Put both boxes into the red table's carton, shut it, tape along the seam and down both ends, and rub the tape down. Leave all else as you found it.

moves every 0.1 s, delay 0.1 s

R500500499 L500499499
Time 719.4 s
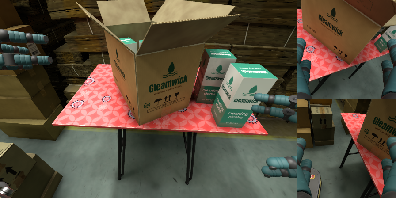C540 R556549286413532537533482593112t519434631i519566631m481566631r481434631e612597228 L439526318558537573581466452112t519566631i519434631m481434631r481566631e386579270 E517540

R500498499 L500498499
R500495499e500495500 L500495499e500495500
R500489499e500489500 L500489499e500490500
R500483499e499483499 L500483499e501484500
R500477499e499477500 L500477499e500477500
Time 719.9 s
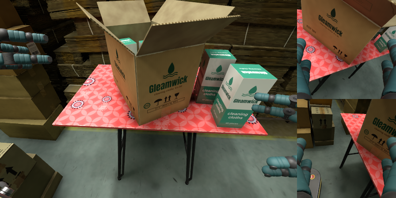C540 R556549286413532537533482593112t519434631i519566631m481566631r481434631e613596228 L439526318558537573581466452112t519566631i519434631m481434631r481566631e386578270 E517540

R500471499e501472501 L500471499e499472500
R500466499e503468504 L500466499e498466501
R500467499e502469503 L500467498e498467501
R500470499e501471501 L500469498e499470501
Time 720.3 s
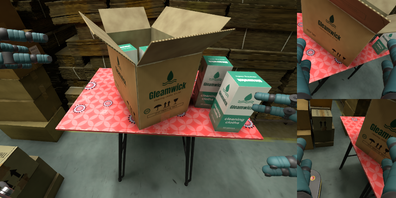C540 R556548286413532537533482593112t519434631i519566631m481566631r481434631e613595229 L439525318558537573581466452112t519566631i519434631m481434631r481566631e386576270 E517540

R500472499e500473500 L500472499e500473500
R500472499e500473500 L500472499e500473500
R500471499e500472500 L500472499e500472500
R500471499e500472500 L500471499e500471500
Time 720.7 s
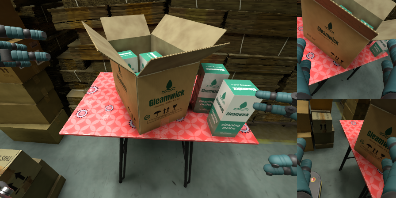C540 R555547286413532537533482593112t519434631i519566631m481566631r481434631e613596229 L439525318558537573581466452112t519566631i519434631m481434631r481566631e386577270 E517540

R501472499e500473499 L501472499e500473500
R501472498e500473500 L501472499e500472500
R500473499e500474499 L500473498e500474500
R500473499e500473500 L500472498e500473500
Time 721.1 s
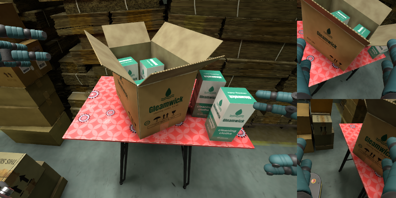C540 R556547286413532537533482593112t519434631i519566631m481566631r481434631e613594229 L439525318558537573581466452112t519566631i519434631m481434631r481566631e386576270 E517540

R500474499e499474499 L500473498e500474500
R500473499e499474499 L500473499e500474500
R500472498e500472500 L500472499e500473500
R500472499e500473500 L500472499e500473500
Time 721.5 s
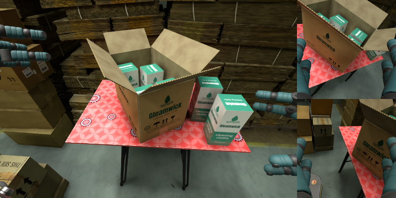C540 R556547286413532537533482593112t519434631i519566631m481566631r481434631e613595229 L439525318558537573581466452112t519566631i519434631m481434631r481566631e386576270 E517540

R500472499e500473500 L500472499e500472500
R500473499e499473500 L500473499e500473500
R500472499e500473500 L500472499e500473500
R500473498e500473499 L500473498e500473500
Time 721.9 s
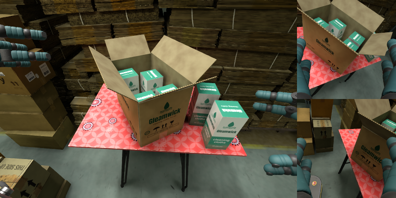C540 R556547286413532537533482593112t519434631i519566631m481566631r481434631e613595229 L439525318558537573581466452112t519566631i519434631m481434631r481566631e386576270 E517540

R500474498e499474499 L500474498e500475499
R500478498e497477496 L500478498e502479499
R500484499e497483497 L500483499e502484499
R500490499e498489498 L500490499
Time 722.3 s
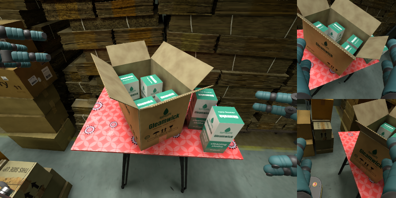C540 R555548286413532537533482593112t519434631i519566631m481566631r481434631e613596228 L439526318558537573581466452112t519566631i519434631m481434631r481566631e386578270 E517540

hold
hold
hold
hold
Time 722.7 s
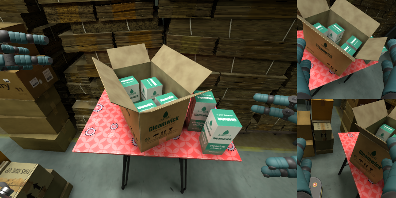C540 R555549286413532537533482593112t519434631i519566631m481566631r481434631e612597228 L439527318558537573581466452112t519566631i519434631m481434631r481566631e386579270 E517540

R500497498 L500497498
R500494499e500494500 L501493498e500494500
R501488499e500489500 L501488499e500488500
R501482499e499482499 L500481499e500482500
R500476498e500477500 L500476499e500477500
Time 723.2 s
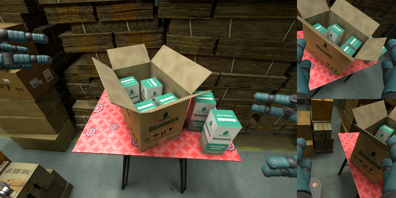C540 R556549286413532537533482593112t519434631i519566631m481566631r481434631e612596228 L439526318558537573581466452112t519566631i519434631m481434631r481566631e386578270 E517540

R500470498e501472502 L500470498e499470500
R500467499e503468503 L500467498e498467501
R500468499e502469502 L500468498e498468501
R500469499e502470502 L500469499e499469501
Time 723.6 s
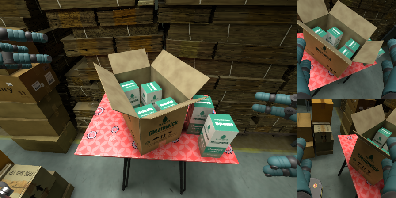C540 R556548286413532537533482593112t519434631i519566631m481566631r481434631e613595229 L439525318558537573581466452112t519566631i519434631m481434631r481566631e386577270 E517540

R500472499e500473500 L500472499e500473500
R500473499e500473500 L500472499e500473500
R500472499e500473500 L500472498e500473500
R500473498e499473500 L500472498e500473500
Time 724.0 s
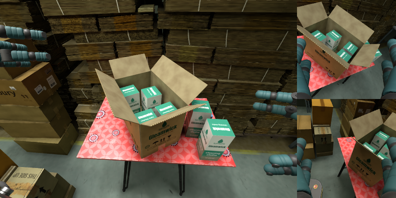C540 R556547286413532537533482593112t519434631i519566631m481566631r481434631e613595229 L439525318558537573581466452112t519566631i519434631m481434631r481566631e386576270 E517540

R500472498e500473500 L500472498e500472500
R500473498e499474499 L500473499e500474500
R500472499e500473500 L501472499e500473500
R501472499e500472500 L501471499e500472500
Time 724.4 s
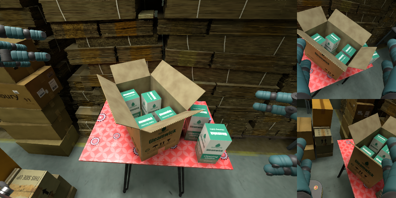C540 R555547286413532537533482593112t519434631i519566631m481566631r481434631e613595229 L439525318558537573581466452112t519566631i519434631m481434631r481566631e386576270 E517540

R501471499e500472500 L500471498e500471500
R500471498e500472500 L500471498e500472500
R500472498e500472500 L500472498e500473500
R500473498e500473499 L500473499e500474500
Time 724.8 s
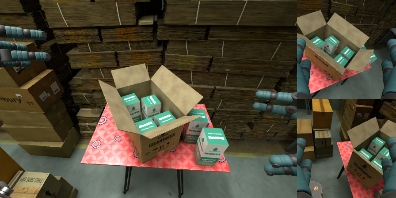C540 R556547286413532537533482593112t519434631i519566631m481566631r481434631e613596229 L439525318558537573581466452112t519566631i519434631m481434631r481566631e386577270 E517540

R500473499e500473500 L500473499e500474500
R500472499e500473500 L500472499e500473500
R500472499e500473500 L500472498e500473500
R500472498e500473500 L500472498e500472500
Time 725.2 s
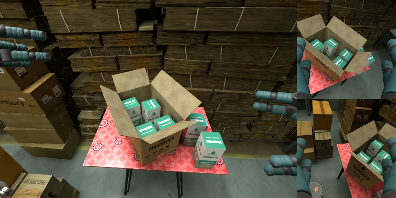C540 R556547286413532537533482593112t519434631i519566631m481566631r481434631e613595229 L439525318558537573581466452112t519566631i519434631m481434631r481566631e386576270 E517540

R500474498e499475499 L500474498e500475499
R500478498e497477497 L500478498e502479499
R500484499e497483496 L500484498e502485499
hold
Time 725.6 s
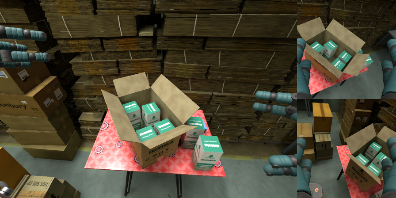C540 R555548286413532537533482593112t519434631i519566631m481566631r481434631e613596228 L439526318558537573581466452112t519566631i519434631m481434631r481566631e386578270 E517540

L501496499
L501498499
hold
hold
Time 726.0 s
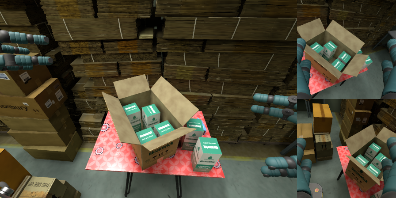C540 R555549286413532537533482593112t519434631i519566631m481566631r481434631e612597228 L439527318558537573581466452112t519566631i519434631m481434631r481566631e386579270 E517540

hold
hold
R500499498500500501500
R497497497498498505500e500501497
R493495497495497511500e499502494
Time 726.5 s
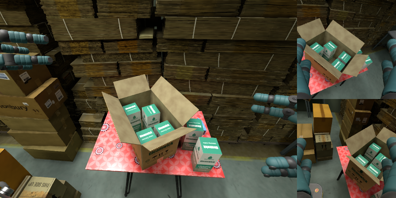C540 R555549286412531537533483593112t519434631i519566631m481566631r481434631e612597228 L439527318558537573581466452112t519566631i519434631m481434631r481566631e386579270 E517540

R488492497491495518500e499503490
R486488497486494527500e498505485
R488480499480493535500e499505482
R494469502475494544500e499504479
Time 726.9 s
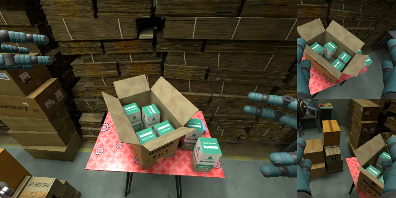C540 R551545285405512528528504596112t519434631i519566631m481566631r481434631e612598223 L439527318558537573581466452112t519566631i519434631m481434631r481566631e386579270 E517540

R504456506469496551500e500503479
R518447512462497558500e500502478
R534446521455497564500e500501478
R551453534447496570500e500500477
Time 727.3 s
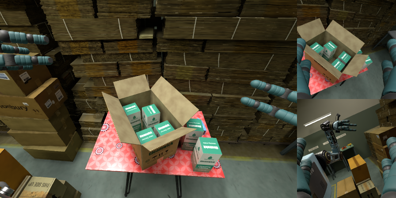C540 R554528289411465528506553585112t519434631i519566631m481566631r481434631e613599217 L439527318558537573581466452112t519566631i519434631m481434631r481566631e386579270 E517540

R567470548441495575500e500499476
R580496561435494580500e500498475
R586530570430495584500e501496475
R583569572426496587500e501495475
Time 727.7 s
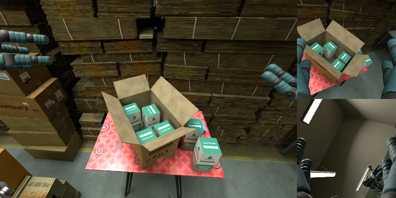C540 R579522308454437563441574532112t519434631i519566631m481566631r481434631e613597209 L439527318558537573581466452112t519566631i519434631m481434631r481566631e386579270 E517540

R572609563423498588500e501493475
R557636544422501590500e501492477
R547632516428504594500e501492480
R545606490440511598500e500493483
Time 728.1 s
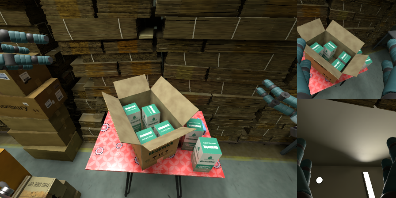C540 R601561326496488599400494495112t519434631i519566631m481566631r481434631e614595201 L439527318558537573581466452112t519566631i519434631m481434631r481566631e386579270 E517540

R547581470451521600500e498496485
R545567457459529597500e496497484
R537560448463534593500e495499483
R526551443466536586500e495498482
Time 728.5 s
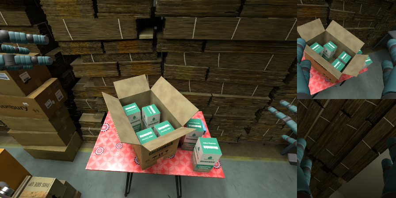C540 R616588315503543590463417541112t519434631i519566631m481566631r481434631e612595195 L439527318558537573581466452112t519566631i519434631m481434631r481566631e386579270 E517540

R515541440467536578500e495497483
R506530441469535569500e495496484
R500521443470532560500e496495485
R496513448473528552500e496496486
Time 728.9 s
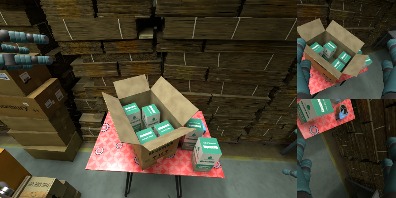C540 R619600296487569571550443565112t519434631i519566631m481566631r481434631e610594190 L439527318558537573581466452112t519566631i519434631m481434631r481566631e386579270 E517540

R494507454476523543500e497496488
R494502461479519535500e498496491
R494499469483514526500e499496493
R496498477488510518500e499497495
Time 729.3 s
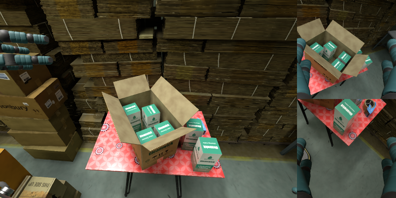C540 R617602282469576557580488559112t519434631i519566631m481566631r481434631e608593186 L439527318558537573581466452112t519566631i519434631m481434631r481566631e386579270 E517540

R498498486493506511500
R499499493
R500499497498501502500
hold
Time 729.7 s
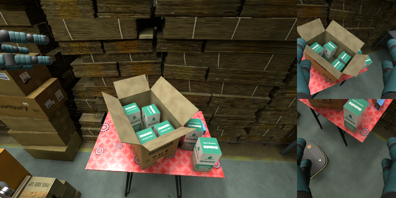C540 R616602278465576554584500555112t519434631i519566631m481566631r481434631e608593185 L439527318558537573581466452112t519566631i519434631m481434631r481566631e386579270 E517540

hold
R500500500
hold
B503499504
B512497512
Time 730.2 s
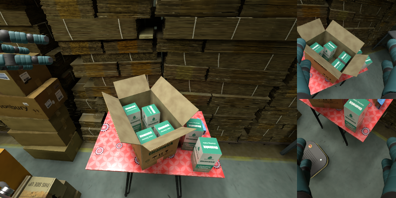C540 R616602278465577554584500555112t519434631i519566631m481566631r481434631e609593186 L439527318558537573581466452112t519566631i519434631m481434631r481566631e386579270 E517540

B523495523
B533493534
B542492543
B551490551
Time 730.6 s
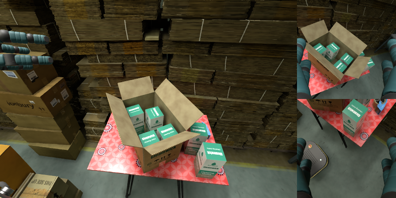C539 R616602279465577554584500555112t519434631i519566631m481566631r481434631e611593191 L439527319558536573581466452112t519566631i519434631m481434631r481566631e387579272 E517540

B557489557
B560489561
B561490563
B560490562
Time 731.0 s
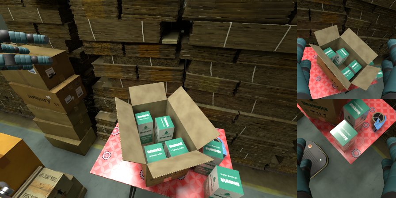C540 R616602279465577554584500555112t519434631i519566631m481566631r481434631e608593185 L439526318558537573581467452112t519566631i519434631m481434631r481566631e385579270 E517540

B557489559
B553490554
B547491548
B538493539
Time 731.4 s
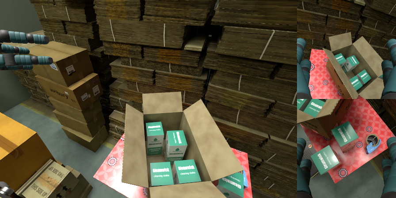C540 R616602278465577553584500555112t519434631i519566631m481566631r481434631e610592188 L439527318558537573581466452112t519566631i519434631m481434631r481566631e386579270 E517540

B528494529
B517496518
hold
hold
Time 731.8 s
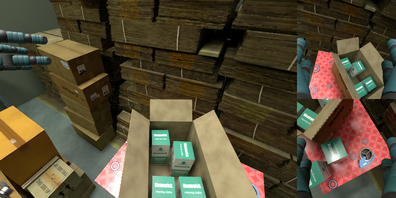C540 R616602277465577553584500555112t519434631i519566631m481566631r481434631e607593183 L439527317558537573581466452112t519566631i519434631m481434631r481566631e386579268 E517540

hold
hold
hold
hold
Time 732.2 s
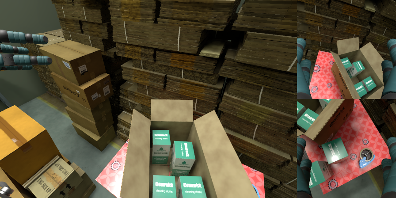C540 R616602279465577554584500555112t519434631i519566631m481566631r481434631e609593186 L439527318558536573581466452112t519566631i519434631m481434631r481566631e387579271 E517540

E490505
E466515
E436528
E417537
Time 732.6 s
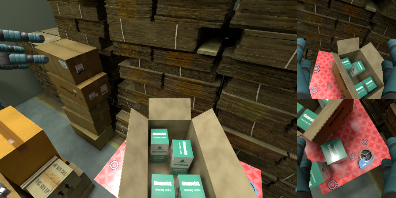C542 R612602286461577551580500560112t519434631i519566631m481566631r481434631e611592193 L433526314553537576584466458112t519566631i519434631m481434631r481566631e383579262 E513542

E419536
E442526
hold
hold
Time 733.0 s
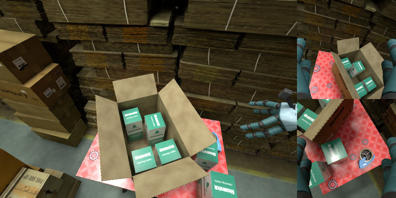C549 R590599319448577537558500581112t519434631i519566631m481566631r481434631e617589229 L410523291527537589593466485112t519566631i519434631m481434631r481566631e379576227 E496550

hold
hold
hold
hold
R503500492500498500500 L501512509499505500500t500497500i500503500m500503500r500497500
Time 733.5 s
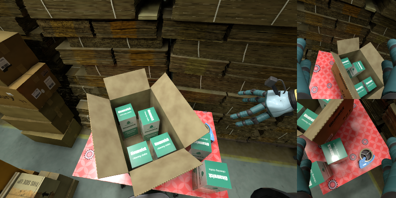C550 R587598321447577536556500583112t519434631i519566631m481566631r481434631e617589233 L409523289525537590593466488112t519566631i519434631m481434631r481566631e379576224 E494550

R506500484500496499500 L502525520498510500500t500492503i500512504m500512504r500488504
R509500476500495499500 L503539531497516500500t500498500i500503500m500503500r500497500
R510501472500494498500 L505546537496519499500t500490503i500515504m500515504r500485504
R510503470500493498500 L510551540496521500500t500502499i500496499m500496499r500503499
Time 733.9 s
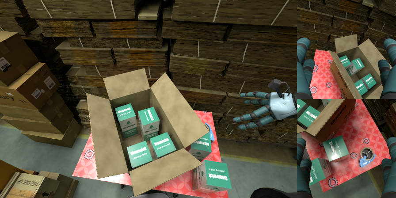C550 R589598316446577534553499585112t519434631i519566631m481566631r481434631e615591229 L410531295535539585591466478105t519561632i519440633m481440633r481560633e382582224 E494550

R509505469500493498500 L515553540496521501500t500494501i500510502m500510502r500490502
R508509470500494499500 L522554537497519502500t500505498i500493497m500493497r500508497
R507512471500495499500e490501474 L527553534498518503500
R506515472500496499500e491496470 L532552531499517503500i500492497m500492497
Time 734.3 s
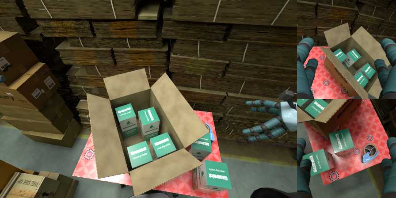C550 R592600307445578530546498589112t519434631i519566631m481566631r481434631e611593222 L415548308553543573584465459100t519559632i519443633m481443633r481557633e385587224 E494550

R506516472500496499500e490496470 L535551530500516504500
R505517473501497499500e486500473 L538550528500516505500
R504519474501497500500 L540550527500515505500
R502520475501497500500 L541549525500514506500
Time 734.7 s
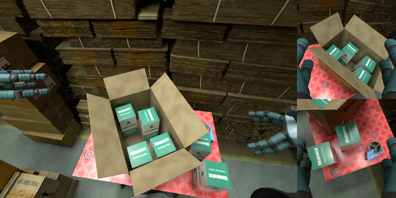C550 R594606298445578529543497590112t519434631i519566631m481566631r481434631e607592213 L427565318564546561577469444109t519563631i519438631m481438631r481563631e384587226 E494550

R501521477501497499500 L543549524500514506500
R501522478500497499500 L544548524500514508500
R501522480500497498500 L545547523500514508500
R499523481499496498500 L545546523500513510500
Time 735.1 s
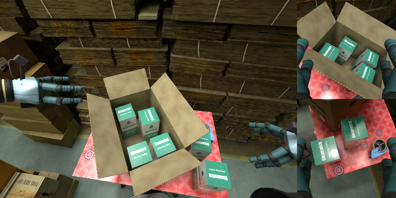C550 R595613291444578528540495592112t519434631i519566631m481566631r481434631e601594206 L441581327570551550568474432109t519563631i519437631m481437631r481563631e384585234 E494550

R498524483499496498500 L546546522500512510500
R497525485499495497500 L548545521500512512500
R497525486499495497500 L549545520499512513500
R496526487498495497500 L550544520499512514500
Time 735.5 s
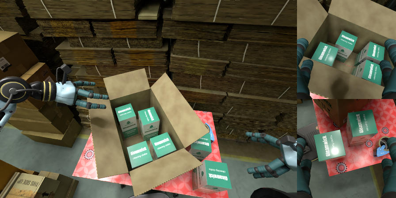C550 R594621285445580525535495593112t519434631i519566631m481566631r481434631e597594202 L456597334570559540560480423109t519563631i519437631m481437631r481563631e390590248 E494550

R495526488498495496500e490503495 L551543519499512515500
R494527490498495496500e491504497 L552542519499512516500
R493527492498494495500e493503498 L552542518499511516500
R492528493497494495500 L552542518499511517500
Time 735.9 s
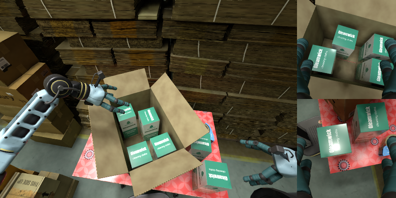C550 R592630282447582520530495595112t519434631i519566631m481566631r481434631e593594200 L473611340564571529551488415109t519563631i519437631m481437631r481563631e401594263 E494550

R492528493497494495500 L552542517499511517500
R492528493497494495500 L553541517499511518500
R492527493497494495500 L552541516499510517500e557496537
R492526492497494495500 L548541515499509516500e558495531
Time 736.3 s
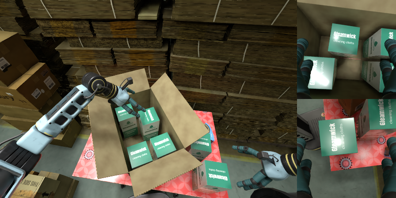C550 R590639280451586514523497597112t519434631i519566631m481566631r481434631e593594199 L490626346553582520542495409109t519563631i519437631m481437631r481563631e418594276 E494550

R492524492497494495500 L540541513500508514500
R492519491498495495500 L527541508500506510500
R493513491498496496500 L514538504
R494506493499498497500 L504528501
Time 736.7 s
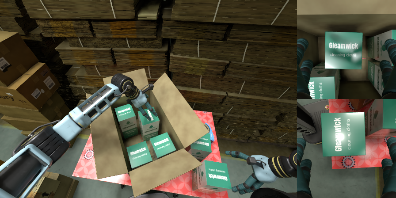C550 R587647277455589508516499599112t519434631i519566631m481566631r481434631e592594198 L502640350542590514534499406109t519563631i519437631m481437631r481563631e432592282 E494550

R496502496499499498500
R498500498 L498505499
hold
hold
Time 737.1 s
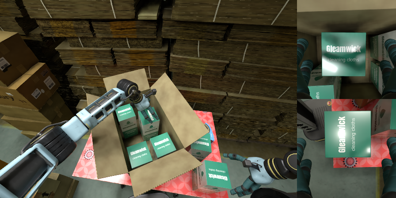C550 R587648276457590507515500599112t519434631i519566631m481566631r481434631e592594198 L503645351541590514533500406109t519563631i519437631m481437631r481563631e434593282 E494550

hold
hold
hold
R498499497 L498499498
L498499498
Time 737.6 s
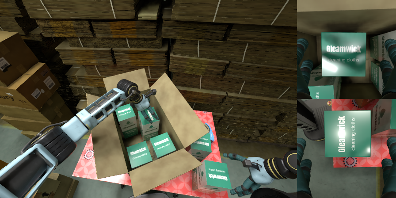C550 R587648276457590507515500599112t519434631i519566631m481566631r481434631e592594198 L503645351541590514533500406109t519563631i519437631m481437631r481563631e433593282 E494550

L498499498
hold
hold
R491512501 L498513500
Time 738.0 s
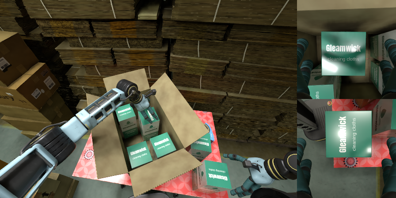C550 R586648276457590507515500599112t519434631i519566631m481566631r481434631e592593198 L502645350541590514533500406109t519563631i519437631m481437631r481563631e433593282 E494550

R484525503 L497527501
R478534504 L497537501
R478535504 L498538501501499500500
R480533503 L499536500
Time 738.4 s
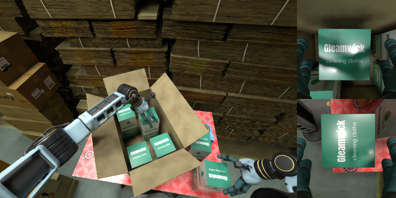C550 R581658277457590506515500599112t519434631i519566631m481566631r481434631e590596199 L502655351541590514533500406109t519563631i519437631m481437631r481563631e436595281 E494550

R482529501 L499532499
R488520500 L499522498
hold
R497503499
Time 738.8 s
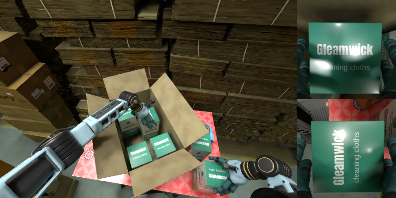C550 R577666278457590506515500599112t519434631i519566631m481567631r481434631e588598200 L502664351541590515534500406109t519563631i519437631m481436630r481563631e439596280 E494550

hold
Rm500498501 Lm500502501
hold
Rt500512500i500488500r500512500 Lt500489500i500512500r500488500
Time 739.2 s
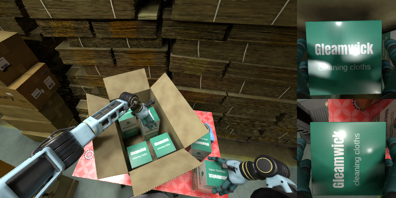C550 R576666278457590507515500599112t519434631i519566631m481568630r481434631e588599200 L502664351541590515534501406109t519563631i519437631m481435630r481563631e439596280 E494550

Rm500498501
Rt500511500i500489500r500511500 Lt500490499i500502500r500489500
Rt500503500i500501500m500496501r500499500 Lt500501500i500505502m500507502r500498501
Rt500503501i500492502m500487504r500507502 Lt500496502i500516504m500518504r500490503
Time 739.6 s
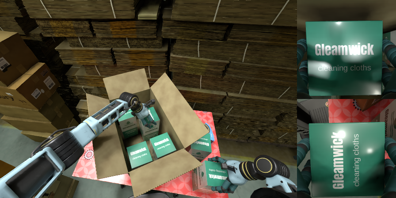C550 R576666278457590507515500599098t519444631i519559631m481567631r481443631e588598200 L502664351541590515534500406098t519554631i519440630m481435630r481556631e439596280 E494550

Rt500509502i500481503m500478505r500517503 Lt500490502i500527503m500527504r500481503
Rt500514502i500475503m500475505r500524503 Lt500486502i500526503m500524504r500476503
Ri500478503m500480505 Lm500520503
Rt500514502m500483504 Li500524502m500518503
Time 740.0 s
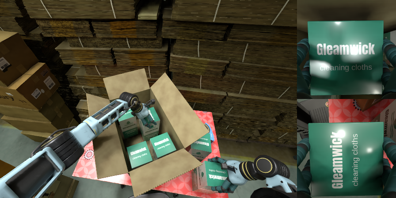C550 R576666278457590507515500599094t519445632i519555632m481560633r481444632e588599200 L502664351541590515534501406094t519554632i519444632m481442632r481556632e439596280 E494550

Rt500514502
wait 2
R505486496 L499496499
R511472495500500499500 L499493498
R519459500499500495500 L500491497
R525453507499501490500 L500490495
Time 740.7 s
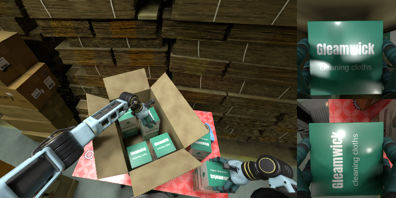C550 R578661277457590506515500599094t519445632i519555632m481560633r481444632e589596198 L502663351541590515534500406094t518554632i519444632m481442632r481556632e438596279 E494550

R532450518498501484500 L499492494
R534450527498502481500 L499493493
R529451537500501481500 L500495494
R521451543502500483500 L501496494499500500500
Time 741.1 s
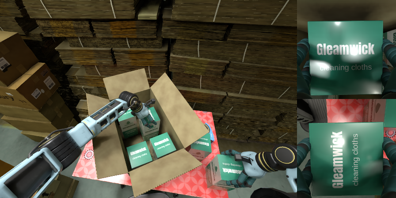C550 R589646283473596505516500599094t519445632i519555632m481560633r481444632e599595206 L502661350541590515534501406094t518554632i519444632m481442632r481556632e436597279 E494550

R511451547505498487500e536496549 L500497494
R502451549506497490500i500479502m500484503e538488551 L500497493
R494453550508496493500e535485552 Le501504496
R489454550509495495500 L500497494
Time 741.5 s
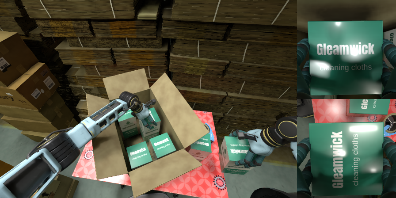C550 R593631299487599509514493599094t519445632i519555632m481560632r481445632e611593222 L502661348541590515534500406094t518554632i519444632m481442632r481556632e435597278 E494550

R486454549510495497500 L500497495500499500500
R483453548511494498500 L500498495
R480451546511494500500 L500499495
R478449542512494501500 L499499495
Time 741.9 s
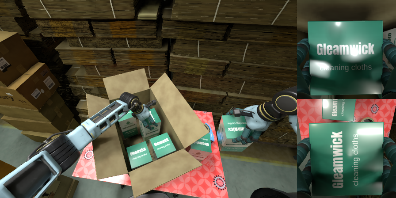C550 R589616316489598518508483598094t519445632i519555632m481560632r481445632e618587239 L503661346540590515535500406094t518554632i519444632m481442632r481556632e435598277 E494550

R475446536512494503500 L499499496
R472444530512494504500 L499499496
R469442523512493506500t500514502m500486503r500522502 L500500496501499499500
R467440516512493508500 L500500496t500487502m500517503
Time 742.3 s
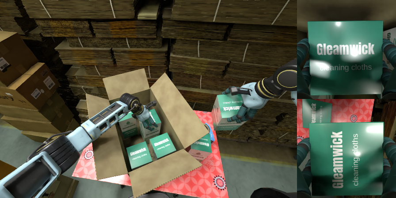C550 R581599328485595529502471596094t519445632i519555632m481560632r481445632e621578252 L503662345540590515535500406094t518554632i519444632m481442632r481556632e435599276 E494550

R465439509513493510500 L499501497
R463439503512493511500 L499501498500500500500
R462439499512493512500 L498502498
R462440497512494512500 L499502498
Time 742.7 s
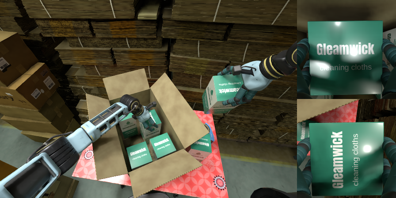C550 R568578332471587539499459591094t519446632i519555632m481560632r481445632e623571259 L504663345541590515536500407094t518554632i519444632m481442632r481556632e435599276 E494550

R465446496511494511500 L498502498
R470454496509495509500
R480469496506496506500
L499499498
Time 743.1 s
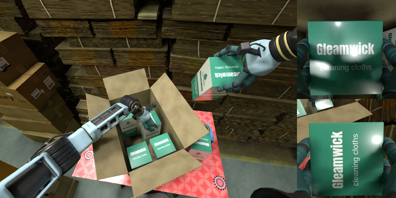C550 R560563332462581545499451587094t519446632i519555632m481560632r481445632e623565264 L503664345541590515536500407094t518554632i519444632m481442632r481556632e436599276 E494550

hold
R497497498502499501500
hold
hold
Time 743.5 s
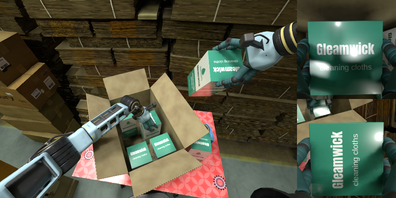C550 R558561332459579546499449586094t519445632i519555632m481560632r481445632e622565264 L504664345541590515536500407094t518554632i519444632m481442632r481556632e436599276 E494550

hold
L498498498
Rm500487503r500523502
hold
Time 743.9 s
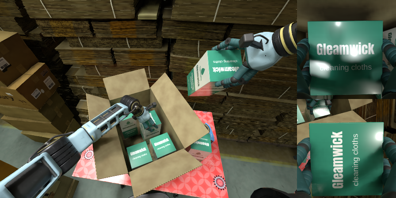C550 R558561332459579546499449586094t519446632i519555632m481560632r481445632e622565264 L503664345541590515536500407094t518554632i519444632m481442632r481556632e436599276 E494550

hold
L499497498
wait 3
L499499498t500491501i500517502m500511502r500483502
R499497497 Lt500497501i500505501m500503501r500495501
Lt500501500i500499500m500499500r500501500
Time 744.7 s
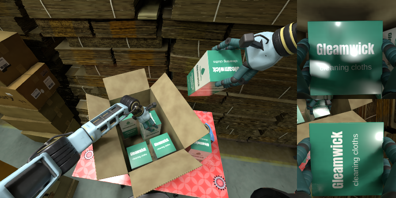C550 R558561332459579546499449586094t519446632i519556632m481560632r481445632e622565264 L503664345541590515536500407095t518554632i519443631m481441632r481556632e436599276 E494550

Lt500503500i500497500m500497500r500503500
Lt500506501i500496501m500496501r500505501
Lt500509499i500494500m500496500r500507500
Li500495500m500497500r500507500
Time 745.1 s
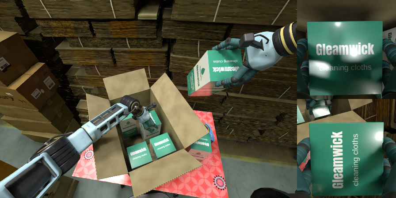C550 R558561332459579546499449586094t519446632i519556632m481560632r481445632e622565264 L504664345541590515536500407104t518559633i519439632m481435631r481561631e436599276 E494550

Lm500498500r500505499
R496497497 L499496498i500499500r500501500
R484496496500497501500 L499482498r500499500
R470494494500493502500 L498465499
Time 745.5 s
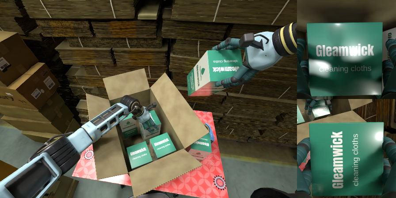C550 R557561332459579546499449586094t519446632i519556632m481560632r481445632e622565265 L503663345541590515536500407112t518564631i519434631m481432631r481567631e435599276 E494550

R456493493499489503500 L497448499m500501501r500499500
R445494493497488503500 L492440498m500502500
R437498495494488502500 L478444495501501498500
R433503497492489501500 L462452493501501497500m500502500e463494493
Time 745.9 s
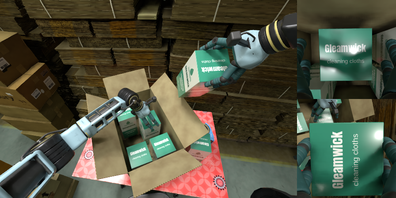C550 R543560330452579538491452587094t519446632i519556632m481561632r481445632e614567278 L502648345541590516536500407112t518565631i519435631m481434631r481565631e428596278 E494550

R430507499490489499500 L447462490502501496500e454497484
R428510499488490498500 L438468489502501496500e451497479
R428512498487491497500 L435470488502501496500e450493476
R429515497486492497500 L435470488502502496500e453490475
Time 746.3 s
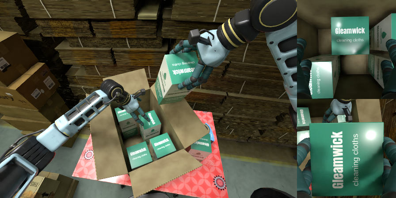C550 R521563330449583521479464591094t519446632i519556632m481561632r481445632e597568295 L486635342544588518535501406112t518565631i519435631m481435631r481565631e412595271 E494550

R430518496486492496500 L437468488502502496500
R431521495486493496500 L440467487
R433524494485493495500 L443464487500501498500
R436526493485494494500 L447463488499500498500
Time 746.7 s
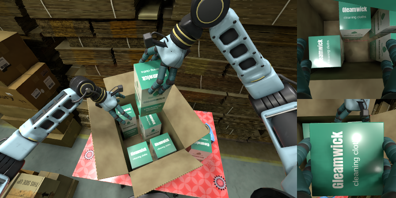C550 R498570329453588502470482594094t519446632i519556632m481561632r481445632e578567304 L467625339548586519534502406112t518565631i519435631m481435631r481565631e399590263 E494550

R443525493486495495500 L453465489499500498500
R454525493489496496500 L462470490
R471530495 L476480491500500499500
R487537497497499499500 L488489493
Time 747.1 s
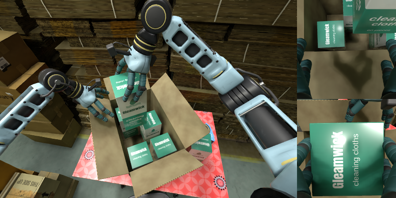C550 R480579327459590485463499593094t519446632i519556632m481561632r481445632e563567307 L452614336550585519534501406112t518565631i519435631m481435631r481565631e391584257 E494550

R499546499 L497496494
R504552499 L500498495
R504559499 L501499496501499500500
R502563499 L500499496
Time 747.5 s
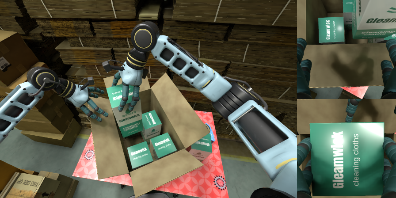C550 R478594327460590484463500593094t519446632i519556632m481561632r481445632e564576304 L449613334550585519534501406112t518565631i519435631m481435631r481565631e390583256 E494550

R501566498 L500500496501499500500
R501567498 L500500496
R502568498 L501500496501499500500
R502569498 L502499496
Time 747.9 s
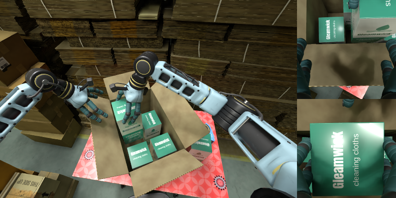C550 R478617327460590483463500593094t519446632i519556632m481561632r481445632e566585299 L449613334550584520535502406112t518565631i519435631m481435631r481565631e389583255 E494550

R502568499
R502568499 L502499496501499500500
R502566499
R502561498 L502500496
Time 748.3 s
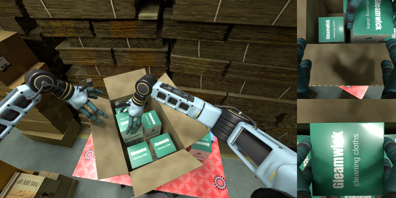C550 R478640327460590483463501593094t519446632i519556632m481561632r481446632e565593294 L449613333550584522536503407112t518565631i519435631m481435631r481565631e388583254 E494550

R502549498e492511492 L501500497500499500500
R502537498e492507495
R502526499
R502521499 L502499498
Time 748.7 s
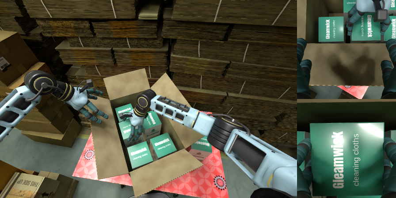C550 R478658326460590483463501593094t519446632i519556632m481561632r481446632e562596292 L449613332550584522537503407112t518565631i519435631m481435631r481565631e388583253 E494550

R502518500
R501516499
R501510499
hold
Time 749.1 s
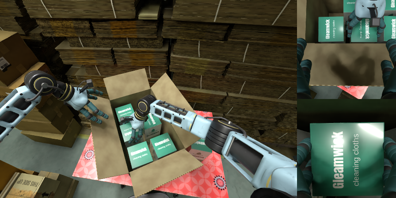C550 R478663327460590483463500593094t519446632i519556632m481561632r481446632e560598290 L450613332550584522537503407112t518565631i519435631m481435631r481565631e388583253 E494550

R502500499
hold
hold
Rt500514502i500477502r500523502
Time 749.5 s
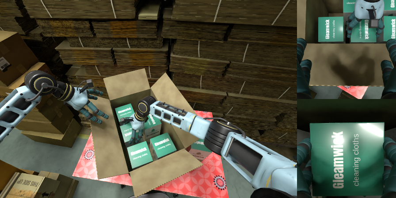C550 R478664327460590483463500593094t519446632i519556632m481561632r481446632e560598291 L450613332550584522537503407112t518565631i519435631m481435631r481565631e388583253 E494550

hold
hold
L502499499
L503499499
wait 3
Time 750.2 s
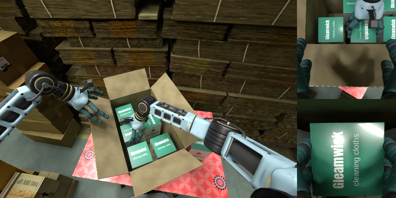C550 R478664327460590483463501593094t519447632i519556632m481562632r481446632e560598291 L450613332550584522537503407112t518565631i519435631m481435631r481565631e388583254 E494550

R501498499500500500500
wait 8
R501499499t500509501i500485502m500490503r500515502
Rt500502501i500497501m500498501r500503501
Rt500498500i500502500m500501500r500498500
Rt500497500i500502500m500501500r500497500
hold
hold
Rm500499501
Rr500502501
R501495498r500503501
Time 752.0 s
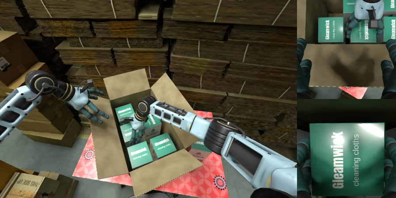C550 R478664327460590483463501593101t519443632i519560632m481566631r481441632e560598291 L450613332550584522537503407112t518565631i519435631m481435631r481565631e388583254 E494550

R501482498m500497501
R501465498m500496502r500503501 L500498498
R502448499r500503501
R507439499t500498500i500501500m500498500r500499500 L499497498
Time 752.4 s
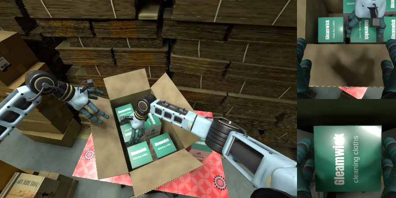C550 R478657327460590484463500593101t519443632i519560632m481564632r481443633e563596292 L450613332550584522537503407112t518565631i519435631m481435631r481565631e388583254 E494550

R518438500t500497499m500498499r500496499 L499497499500500499500
R531441501t500496499i500502499r500495498 L499497499
R542446501499501501500m500500499 L500497499
R550450502e542484501 L500496499
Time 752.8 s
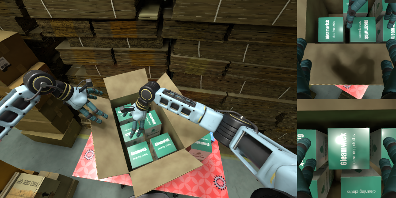C550 R484638327460590484463500593105t519440631i519561631m481561632r481440632e573592294 L449612332550583522537502407112t518565631i519435631m481435631r481565631e388583253 E494550

R555455503498502500500i500501500e543482499 L500496499
R558458504498502500500t500499500r500499500 L499495498500500499500
R560464506498502500500 L497494498
R563469507498502499500 L495493498
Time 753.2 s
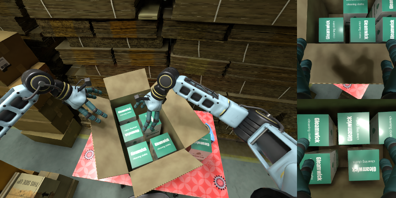C550 R501623329458590484466500594108t519438631i519562631m481562631r481438631e587586293 L449611332551583522537502407112t518565631i519435631m481435631r481565631e387582253 E494550

R565475509498503499500 L494491498
R567479510498503499500 L494490497499499499500
R568484511498504499500 L493489497
R569488512498504499500 L492488497
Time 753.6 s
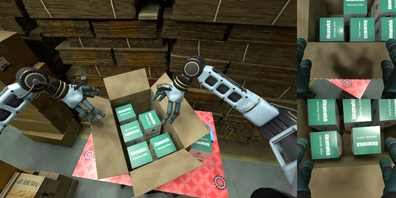C550 R522615332458590484469502595108t519438631i519562631m481562631r481438631e600581288 L447608332552583522537501407112t518565631i519435631m481435631r481565631e386581252 E494550

R570492512498505498500 L492488497
R569496512499505498500 L491488497500500499500
R569501509499506498500 L491487497
R569507505500507498500 L491487497500500499500
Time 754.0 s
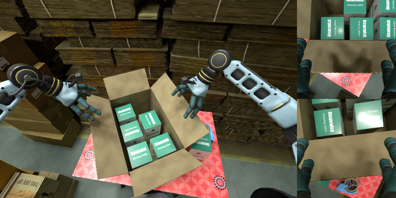C550 R544612337459590485474504596108t519438631i519562631m481562631r481438631e610576281 L444604331552582522538500407112t518565631i519435631m481435631r481565631e385579251 E494550

R567515498500509498500 L491487497
R562524490500512499500 L492488497499500499500
R553533480501514499500 L493490497
R543542471502515499500 L494493497
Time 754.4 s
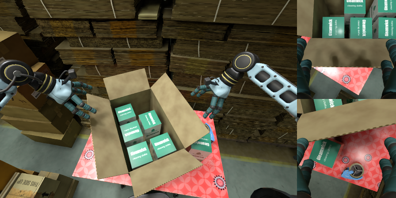C550 R568619335458590491487504599108t519438631i519562631m481562631r481438631e619571269 L440600331553582521538499407112t518565631i519435631m481435631r481565631e384577251 E494550

R531548464502515500500 L496495497
R522551459502516500500 L497497498
R516552457502516501500 L498498498
R513551458502516501500 L498498499500500499500
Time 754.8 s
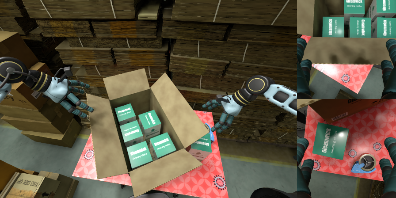C550 R576634326457590499503502600108t519438631i519562631m481562631r481438631e626560257 L439599331553582521538499407112t518565631i519435631m481435631r481565631e383577251 E494550

R511546462503514501500
R509537469502511501500
R506522480 L499499499
R503510490501503500500
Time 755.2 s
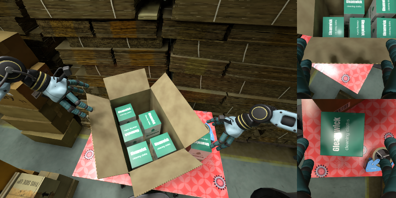C550 R580648314457590508518500598108t519438631i519562631m481562631r481438631e628553253 L439598331554581521538499407112t518565631i519435631m481435631r481565631e383577251 E494550

hold
hold
hold
hold
hold
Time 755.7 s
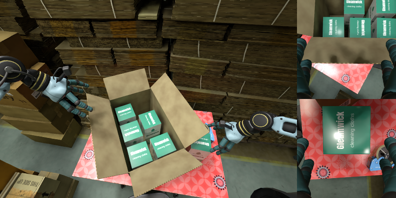C550 R580650313457590509519499598108t519438631i519562631m481562631r481438631e628552253 L439598331554581521538499407112t518565631i519435631m481435631r481565631e383577251 E494550

hold
R500500500 L499500498
hold
hold
R500499499
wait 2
R492512500499500500500t500496500i500504500m500504500r500496500
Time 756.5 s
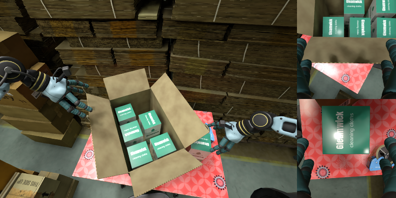C550 R580650313457590509519499598108t519438631i519562631m481562631r481438631e628553253 L439598330554581521538499407112t518565631i519435631m481435631r481565631e383577250 E494550

R483524502
R477533503
R477533503e492539507
R478531503e491534508
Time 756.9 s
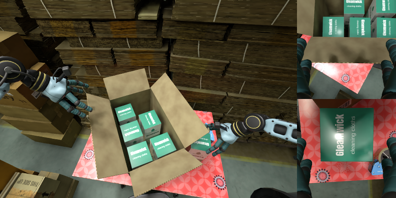C550 R575657314456590508519501598112t519434631i519566631m481566631r481434631e626564255 L439598331554582521538499407112t518565631i519435631m481435631r481565631e383577251 E494550

R480528502
R486519501
hold
R498503499
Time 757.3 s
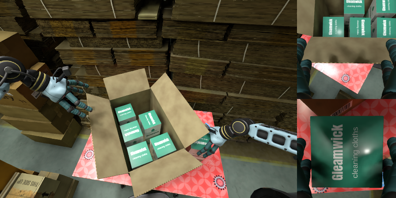C550 R569666315457590508519500598112t519434631i519566631m481566631r481434631e624572256 L439598330554581521538499407112t518565631i519435631m481435631r481565631e383577250 E494550

hold
hold
hold
Rt500512500i500488500r500512500
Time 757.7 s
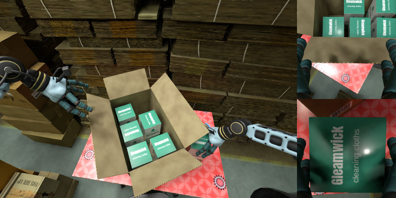C550 R569666315457590508519500598112t519434631i519566631m481567631r481434631e624572257 L439598330554581521538499407112t518565631i519435631m481435631r481565631e383577250 E494550

hold
Rt500510500i500489500r500499500
Rt500507500i500501500m500498501r500496501
Rt500503501i500492502m500488503r500510502
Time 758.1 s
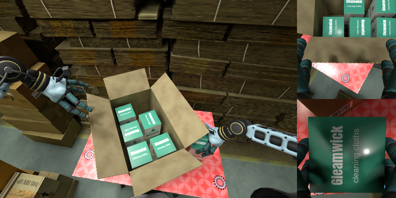C550 R569666315457590508519500598098t519444631i519558631m481567631r481436631e624572257 L439598330554581521538499407112t518565631i519435631m481435631r481565631e383577251 E494550

Rt500509502i500483503m500480505r500526503
Rt500513502i500474503m500474505r500532502
Rt500514502m500478505r500525502
Rr500522502
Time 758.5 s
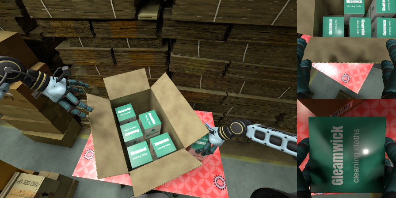C550 R569666315457590508519500598094t519446632i519556632m481561632r481445632e624572257 L439598331554581521538499407112t518565631i519435631m481435631r481565631e383577251 E494550

Ri500476502
Rm500481504
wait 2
R505485499
R510472500499501499500
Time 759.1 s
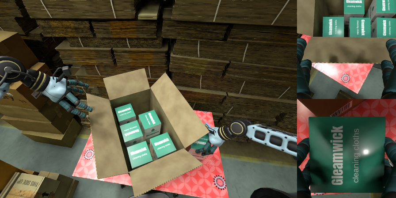C550 R569666315457590508519500598094t519446632i519556632m481561632r481444632e624571256 L439598330554581521538499407112t518565631i519435631m481435631r481565631e383577251 E494550

R512459510499503499500
R510453522499506499500
R505453538499509499500
R500455550499512498500
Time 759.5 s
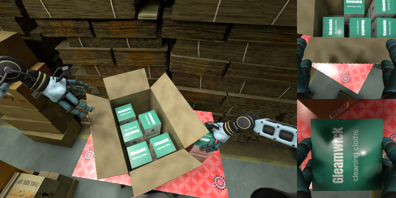C550 R572654319458590509523501597093t519446632i519556632m481560633r481445632e625564256 L439598330554582521538499407112t518565631i519435631m481435631r481565631e383577250 E494550

R497458556498513498500m500484504
R496458558499514498500
R496455556500514497500
R496452553501514497500
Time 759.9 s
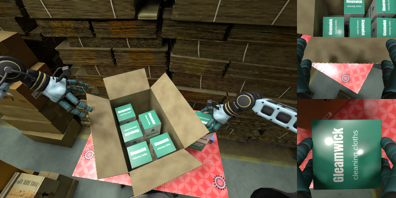C550 R572641337461591513537503593093t519446632i519556632m481560633r481445632e622571263 L439598330554582521538499407112t518565631i519435631m481435631r481565631e383577250 E494550

R497447548503514496500
R497443543504514495500
R497439537506514495500
R496435531508513495500
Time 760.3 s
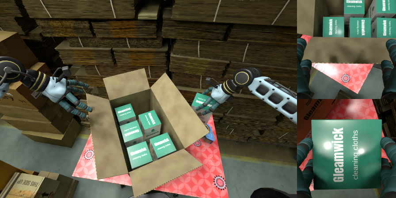C550 R571624354468593521551498586093t519446632i519556632m481560633r481445632e617572272 L439598330554582521538499407112t518565631i519435631m481435631r481565631e383576250 E494550

R492433526509513495500
R487432522509512495500
R482432519509513497500
R478433517509512498500e483488528 L499499498
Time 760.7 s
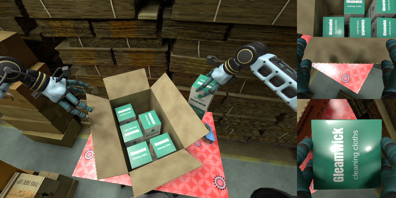C550 R569603363477592533563488577093t519446632i519556632m481560633r481445632e614569279 L439598330554582521538499407112t518565631i519435631m481435631r481565631e383576250 E494550

R474434516508512499500e481486529
R471435515508512499500
R470435514508512500500
R469436513509512500500t500513502i500476502m500485503
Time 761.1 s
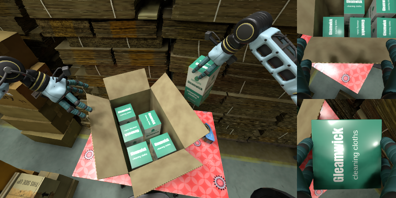C550 R561582370484589544573481566093t519446632i519556632m481560633r481445632e607565288 L439598330554582521538499407112t518565631i519435631m481435631r481565631e383576250 E494550

R472442511508510500500
R477451508507508500500
R485467504505505500500
hold
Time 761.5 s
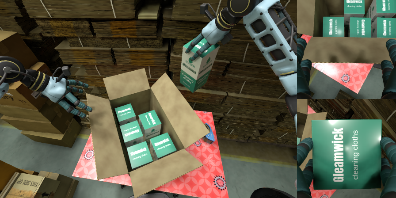C550 R552564374489585552580476555093t518446632i519556632m481560633r481445632e599559296 L439598330554581521538499407112t518565631i519435631m481435631r481565631e383576250 E494550

hold
hold
hold
hold
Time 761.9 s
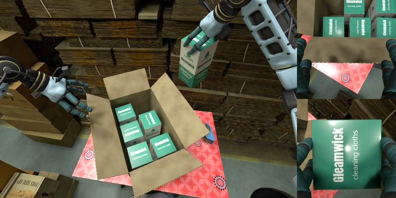C550 R551562375490584553581476554093t518446632i519556632m481560633r481445632e598559297 L439598330554581521538499407112t518565631i519435631m481435631r481565631e383576250 E494550

hold
hold
R500498497
hold
hold
Rt500514501m500486503
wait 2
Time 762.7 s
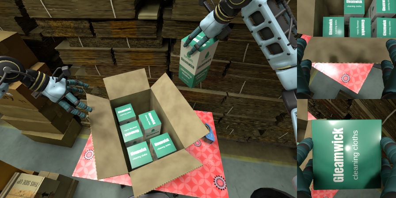C550 R551562374490584553581476554093t518447632i519556632m481560633r481445632e598559297 L439598330554581521538499407112t518565631i519435631m481435631r481565631e383576250 E494550

R484490496500503501500 L501500498
R468483495500505503500 L501500499
R449476494499507506500 L502500499
R438476493499508507500 L501500500
R431487493498508507500e455490520 L502501500
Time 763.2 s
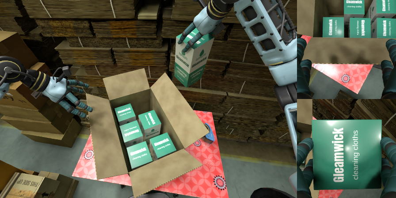C550 R541558374489584553584480550093t518447632i519556632m481560633r481445632e589556302 L439598330554582521538499407112t518565631i519435631m481435631r481565631e383577250 E494550

R430502492497508507500e455494517 L502501499499500500500
R433518493495507506500e458502512 L503501499
R438530493494506505500e459509509 L504500499
R442538493494505504500e461513506 L504500500
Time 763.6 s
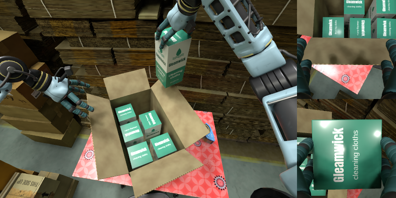C550 R519559372488586550590488542093t518447632i519556632m481560633r481445632e575556307 L440599331554582520538498407112t518565631i519435631m481435631r481565631e384577251 E494550

R445543494494504504500e462515504 L504500500500500501500
R450546494494504504500e465516502 L503500500
R457547495495503504500e470518500 L503500499
R471549495e482521498 L503500499
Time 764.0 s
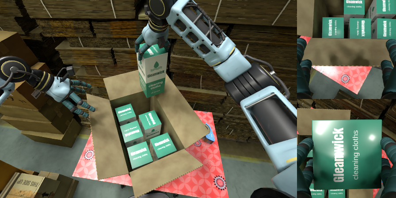C550 R500574371487589544592495538093t518447632i519556632m481561633r481446632e563561308 L441599331553582520538498407112t518565631i519435631m481435631r481565631e385578252 E494550

R485548496e494523496
R495544498500500501500i500474502r500520502e501522495
R501539500e502518496
R502533501
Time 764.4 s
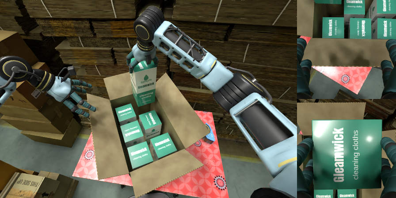C550 R494590370486589543593497537093t518447632i519556632m481561633r481446632e563568306 L442599331553582520538498407112t518565631i519435631m481435631r481565631e385578252 E494550

R501529501
R500525499
R500523499500500500500
R501525498 L502499498499499501500
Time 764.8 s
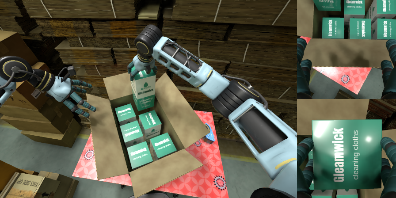C550 R494600371486589543593498537093t518447632i519556632m481561633r481446632e563572305 L442599331553582520538498407112t518565631i519435631m481435631r481565631e385578252 E494550

R502530498 L503499499
R502541497 L504500499
R502552498e501519492 L504501500
R502561498 L504501500500500501500
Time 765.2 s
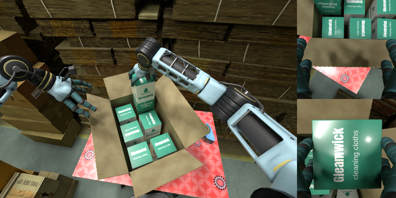C550 R494611371486589542593498537093t518447632i519556632m481561633r481446632e563578303 L442600331553583520539497408112t518565631i519435631m481435631r481565631e385578253 E494550

R502565498 L504501500
R502566497 L505501500
R501566497 L505501500499500501500
R501564497 L505500500
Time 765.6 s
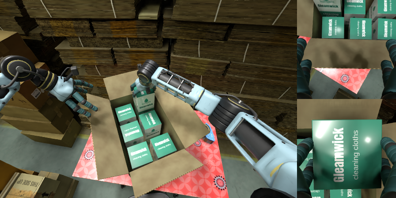C550 R494633371486590542593498537093t518447632i519556632m481561633r481446632e562585299 L443600332552583519539497408112t518565631i519435631m481435631r481565631e386578254 E494550

R502561497e485515490 L504500500
R502549497e486510493
R502536497 L503500499
R501525498
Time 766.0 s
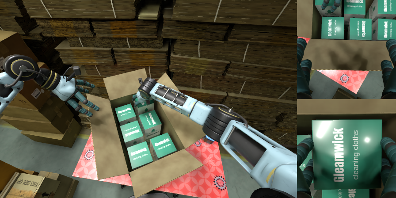C550 R494653371486590542593497537093t518447632i519556632m481561633r481446632e557590296 L444601333551584519539497408112t518565631i519435631m481435631r481565631e387579255 E494550

R502520498
R501518498
R502516498
R501510498
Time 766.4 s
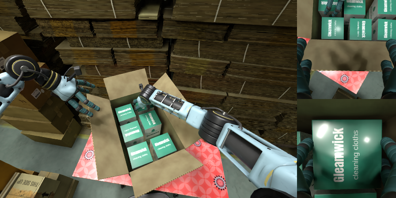C550 R494661371486590542593498537093t518447632i519556632m481561633r481446632e554592295 L444601333551584519539497408112t518565631i519435631m481435631r481565631e387579255 E494550

R501504498
R502502498
hold
L501500500
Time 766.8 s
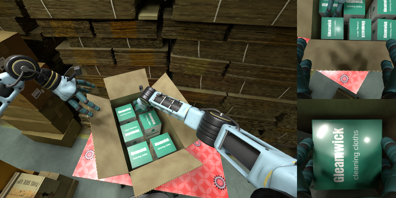C550 R494663372485589543593498537093t519447632i519556632m481561632r481446632e553592295 L444601333551584519539497408112t518565631i519435631m481435631r481565631e387579256 E494550

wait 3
L502499500
hold
hold
L502500499
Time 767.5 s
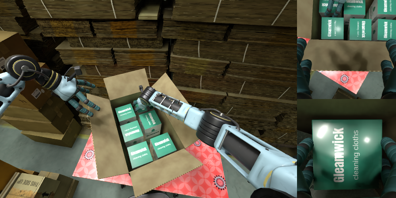C550 R494663371485589543593498537093t518447632i519556632m481561632r481446632e553592295 L444601333551584519539497408112t518565631i519435631m481435631r481565631e387579256 E494550

hold
hold
hold
R501498499
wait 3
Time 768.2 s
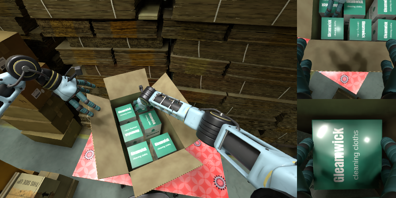C550 R494662371486589542593498537093t518447632i519556632m481561632r481446632e553592295 L445601333551584519539497408112t518565631i519435631m481435631r481565631e387579256 E494550

R501498498 L501499498500500501500
hold
hold
hold
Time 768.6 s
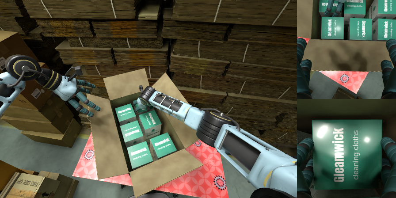C550 R494662371486589542593498537094t518447632i519557632m481561632r481445632e554592295 L444601333551584519539497408112t518565631i519435631m481435631r481565631e387579256 E494550

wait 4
R501499498t500511502i500479503m500488503r500516502
Rt500504501i500492502m500496501r500506501
Rt500499500i500501500m500501500r500499500
Rt500497500i500503500m500501500r500497500
hold
hold
R502498499m500498501 L502499499
R502487499i500499500 L505499501499500500500
R502473499m500497501 L510500503498499501500
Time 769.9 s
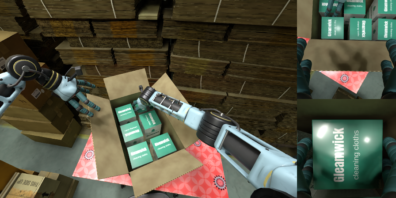C550 R494662371486589542593498537100t518444632i519560632m481564632r481442632e554592295 L445601333551584519539497408112t518565631i519435631m481435631r481565631e387579256 E494550

R500463497500498500500 L515500505497499501500
R498462494499496499500t500497500i500501500m500500501r500499500 L518501507497498502500
R492473488497490497500t500496499i500502499m500499499r500497499 L521504507496498504500
R486486483495485496500t500496499 L522505508496497505500
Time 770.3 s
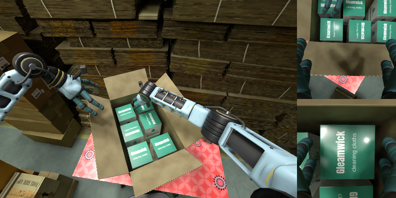C550 R493651370485590542592497539101t518442632i519560632m481562633r481442632e558590297 L449602335549585516540494409112t518565631i519435631m481435631r481565631e391580262 E494550

R482497478494481495500t500497499i500502499r500497499 L524508508496497506500
R482502475494479494500m500501499 L524510508496497507500
R488504474494478494500 L523513506496498507500
R495503474494477494500e502497502 L521516505496498508500
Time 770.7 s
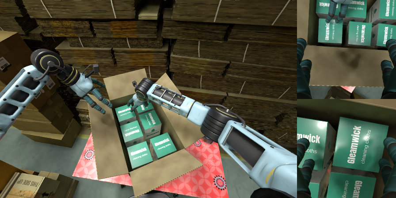C550 R487650363483593533582495558106t518439631i519561631m481561631r481439631e556589297 L456605338543589513543492410112t518565631i519435631m481435631r481565631e397580269 E494550

R504502474495476494500r500499500e510497502 L518521503497498508500
R511500474495476494500 L516524502497499509500
R517499475496476495500 L513528500498500509500
R521498475496476495500 L512530499498500509500
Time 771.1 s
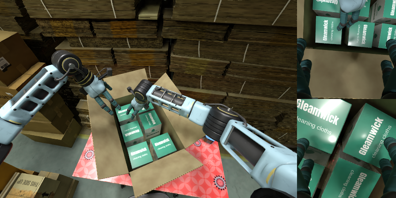C550 R488651355482596523563493578107t518439631i519561631m481562631r481438631e561589297 L461612339534593510545493411112t518565631i519435631m481435631r481565631e402582273 E494550

R524497476496476495500 L510532498498500509500
R527497475496476494500 L509533498498501510500
R529497476496476494500 L508534497498501510500
R531497476496476494500 L507534497498501509500
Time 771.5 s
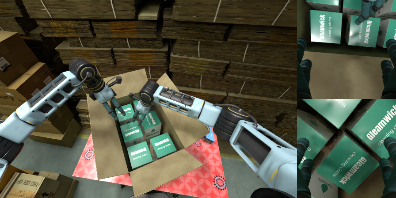C550 R495650347483597515539493592107t518438631i519561631m481562631r481438631e570589297 L464623339524597507546495411112t518565631i519435631m481435631r481565631e406584275 E494550

R531498477497477495500 L507534497499501509500
R530498477497477495500 L507535497499502509500
R529499477497476495500 L508534496499502508500
R527499478497476494500e520492498 L507534496499502508500
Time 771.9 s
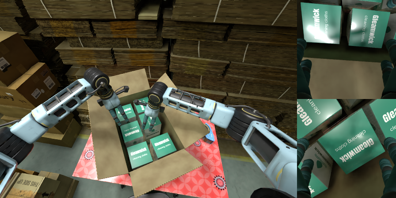C550 R505650340486599507513495599107t518438631i519561631m481562631r481438631e579587295 L466635339514599505544498410112t518565631i519435631m481435631r481565631e410586277 E494550

R525501479497476494500e517492499 L507533497499503506500
R522503481497476494500 L507531498499503505500
R517506483498477494500 L508529498500504504500
R513508485498478495500 L508526497500504503500
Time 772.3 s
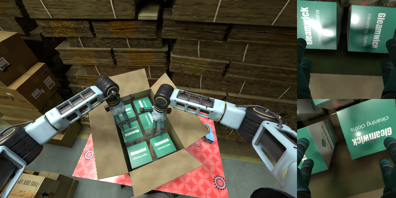C550 R514651332492600501482498598107t518438631i519561631m481562631r481438631e584585295 L468647338507600502541499409112t518565631i519435631m481435631r481565631e415589278 E494550

R512508489499481496500 L504521497501504501500
R512506493499486497500 L500515496500503501500
R513503498499491498500 L494508495500502500500e498505495
R514501501 L489504494
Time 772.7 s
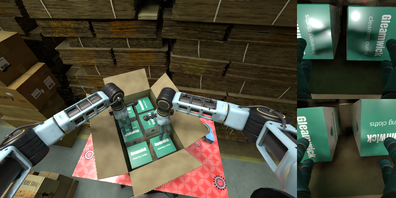C550 R517653330495600499465500594107t518438631i519561631m481562631r481438631e586585294 L469652337506600502538500407112t518565631i519435631m481435631r481565631e417590278 E494550

R511500502 L490501494
hold
R502500500
hold
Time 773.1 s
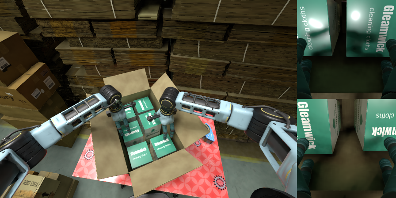C550 R520653331496600498463501593107t518438631i519561631m481562631r481438631e588584294 L467653336506600502537500407112t518565631i519435631m481435631r481565631e415591276 E494550

hold
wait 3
L499500499
L498500499
hold
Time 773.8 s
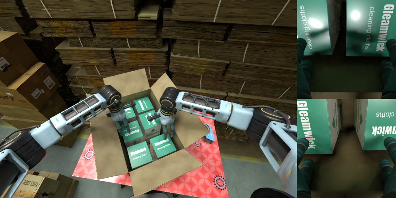C550 R520653331496600498463501593107t518438631i519561631m481562631r481438631e588584294 L466653336506600502537500407112t518565631i519435631m481435631r481565631e414591276 E494550

L499499499
hold
hold
R499499503501495500500 L500499493501495500500
R498499508501489500500 L500499487501489500500
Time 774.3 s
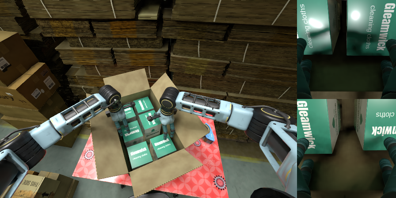C550 R520653331496600498462500592107t518438631i519561631m481562631r481438631e588584294 L466653336506600502538500408112t518565631i519435631m481435631r481565631e414591276 E494550

R497499513500483500500 L500500480500483500500
R496499515500479500500 L499500476500479500500
R496499518500477500500 L497500473500477500500
R495499518500475500500r500503501 L498500471500475500500m500503501
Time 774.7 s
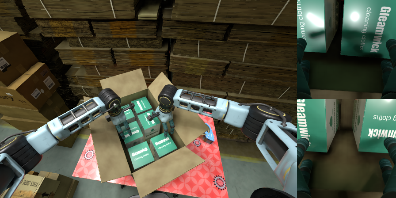C550 R519653335497600497444500583107t518438631i519561631m481562631r481435630e584583296 L467653330505600504555501417112t518565631i519435631m481432630r481565631e411593272 E494550

R494499518500475500500 L500500471500475500500m500504501
R493499517500475500500r500504501 L502500471500474500500
R492499517500475500500 L504500472500474500500m500505502
R490498517500474500500r500505501 L505500472500474500500e497512483
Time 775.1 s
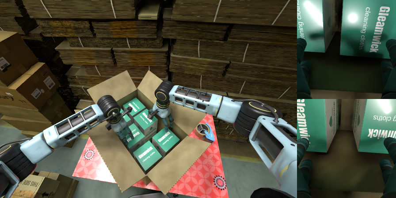C550 R516653341498600496425501566107t518438631i519561631m481562631r481436630e578582299 L468653322504600505575501434112t518565631i519435631m481433630r481565631e409595268 E494550

R488499516500474500500 L506500472500474499500
R486498515500474501500r500505502 L507500473500474499500m500505502
R485498514500474501500 L508500473500474500500
R484499512500474500500 L510501473500474500500
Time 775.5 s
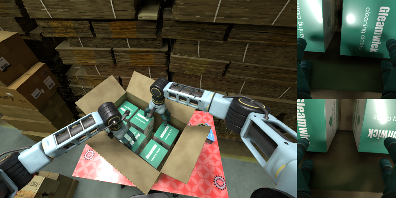C550 R512653345498600496410500543107t518438631i519561631m481562631r481437631e571581301 L470653314503600505590500456112t518565631i519435631m481434631r481565631e409599263 E494550

R482499511500474500500 L511501474500474500500m500505502
R481499510500474500500 L512501475501474500500
R479499509500474501500r500505502 L513501476501474500500
R478499507500474501500 L515501476501473500500
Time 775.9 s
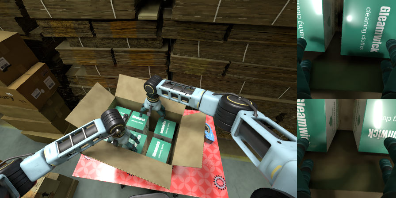C550 R505653348500600496402501518107t518438631i519561631m481562631r481437631e562580302 L473653307501600506598500481112t518565631i519435631m481435631r481565631e410602260 E494550

R477499505500474501500 L516501477500473500500e507507496
R477499504500474500500 L516501478500474499500m500505502e505503501
R478499503500477500500 L515501481500477500500e503499505
R481499503500480500500r500506502 L513501483501480500500e502498506
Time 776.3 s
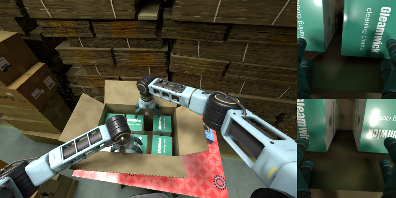C550 R498653350501600496400500492107t518438631i519561631m481562631r481437631e553579303 L478653302499600506600500508112t518565631i519435631m481435631r481565631e412603260 E494550

L509501488501486500500e501498504
R494499501
R498499501499495501500r500505501 L503501494m500504501
hold
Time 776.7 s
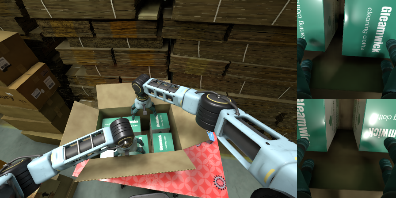C550 R495653350501600496401500483107t518438631i519561631m481562631r481438631e550579302 L480653300498600506598501518112t518565631i519435631m481436631r481565631e413603262 E494550

R500499501
Rr500504501 Lm500503501
hold
R501490499t500512500i500488500m500489500r500513500 L501492497t500488500i500511500m500512500r500488500e498497503
R501475497r500512500e509488506 L501476500e497492509
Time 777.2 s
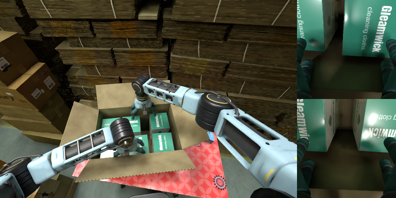C550 R495653350501600496402500482102t518441631i519560631m481560632r481441632e550579302 L480653299498600505598501518109t518562632i519437632m481439632r481563631e413602262 E494550

R504458495499498500500t500511500i500489500m500489500r500511500 L498458505501496498500t500489499i500511499r500489499
R510446494498501501500t500511499i500489499m500490499r500510499 L492444511501495496500t500490499i500510499m500509499r500490499
R521446496496506502500t500511500i500489500m500489500r500510500 L482440518500492493500t500488500i500511500m500510499r500489500
R531452502494511503500t500512500i500488500m500489500r500511500 L472442524499489489500t500487500i500512500m500510499r500488500
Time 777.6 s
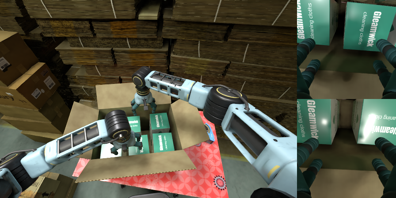C550 R497638349499600495401498484072t518457631i519545631m481546631r481456631e558573305 L477638302502600506597496523080t518546631i519451631m481452631r481549631e409598265 E494550

R539459507492515504500t500506500i500488500m500488500r500511500 L464446528499486486500t500487500i500512500m500511500r500488500
R544463511491518505500t500505500i500495500m500490500r500504500 L458449529498484483500t500495500i500511500m500511500r500488500e469482488
R546465511490519506500t500504500i500495500m500496500r500505500 L456450529499483482500t500495500i500505500m500505500r500495500e470483485
R548466511490519506500t500501500i500498500r500502500 L454451529499483482500i500505500m500505500r500495500e472483484
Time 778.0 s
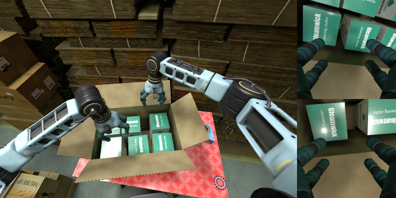C550 R510626352492599487400492502055t518465631i519536631m481535631r481464631e570569306 L465620311519598506590480539057t518536631i519463631m481464631r481536631e400592262 E494550

R551469510491519506500t500505499i500491499m500493499r500509499 L451454528500484482500t500498500i500502500m500502500r500498500e474483483
R555471509491520506500t500501500i500499500m500499500r500501500 L447458526501485482500t500494499i500510499m500510499r500490499
R559475508492520506500t500507499i500491498m500490498r500509498e536491491 L442465524503487483500t500498500i500503500m500503500r500497500
R563480507492521506500t500499500i500502500m500501500r500498500e537492488 L436474520504488484500t500492499i500511498m500511498r500489498
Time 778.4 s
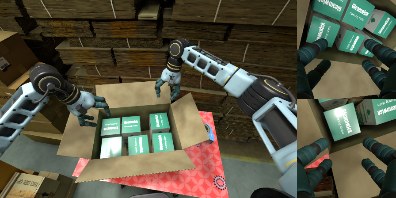C550 R529615356480596479405486528044t518469631i519529630m481530631r481470631e582567303 L446605321539591512575461554046t518531631i519469631m481470631r481530631e391586255 E494550

R566487504493520506500e537494486 L433485515506491486500t500502500i500498500m500497500r500503500
R568494502494519506500 L430497509508493488500
R567501499495517506500 L430509503510496491500t500505501e484492457
R566507497496516506500 L432518499512498493500
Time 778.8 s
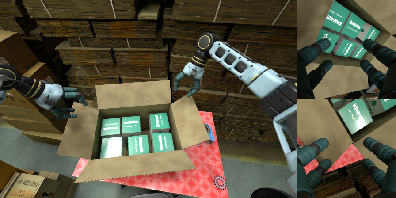C550 R548613357469593479413482547049t518467631i519532631m481533631r481467631e595566298 L427604325549584522565448556048t518532631i519468631m481468631r481532631e383582242 E494550

R562514495496515505500 L435527496513500495500
R558520493496515505500 L438535494514501496500
R549528490496515505500 L446544493514501497500
R537536487495515504500 L456553492515501499500
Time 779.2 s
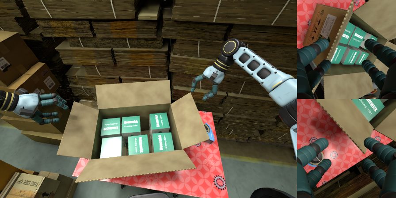C550 R567619356460589480424480562050t518467631i519533631m481533631r481467631e604568291 L406614325555577534561436546050t518533631i519467631m481467631r481533631e382583230 E494550

R521544484493514504500 L472560492514501500500
R505550482492512503500 L488566491514501502500e521532482
R491549481492510503500 L503562492513501502500
R484540482493509502500e498514495 L512550493511501502500
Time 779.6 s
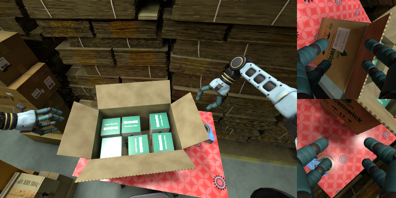C550 R571636350453586479436483575050t518467631i519533631m481533631r481467631e606573287 L400635322555569546562429533050t518533631i519467631m481467631r481533631e388592223 E494550

R479521486495507502500 L519527495508500502500
R476500489496506501500 L524501497506500501500
R471481492496505502500 L530478498504498500500
R465469494496505502500 L537464499503497499500
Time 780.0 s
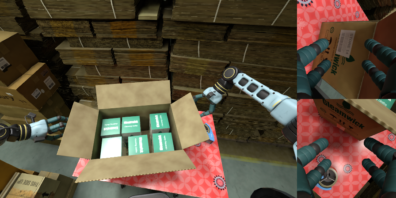C550 R563638347450584478441486580050t518467631i519533631m481533631r481467631e607575285 L406638322554567551563428529050t518533631i519467631m481467631r481533631e392595219 E494550

R459463495495506503500 L543458499503496498500
R454464495494507503500 L549459500504496498500e501500492
R451469494494507504500 L553464500504496497500e504504495
R449478494493508504500 L558472500504496497500e507508498
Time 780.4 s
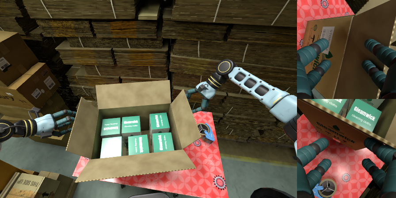C550 R549626346446581477448489585050t518467631i519533631m481533631r481467631e606574287 L421625323552565556560426529050t518533631i519467631m481467631r481533631e392594215 E494550

R446489494493508504500 L561483500504495497500
R444500494492508504500 L564494500505495497500
R444512493492509505500e479512512 L563505500505494497500
R447522494491510505500 L561515499506494497500r500500501
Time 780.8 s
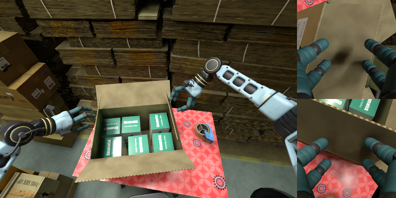C550 R531625344441577475456495590050t518467631i519533631m481533631r481467631e600576290 L441622323551560562557423529050t518533631i519467631m481467631r481533631e396599215 E494550

R454528494491510505500 L556523498506494498500
R464531495492509504500i500501501 L549527497506494498500
R474529496493508504500 L540526497505495498500
R483523497495506503500 L528523498504496499500
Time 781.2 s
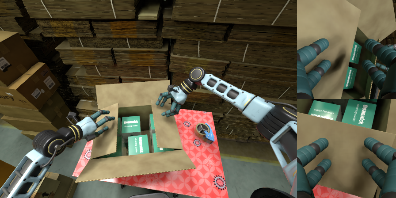C550 R517634342435571474466502594050t518467631i519533631m481533631r481467631e593582292 L458629323547555569553420528050t518533631i519467631m481467631r481533632e407608213 E494550

R489518498496505502500 L519520498503497499500
R493515498497504501500i500499499 L513518498m500501501
R495512499498503501500 L509515498501498499500r500500499
R498507499
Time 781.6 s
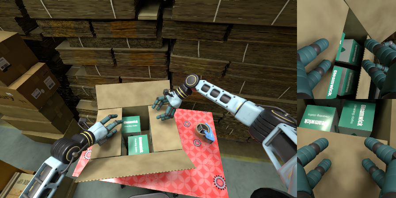C550 R514640342432569475470506595050t518467631i519533631m481533631r481467631e590585292 L463636323546553571551419527050t518533631i519467631m481467631r481533632e413610211 E494550

Lm500499500
hold
hold
R501488499 L499489499
R503477501500501500500 L496479498500501500500
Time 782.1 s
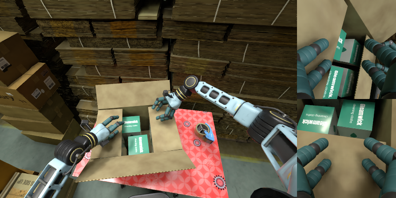C550 R514640342432568475471506596050t518467631i519533631m481533631r481467631e590585292 L464637323545553572551418528050t518533631i519467631m481468631r481533631e414611211 E494550

R511469508500504501500 L486474496499503497500
R520469516500507502500 L474476494498505494500
R530470525500511503500 L461482492496507491500e455470500
R537472531499514503500 L450486490495509489500e453464498
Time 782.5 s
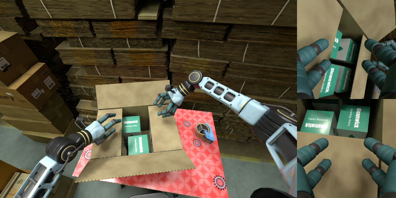C550 R518631346430568478476506597050t518467631i519533631m481533631r481467631e594582291 L459629322550552569549417527050t518533631i519467631m481467631r481533631e405605211 E494550

R542472536500516503500 L444488490494510488500e460465497
R544473537500517504500 L442488490494510487500e472473498
R546473538500517504500 L442488490494511486500e484484501
R545474536500517504500 L444488490495511486500
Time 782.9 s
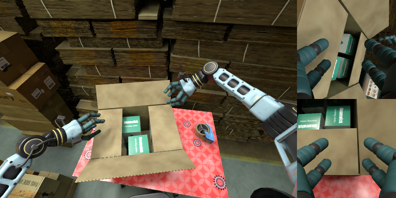C550 R531622358424565491493505600050t518467631i519533631m481533631r481467631e599578291 L442626318563549560540413529050t518533631i519467631m481467631r481533631e395596210 E494550

R540476533500515503500 L450489490496510488500
R532480526500512502500 L459491492497508490500
R521487517501508502500 L473494494
hold
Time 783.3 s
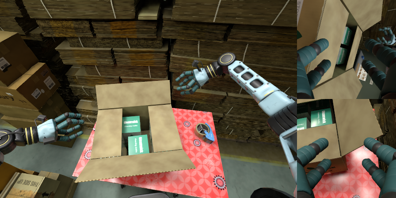C550 R544615369422562503509506599050t518467631i519533631m481533631r481467631e600575292 L426622315575543550532410529050t518533631i519467631m481467631r481533631e392595212 E494550

L496499497499501499500
L500500498
hold
hold
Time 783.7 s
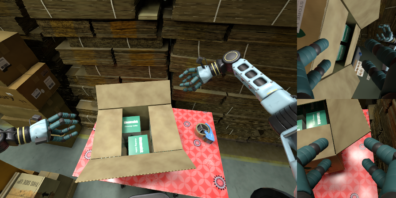C550 R546614370421561506511505599050t518467631i519533631m481533631r481467631e600575291 L424622315577542549531409529050t518533631i519467631m481467631r481533631e392594212 E494550

L500501499
R500504498e500502502 L500504499e500505501
R500510498e500508502 L500510499e500511501
R500517498e500516501 L501517499e500518501
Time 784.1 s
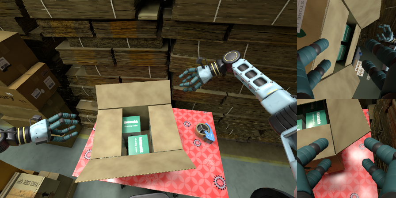C550 R546614370421561506511505599050t518467631i519533631m481533631r481467631e600575291 L424622315577542549531409529050t518533631i519467631m481467631r481533631e392595212 E494550

R500523499e499522502 L501523499e500523501
R500528499e498527502 L500529499e500527501
R500532499e497529502 L500532499e501530501
R501531499e498530501 L500531499e501530501
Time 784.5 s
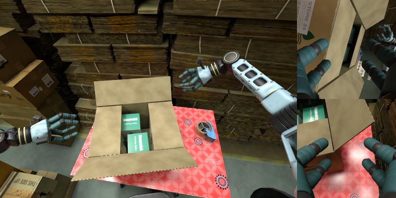C550 R545615370421561506511505599050t518467631i519533631m481533631r481467631e600575291 L424623315577542549530409530050t518533631i519467631m481467631r481533631e392595212 E494550

R501530499e498529501 L500530499e501529501
R501527498e498528501 L500527499e500527501
R500525498e499526501 L500525499e500526501
R500525498e499526501 L501525499e500526501
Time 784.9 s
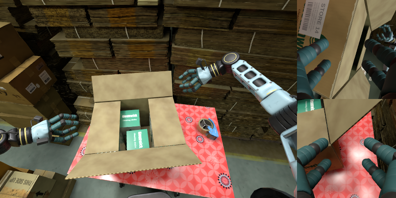C550 R546616370421561506511505599050t518467631i519533631m481533631r481467631e600575291 L423624315577542549531409529050t518533631i519467631m481467631r481533631e393595213 E494550

R500525499e499526501 L501525498e499526501
R500527499e498527501 L501526499e499527501
R500526499e499527501 L500525499e499527501
R500526499e499527501 L500526499e500528501
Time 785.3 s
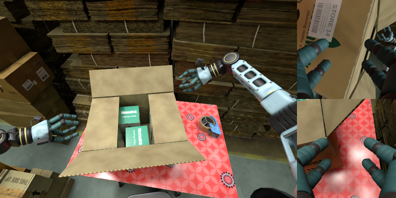C550 R546616370421561506511505599050t518467631i519533631m481533631r481467631e600575292 L424624315577542549531409530050t518533631i519467631m481467631r481533631e393595213 E494550

R500526499e499527501 L500527499e500528501
R501527499e498528501 L500527499e500528501
R501527499e498528501 L500527499e500527501
R500526498e499527501 L500526499e500527501
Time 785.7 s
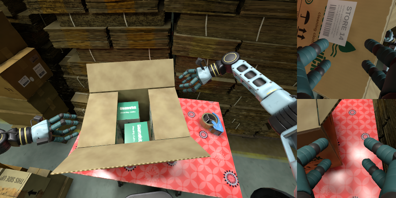C550 R546616370421561506511505599050t518467631i519533631m481533631r481467631e600575292 L423624315577542549531409530050t518533631i519467631m481467631r481533631e393595213 E494550

R500526498e499526501 L500526499e500527501
R500525498e499526501 L500525499e500526501
R500524499e499525501 L500524499e499525501
R500524499e499526501 L501524499e499526501
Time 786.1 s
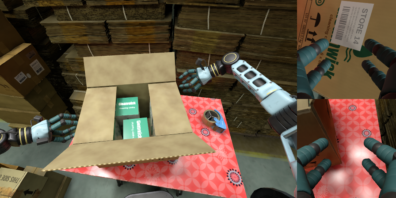C550 R546616370421561506511505599050t518467631i519533631m481533631r481467631e600575291 L423624315577542549531409529050t518533631i519467631m481467631r481533631e393595213 E494550

R500523499e499526501 L501523499e499526500
R501519499e500524501 L501520499e498525500
R501513499e500518501 L500514499e498518500
hold
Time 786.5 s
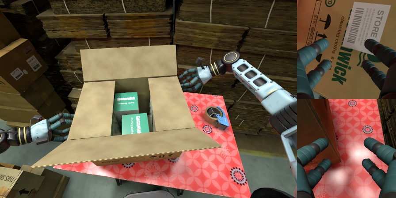C550 R546614370421561506511505599050t518467631i519533631m481533631r481467631e600574291 L424622315577542549531409529050t518533631i519467631m481467631r481533631e392594212 E494550

hold
hold
R500500499 L501500497501501499500
R499497502499502501500 L501495489503504496500
R498494506499504501500 L502490479506508493500
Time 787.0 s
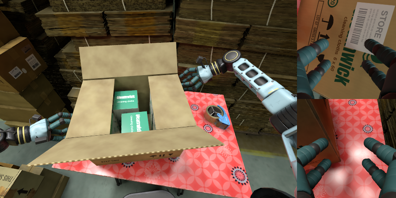C550 R546614370421561506511505599050t518467631i519533631m481533631r481467631e600574292 L424622315577541548530409529050t518533631i519467631m481467631r481533631e392595212 E494550

R497490511499506502500 L499484468508512490500
R497488513499507503500 L496481460509514489500
R497488513499507503500 L489481459508513490500
R496490511499506503500 L486483460506512491500
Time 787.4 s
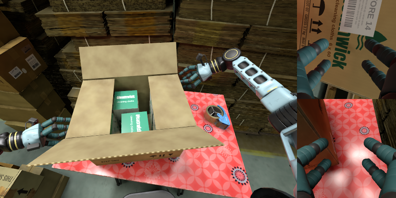C550 R545611374420560510517507598050t518467631i519533631m481533631r481467631e599573293 L423616305586529541524405518050t518533631i519467631m481467631r481533631e395595207 E494550

R493491511500506502500 L492484462508513492500
R490492512500506502500 L502484463511514491500
R486491513500506503500 L513484464514516490500
R484491513499506504500 L521485465515517490500
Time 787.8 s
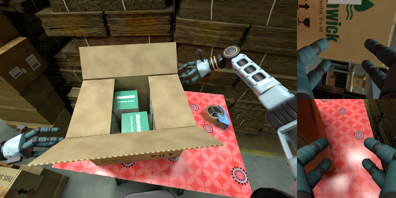C550 R542608379420558515524508597050t518467631i519533631m481533631r481467631e597573295 L421611292593517531516402505050t518533631i519467631m481467631r481533631e398596203 E494550

R483492513499505504500 L525485467516517490500
R482492513499505504500 L528485468517517490500
R482492513499505503500 L529485469517517489500
R482491513499506503500 L530485470517517489500
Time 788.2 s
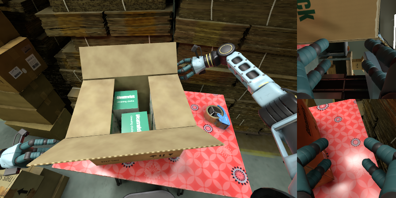C550 R536605383418554519529511595050t518467631i519533631m481533631r481467631e592573298 L430606282599503515505401485050t518533631i519467631m481467631r481533631e402599201 E494550

R483492512500506503500 L530486471517517489500e503501498
R483492512500506504500 L531486471517517489500e498497498
R483492512500505504500 L531486471517517489500e491492498
R482491512499505504500 L531485471517517489500e492493500
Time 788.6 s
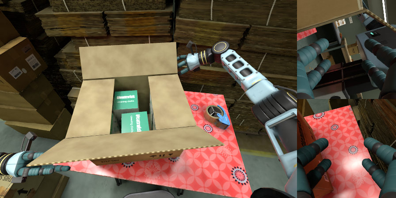C550 R531602388417551523534513593050t518467631i519533631m481533631r481467631e588573300 L439601272599490496489406468050t518533631i519467631m481467631r481533631e402598200 E494550

R483489511499505503500 L530482473516516490500e488491503
R484487508499504503500 L528479479515515491500e489494507
R488481502499503502500 L522472492511511494500e487496514
R492473495499501501500 L515466506508508498500
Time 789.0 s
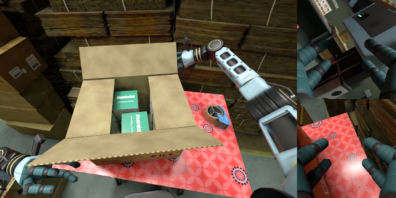C550 R525599392417549527538516591050t518467631i519533631m481533631r481467631e585571302 L449595264595482476472415455050t518533631i519467631m481467631r481533631e399596201 E494550

R497461487498498499500 L509461514503504505500
R500451480497494497500 L506458517500501510500
R503444473496491495500e514473500 L506459516498499515500
R503444466495489494500e514472498 L506462515497498518500
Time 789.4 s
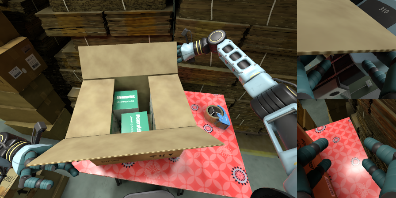C550 R524586388417550523536517592050t518467631i519533631m481533631r481467631e589566301 L452582268595488470475415453050t518533631i519467631m481467631r481533631e393594209 E494550

R505451457495489494500e519476495 L506465518497498519500
R506460449495489494500 L506467525497497519500
R507475442495489494500 L505472533497497518500
R507488438495489494500 L504479540497497518500
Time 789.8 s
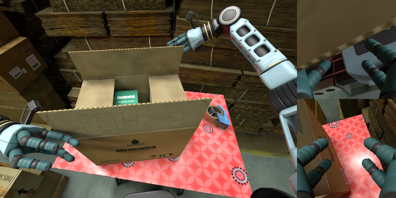C550 R525571374419557511527520594050t518467631i519533631m481533631r481467631e598560298 L454572275596508472495410456050t518533631i519467631m481467631r481533631e384584220 E494550

R507503437495489494500 L503489545497496518500
R507514438495489494500 L501499549497495518500
R506522445496489494500 L501510548497495517500
R505526453496490494500e519503481 L501516545497495516500
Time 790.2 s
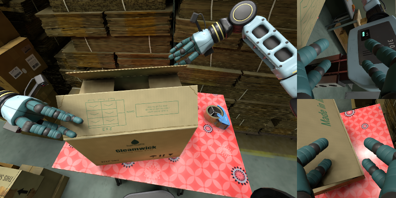C550 R527572354422563500518522596050t518467631i519533631m481533631r481468631e607561290 L455569290593526475514410460050t518533631i519467631m481467631r481533631e379574236 E494550

R503524465497492495500r500498500 L502518535498496513500
R502520475498494496500 L502517526499497510500
R502515483498495497500 L503516518499497508500i500500501
R501512488499496498500 L502515513499498507500
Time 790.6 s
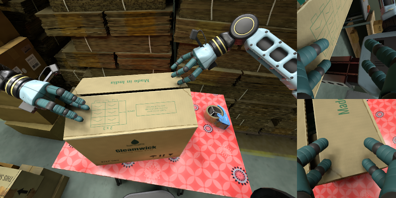C550 R528579343427567492511524596050t518467631i519533631m481533631r481467631e611561286 L455574302589538477529412463050t518533631i519467631m481467631r481533631e382577246 E494550

R501508492499497498500 L502510508500498505500
Rr500501500 L501505504
Rm500498500 Li500500499
hold
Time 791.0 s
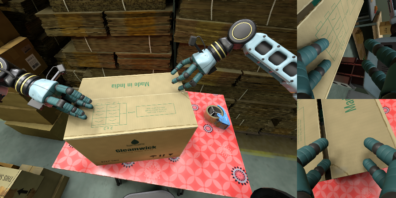C550 R529581340428569489509524597050t518467631i519533631m481534631r481466631e611562286 L455577305588543479534413464050t518533631i519467632m481467631r481533631e382577248 E494550

hold
R501488499t500494500i500507500m500504500r500494500 L501487499500500500500t500506500i500494500m500493500r500506501
R502477500t500482500i500519500m500519500r500482500 L501474500499500500500t500515500i500485500m500481499r500515500
R509476503499503497500t500471500i500530500m500535498r500470500 L501468502497498497500m500479499
R517487506498505495500t500474500i500528500m500538496r500472500 L501472504494495495500m500488500
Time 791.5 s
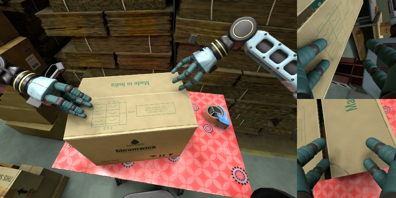C550 R529577340428569489509525596071t518456631i519543631m481543632r481457632e611560286 L455573305588543479534413465067t518543632i519459631m481458631r481541631e383576250 E494550

R527505510497509491500m500520498 L502480508491491491500m500497500
R536519514496511488500m500504500 L503486511488489489500m500502500r500502500
R541528517496513486500 L503491513486487487500
R543532518496514485500 L504493513485487486500
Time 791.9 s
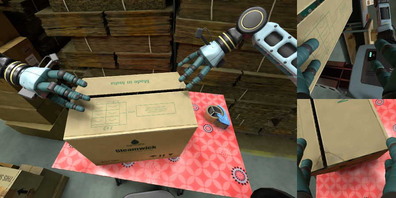C550 R538579344435576493521527594112t518434631i519566631m481569630r481434631e612559285 L456566308593533484529407477079t518548631i519453631m481451631r481548631e383577249 E494550

R543533518496514485500 L504493513484486486500
R543533517496514485500 L503493513485486486500
R543533516496514484500 L503493513485486486500
R542534515496514484500m500499500 L503493513485486486500
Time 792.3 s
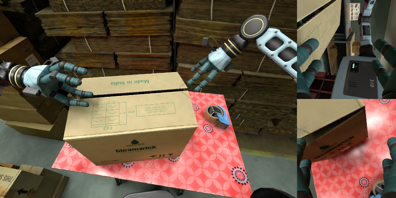C550 R552590351447585498539526588112t518434631i519567631m481567631r481434631e613559284 L457563313599516494515401498079t518548631i519452631m481451631r481548631e382579246 E494550

R542535514496514484500 L504492514485486486500e499503490
R542536513496514485500 L504492515485486486500
R541537512496515485500 L504491515485486486500
R540539510496515485500 L504491515485487486500
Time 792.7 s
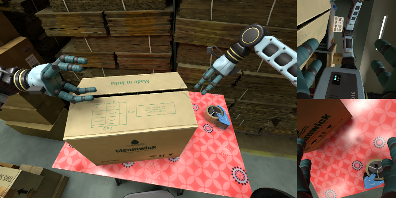C550 R567602356462593501557523579112t518434631i519567631m481566631r481434631e613560284 L458561319600500509499401516079t518548631i519452631m481451631r481548631e382580242 E494550

R539541507496515484500e497503503 L504489516485487485500
R539544504495515484500e496504504 L505488518485487485500
R538546501495516485500 L505487519485487485500
R537548498495516485500 L505486520485487485500
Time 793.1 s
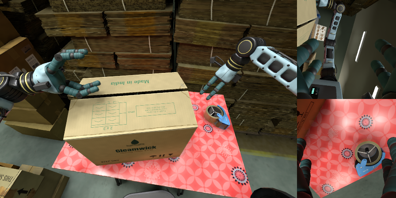C550 R580616359479598500573516567112t518434631i519567631m481566631r481434631e612562284 L460557325596486524479407531079t518548631i519452631m481451631r481548631e383582241 E494550

R535550495496517485500 L506485520486487484500
R534550493496516485500 L506484520486487484500
R530546492496515487500 L505485518488488486500
R525538493497512489500 L504488515490490488500
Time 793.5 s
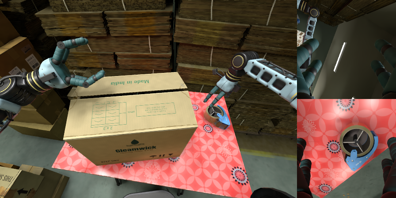C550 R592633357495600497586506551112t518434631i519567631m481566631r481434631e611566285 L462552332588475541458419541079t518548631i519452631m481451631r481548631e384584241 E494550

R516525495498508493500 L502492509493493492500
R508512497
hold
hold
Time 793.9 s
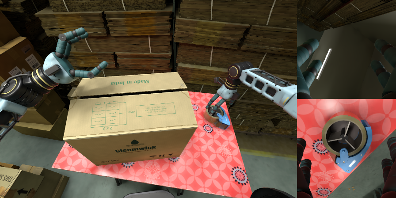C550 R597641356502600495590501543112t518434631i519567631m481566631r481434631e609568285 L462549336582472549448426544079t518548631i519452631m481451631r481548631e384585242 E494550

hold
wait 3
R500499500
hold
hold
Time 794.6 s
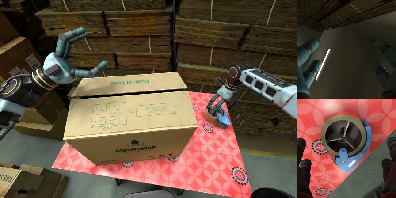C550 R598641356502600495590500543112t518434631i519567631m481566631r481434631e609568286 L462549336582471549448426544079t518548631i519452631m481451631r481548631e385585242 E494550

hold
hold
R500509499 L501498501498498497500
R500519498 L502497504495495494500
R500528498 L503497506492493491500
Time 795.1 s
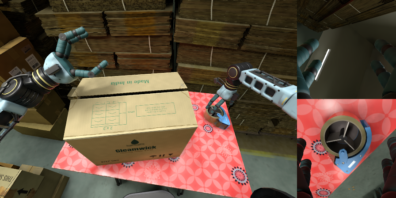C550 R598643356502600495590500543112t518434631i519567631m481566631r481434631e609569286 L462549337581470551446429544079t518548631i519452631m481451631r481548631e385585242 E494550

R501531498 L503497506490492490500
R500531497 L503497504490492490500
R501529497 L502497502490492490500
R500526497 L502498501491492490500
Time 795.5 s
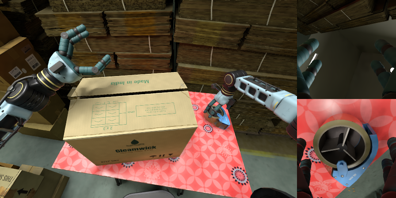C550 R598654356502600495590500543112t518434631i519567631m481566631r481434631e606573287 L463548339572468562434440546079t518548631i519452631m481451631r481548631e385586242 E494550

R501522498 L501498500492493491500
R500514498 L501499500494495494500
hold
hold
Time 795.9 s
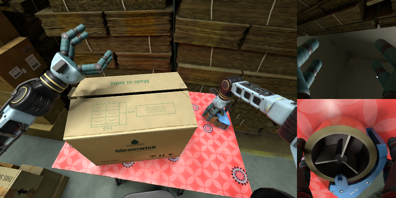C550 R598660355502600495590500543112t518434631i519567631m481566631r481434631e604575288 L464548340565468569427450546079t518548631i519452631m481451631r481548631e385587241 E494550

R499500499
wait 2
Rt500512500i500488500m500488500r500512500
hold
Rt500504501i500489500m500489500r500511500
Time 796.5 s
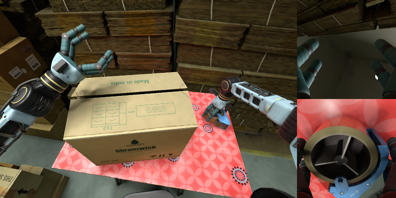C550 R598660355502600495590500543105t518440631i519562631m481561632r481439632e604576288 L464548340565468569427450546079t518548631i519452631m481451631r481548631e385586241 E494550

Ri500499501m500500501r500499501
Rt500501502i500497503m500497503r500502503
Rt500504501i500498502m500499502r500502502
Rm500497502
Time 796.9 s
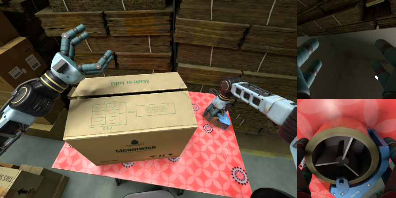C550 R598660355502600495590500543103t518440632i519559632m481558632r481440632e604576288 L464548340565468569427450546079t518548631i519452631m481451631r481548631e385586241 E494550

hold
R500499499i500496501m500495501
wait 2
R500484499t500503501i500494502m500495501r500506502e506489499 L500497501498498498500
R498468500501499500500t500504501 L501495504496496496500
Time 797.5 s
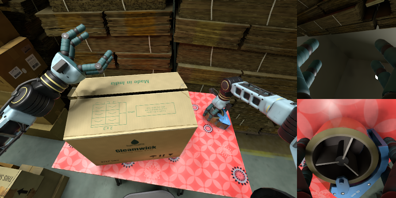C550 R598660355502600495590500543102t519441632i519559632m481558632r481440632e604575287 L464548340565468569427450546079t518548631i519452631m481451631r481548631e385586241 E494550

R493456503502494500500 L503494507492494494500
R487455505503488501500 L505495508489494492500
R481462508503482502500 L506496508487494491500
R477469510504479503500 L506498507486495490500
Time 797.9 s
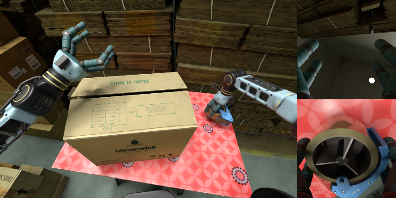C550 R595647357502600498587499550101t519442632i519559632m481558632r481441633e608569286 L465546342558470575421459545079t518548631i519452631m481451631r481548631e385584245 E494550

R475475512504477503500 L506500507485496490500
R475478512504476503500 L506501506485497490500
R476480511504476503500 L507500506485497491500
R476480511505476504500 L507500506485497491500
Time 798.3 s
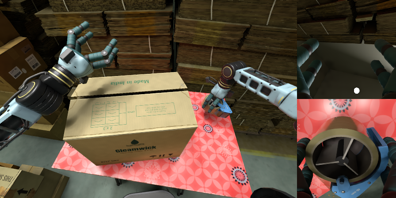C550 R588639361499600502571499571101t519442632i519559632m481558632r481441633e608567287 L467546345552477582415477547079t518548631i519452631m481451631r481548631e385581250 E494550

R476480511505476504500 L507500506486496491500
R477480511505476504500 L506500506486496491500
R477480511505476503500 L507500506486497491500
R476480511505476503500 L506500506485497491500
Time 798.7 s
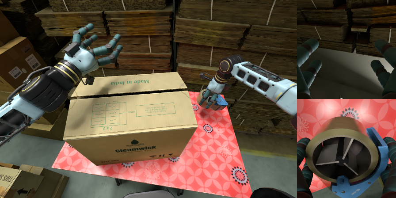C550 R580633365493600506549498587101t519442632i519559632m481558632r481441633e606566289 L469546348546485588411494546079t518548631i519452631m481451631r481548631e387580256 E494550

R475479511505476503500 L507500505485497491500
R476478511505476503500 L506500505485497492500
R475477511506476503500 L506500505485498492500
R475476511506476503500e490492510 L505500505485498492500
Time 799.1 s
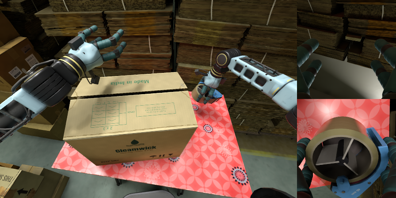C550 R572627369488599509523494597101t519442632i519559632m481558632r481441633e603565292 L471547350542496591410510542079t518548631i519452631m481451631r481548631e390579262 E494550

R474475511506476503500 L505500504485498491500
R474474511506476502500 L505500504485498491500
R473473510506476502500 L505500504484498491500
R472471510507477502500 L505500504484498492500
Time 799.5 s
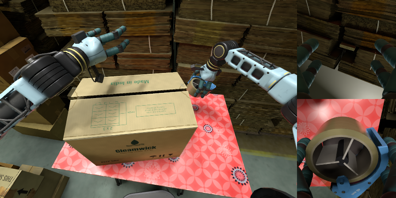C550 R563619373482598512496487599101t519442632i519559632m481558632r481440633e600563295 L473548352540508591411526537079t518548631i519452631m481451631r481548631e393578267 E494550

R472469510507477502500 L504501503484499492500
R471467510507477502500 L504501502484499492500
R471465510508476501500 L503501501484500492500
R470464510508477501500 L502501501484500493500
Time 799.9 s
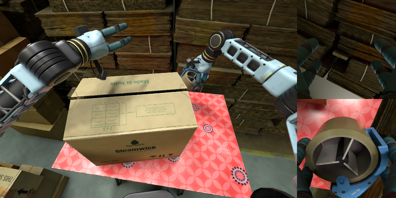C550 R554609377476596513470480593101t519442632i519559632m481558632r481440633e595560299 L475549354540520589414541530079t518548631i519452631m481451631r481548631e396576272 E494550

R469462509509477501500 L502501500484501493500
R468460508509477501500 L501502499483502493500
R468460506509477501500 L500502498483502493500
R468460504509477501500 L500503498483503493500
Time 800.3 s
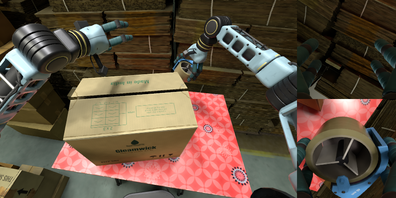C550 R544597380471594515447471580101t519442632i519559632m481558632r481440633e589556302 L475550354543533584418553522079t518548631i519452631m481451631r481548631e397573274 E494550

R468462501509477501500 L500503498484503493500
R468465497509477501500e484485508 L500503498484504492500
R468467492508477501500e486487506 L498503498484504492500
R468470488508476502500e488488504 L498504498484504492500e502498503
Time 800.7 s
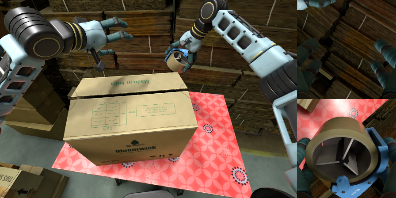C550 R533585381466593516429463560101t519442632i519559632m481558632r481440633e584551305 L476551354550544575423563514079t518548631i519452631m481451631r481548631e399572276 E494550

R467473483507476502500 L497504498485505491500e504501503
R468475480506476502500 L497505499485505491500
R468479475505476502500 L497506499485506490500
R468482471505476502500 L497506499486506490500
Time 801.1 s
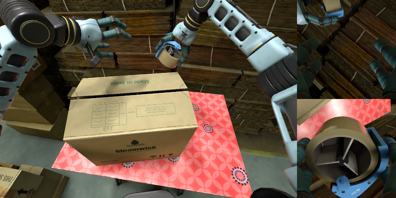C550 R523576376460591513416458536101t519442632i519559632m481558632r481440633e582549305 L475553354558551563431572506079t518548631i519452631m481451631r481548631e400572277 E494550

R468485467504476503500 L496507499486506490500
R468487463504476503500 L496507499487506490500
R468489460503475502500 L496507499487506490500
R468491459503475502500 L496507499487506489500
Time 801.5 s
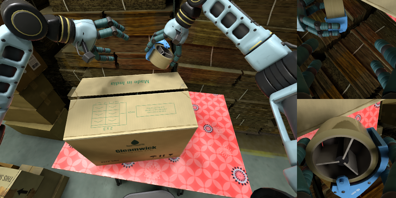C550 R512572365455589506411455510101t519442632i519559632m481558632r481440633e581550306 L474555353568553550440580498079t518548631i519452631m481451631r481548631e401574277 E494550

R468492458502475502500 L495507499487507489500
R468492458502476503500e491501503 L495508500487507489500
R471492462502478502500e490500503 L495507500488506490500
R476493468502482502500e490500504 L497506499490505492500
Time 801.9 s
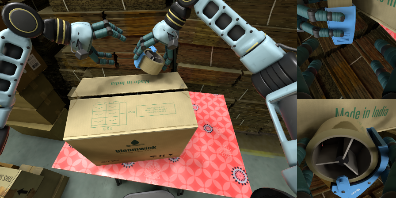C550 R501569352453588496413453484101t519442632i519559632m481558632r481440633e579550306 L473558353578550537450586490079t518548631i519452631m481451631r481548631e402576277 E494550

R485496478501488501500e492501503 L499503499493503495500
Re494501501
R498498495 L500500499
R500499498500499501500
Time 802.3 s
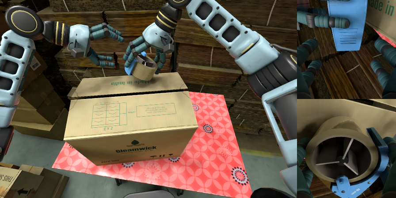C550 R496568345453588491417453471101t519442632i519559632m481558632r481440633e577551307 L472559353582548530454588485079t518548631i519452631m481451631r481548631e403576278 E494550

hold
R501499499
hold
L506503501
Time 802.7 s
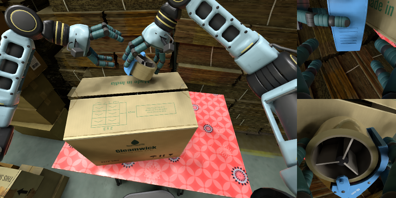C550 R496568345453588490417452471101t519442632i519559632m481558632r481440633e577551307 L472559353582548530454588485079t518548631i519452631m481451631r481548631e403576278 E494550

L516510504499498499500
L525516507498497498500
L529519509
L529518509
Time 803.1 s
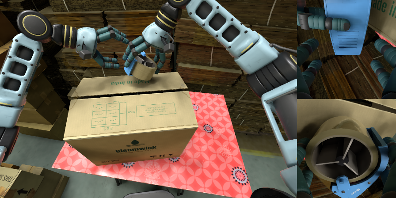C550 R496568345453588490417452471101t519442632i519559632m481558632r481440633e577551307 L478564356582547531456588482079t518548631i519452631m481451631r481548631e406578279 E494550

L527515508
L522512506
hold
L506503501
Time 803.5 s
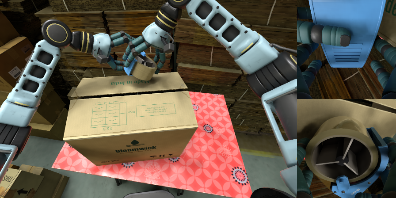C550 R496568345453588490417452471101t519442632i519559632m481558632r481440633e577551307 L486568358582547531456588482079t518548631i519452631m481451631r481548631e411580281 E494550

hold
hold
hold
Lt500489500i500512500m500512500r500488500
hold
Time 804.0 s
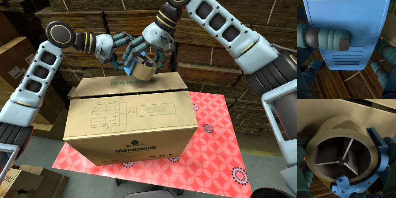C550 R496568345453588490417452471101t519442632i519559632m481558632r481440633e577551307 L486568359582547532456588482076t518546631i519454631m481453631r481546631e411580281 E494550

Lt500489500i500512500m500512500r500488500
Lt500489500i500512500m500512500r500488500
Lt500488500i500512500m500512500r500488500
Lt500499500i500501500m500501500r500499500
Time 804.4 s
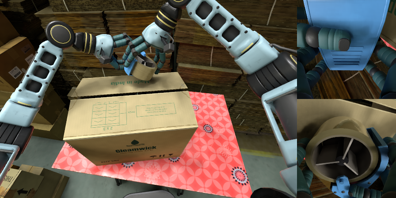C550 R496568345453587490417452471101t519442632i519559632m481558632r481440633e577551307 L486568359582547532456588482053t518534631i519465631m481465631r481534631e411580281 E494550

Lt500488497i500520496m500519496r500481496
Lt500476492i500538486m500537487r500464487
Rt499504501i501495501m501495501r501506501 Lt500467488i500549477m500549478r500452478
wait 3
Rt500502501i500498501m500497501r500502501
Rt501500500i500500501m500499500r500499500
Rt500498500i500502500m500502500r500498500
Rt500496500i500503500m500504500r500498500
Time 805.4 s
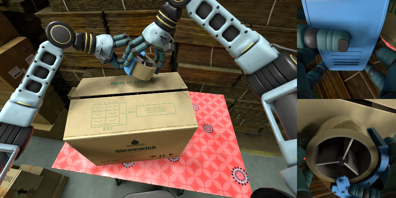C550 R496568345452587490417452471107t518439632i519562632m481560632r481438632e577551307 L486568359582547532456588482051t518533631i519466631m481466631r481533631e411580281 E494550

hold
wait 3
R504492499
R511479500
R518467502t500499500m500501500
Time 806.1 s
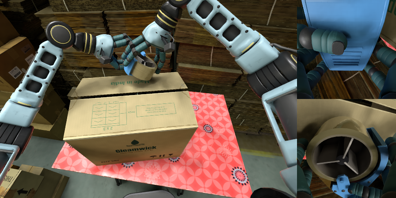C550 R498564345452587491417452471110t518437632i519563632m481562632r481438632e578550307 L486568359582547532456588482051t518533631i519466631m481466631r481533631e411580281 E494550

R521461502t500498500i500501500m500502500r500498500
R521468500502499500500i500502499m500503499r500497499 L492500495497500499500
R519482497505496501500t500498499r500497499e512491496 L476502491493502496500
R517497494508493501500 L458505486489503493500
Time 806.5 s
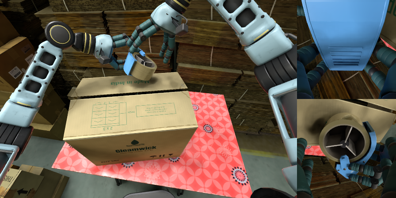C550 R504555346452587492418452469112t518435632i519565631m481565631r481436632e579545306 L483569358583547530457588480051t518533631i519466631m481466631r481533631e409580280 E494550

R517506491511491502500i500501500 L443508481485504491500
R519510490512490502500i500501500 L435507478483503490500
R520512489513489502500r500499500 L432503475482501489500
R520515489513488502500 L432496474481497489500
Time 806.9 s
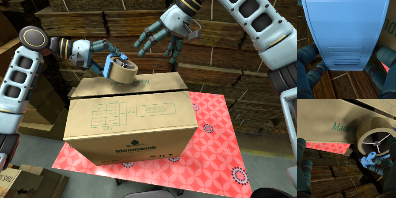C550 R510558344451587498423455455112t518434631i519566631m481565631r481435631e589548303 L464571351589542520466588466051t518533631i519466631m481466631r481533631e402582273 E494550

R519518489513488501500 L434489473480493489500
R517520490512489500500 L437483473480490490500e470493469
R515521490511489499500 L442479473481487491500
R513520490511490499500 L448481473481486491500
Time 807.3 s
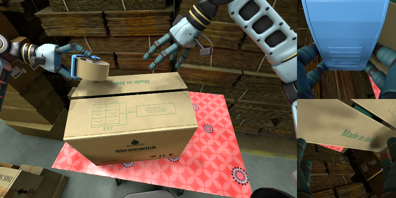C550 R515564341450586504430462439112t518434631i519566631m481565631r481434631e597553298 L443567343591535521481581445051t518533631i519466631m481466631r481533631e392581263 E494550

R512518490511490498500 L453488474481487491500
R511516491510489498500 L460498475480490489500
R509514491509489498500 L466509476480494486500
R508511491509489498500 L472519478480497484500
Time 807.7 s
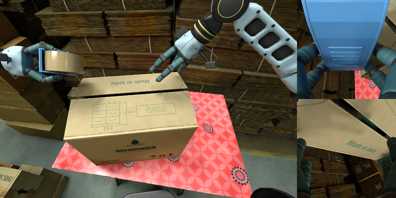C550 R519570339451586509438472427112t518434631i519566631m481565631r481434631e603556295 L429565336592530526498569427051t518533630i519466631m481466631r481533631e386580252 E494550

R506508491509490498500 L477527479481499483500
R505506491508490498500 L482533481481501482500
R504504491508491498500 L486538482482502482500
R503503491507491498500 L489541483483504481500
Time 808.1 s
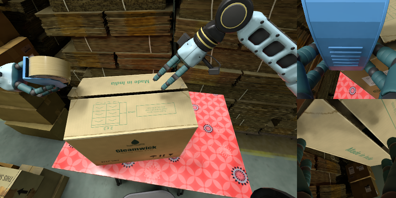C550 R521573336451587511446480418112t518434631i519566631m481565631r481434631e606557292 L422574329596516521511551415051t518533630i519466631m481466631r481533631e386585245 E494550

R502502491507491498500 L492544483483504481500e509518493
R502502491506491498500 L493545484484505481500e511518497
R502501491506492498500 L494546484484505481500e513518500
R502501492506492498500 L495547485485506481500e516518505
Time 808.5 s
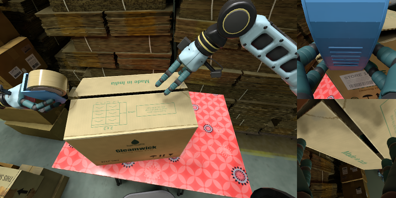C550 R521573334452587513454488412112t518434631i519566631m481565631r481434631e607558290 L419588324599497515515532406051t518533630i519466631m481466631r481533631e389591243 E494550

R502501492507491498500 L496547485485505480500
R502502492507491498500 L497545485485505481500
R502502492506492499500 L497542486486505483500
R502505493505493499500 L500537488488505485500
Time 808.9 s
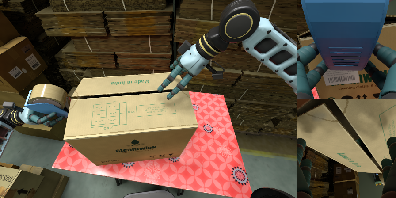C550 R521574331453587515463496407112t518434631i519566631m481565631r481434631e609558289 L417603320597477512515512402051t518533630i519466631m481466631r481533631e395597245 E494550

R502511494504495499500 L503530490490504488500
R501518496503496499500 L508521493493503492500
R501523497 L511511496496502496500
R501525498 L513505498498501498500
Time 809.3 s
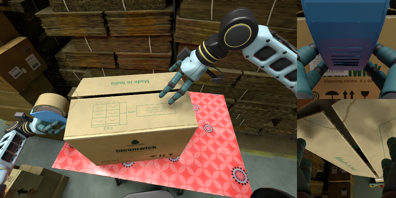C550 R521579330453587516468500405112t518434631i519566631m481565631r481434631e610560287 L419611317594467511512502401051t518533630i519466631m481466631r481533631e399600248 E494550

R501526498 L513501500
R501521498 L511500500
R501515498 L507499500
hold
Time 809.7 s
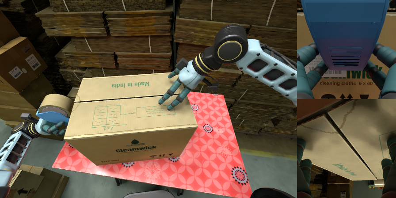C550 R521586330452586516468500405112t518434631i519566631m481565631r481434631e611562286 L422612318594467511512501401051t518533630i519466631m481466631r481533631e400601247 E494550

hold
Rt501500501
hold
hold
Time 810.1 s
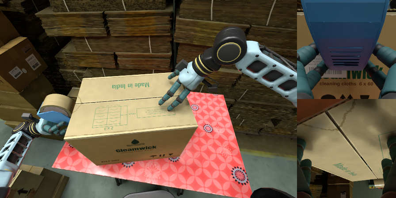C550 R522586330453587516468500405112t518434632i519566631m481565631r481434631e611562286 L422612318594467511512501401051t518533630i519466631m481466631r481533631e400601247 E494550

Lt500470490
hold
Rt502500500 L502499500
hold
Rt502501499
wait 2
L508498500501500500500
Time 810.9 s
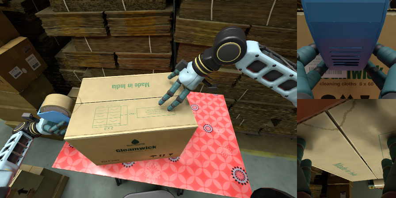C550 R522586330453587516468500405112t519434631i519567631m481565631r481434631e611562286 L422612318594467511512501401051t518533630i519466631m481466631r481533631e401601247 E494550

L514497500
Ri500499500 L517496500501501500500
L515496500501501500500
L510494500
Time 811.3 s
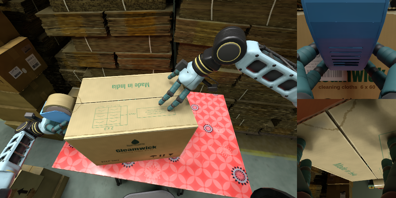C550 R522586330452587516468500405112t519434630i519566631m481565631r481434631e611562286 L426611318594466510511502401051t518533630i519466631m481466631r481533631e401602246 E494550

Rt501501501 L506491500
L506484500
L506476499e492496492
Rt500502501 L505471499e490495490
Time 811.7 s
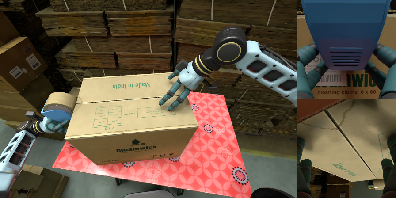C550 R522586330453587516468500405112t519433631i519566631m481565631r481434631e612562286 L427609318593466510511502401051t518533630i519466631m481466631r481533631e401602244 E494550

Ri500499501 L505467499e490494490
Rt500502501 L505468500500500501500e491494492
L505471500500500503500e490493493
Rt500502501 L504476500499500508500
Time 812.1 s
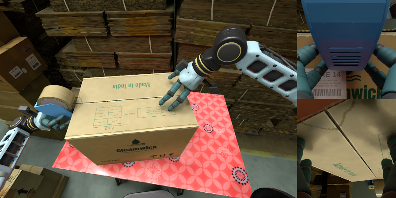C550 R522586330453587516468500405112t519433631i519566631m481565631r481434631e612562286 L427599318594467510511502401051t518533630i519466631m481466631r481533631e398600241 E494550

L504481500498500514500
L504483500498501519500
L504484500498501523500
Ri500498501 L505484500498500525500
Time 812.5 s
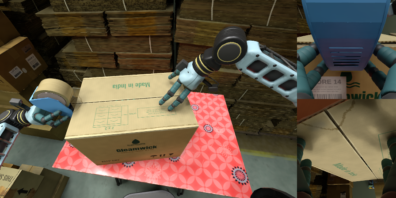C550 R522586330453587516468500405112t519433631i519566631m481565631r481434631e612562286 L427594318598482510511502401051t518533630i519466631m481466631r481533631e392594239 E494550

L506484500497500525500
Rt500503502 L507484500497500525500
L508485500497501525500
L509487500497501525500
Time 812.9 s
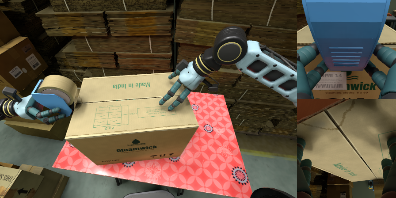C550 R522586330453587516468500405112t519433631i519566631m481565631r481434631e613562286 L427590318599510511511502401051t518533630i519466631m481466631r481533631e385585237 E494550

Rt500503501 L509489500497500525500
L509490500497500525500
Rt500503500 L509491500497500526500
L509492500497500526500
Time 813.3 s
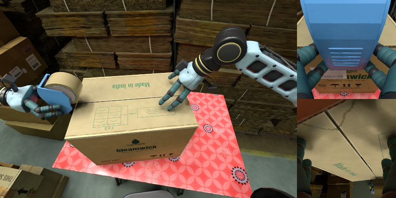C550 R522586330453587516468500405112t518434632i519566631m481565631r481434631e612562286 L428586319593537510510502400051t518533630i519466631m481466631r481533631e381577238 E494550

L508493500497500526500
L508493500497500526500
Rt501503501 L509493500497500526500
Ri500497501 L510494500498500526500
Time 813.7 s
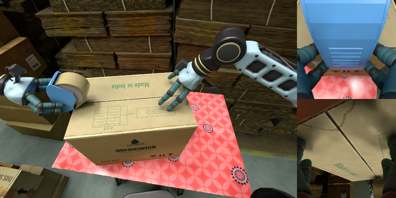C550 R521586330452586516467500405112t518434631i519567631m481565631r481434631e611562286 L430584319579561508509501400051t518533630i519466631m481466631r481533631e379572242 E494550

L512494501498500526500
L512495501497499524500
Rt501503501 L513496501497499522500
Ri500496501 L519498502498499516500
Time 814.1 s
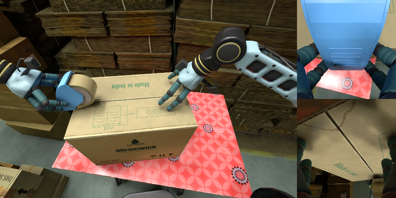C550 R521586330452586516468500405112t518434631i519567631m481565631r481434631e611562286 L433582319559580506509501400051t518533630i519466631m481466631r481533631e381570251 E494550

Rt502503502 L526499502499500510500
L536501504
L543501504
L547502505
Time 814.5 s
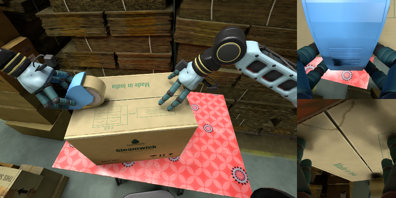C550 R522586330453587516468500405112t519433631i519566631m481565631r481434631e611562286 L441581320550587505509501400051t518533630i519466631m481466631r481533631e385571259 E494550

R501501500 L548502505
R502491500e499495502 L546502505
R503478502e497490505 L545502505
R507467508500503501500t500503500i500499501e498487505 L548502505
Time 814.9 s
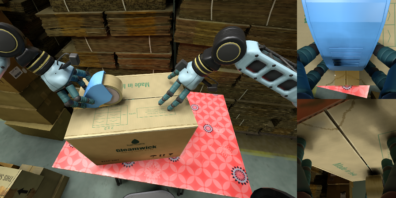C550 R522585330453587516468500405112t520436632i519564631m481565631r481434631e611561286 L455581321549587505509501400051t518533630i519466631m481466631r481533631e391573267 E494550

R512463517499505501500t499499499i500502500 L553502505
R520465529499509502500t499497499 L561502506
R526467539498512502500t499497499 L568502507
R529469543498514502500 L572502508
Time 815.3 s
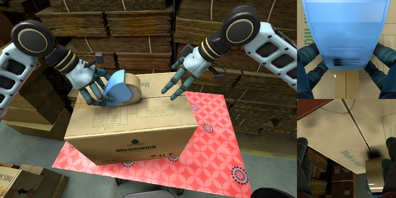C550 R526573337453586518462499407112t519435632i519566632m481566631r481434631e610557289 L473581323549587505509501400051t518533630i519466631m481466631r481534631e401574278 E494550

R529472543498514502500 L574502509
R525473540498513502500 L574502508
R520475536498513503500 L574502508
R515478531498512503500 L574502508
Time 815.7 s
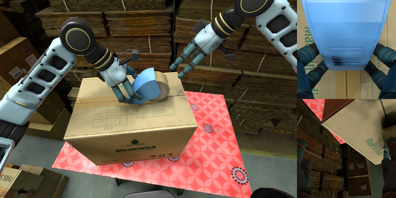C550 R534564351454586523449495414112t518434631i519566631m481566631r481434631e607554292 L496581326549587504509500400051t518533630i519466631m481466631r481534631e417573288 E494550

R510480527498512503500 L574502508
R507481523498511503500 L574502507
R505482521497511503500 L573502508
R503485517498509503500 L569502507e556484508
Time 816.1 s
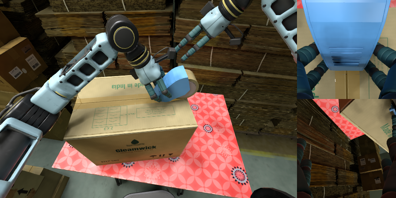C550 R538556361454585526437490423112t518434631i519566631m481566631r481434631e603551295 L522581329549587504508500400051t518533630i519466631m481466631r481534631e436569295 E494550

R502488513498507502500 L565502507e553482504
R501492508499505501500 L563503507
R500496504499504501500 L562505507
R499498500498504501500 L556510505501499497500
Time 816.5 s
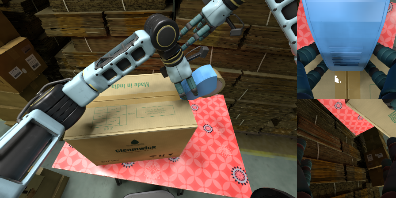C550 R539554364454585527433487427112t518434631i519566631m481566631r481434631e600549296 L541582331549587504509499400051t518533630i519466631m481466631r481533631e454562295 E494550

R499498498497505502500 L548518503502499496500
R499498498497505502500 L534525501502499494500
R498499499497505502500 L521529501502500493500
L509531500501500492500
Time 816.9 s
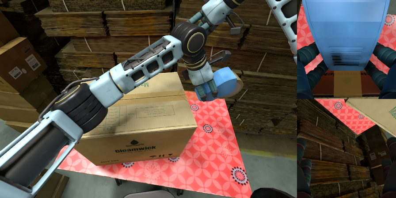C550 R538553364454585527429483432112t518434631i519566631m481566631r481434631e599549297 L555588332551586505509500400051t518533630i519466631m481466631r481533631e463564292 E494550

L501530500501500492500
L498521499t500470491m500547477r500453477
L497510498
L497503498501500498500
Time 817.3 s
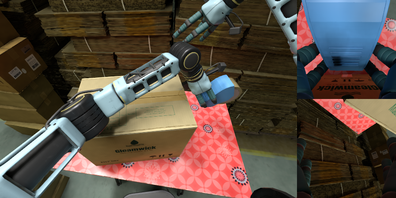C550 R538553364454585527428481433112t518434631i519566631m481566631r481434631e599549296 L557597332557582505509500400051t518533630i519466631m481466631r481533631e461570291 E494550

L498500498
hold
hold
hold
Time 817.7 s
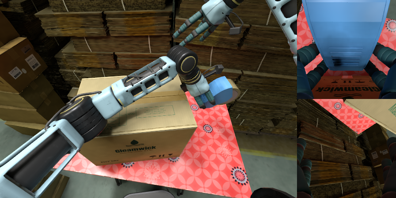C550 R538553364454585527428482433112t518434631i519566631m481566631r481434631e599549296 L557598332558581506509501400051t518533630i519466631m481466631r481533631e460571291 E494550

hold
R498499498 L497498498
R498499497
hold
L498499498
hold
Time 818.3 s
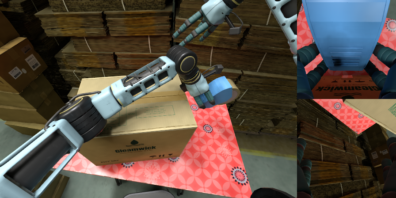C550 R538553364454585527428482433112t518434631i519566631m481566631r481434631e599549296 L556598332558581506509501400051t518533630i519466631m481466631r481533631e460571291 E494550

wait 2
R497499499499501500500 L503486499
R495499498498503501500 L505474499501501500500
R495499497496505502500 L498463498504504499500
R496499495494506503500 L485460497509507497500e483488508
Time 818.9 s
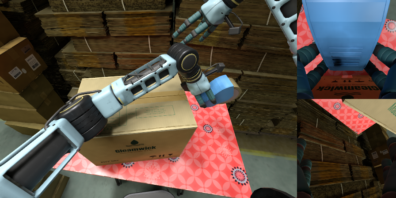C550 R537553364454585526427480435112t518434631i519566631m481566631r481434631e599549297 L557593332558581506508501400051t518533630i519466631m481466631r481533631e461568292 E494550

R497499494492507504500 L469461495513511496500
R498498494490507505500e499498500 L459462494515514495500
R498499494489508505500e500496500 L453464493516515495500
R500499494489508505500e500497500 L452466493517516495500
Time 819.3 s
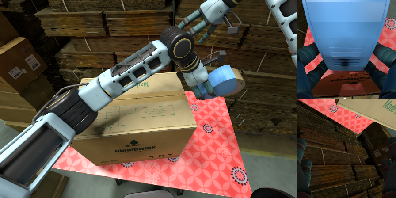C550 R537553362452585522423471443112t518434631i519566631m481566631r481434631e599548297 L548580331562578510497515401051t518533630i519466631m481466631r481533631e448567294 E494550

R501499493490508505500e500501500 L453467493517516495500
R501500493490508505500e499502501 L453468493517516495500
R500499493490507505500 L453468493516516495500
R499499493489507506500 L453469494516516495500
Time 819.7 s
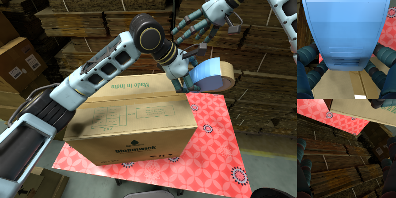C550 R537553361448584517420460454112t518434631i519566631m481566631r481434631e599548297 L533570330568572513481534408051t518533630i519466631m481466631r481533631e434568294 E494550

R499499491489507505500 L455471495517516495500
R499499489489507505500 L458473497517516495500
R499499487488507504500 L461476498517516496500
R499500485488506504500 L465480499517516496500
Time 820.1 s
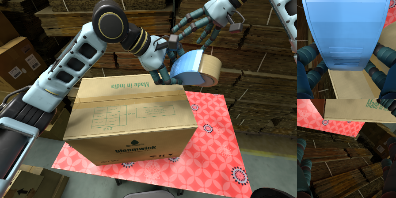C550 R537553358444583510420450467112t518434631i519566631m481566631r481434631e600549296 L520560328575565513468552421051t518533630i519466631m481466631r481533631e423569291 E494550

R498500481487505504500 L469485502516516497500
R497500477486504504500 L475491504516517498500
R496500471485502503500 L484500508516517499500
R496500465484501502500 L494510512516516500500
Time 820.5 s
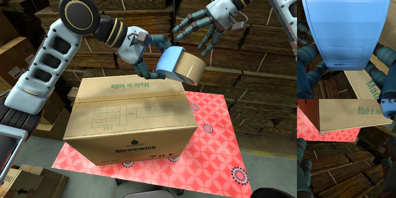C550 R537553352441581502421443479112t518434631i519566631m481566631r481434631e602550295 L510556329579561511457567439051t518533630i519466631m481466631r481533631e418571289 E494550

R495501457483499502500 L506522518516516502500
R494502452482498501500e510504492 L515531521515515503500
R495502453483497501500 L519533521514514504500
R495501459486496500500 L518530518512511503500
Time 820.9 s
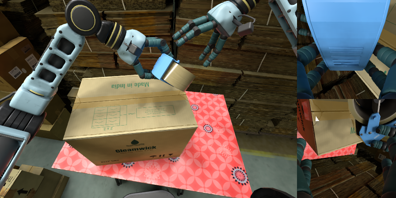C550 R535553338440579487422438491112t518434631i519566631m481566631r481434631e605552292 L512563335579561507446574461051t518533630i519466631m481466631r481533631e422573290 E494550

R496500472490497500500 L512520511508507502500
R497500484 L505510505
hold
hold
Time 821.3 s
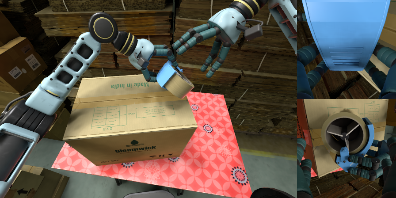C550 R534554330440577477422438495112t518434631i519566631m481566631r481434631e606553291 L516570339578562506441576473051t518533630i519466631m481466631r481533631e425574290 E494550

R499499498
hold
R495504496502501501500
R487514492505504501500
R481522488506505501500
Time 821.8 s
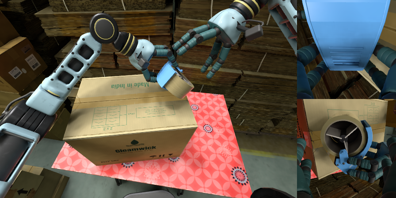C550 R534554329440577477422437495112t518434631i519566631m481566631r481434631e607553290 L516570339578562506441576472051t518533630i519466631m481466631r481533631e425574290 E494550

R478526488505504501500
R479525490503503501500
R479525492
R483519494
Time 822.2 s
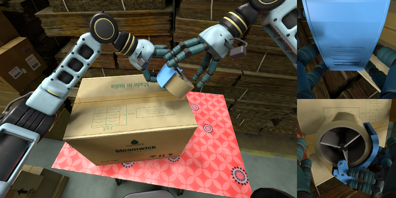C550 R527563326438577484423437495112t518434631i519566631m481566631r481434631e609557288 L516570340578562506441576472051t518533630i519466631m481466631r481533631e425574290 E494550

R489512496
hold
hold
hold
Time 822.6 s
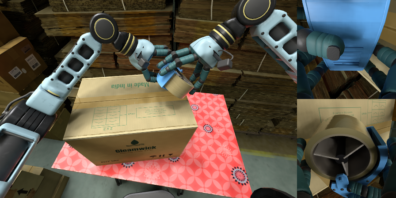C550 R524567325438577485423437496112t518434631i519566631m481566631r481434631e609558288 L516570339578562506441576472051t518533630i519466631m481466631r481533631e425574290 E494550

hold
Rt500512500i500488500m500488500r500512500
hold
Rt500509500
Rt500499501i500500501m500501501r500499501
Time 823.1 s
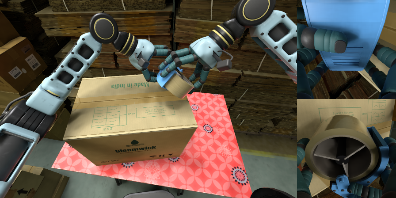C550 R524567325438577485423437496100t519442631i519558631m481557631r481443631e609558288 L516570340578562506441576472051t518533630i519466631m481466631r481533631e425574290 E494550

Rt500501502i500497503m500497502r500502502
L499499498500501500500
hold
Rm500498501r500503501
hold
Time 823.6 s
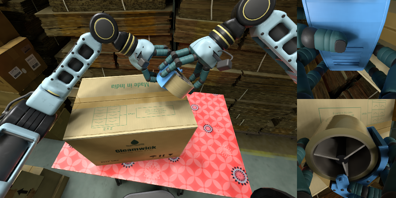C550 R524567325438577485423437496104t519440632i519560632m481558632r481441632e609558288 L516570339578562505441576473051t518533630i519466631m481466631r481533631e425574290 E494550

hold
Rt500505501i500493501m500495501r500505501 L499499499t500484498i499526493m499526493r499474493
Ri500492501m500494501 Lt500499500i500499500m500499500r500499500
Lt500502500i500498500m500498500r500502500
Ri500494502r500505502 Lt500504500i500496500m500496500r500504500
Rr500506502 Lt500509500i500491500m500491500r500509500
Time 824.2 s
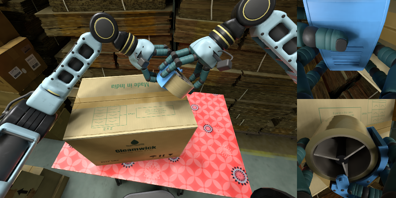C550 R524567325438577485423437496101t519441632i519558632m481557632r481441632e609558288 L516570340578562505441576473056t518536631i519464631m481464631r481536631e425574290 E494550

Lt500510500i500491500m500491500r500510500
R499499498 L499500498t500506500i500494500m500494500r500507500
Lr500502500
L493495498t500499500
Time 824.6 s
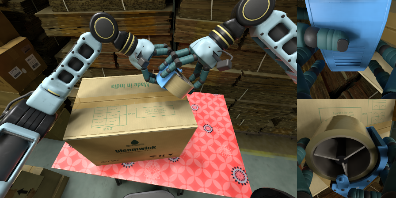C550 R524567325438577485423437496101t519441632i519559633m481557632r481441632e609558288 L516570340578562505441576473072t518545631i519456631m481456631r481545631e425574290 E494550

L483486498
L473478497
L469475496
R504501504501503498500 L473479496500499500500
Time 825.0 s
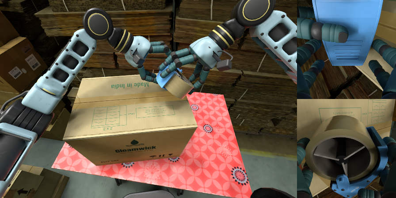C550 R524567325438577485423437496101t519441632i519559633m481557632r481441632e609558288 L511565339578562506441576473072t518544631i519456631m481456631r481545631e421572290 E494550

R514504514501508496500 L482488496499498500500
R525508525502514493500 L490497496497497501500
R534511533502518492500 L496501496496496501500
R539513537503521490500 L497503495495496500500
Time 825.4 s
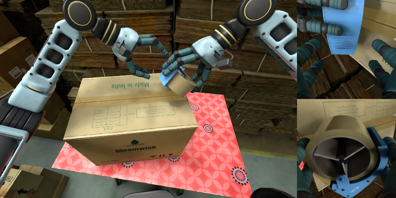C550 R529569331441580491420441503101t519441632i519559633m481557632r481441632e611558286 L505562338578563506442575470072t518544631i519456631m481456631r481545631e419571289 E494550

R541514539503523490500 L497504495496495500500
R540516539503523489500e505494495 L496504495496495500500
R537519537503524490500 L496504495496495500500
R534522534503524490500 L496504496495495500500
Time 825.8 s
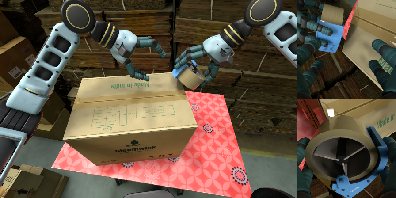C550 R542574344450586507417449522101t519441632i519559633m481557632r481441632e613556284 L504563337577563508443574463072t518544631i519456631m481456631r481545631e417572288 E494550

R531526531503524490500 L497504496495495500500
R528529528502524490500 L497503496495495500500
R526532526502524491500 L497503495495496500500
R523535523502524491500 L496503495495496500500
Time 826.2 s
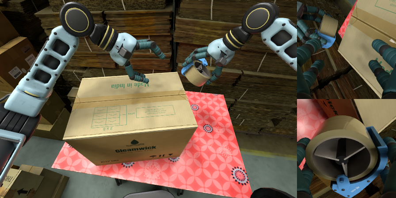C550 R553583355463591520420458543101t519441632i519559633m481557632r481441632e614557283 L503564336577564508446571456072t518544631i519456631m481456631r481545631e416573287 E494550

R520537521502525491500 L496503495495496500500e495500497
R518539519501525491500 L496503496495495500500e495500497
R516540517501525492500 L497503496495495500500e495500497
R514541515501524492500 L497504496495495500500
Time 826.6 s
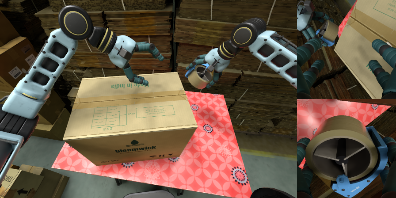C550 R560596363479593529431464563101t519441632i519559633m481557632r481441632e613560284 L502566335576564509448568449072t518544631i519456631m481456631r481545631e415574286 E494550

R512543514501524492500 L497503496496496500500
R511543513501525492500 L497503496496496499500
R511543511501525493500 L496502496496496499500
R511541509501525493500 L496502496495495499500
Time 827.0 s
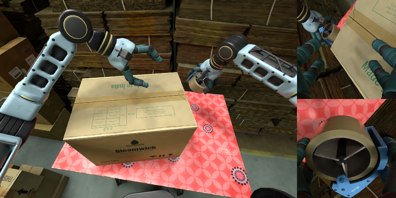C550 R565611368495594533448470580101t519441632i519559633m481557632r481441633e609564286 L502567334576564509451566443072t518544631i519456631m481456631r481545631e413574285 E494550

R511539508501525494500 L497502496495495499500
R512537506500525495500 L497502496495495499500
R513535505499525496500 L497502496495496499500
R513532503499525497500 L497502496495496499500
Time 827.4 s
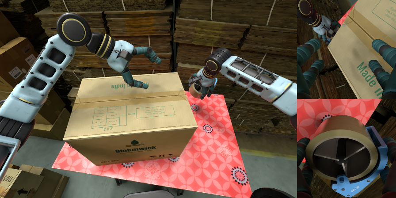C550 R570624371510594532471472592101t519441632i519559633m481557632r481441633e605569289 L501568334576564510455563436072t518544631i519456631m481456631r481545631e412575285 E494550

R514529501499525498500 L497502496495496499500
R514526498498525498500 L497502497495496499500
R515523496498525499500e488506508 L498502497495496499500
R515520494497525500500 L498502497495496499500
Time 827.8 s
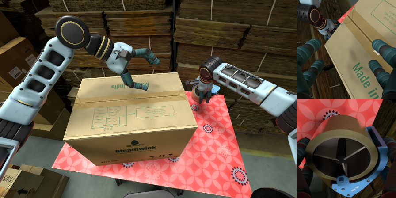C550 R575634372521595525498475597101t519441632i519559633m481557632r481441633e600572292 L500569333576564510459559431072t518544631i519456631m481456631r481545631e412576284 E494550

R516517493498525501500 L498502497495496499500
R516514492497525502500 L498501497495496499500
R516511490497525503500 L497501497495496499500
R516509488497525504500 L497501497495496498500
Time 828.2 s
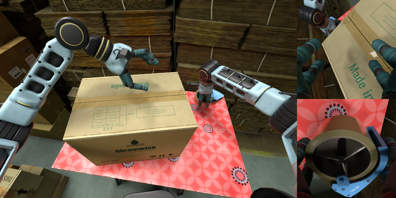C550 R580640370525596515526478594101t519441632i519559633m481557632r481441633e598573293 L500569332577564509463556426072t518544631i519456631m481456631r481545631e411576283 E494550

R516506487497524505500 L497501497495496498500
R517505486497524505500 L498501497495496498500
R517503485497524505500 L498501497496497498500
R518503485497524505500 L498501497496497498500
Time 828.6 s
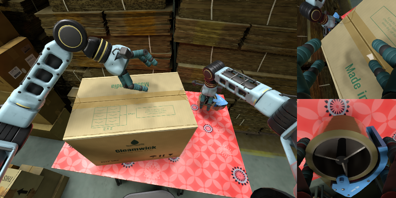C550 R586643366522597505552484584101t519442632i519559633m481557632r481441633e599574291 L499570332577563509468552421072t518544631i519456631m481456631r481545631e410578282 E494550

R518502485497524506500 L498501498495497498500
R518503484497524506500 L498501498495496499500
R517503484497524506500 L498501498495496499500
R517505484497524505500 L498500497495496499500
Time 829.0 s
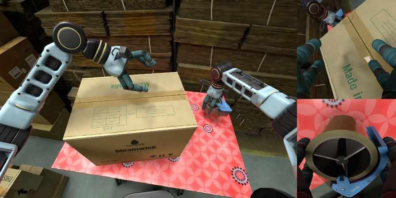C550 R592644361515599496574491567101t519442632i519559633m481557632r481441633e602575289 L499570332578562509472548417072t518544631i519456631m481456631r481545631e410578282 E494550

R516508485497522505500t499505501i501495501m501495501r501507502 L498500497496497498500
R513515488497518504500 L498500497497497498500
R509525491498512503500 L499500498498498499500
R505530494
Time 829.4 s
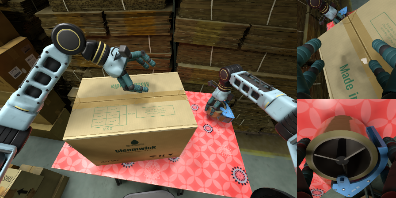C550 R597648356508599490588498547100t518443632i519559633m481557632r481441633e602577288 L499571331579561509476545414072t518544631i519456631m481456631r481545631e409579281 E494550

R501527497 L499500499499500500500
R500520498
R499515499
R499511499
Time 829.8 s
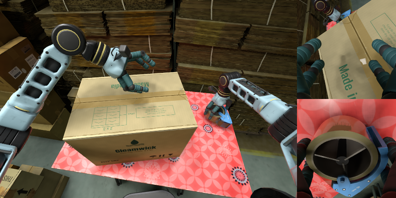C550 R598657356507599489590499544100t518443632i519559633m481558632r481441633e599580288 L499571331579561509476544413072t518544631i519456631m481456631r481545631e409579281 E494550

hold
hold
hold
hold
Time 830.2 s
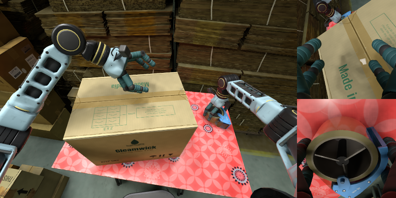C550 R598659356507599489590499544100t518443632i519559632m481558632r481441633e598580289 L499571331579561509476544413072t518544631i519456631m481456631r481545631e410579281 E494550

hold
hold
Rt500503501m500493502
L500500499
hold
hold
R500499499
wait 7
Rt500502501i500496501m500495501r500505501
Rt500501500i500499500m500499500r500501500
Rt500499500i500501500m500501500r500499500
Rt500497500i500503500m500503500r500498500
hold
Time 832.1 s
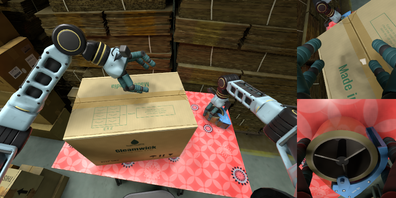C550 R598659356507599489590499544107t518439632i519562632m481561632r481438632e598580289 L499571331579561509476544413072t518544631i519456631m481456631r481545631e410579281 E494550

Rr500500501
R499496499
R498486500
R497475501
R497467502
R497466502t500498500i500501500m500502500r500499499
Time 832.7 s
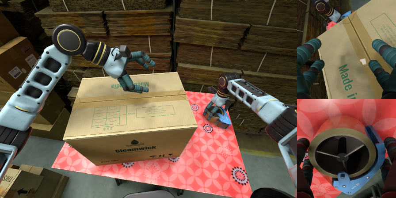C550 R597655356507599489590499544107t518439632i519562632m481561632r481438633e601578288 L499571331579561509476544413072t518544631i519456631m481456631r481545631e409579281 E494550

R498475501500501500500t500497499i500502499m500503499r500498498
Ri500502499r500497498
Ri500502499
Rt500499500m500501500
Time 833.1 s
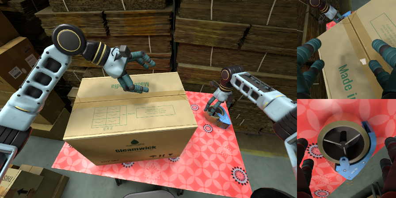C550 R597647357507599489590499544111t518436631i519564632m481564631r481437631e602576288 L499571331579561509476544413072t518544631i519456631m481456631r481545631e410579281 E494550

R499499499m500501500r500499500
Rt501500500i500499500m500499500r500501500 Lt500498500i500501500m500501500r500499500
R492493501500498503500t500512500i500489500m500488500r500512500 L499500498499499499500t500487500i500512500m500512500r500488500
R481483505501495507500 L498500498498498499500
R469471509501491512500t500511500i500489500m500489500r500511500 L498501497496497498500t500488500i500512500m500512500r500488500
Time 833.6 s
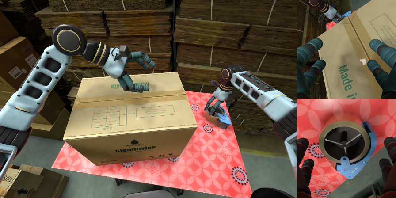C550 R594644358503599490589502546093t518446632i519555632m481555631r481446631e602576289 L499571331579560509477543412051t518533631i519465631m481465631r481535631e409579281 E494550

R460463511501488516500t500510499i500490499m500489499r500511499 L497502497495496498500t500488500i500512500m500512500r500488500
R455458512502486519500t500511500i500490500m500489500r500511500 L497503497494495498500t500488500i500512500m500512500r500488500
R454455512502486520500t500511500i500489500m500488500r500511500 L497502497494495498500t500488500i500512500m500512500r500488500
R454454510503486520500t500512500i500489500m500488500r500512500 L497502497494495498500t500488500i500512500m500512500r500487500
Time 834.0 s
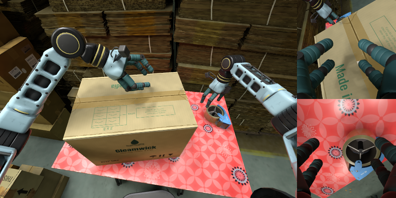C550 R581633362487599490580517558072t518457631i519545631m481544631r481456631e600574291 L498572331580559509482538409028t518521631i519477631m481477631r481524631e409580280 E494550

R456452507504486520500t500511500i500489500m500488500r500512500 L497502496494495497500t500493500i500512500m500512500r500487500
R457451503505485520500t500511500i500489500m500488500r500512500 L497502496494495497500t500495500i500505500m500505500r500494500
R459449499506485519500t500512500i500488500m500488500r500512500e499490505 L497502496493496497500t500497500i500506500m500505500r500494500
R461447496507485519500t500512500i500488500m500488500r500512500 L497502496493496497500t500495498i500506497m500506497r500493497
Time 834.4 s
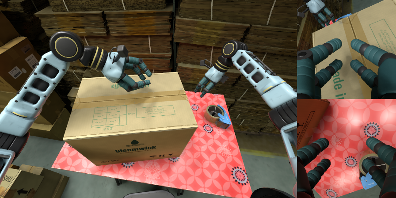C550 R566617364467594491564529571046t518471631i519533632m481531631r481469631e599571293 L498572330581557509488532406010t518513631i519486631m481486631r481514631e407582278 E494550

R464446493507486519500t500513500i500488500m500488500r500512500 L497503497493496497500t500488495i500518492m500518492r500482492
R466446490508486519500t500513500i500487500m500487500r500513500 L497503496494496497500t500496498i500507497m500507497r500492497
R468447487509486518500t500506500i500487500m500487500r500513500 L497503496494496497500t500493497i500512495m500512495r500488494
R468450484510486518500t500506500i500491500m500494500r500506500 L496503496494497497500t500505503i500495503m500495503r500505503
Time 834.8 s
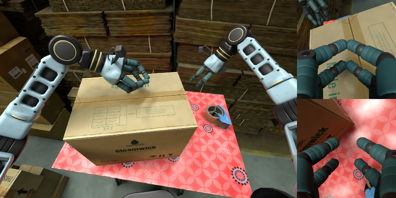C550 R555600362449586493545533583017t518485632i519519632m481516631r481483631e600569293 L497574329583555509494525403000t518507629i519494628m481493628r481506629e406583277 E494550

R468454480510486518500i500493500m500495500r500506500 L496503496493497497500
R468459477510486518500t500505499i500494498m500494498r500506498 L495504496493497497500t500504502
R468464474511486517500t500511495i500484493m500484493r500516493 L495504496493497497500m500498501r500503501
R468470471511486517500t500501500i500499500m500499500r500501500 L495505495494497497500
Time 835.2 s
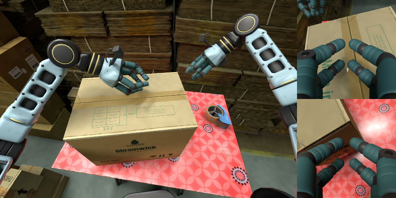C550 R544585355435575493525529592001t518491630i519509630m481508630r481492630e603570291 L496575328584553507498517402005t518511631i519490631m481489631r481510631e405585275 E494550

R467475468512486517500i500502501 L495505495493497497500
R466480464512486517500t500496502e509512486 L494505494493497497500
R466485462512486517500 L494505495493497497500
R467489460513486516500 L494505495494497497500
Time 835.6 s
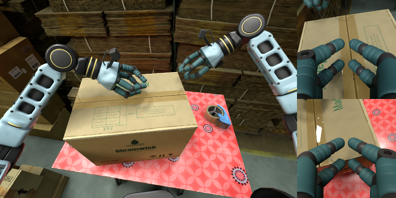C550 R533578344423563492505519598005t518489631i519510631m481510631r481490631e606574286 L494577327586551506502509400006t518511631i519489631m481489631r481511631e404587272 E494550

R467491459513486516500r500499500 L494505494494497496500
R469492461512487515500 L494505494494498497500
R472493465510488513500 L494505495494498497500
R474499474507492510500 L496510496
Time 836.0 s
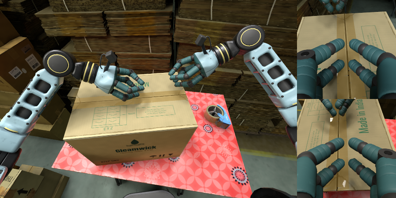C550 R522574332415551488488504599005t518489631i519511631m481511631r481489631e608579281 L492578325588548505505502400006t518511631i519489631m481489631r481511631e402588269 E494550

R476506484504495506500 L497519498
R475511491 L494522498
R474511495 L488518498
R471510496 L479511497
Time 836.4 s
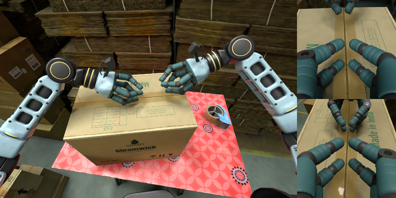C550 R514577328413547486484500599005t518489631i519511631m481511631r481489631e605583281 L490584325588547505506501400006t518511631i519489631m481489631r481511631e401591266 E494550

R467508495 L470505495
R463507495 L463505495
R461507495 L459505495
R460508496 L459504496
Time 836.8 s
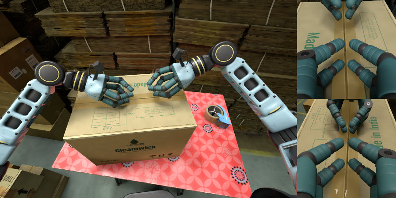C550 R503580327413547486484500599005t518489631i519511631m481511631r481489631e599585285 L480585324589546506506501400006t518511631i519489631m481489631r481510631e396590261 E494550

R462509496 L460504496m500499500r500502501
R463510496 L462504496
R465511496 L464504495
R471511496 L467505496r500503501
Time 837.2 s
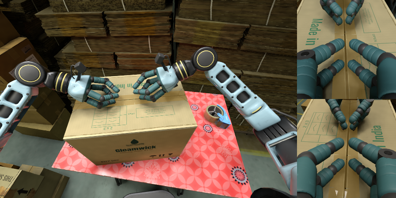C550 R491583326413547485484500599005t518489631i519511631m481511631r481489631e592588289 L469584323589546506506501400006t518511631i519489631m481489631r481510631e391588255 E494550

R479510497 L471505496
R495507499 L475505497
R514504501 L477505497
R528504503 L477505498r500504501
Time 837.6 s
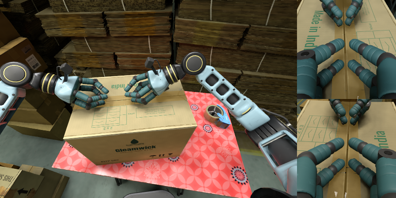C550 R488585325413547486484499599005t518489631i519511631m481511631r481490631e590589290 L461585322589546506506501400006t518511631i519489631m481489631r481510631e388587252 E494550

R538504505 L478505498
R542504505r500499501e527493485 L479504498
R543504505m500501500 L479504498m500500501
R542504505 L478505498
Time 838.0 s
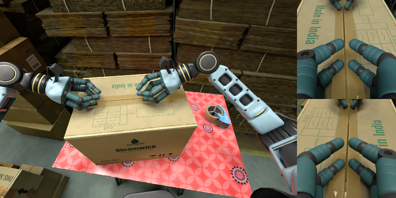C550 R500584327412546486484499599005t518489631i519511631m481511631r481490631e598587285 L454584322589546505506501400006t518511631i519489631m481489631r481511631e387585250 E494550

R542504505r500498501 L478505498r500504502
R542504505 L479505498
R543504504 L479505498
R543504504r500497501 L478505498r500503501
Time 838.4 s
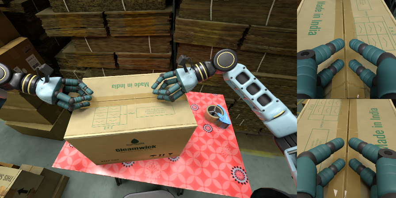C550 R513584329412546486484500599005t518489631i519511631m481511631r481490631e605585280 L448584321589546506506501400006t518511631i519489631m481489632r481512631e385584247 E494550

R542504504 L478505498m500501499
R542503505m500500501 L478505497
R542503505 L478505498
R542504505 L479505498r500502501
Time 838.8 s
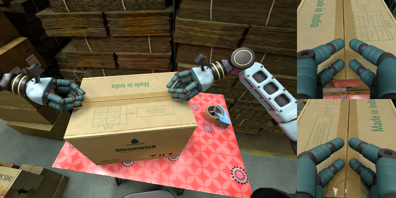C550 R527584330412546486484500599005t518489631i519511631m481511631r481489631e611582275 L441584320589546505506501400006t518511631i519489631m481490631r481512631e384582245 E494550

R539504504 L480505498m500499500
R536510504 L478512498
R532520504r500498500 L476521498
R528529504 L476530499
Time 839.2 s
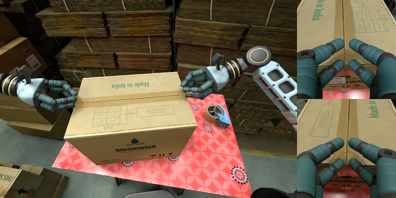C550 R539586332413546486484500599005t518489631i519511631m481511632r481488631e615580272 L435587320588546505506500400006t518511631i519489631m481489631r481512632e383582244 E494550

R521529504r500500499 L480530500r500501500e499501493
R512523500m500500499r500501500 L490523499r500499499e500500495
R502518497r500502500 L500518497r500498499
R495515496 L506515498
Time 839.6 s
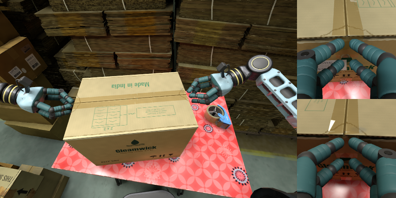C550 R544595332413547486484500599005t518489631i519511631m481511631r481488631e616581267 L430595319588547505506500400006t518511631i519489631m481489631r481512631e383582240 E494550

R492516498r500501500 L508516499
R493520499 L507520500
R496526499 L506526500i500498501
R497532498i500503502 L506532499i500496502
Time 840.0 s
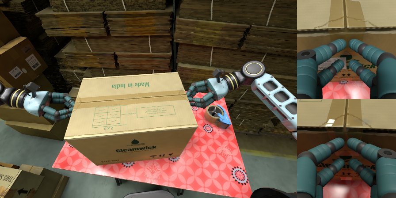C550 R542601332413547486484500599002t518490631i519508629m481511631r481489631e615583267 L431601319588546505506501400001t518510631i519493629m481489631r481511631e384584240 E494550

R497536498i500504502 L505536500i500495503
R498535499i500505503 L504535500i500494503
R500532499t500498501i500506503 L503532500t501502501i500493503
R507525500 L496526498i500492504
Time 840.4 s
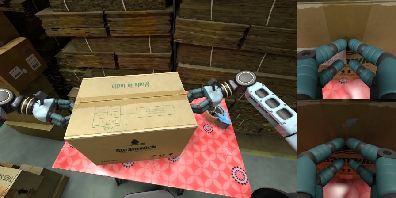C550 R542612332413547486484500599002t518490631i519508630m481511631r481489631e613587266 L431612319589546505506501400001t518510631i519493629m481489631r481511631e386588240 E494550

R517518501i500507503 L486519497i500491504
R520510501i500505502 L482511497i500492503
R516505500i500500499 L486504497i500499500
Ri500498499 Lt499500500i500503498
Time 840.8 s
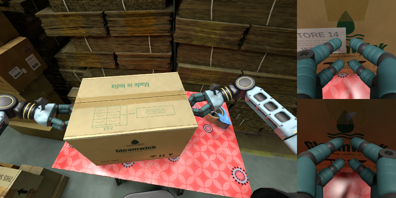C550 R547616332413547486484500599009t518489632i519514632m481511631r481489631e613587265 L427617318588547505505501400011t519512631i519485633m481489631r481511631e386588239 E494550

R502500499i500497499
Li500503499
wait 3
R501500499
hold
hold
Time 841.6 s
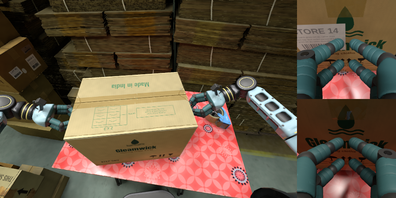C550 R548617332413547486484500599006t518488632i519511631m481511631r481489631e613587265 L426617318588547505505500400007t518512631i519489631m481489631r481511631e386588239 E494550

hold
R513491501t500494500i500507500m500507501r500493500e506491501 L488491498t500507500i500493500m500493500r500507500
R525480502t500482500i500519500m500519501r500481500e509486500 L476480497t500519500i500481500m500481500r500519500
R535465503t500480500i500521500m500521500r500479500e513479500 L465466495t500520500i500479500m500479500r500521500
R537454502t500485499 L463455494
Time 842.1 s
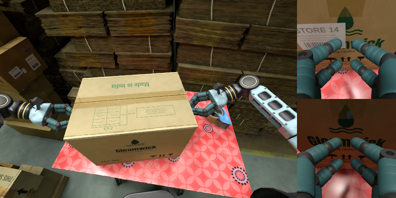C550 R553613333413547486484500599027t518478632i519521632m481521632r481479632e616583265 L422613318588547505506500400028t518523632i519479632m481479631r481521632e384585239 E494550

R533445502 L467446495
R528441501 L472441496
R522445501 L479444496
R517453500 L484453497
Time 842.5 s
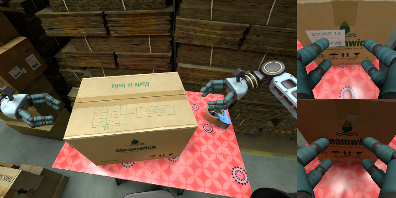C550 R563596334413548486484500599049t518467631i519533631m481533631r481467631e619575266 L411596317588547505506501400049t518533631i519467631m481467631r481533631e381578240 E494550

R510470500 L490469497
R505484499
hold
hold
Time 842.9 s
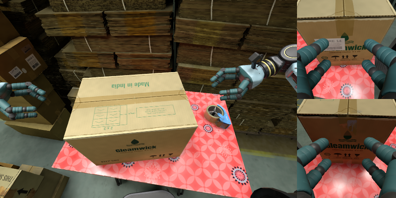C550 R567586334413547486484500599049t518467631i519533631m481533631r481467631e620573267 L408586316588547505506501400050t518533631i519467631m481467631r481533631e380575241 E494550

hold
hold
hold
L501500499
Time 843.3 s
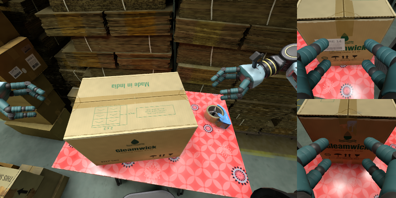C550 R567586334413547486484500599049t518467631i519533631m481533631r481467631e620573267 L408586316588547505505500400050t518533631i519467631m481467631r481533631e380575241 E494550

hold
hold
hold
hold
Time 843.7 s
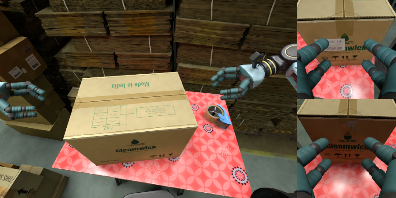C550 R567586334413547486484500599049t518467631i519533631m481533631r481467631e620573267 L408586316588547505506500400050t518533631i519467631m481467631r481533631e380576241 E494550

done
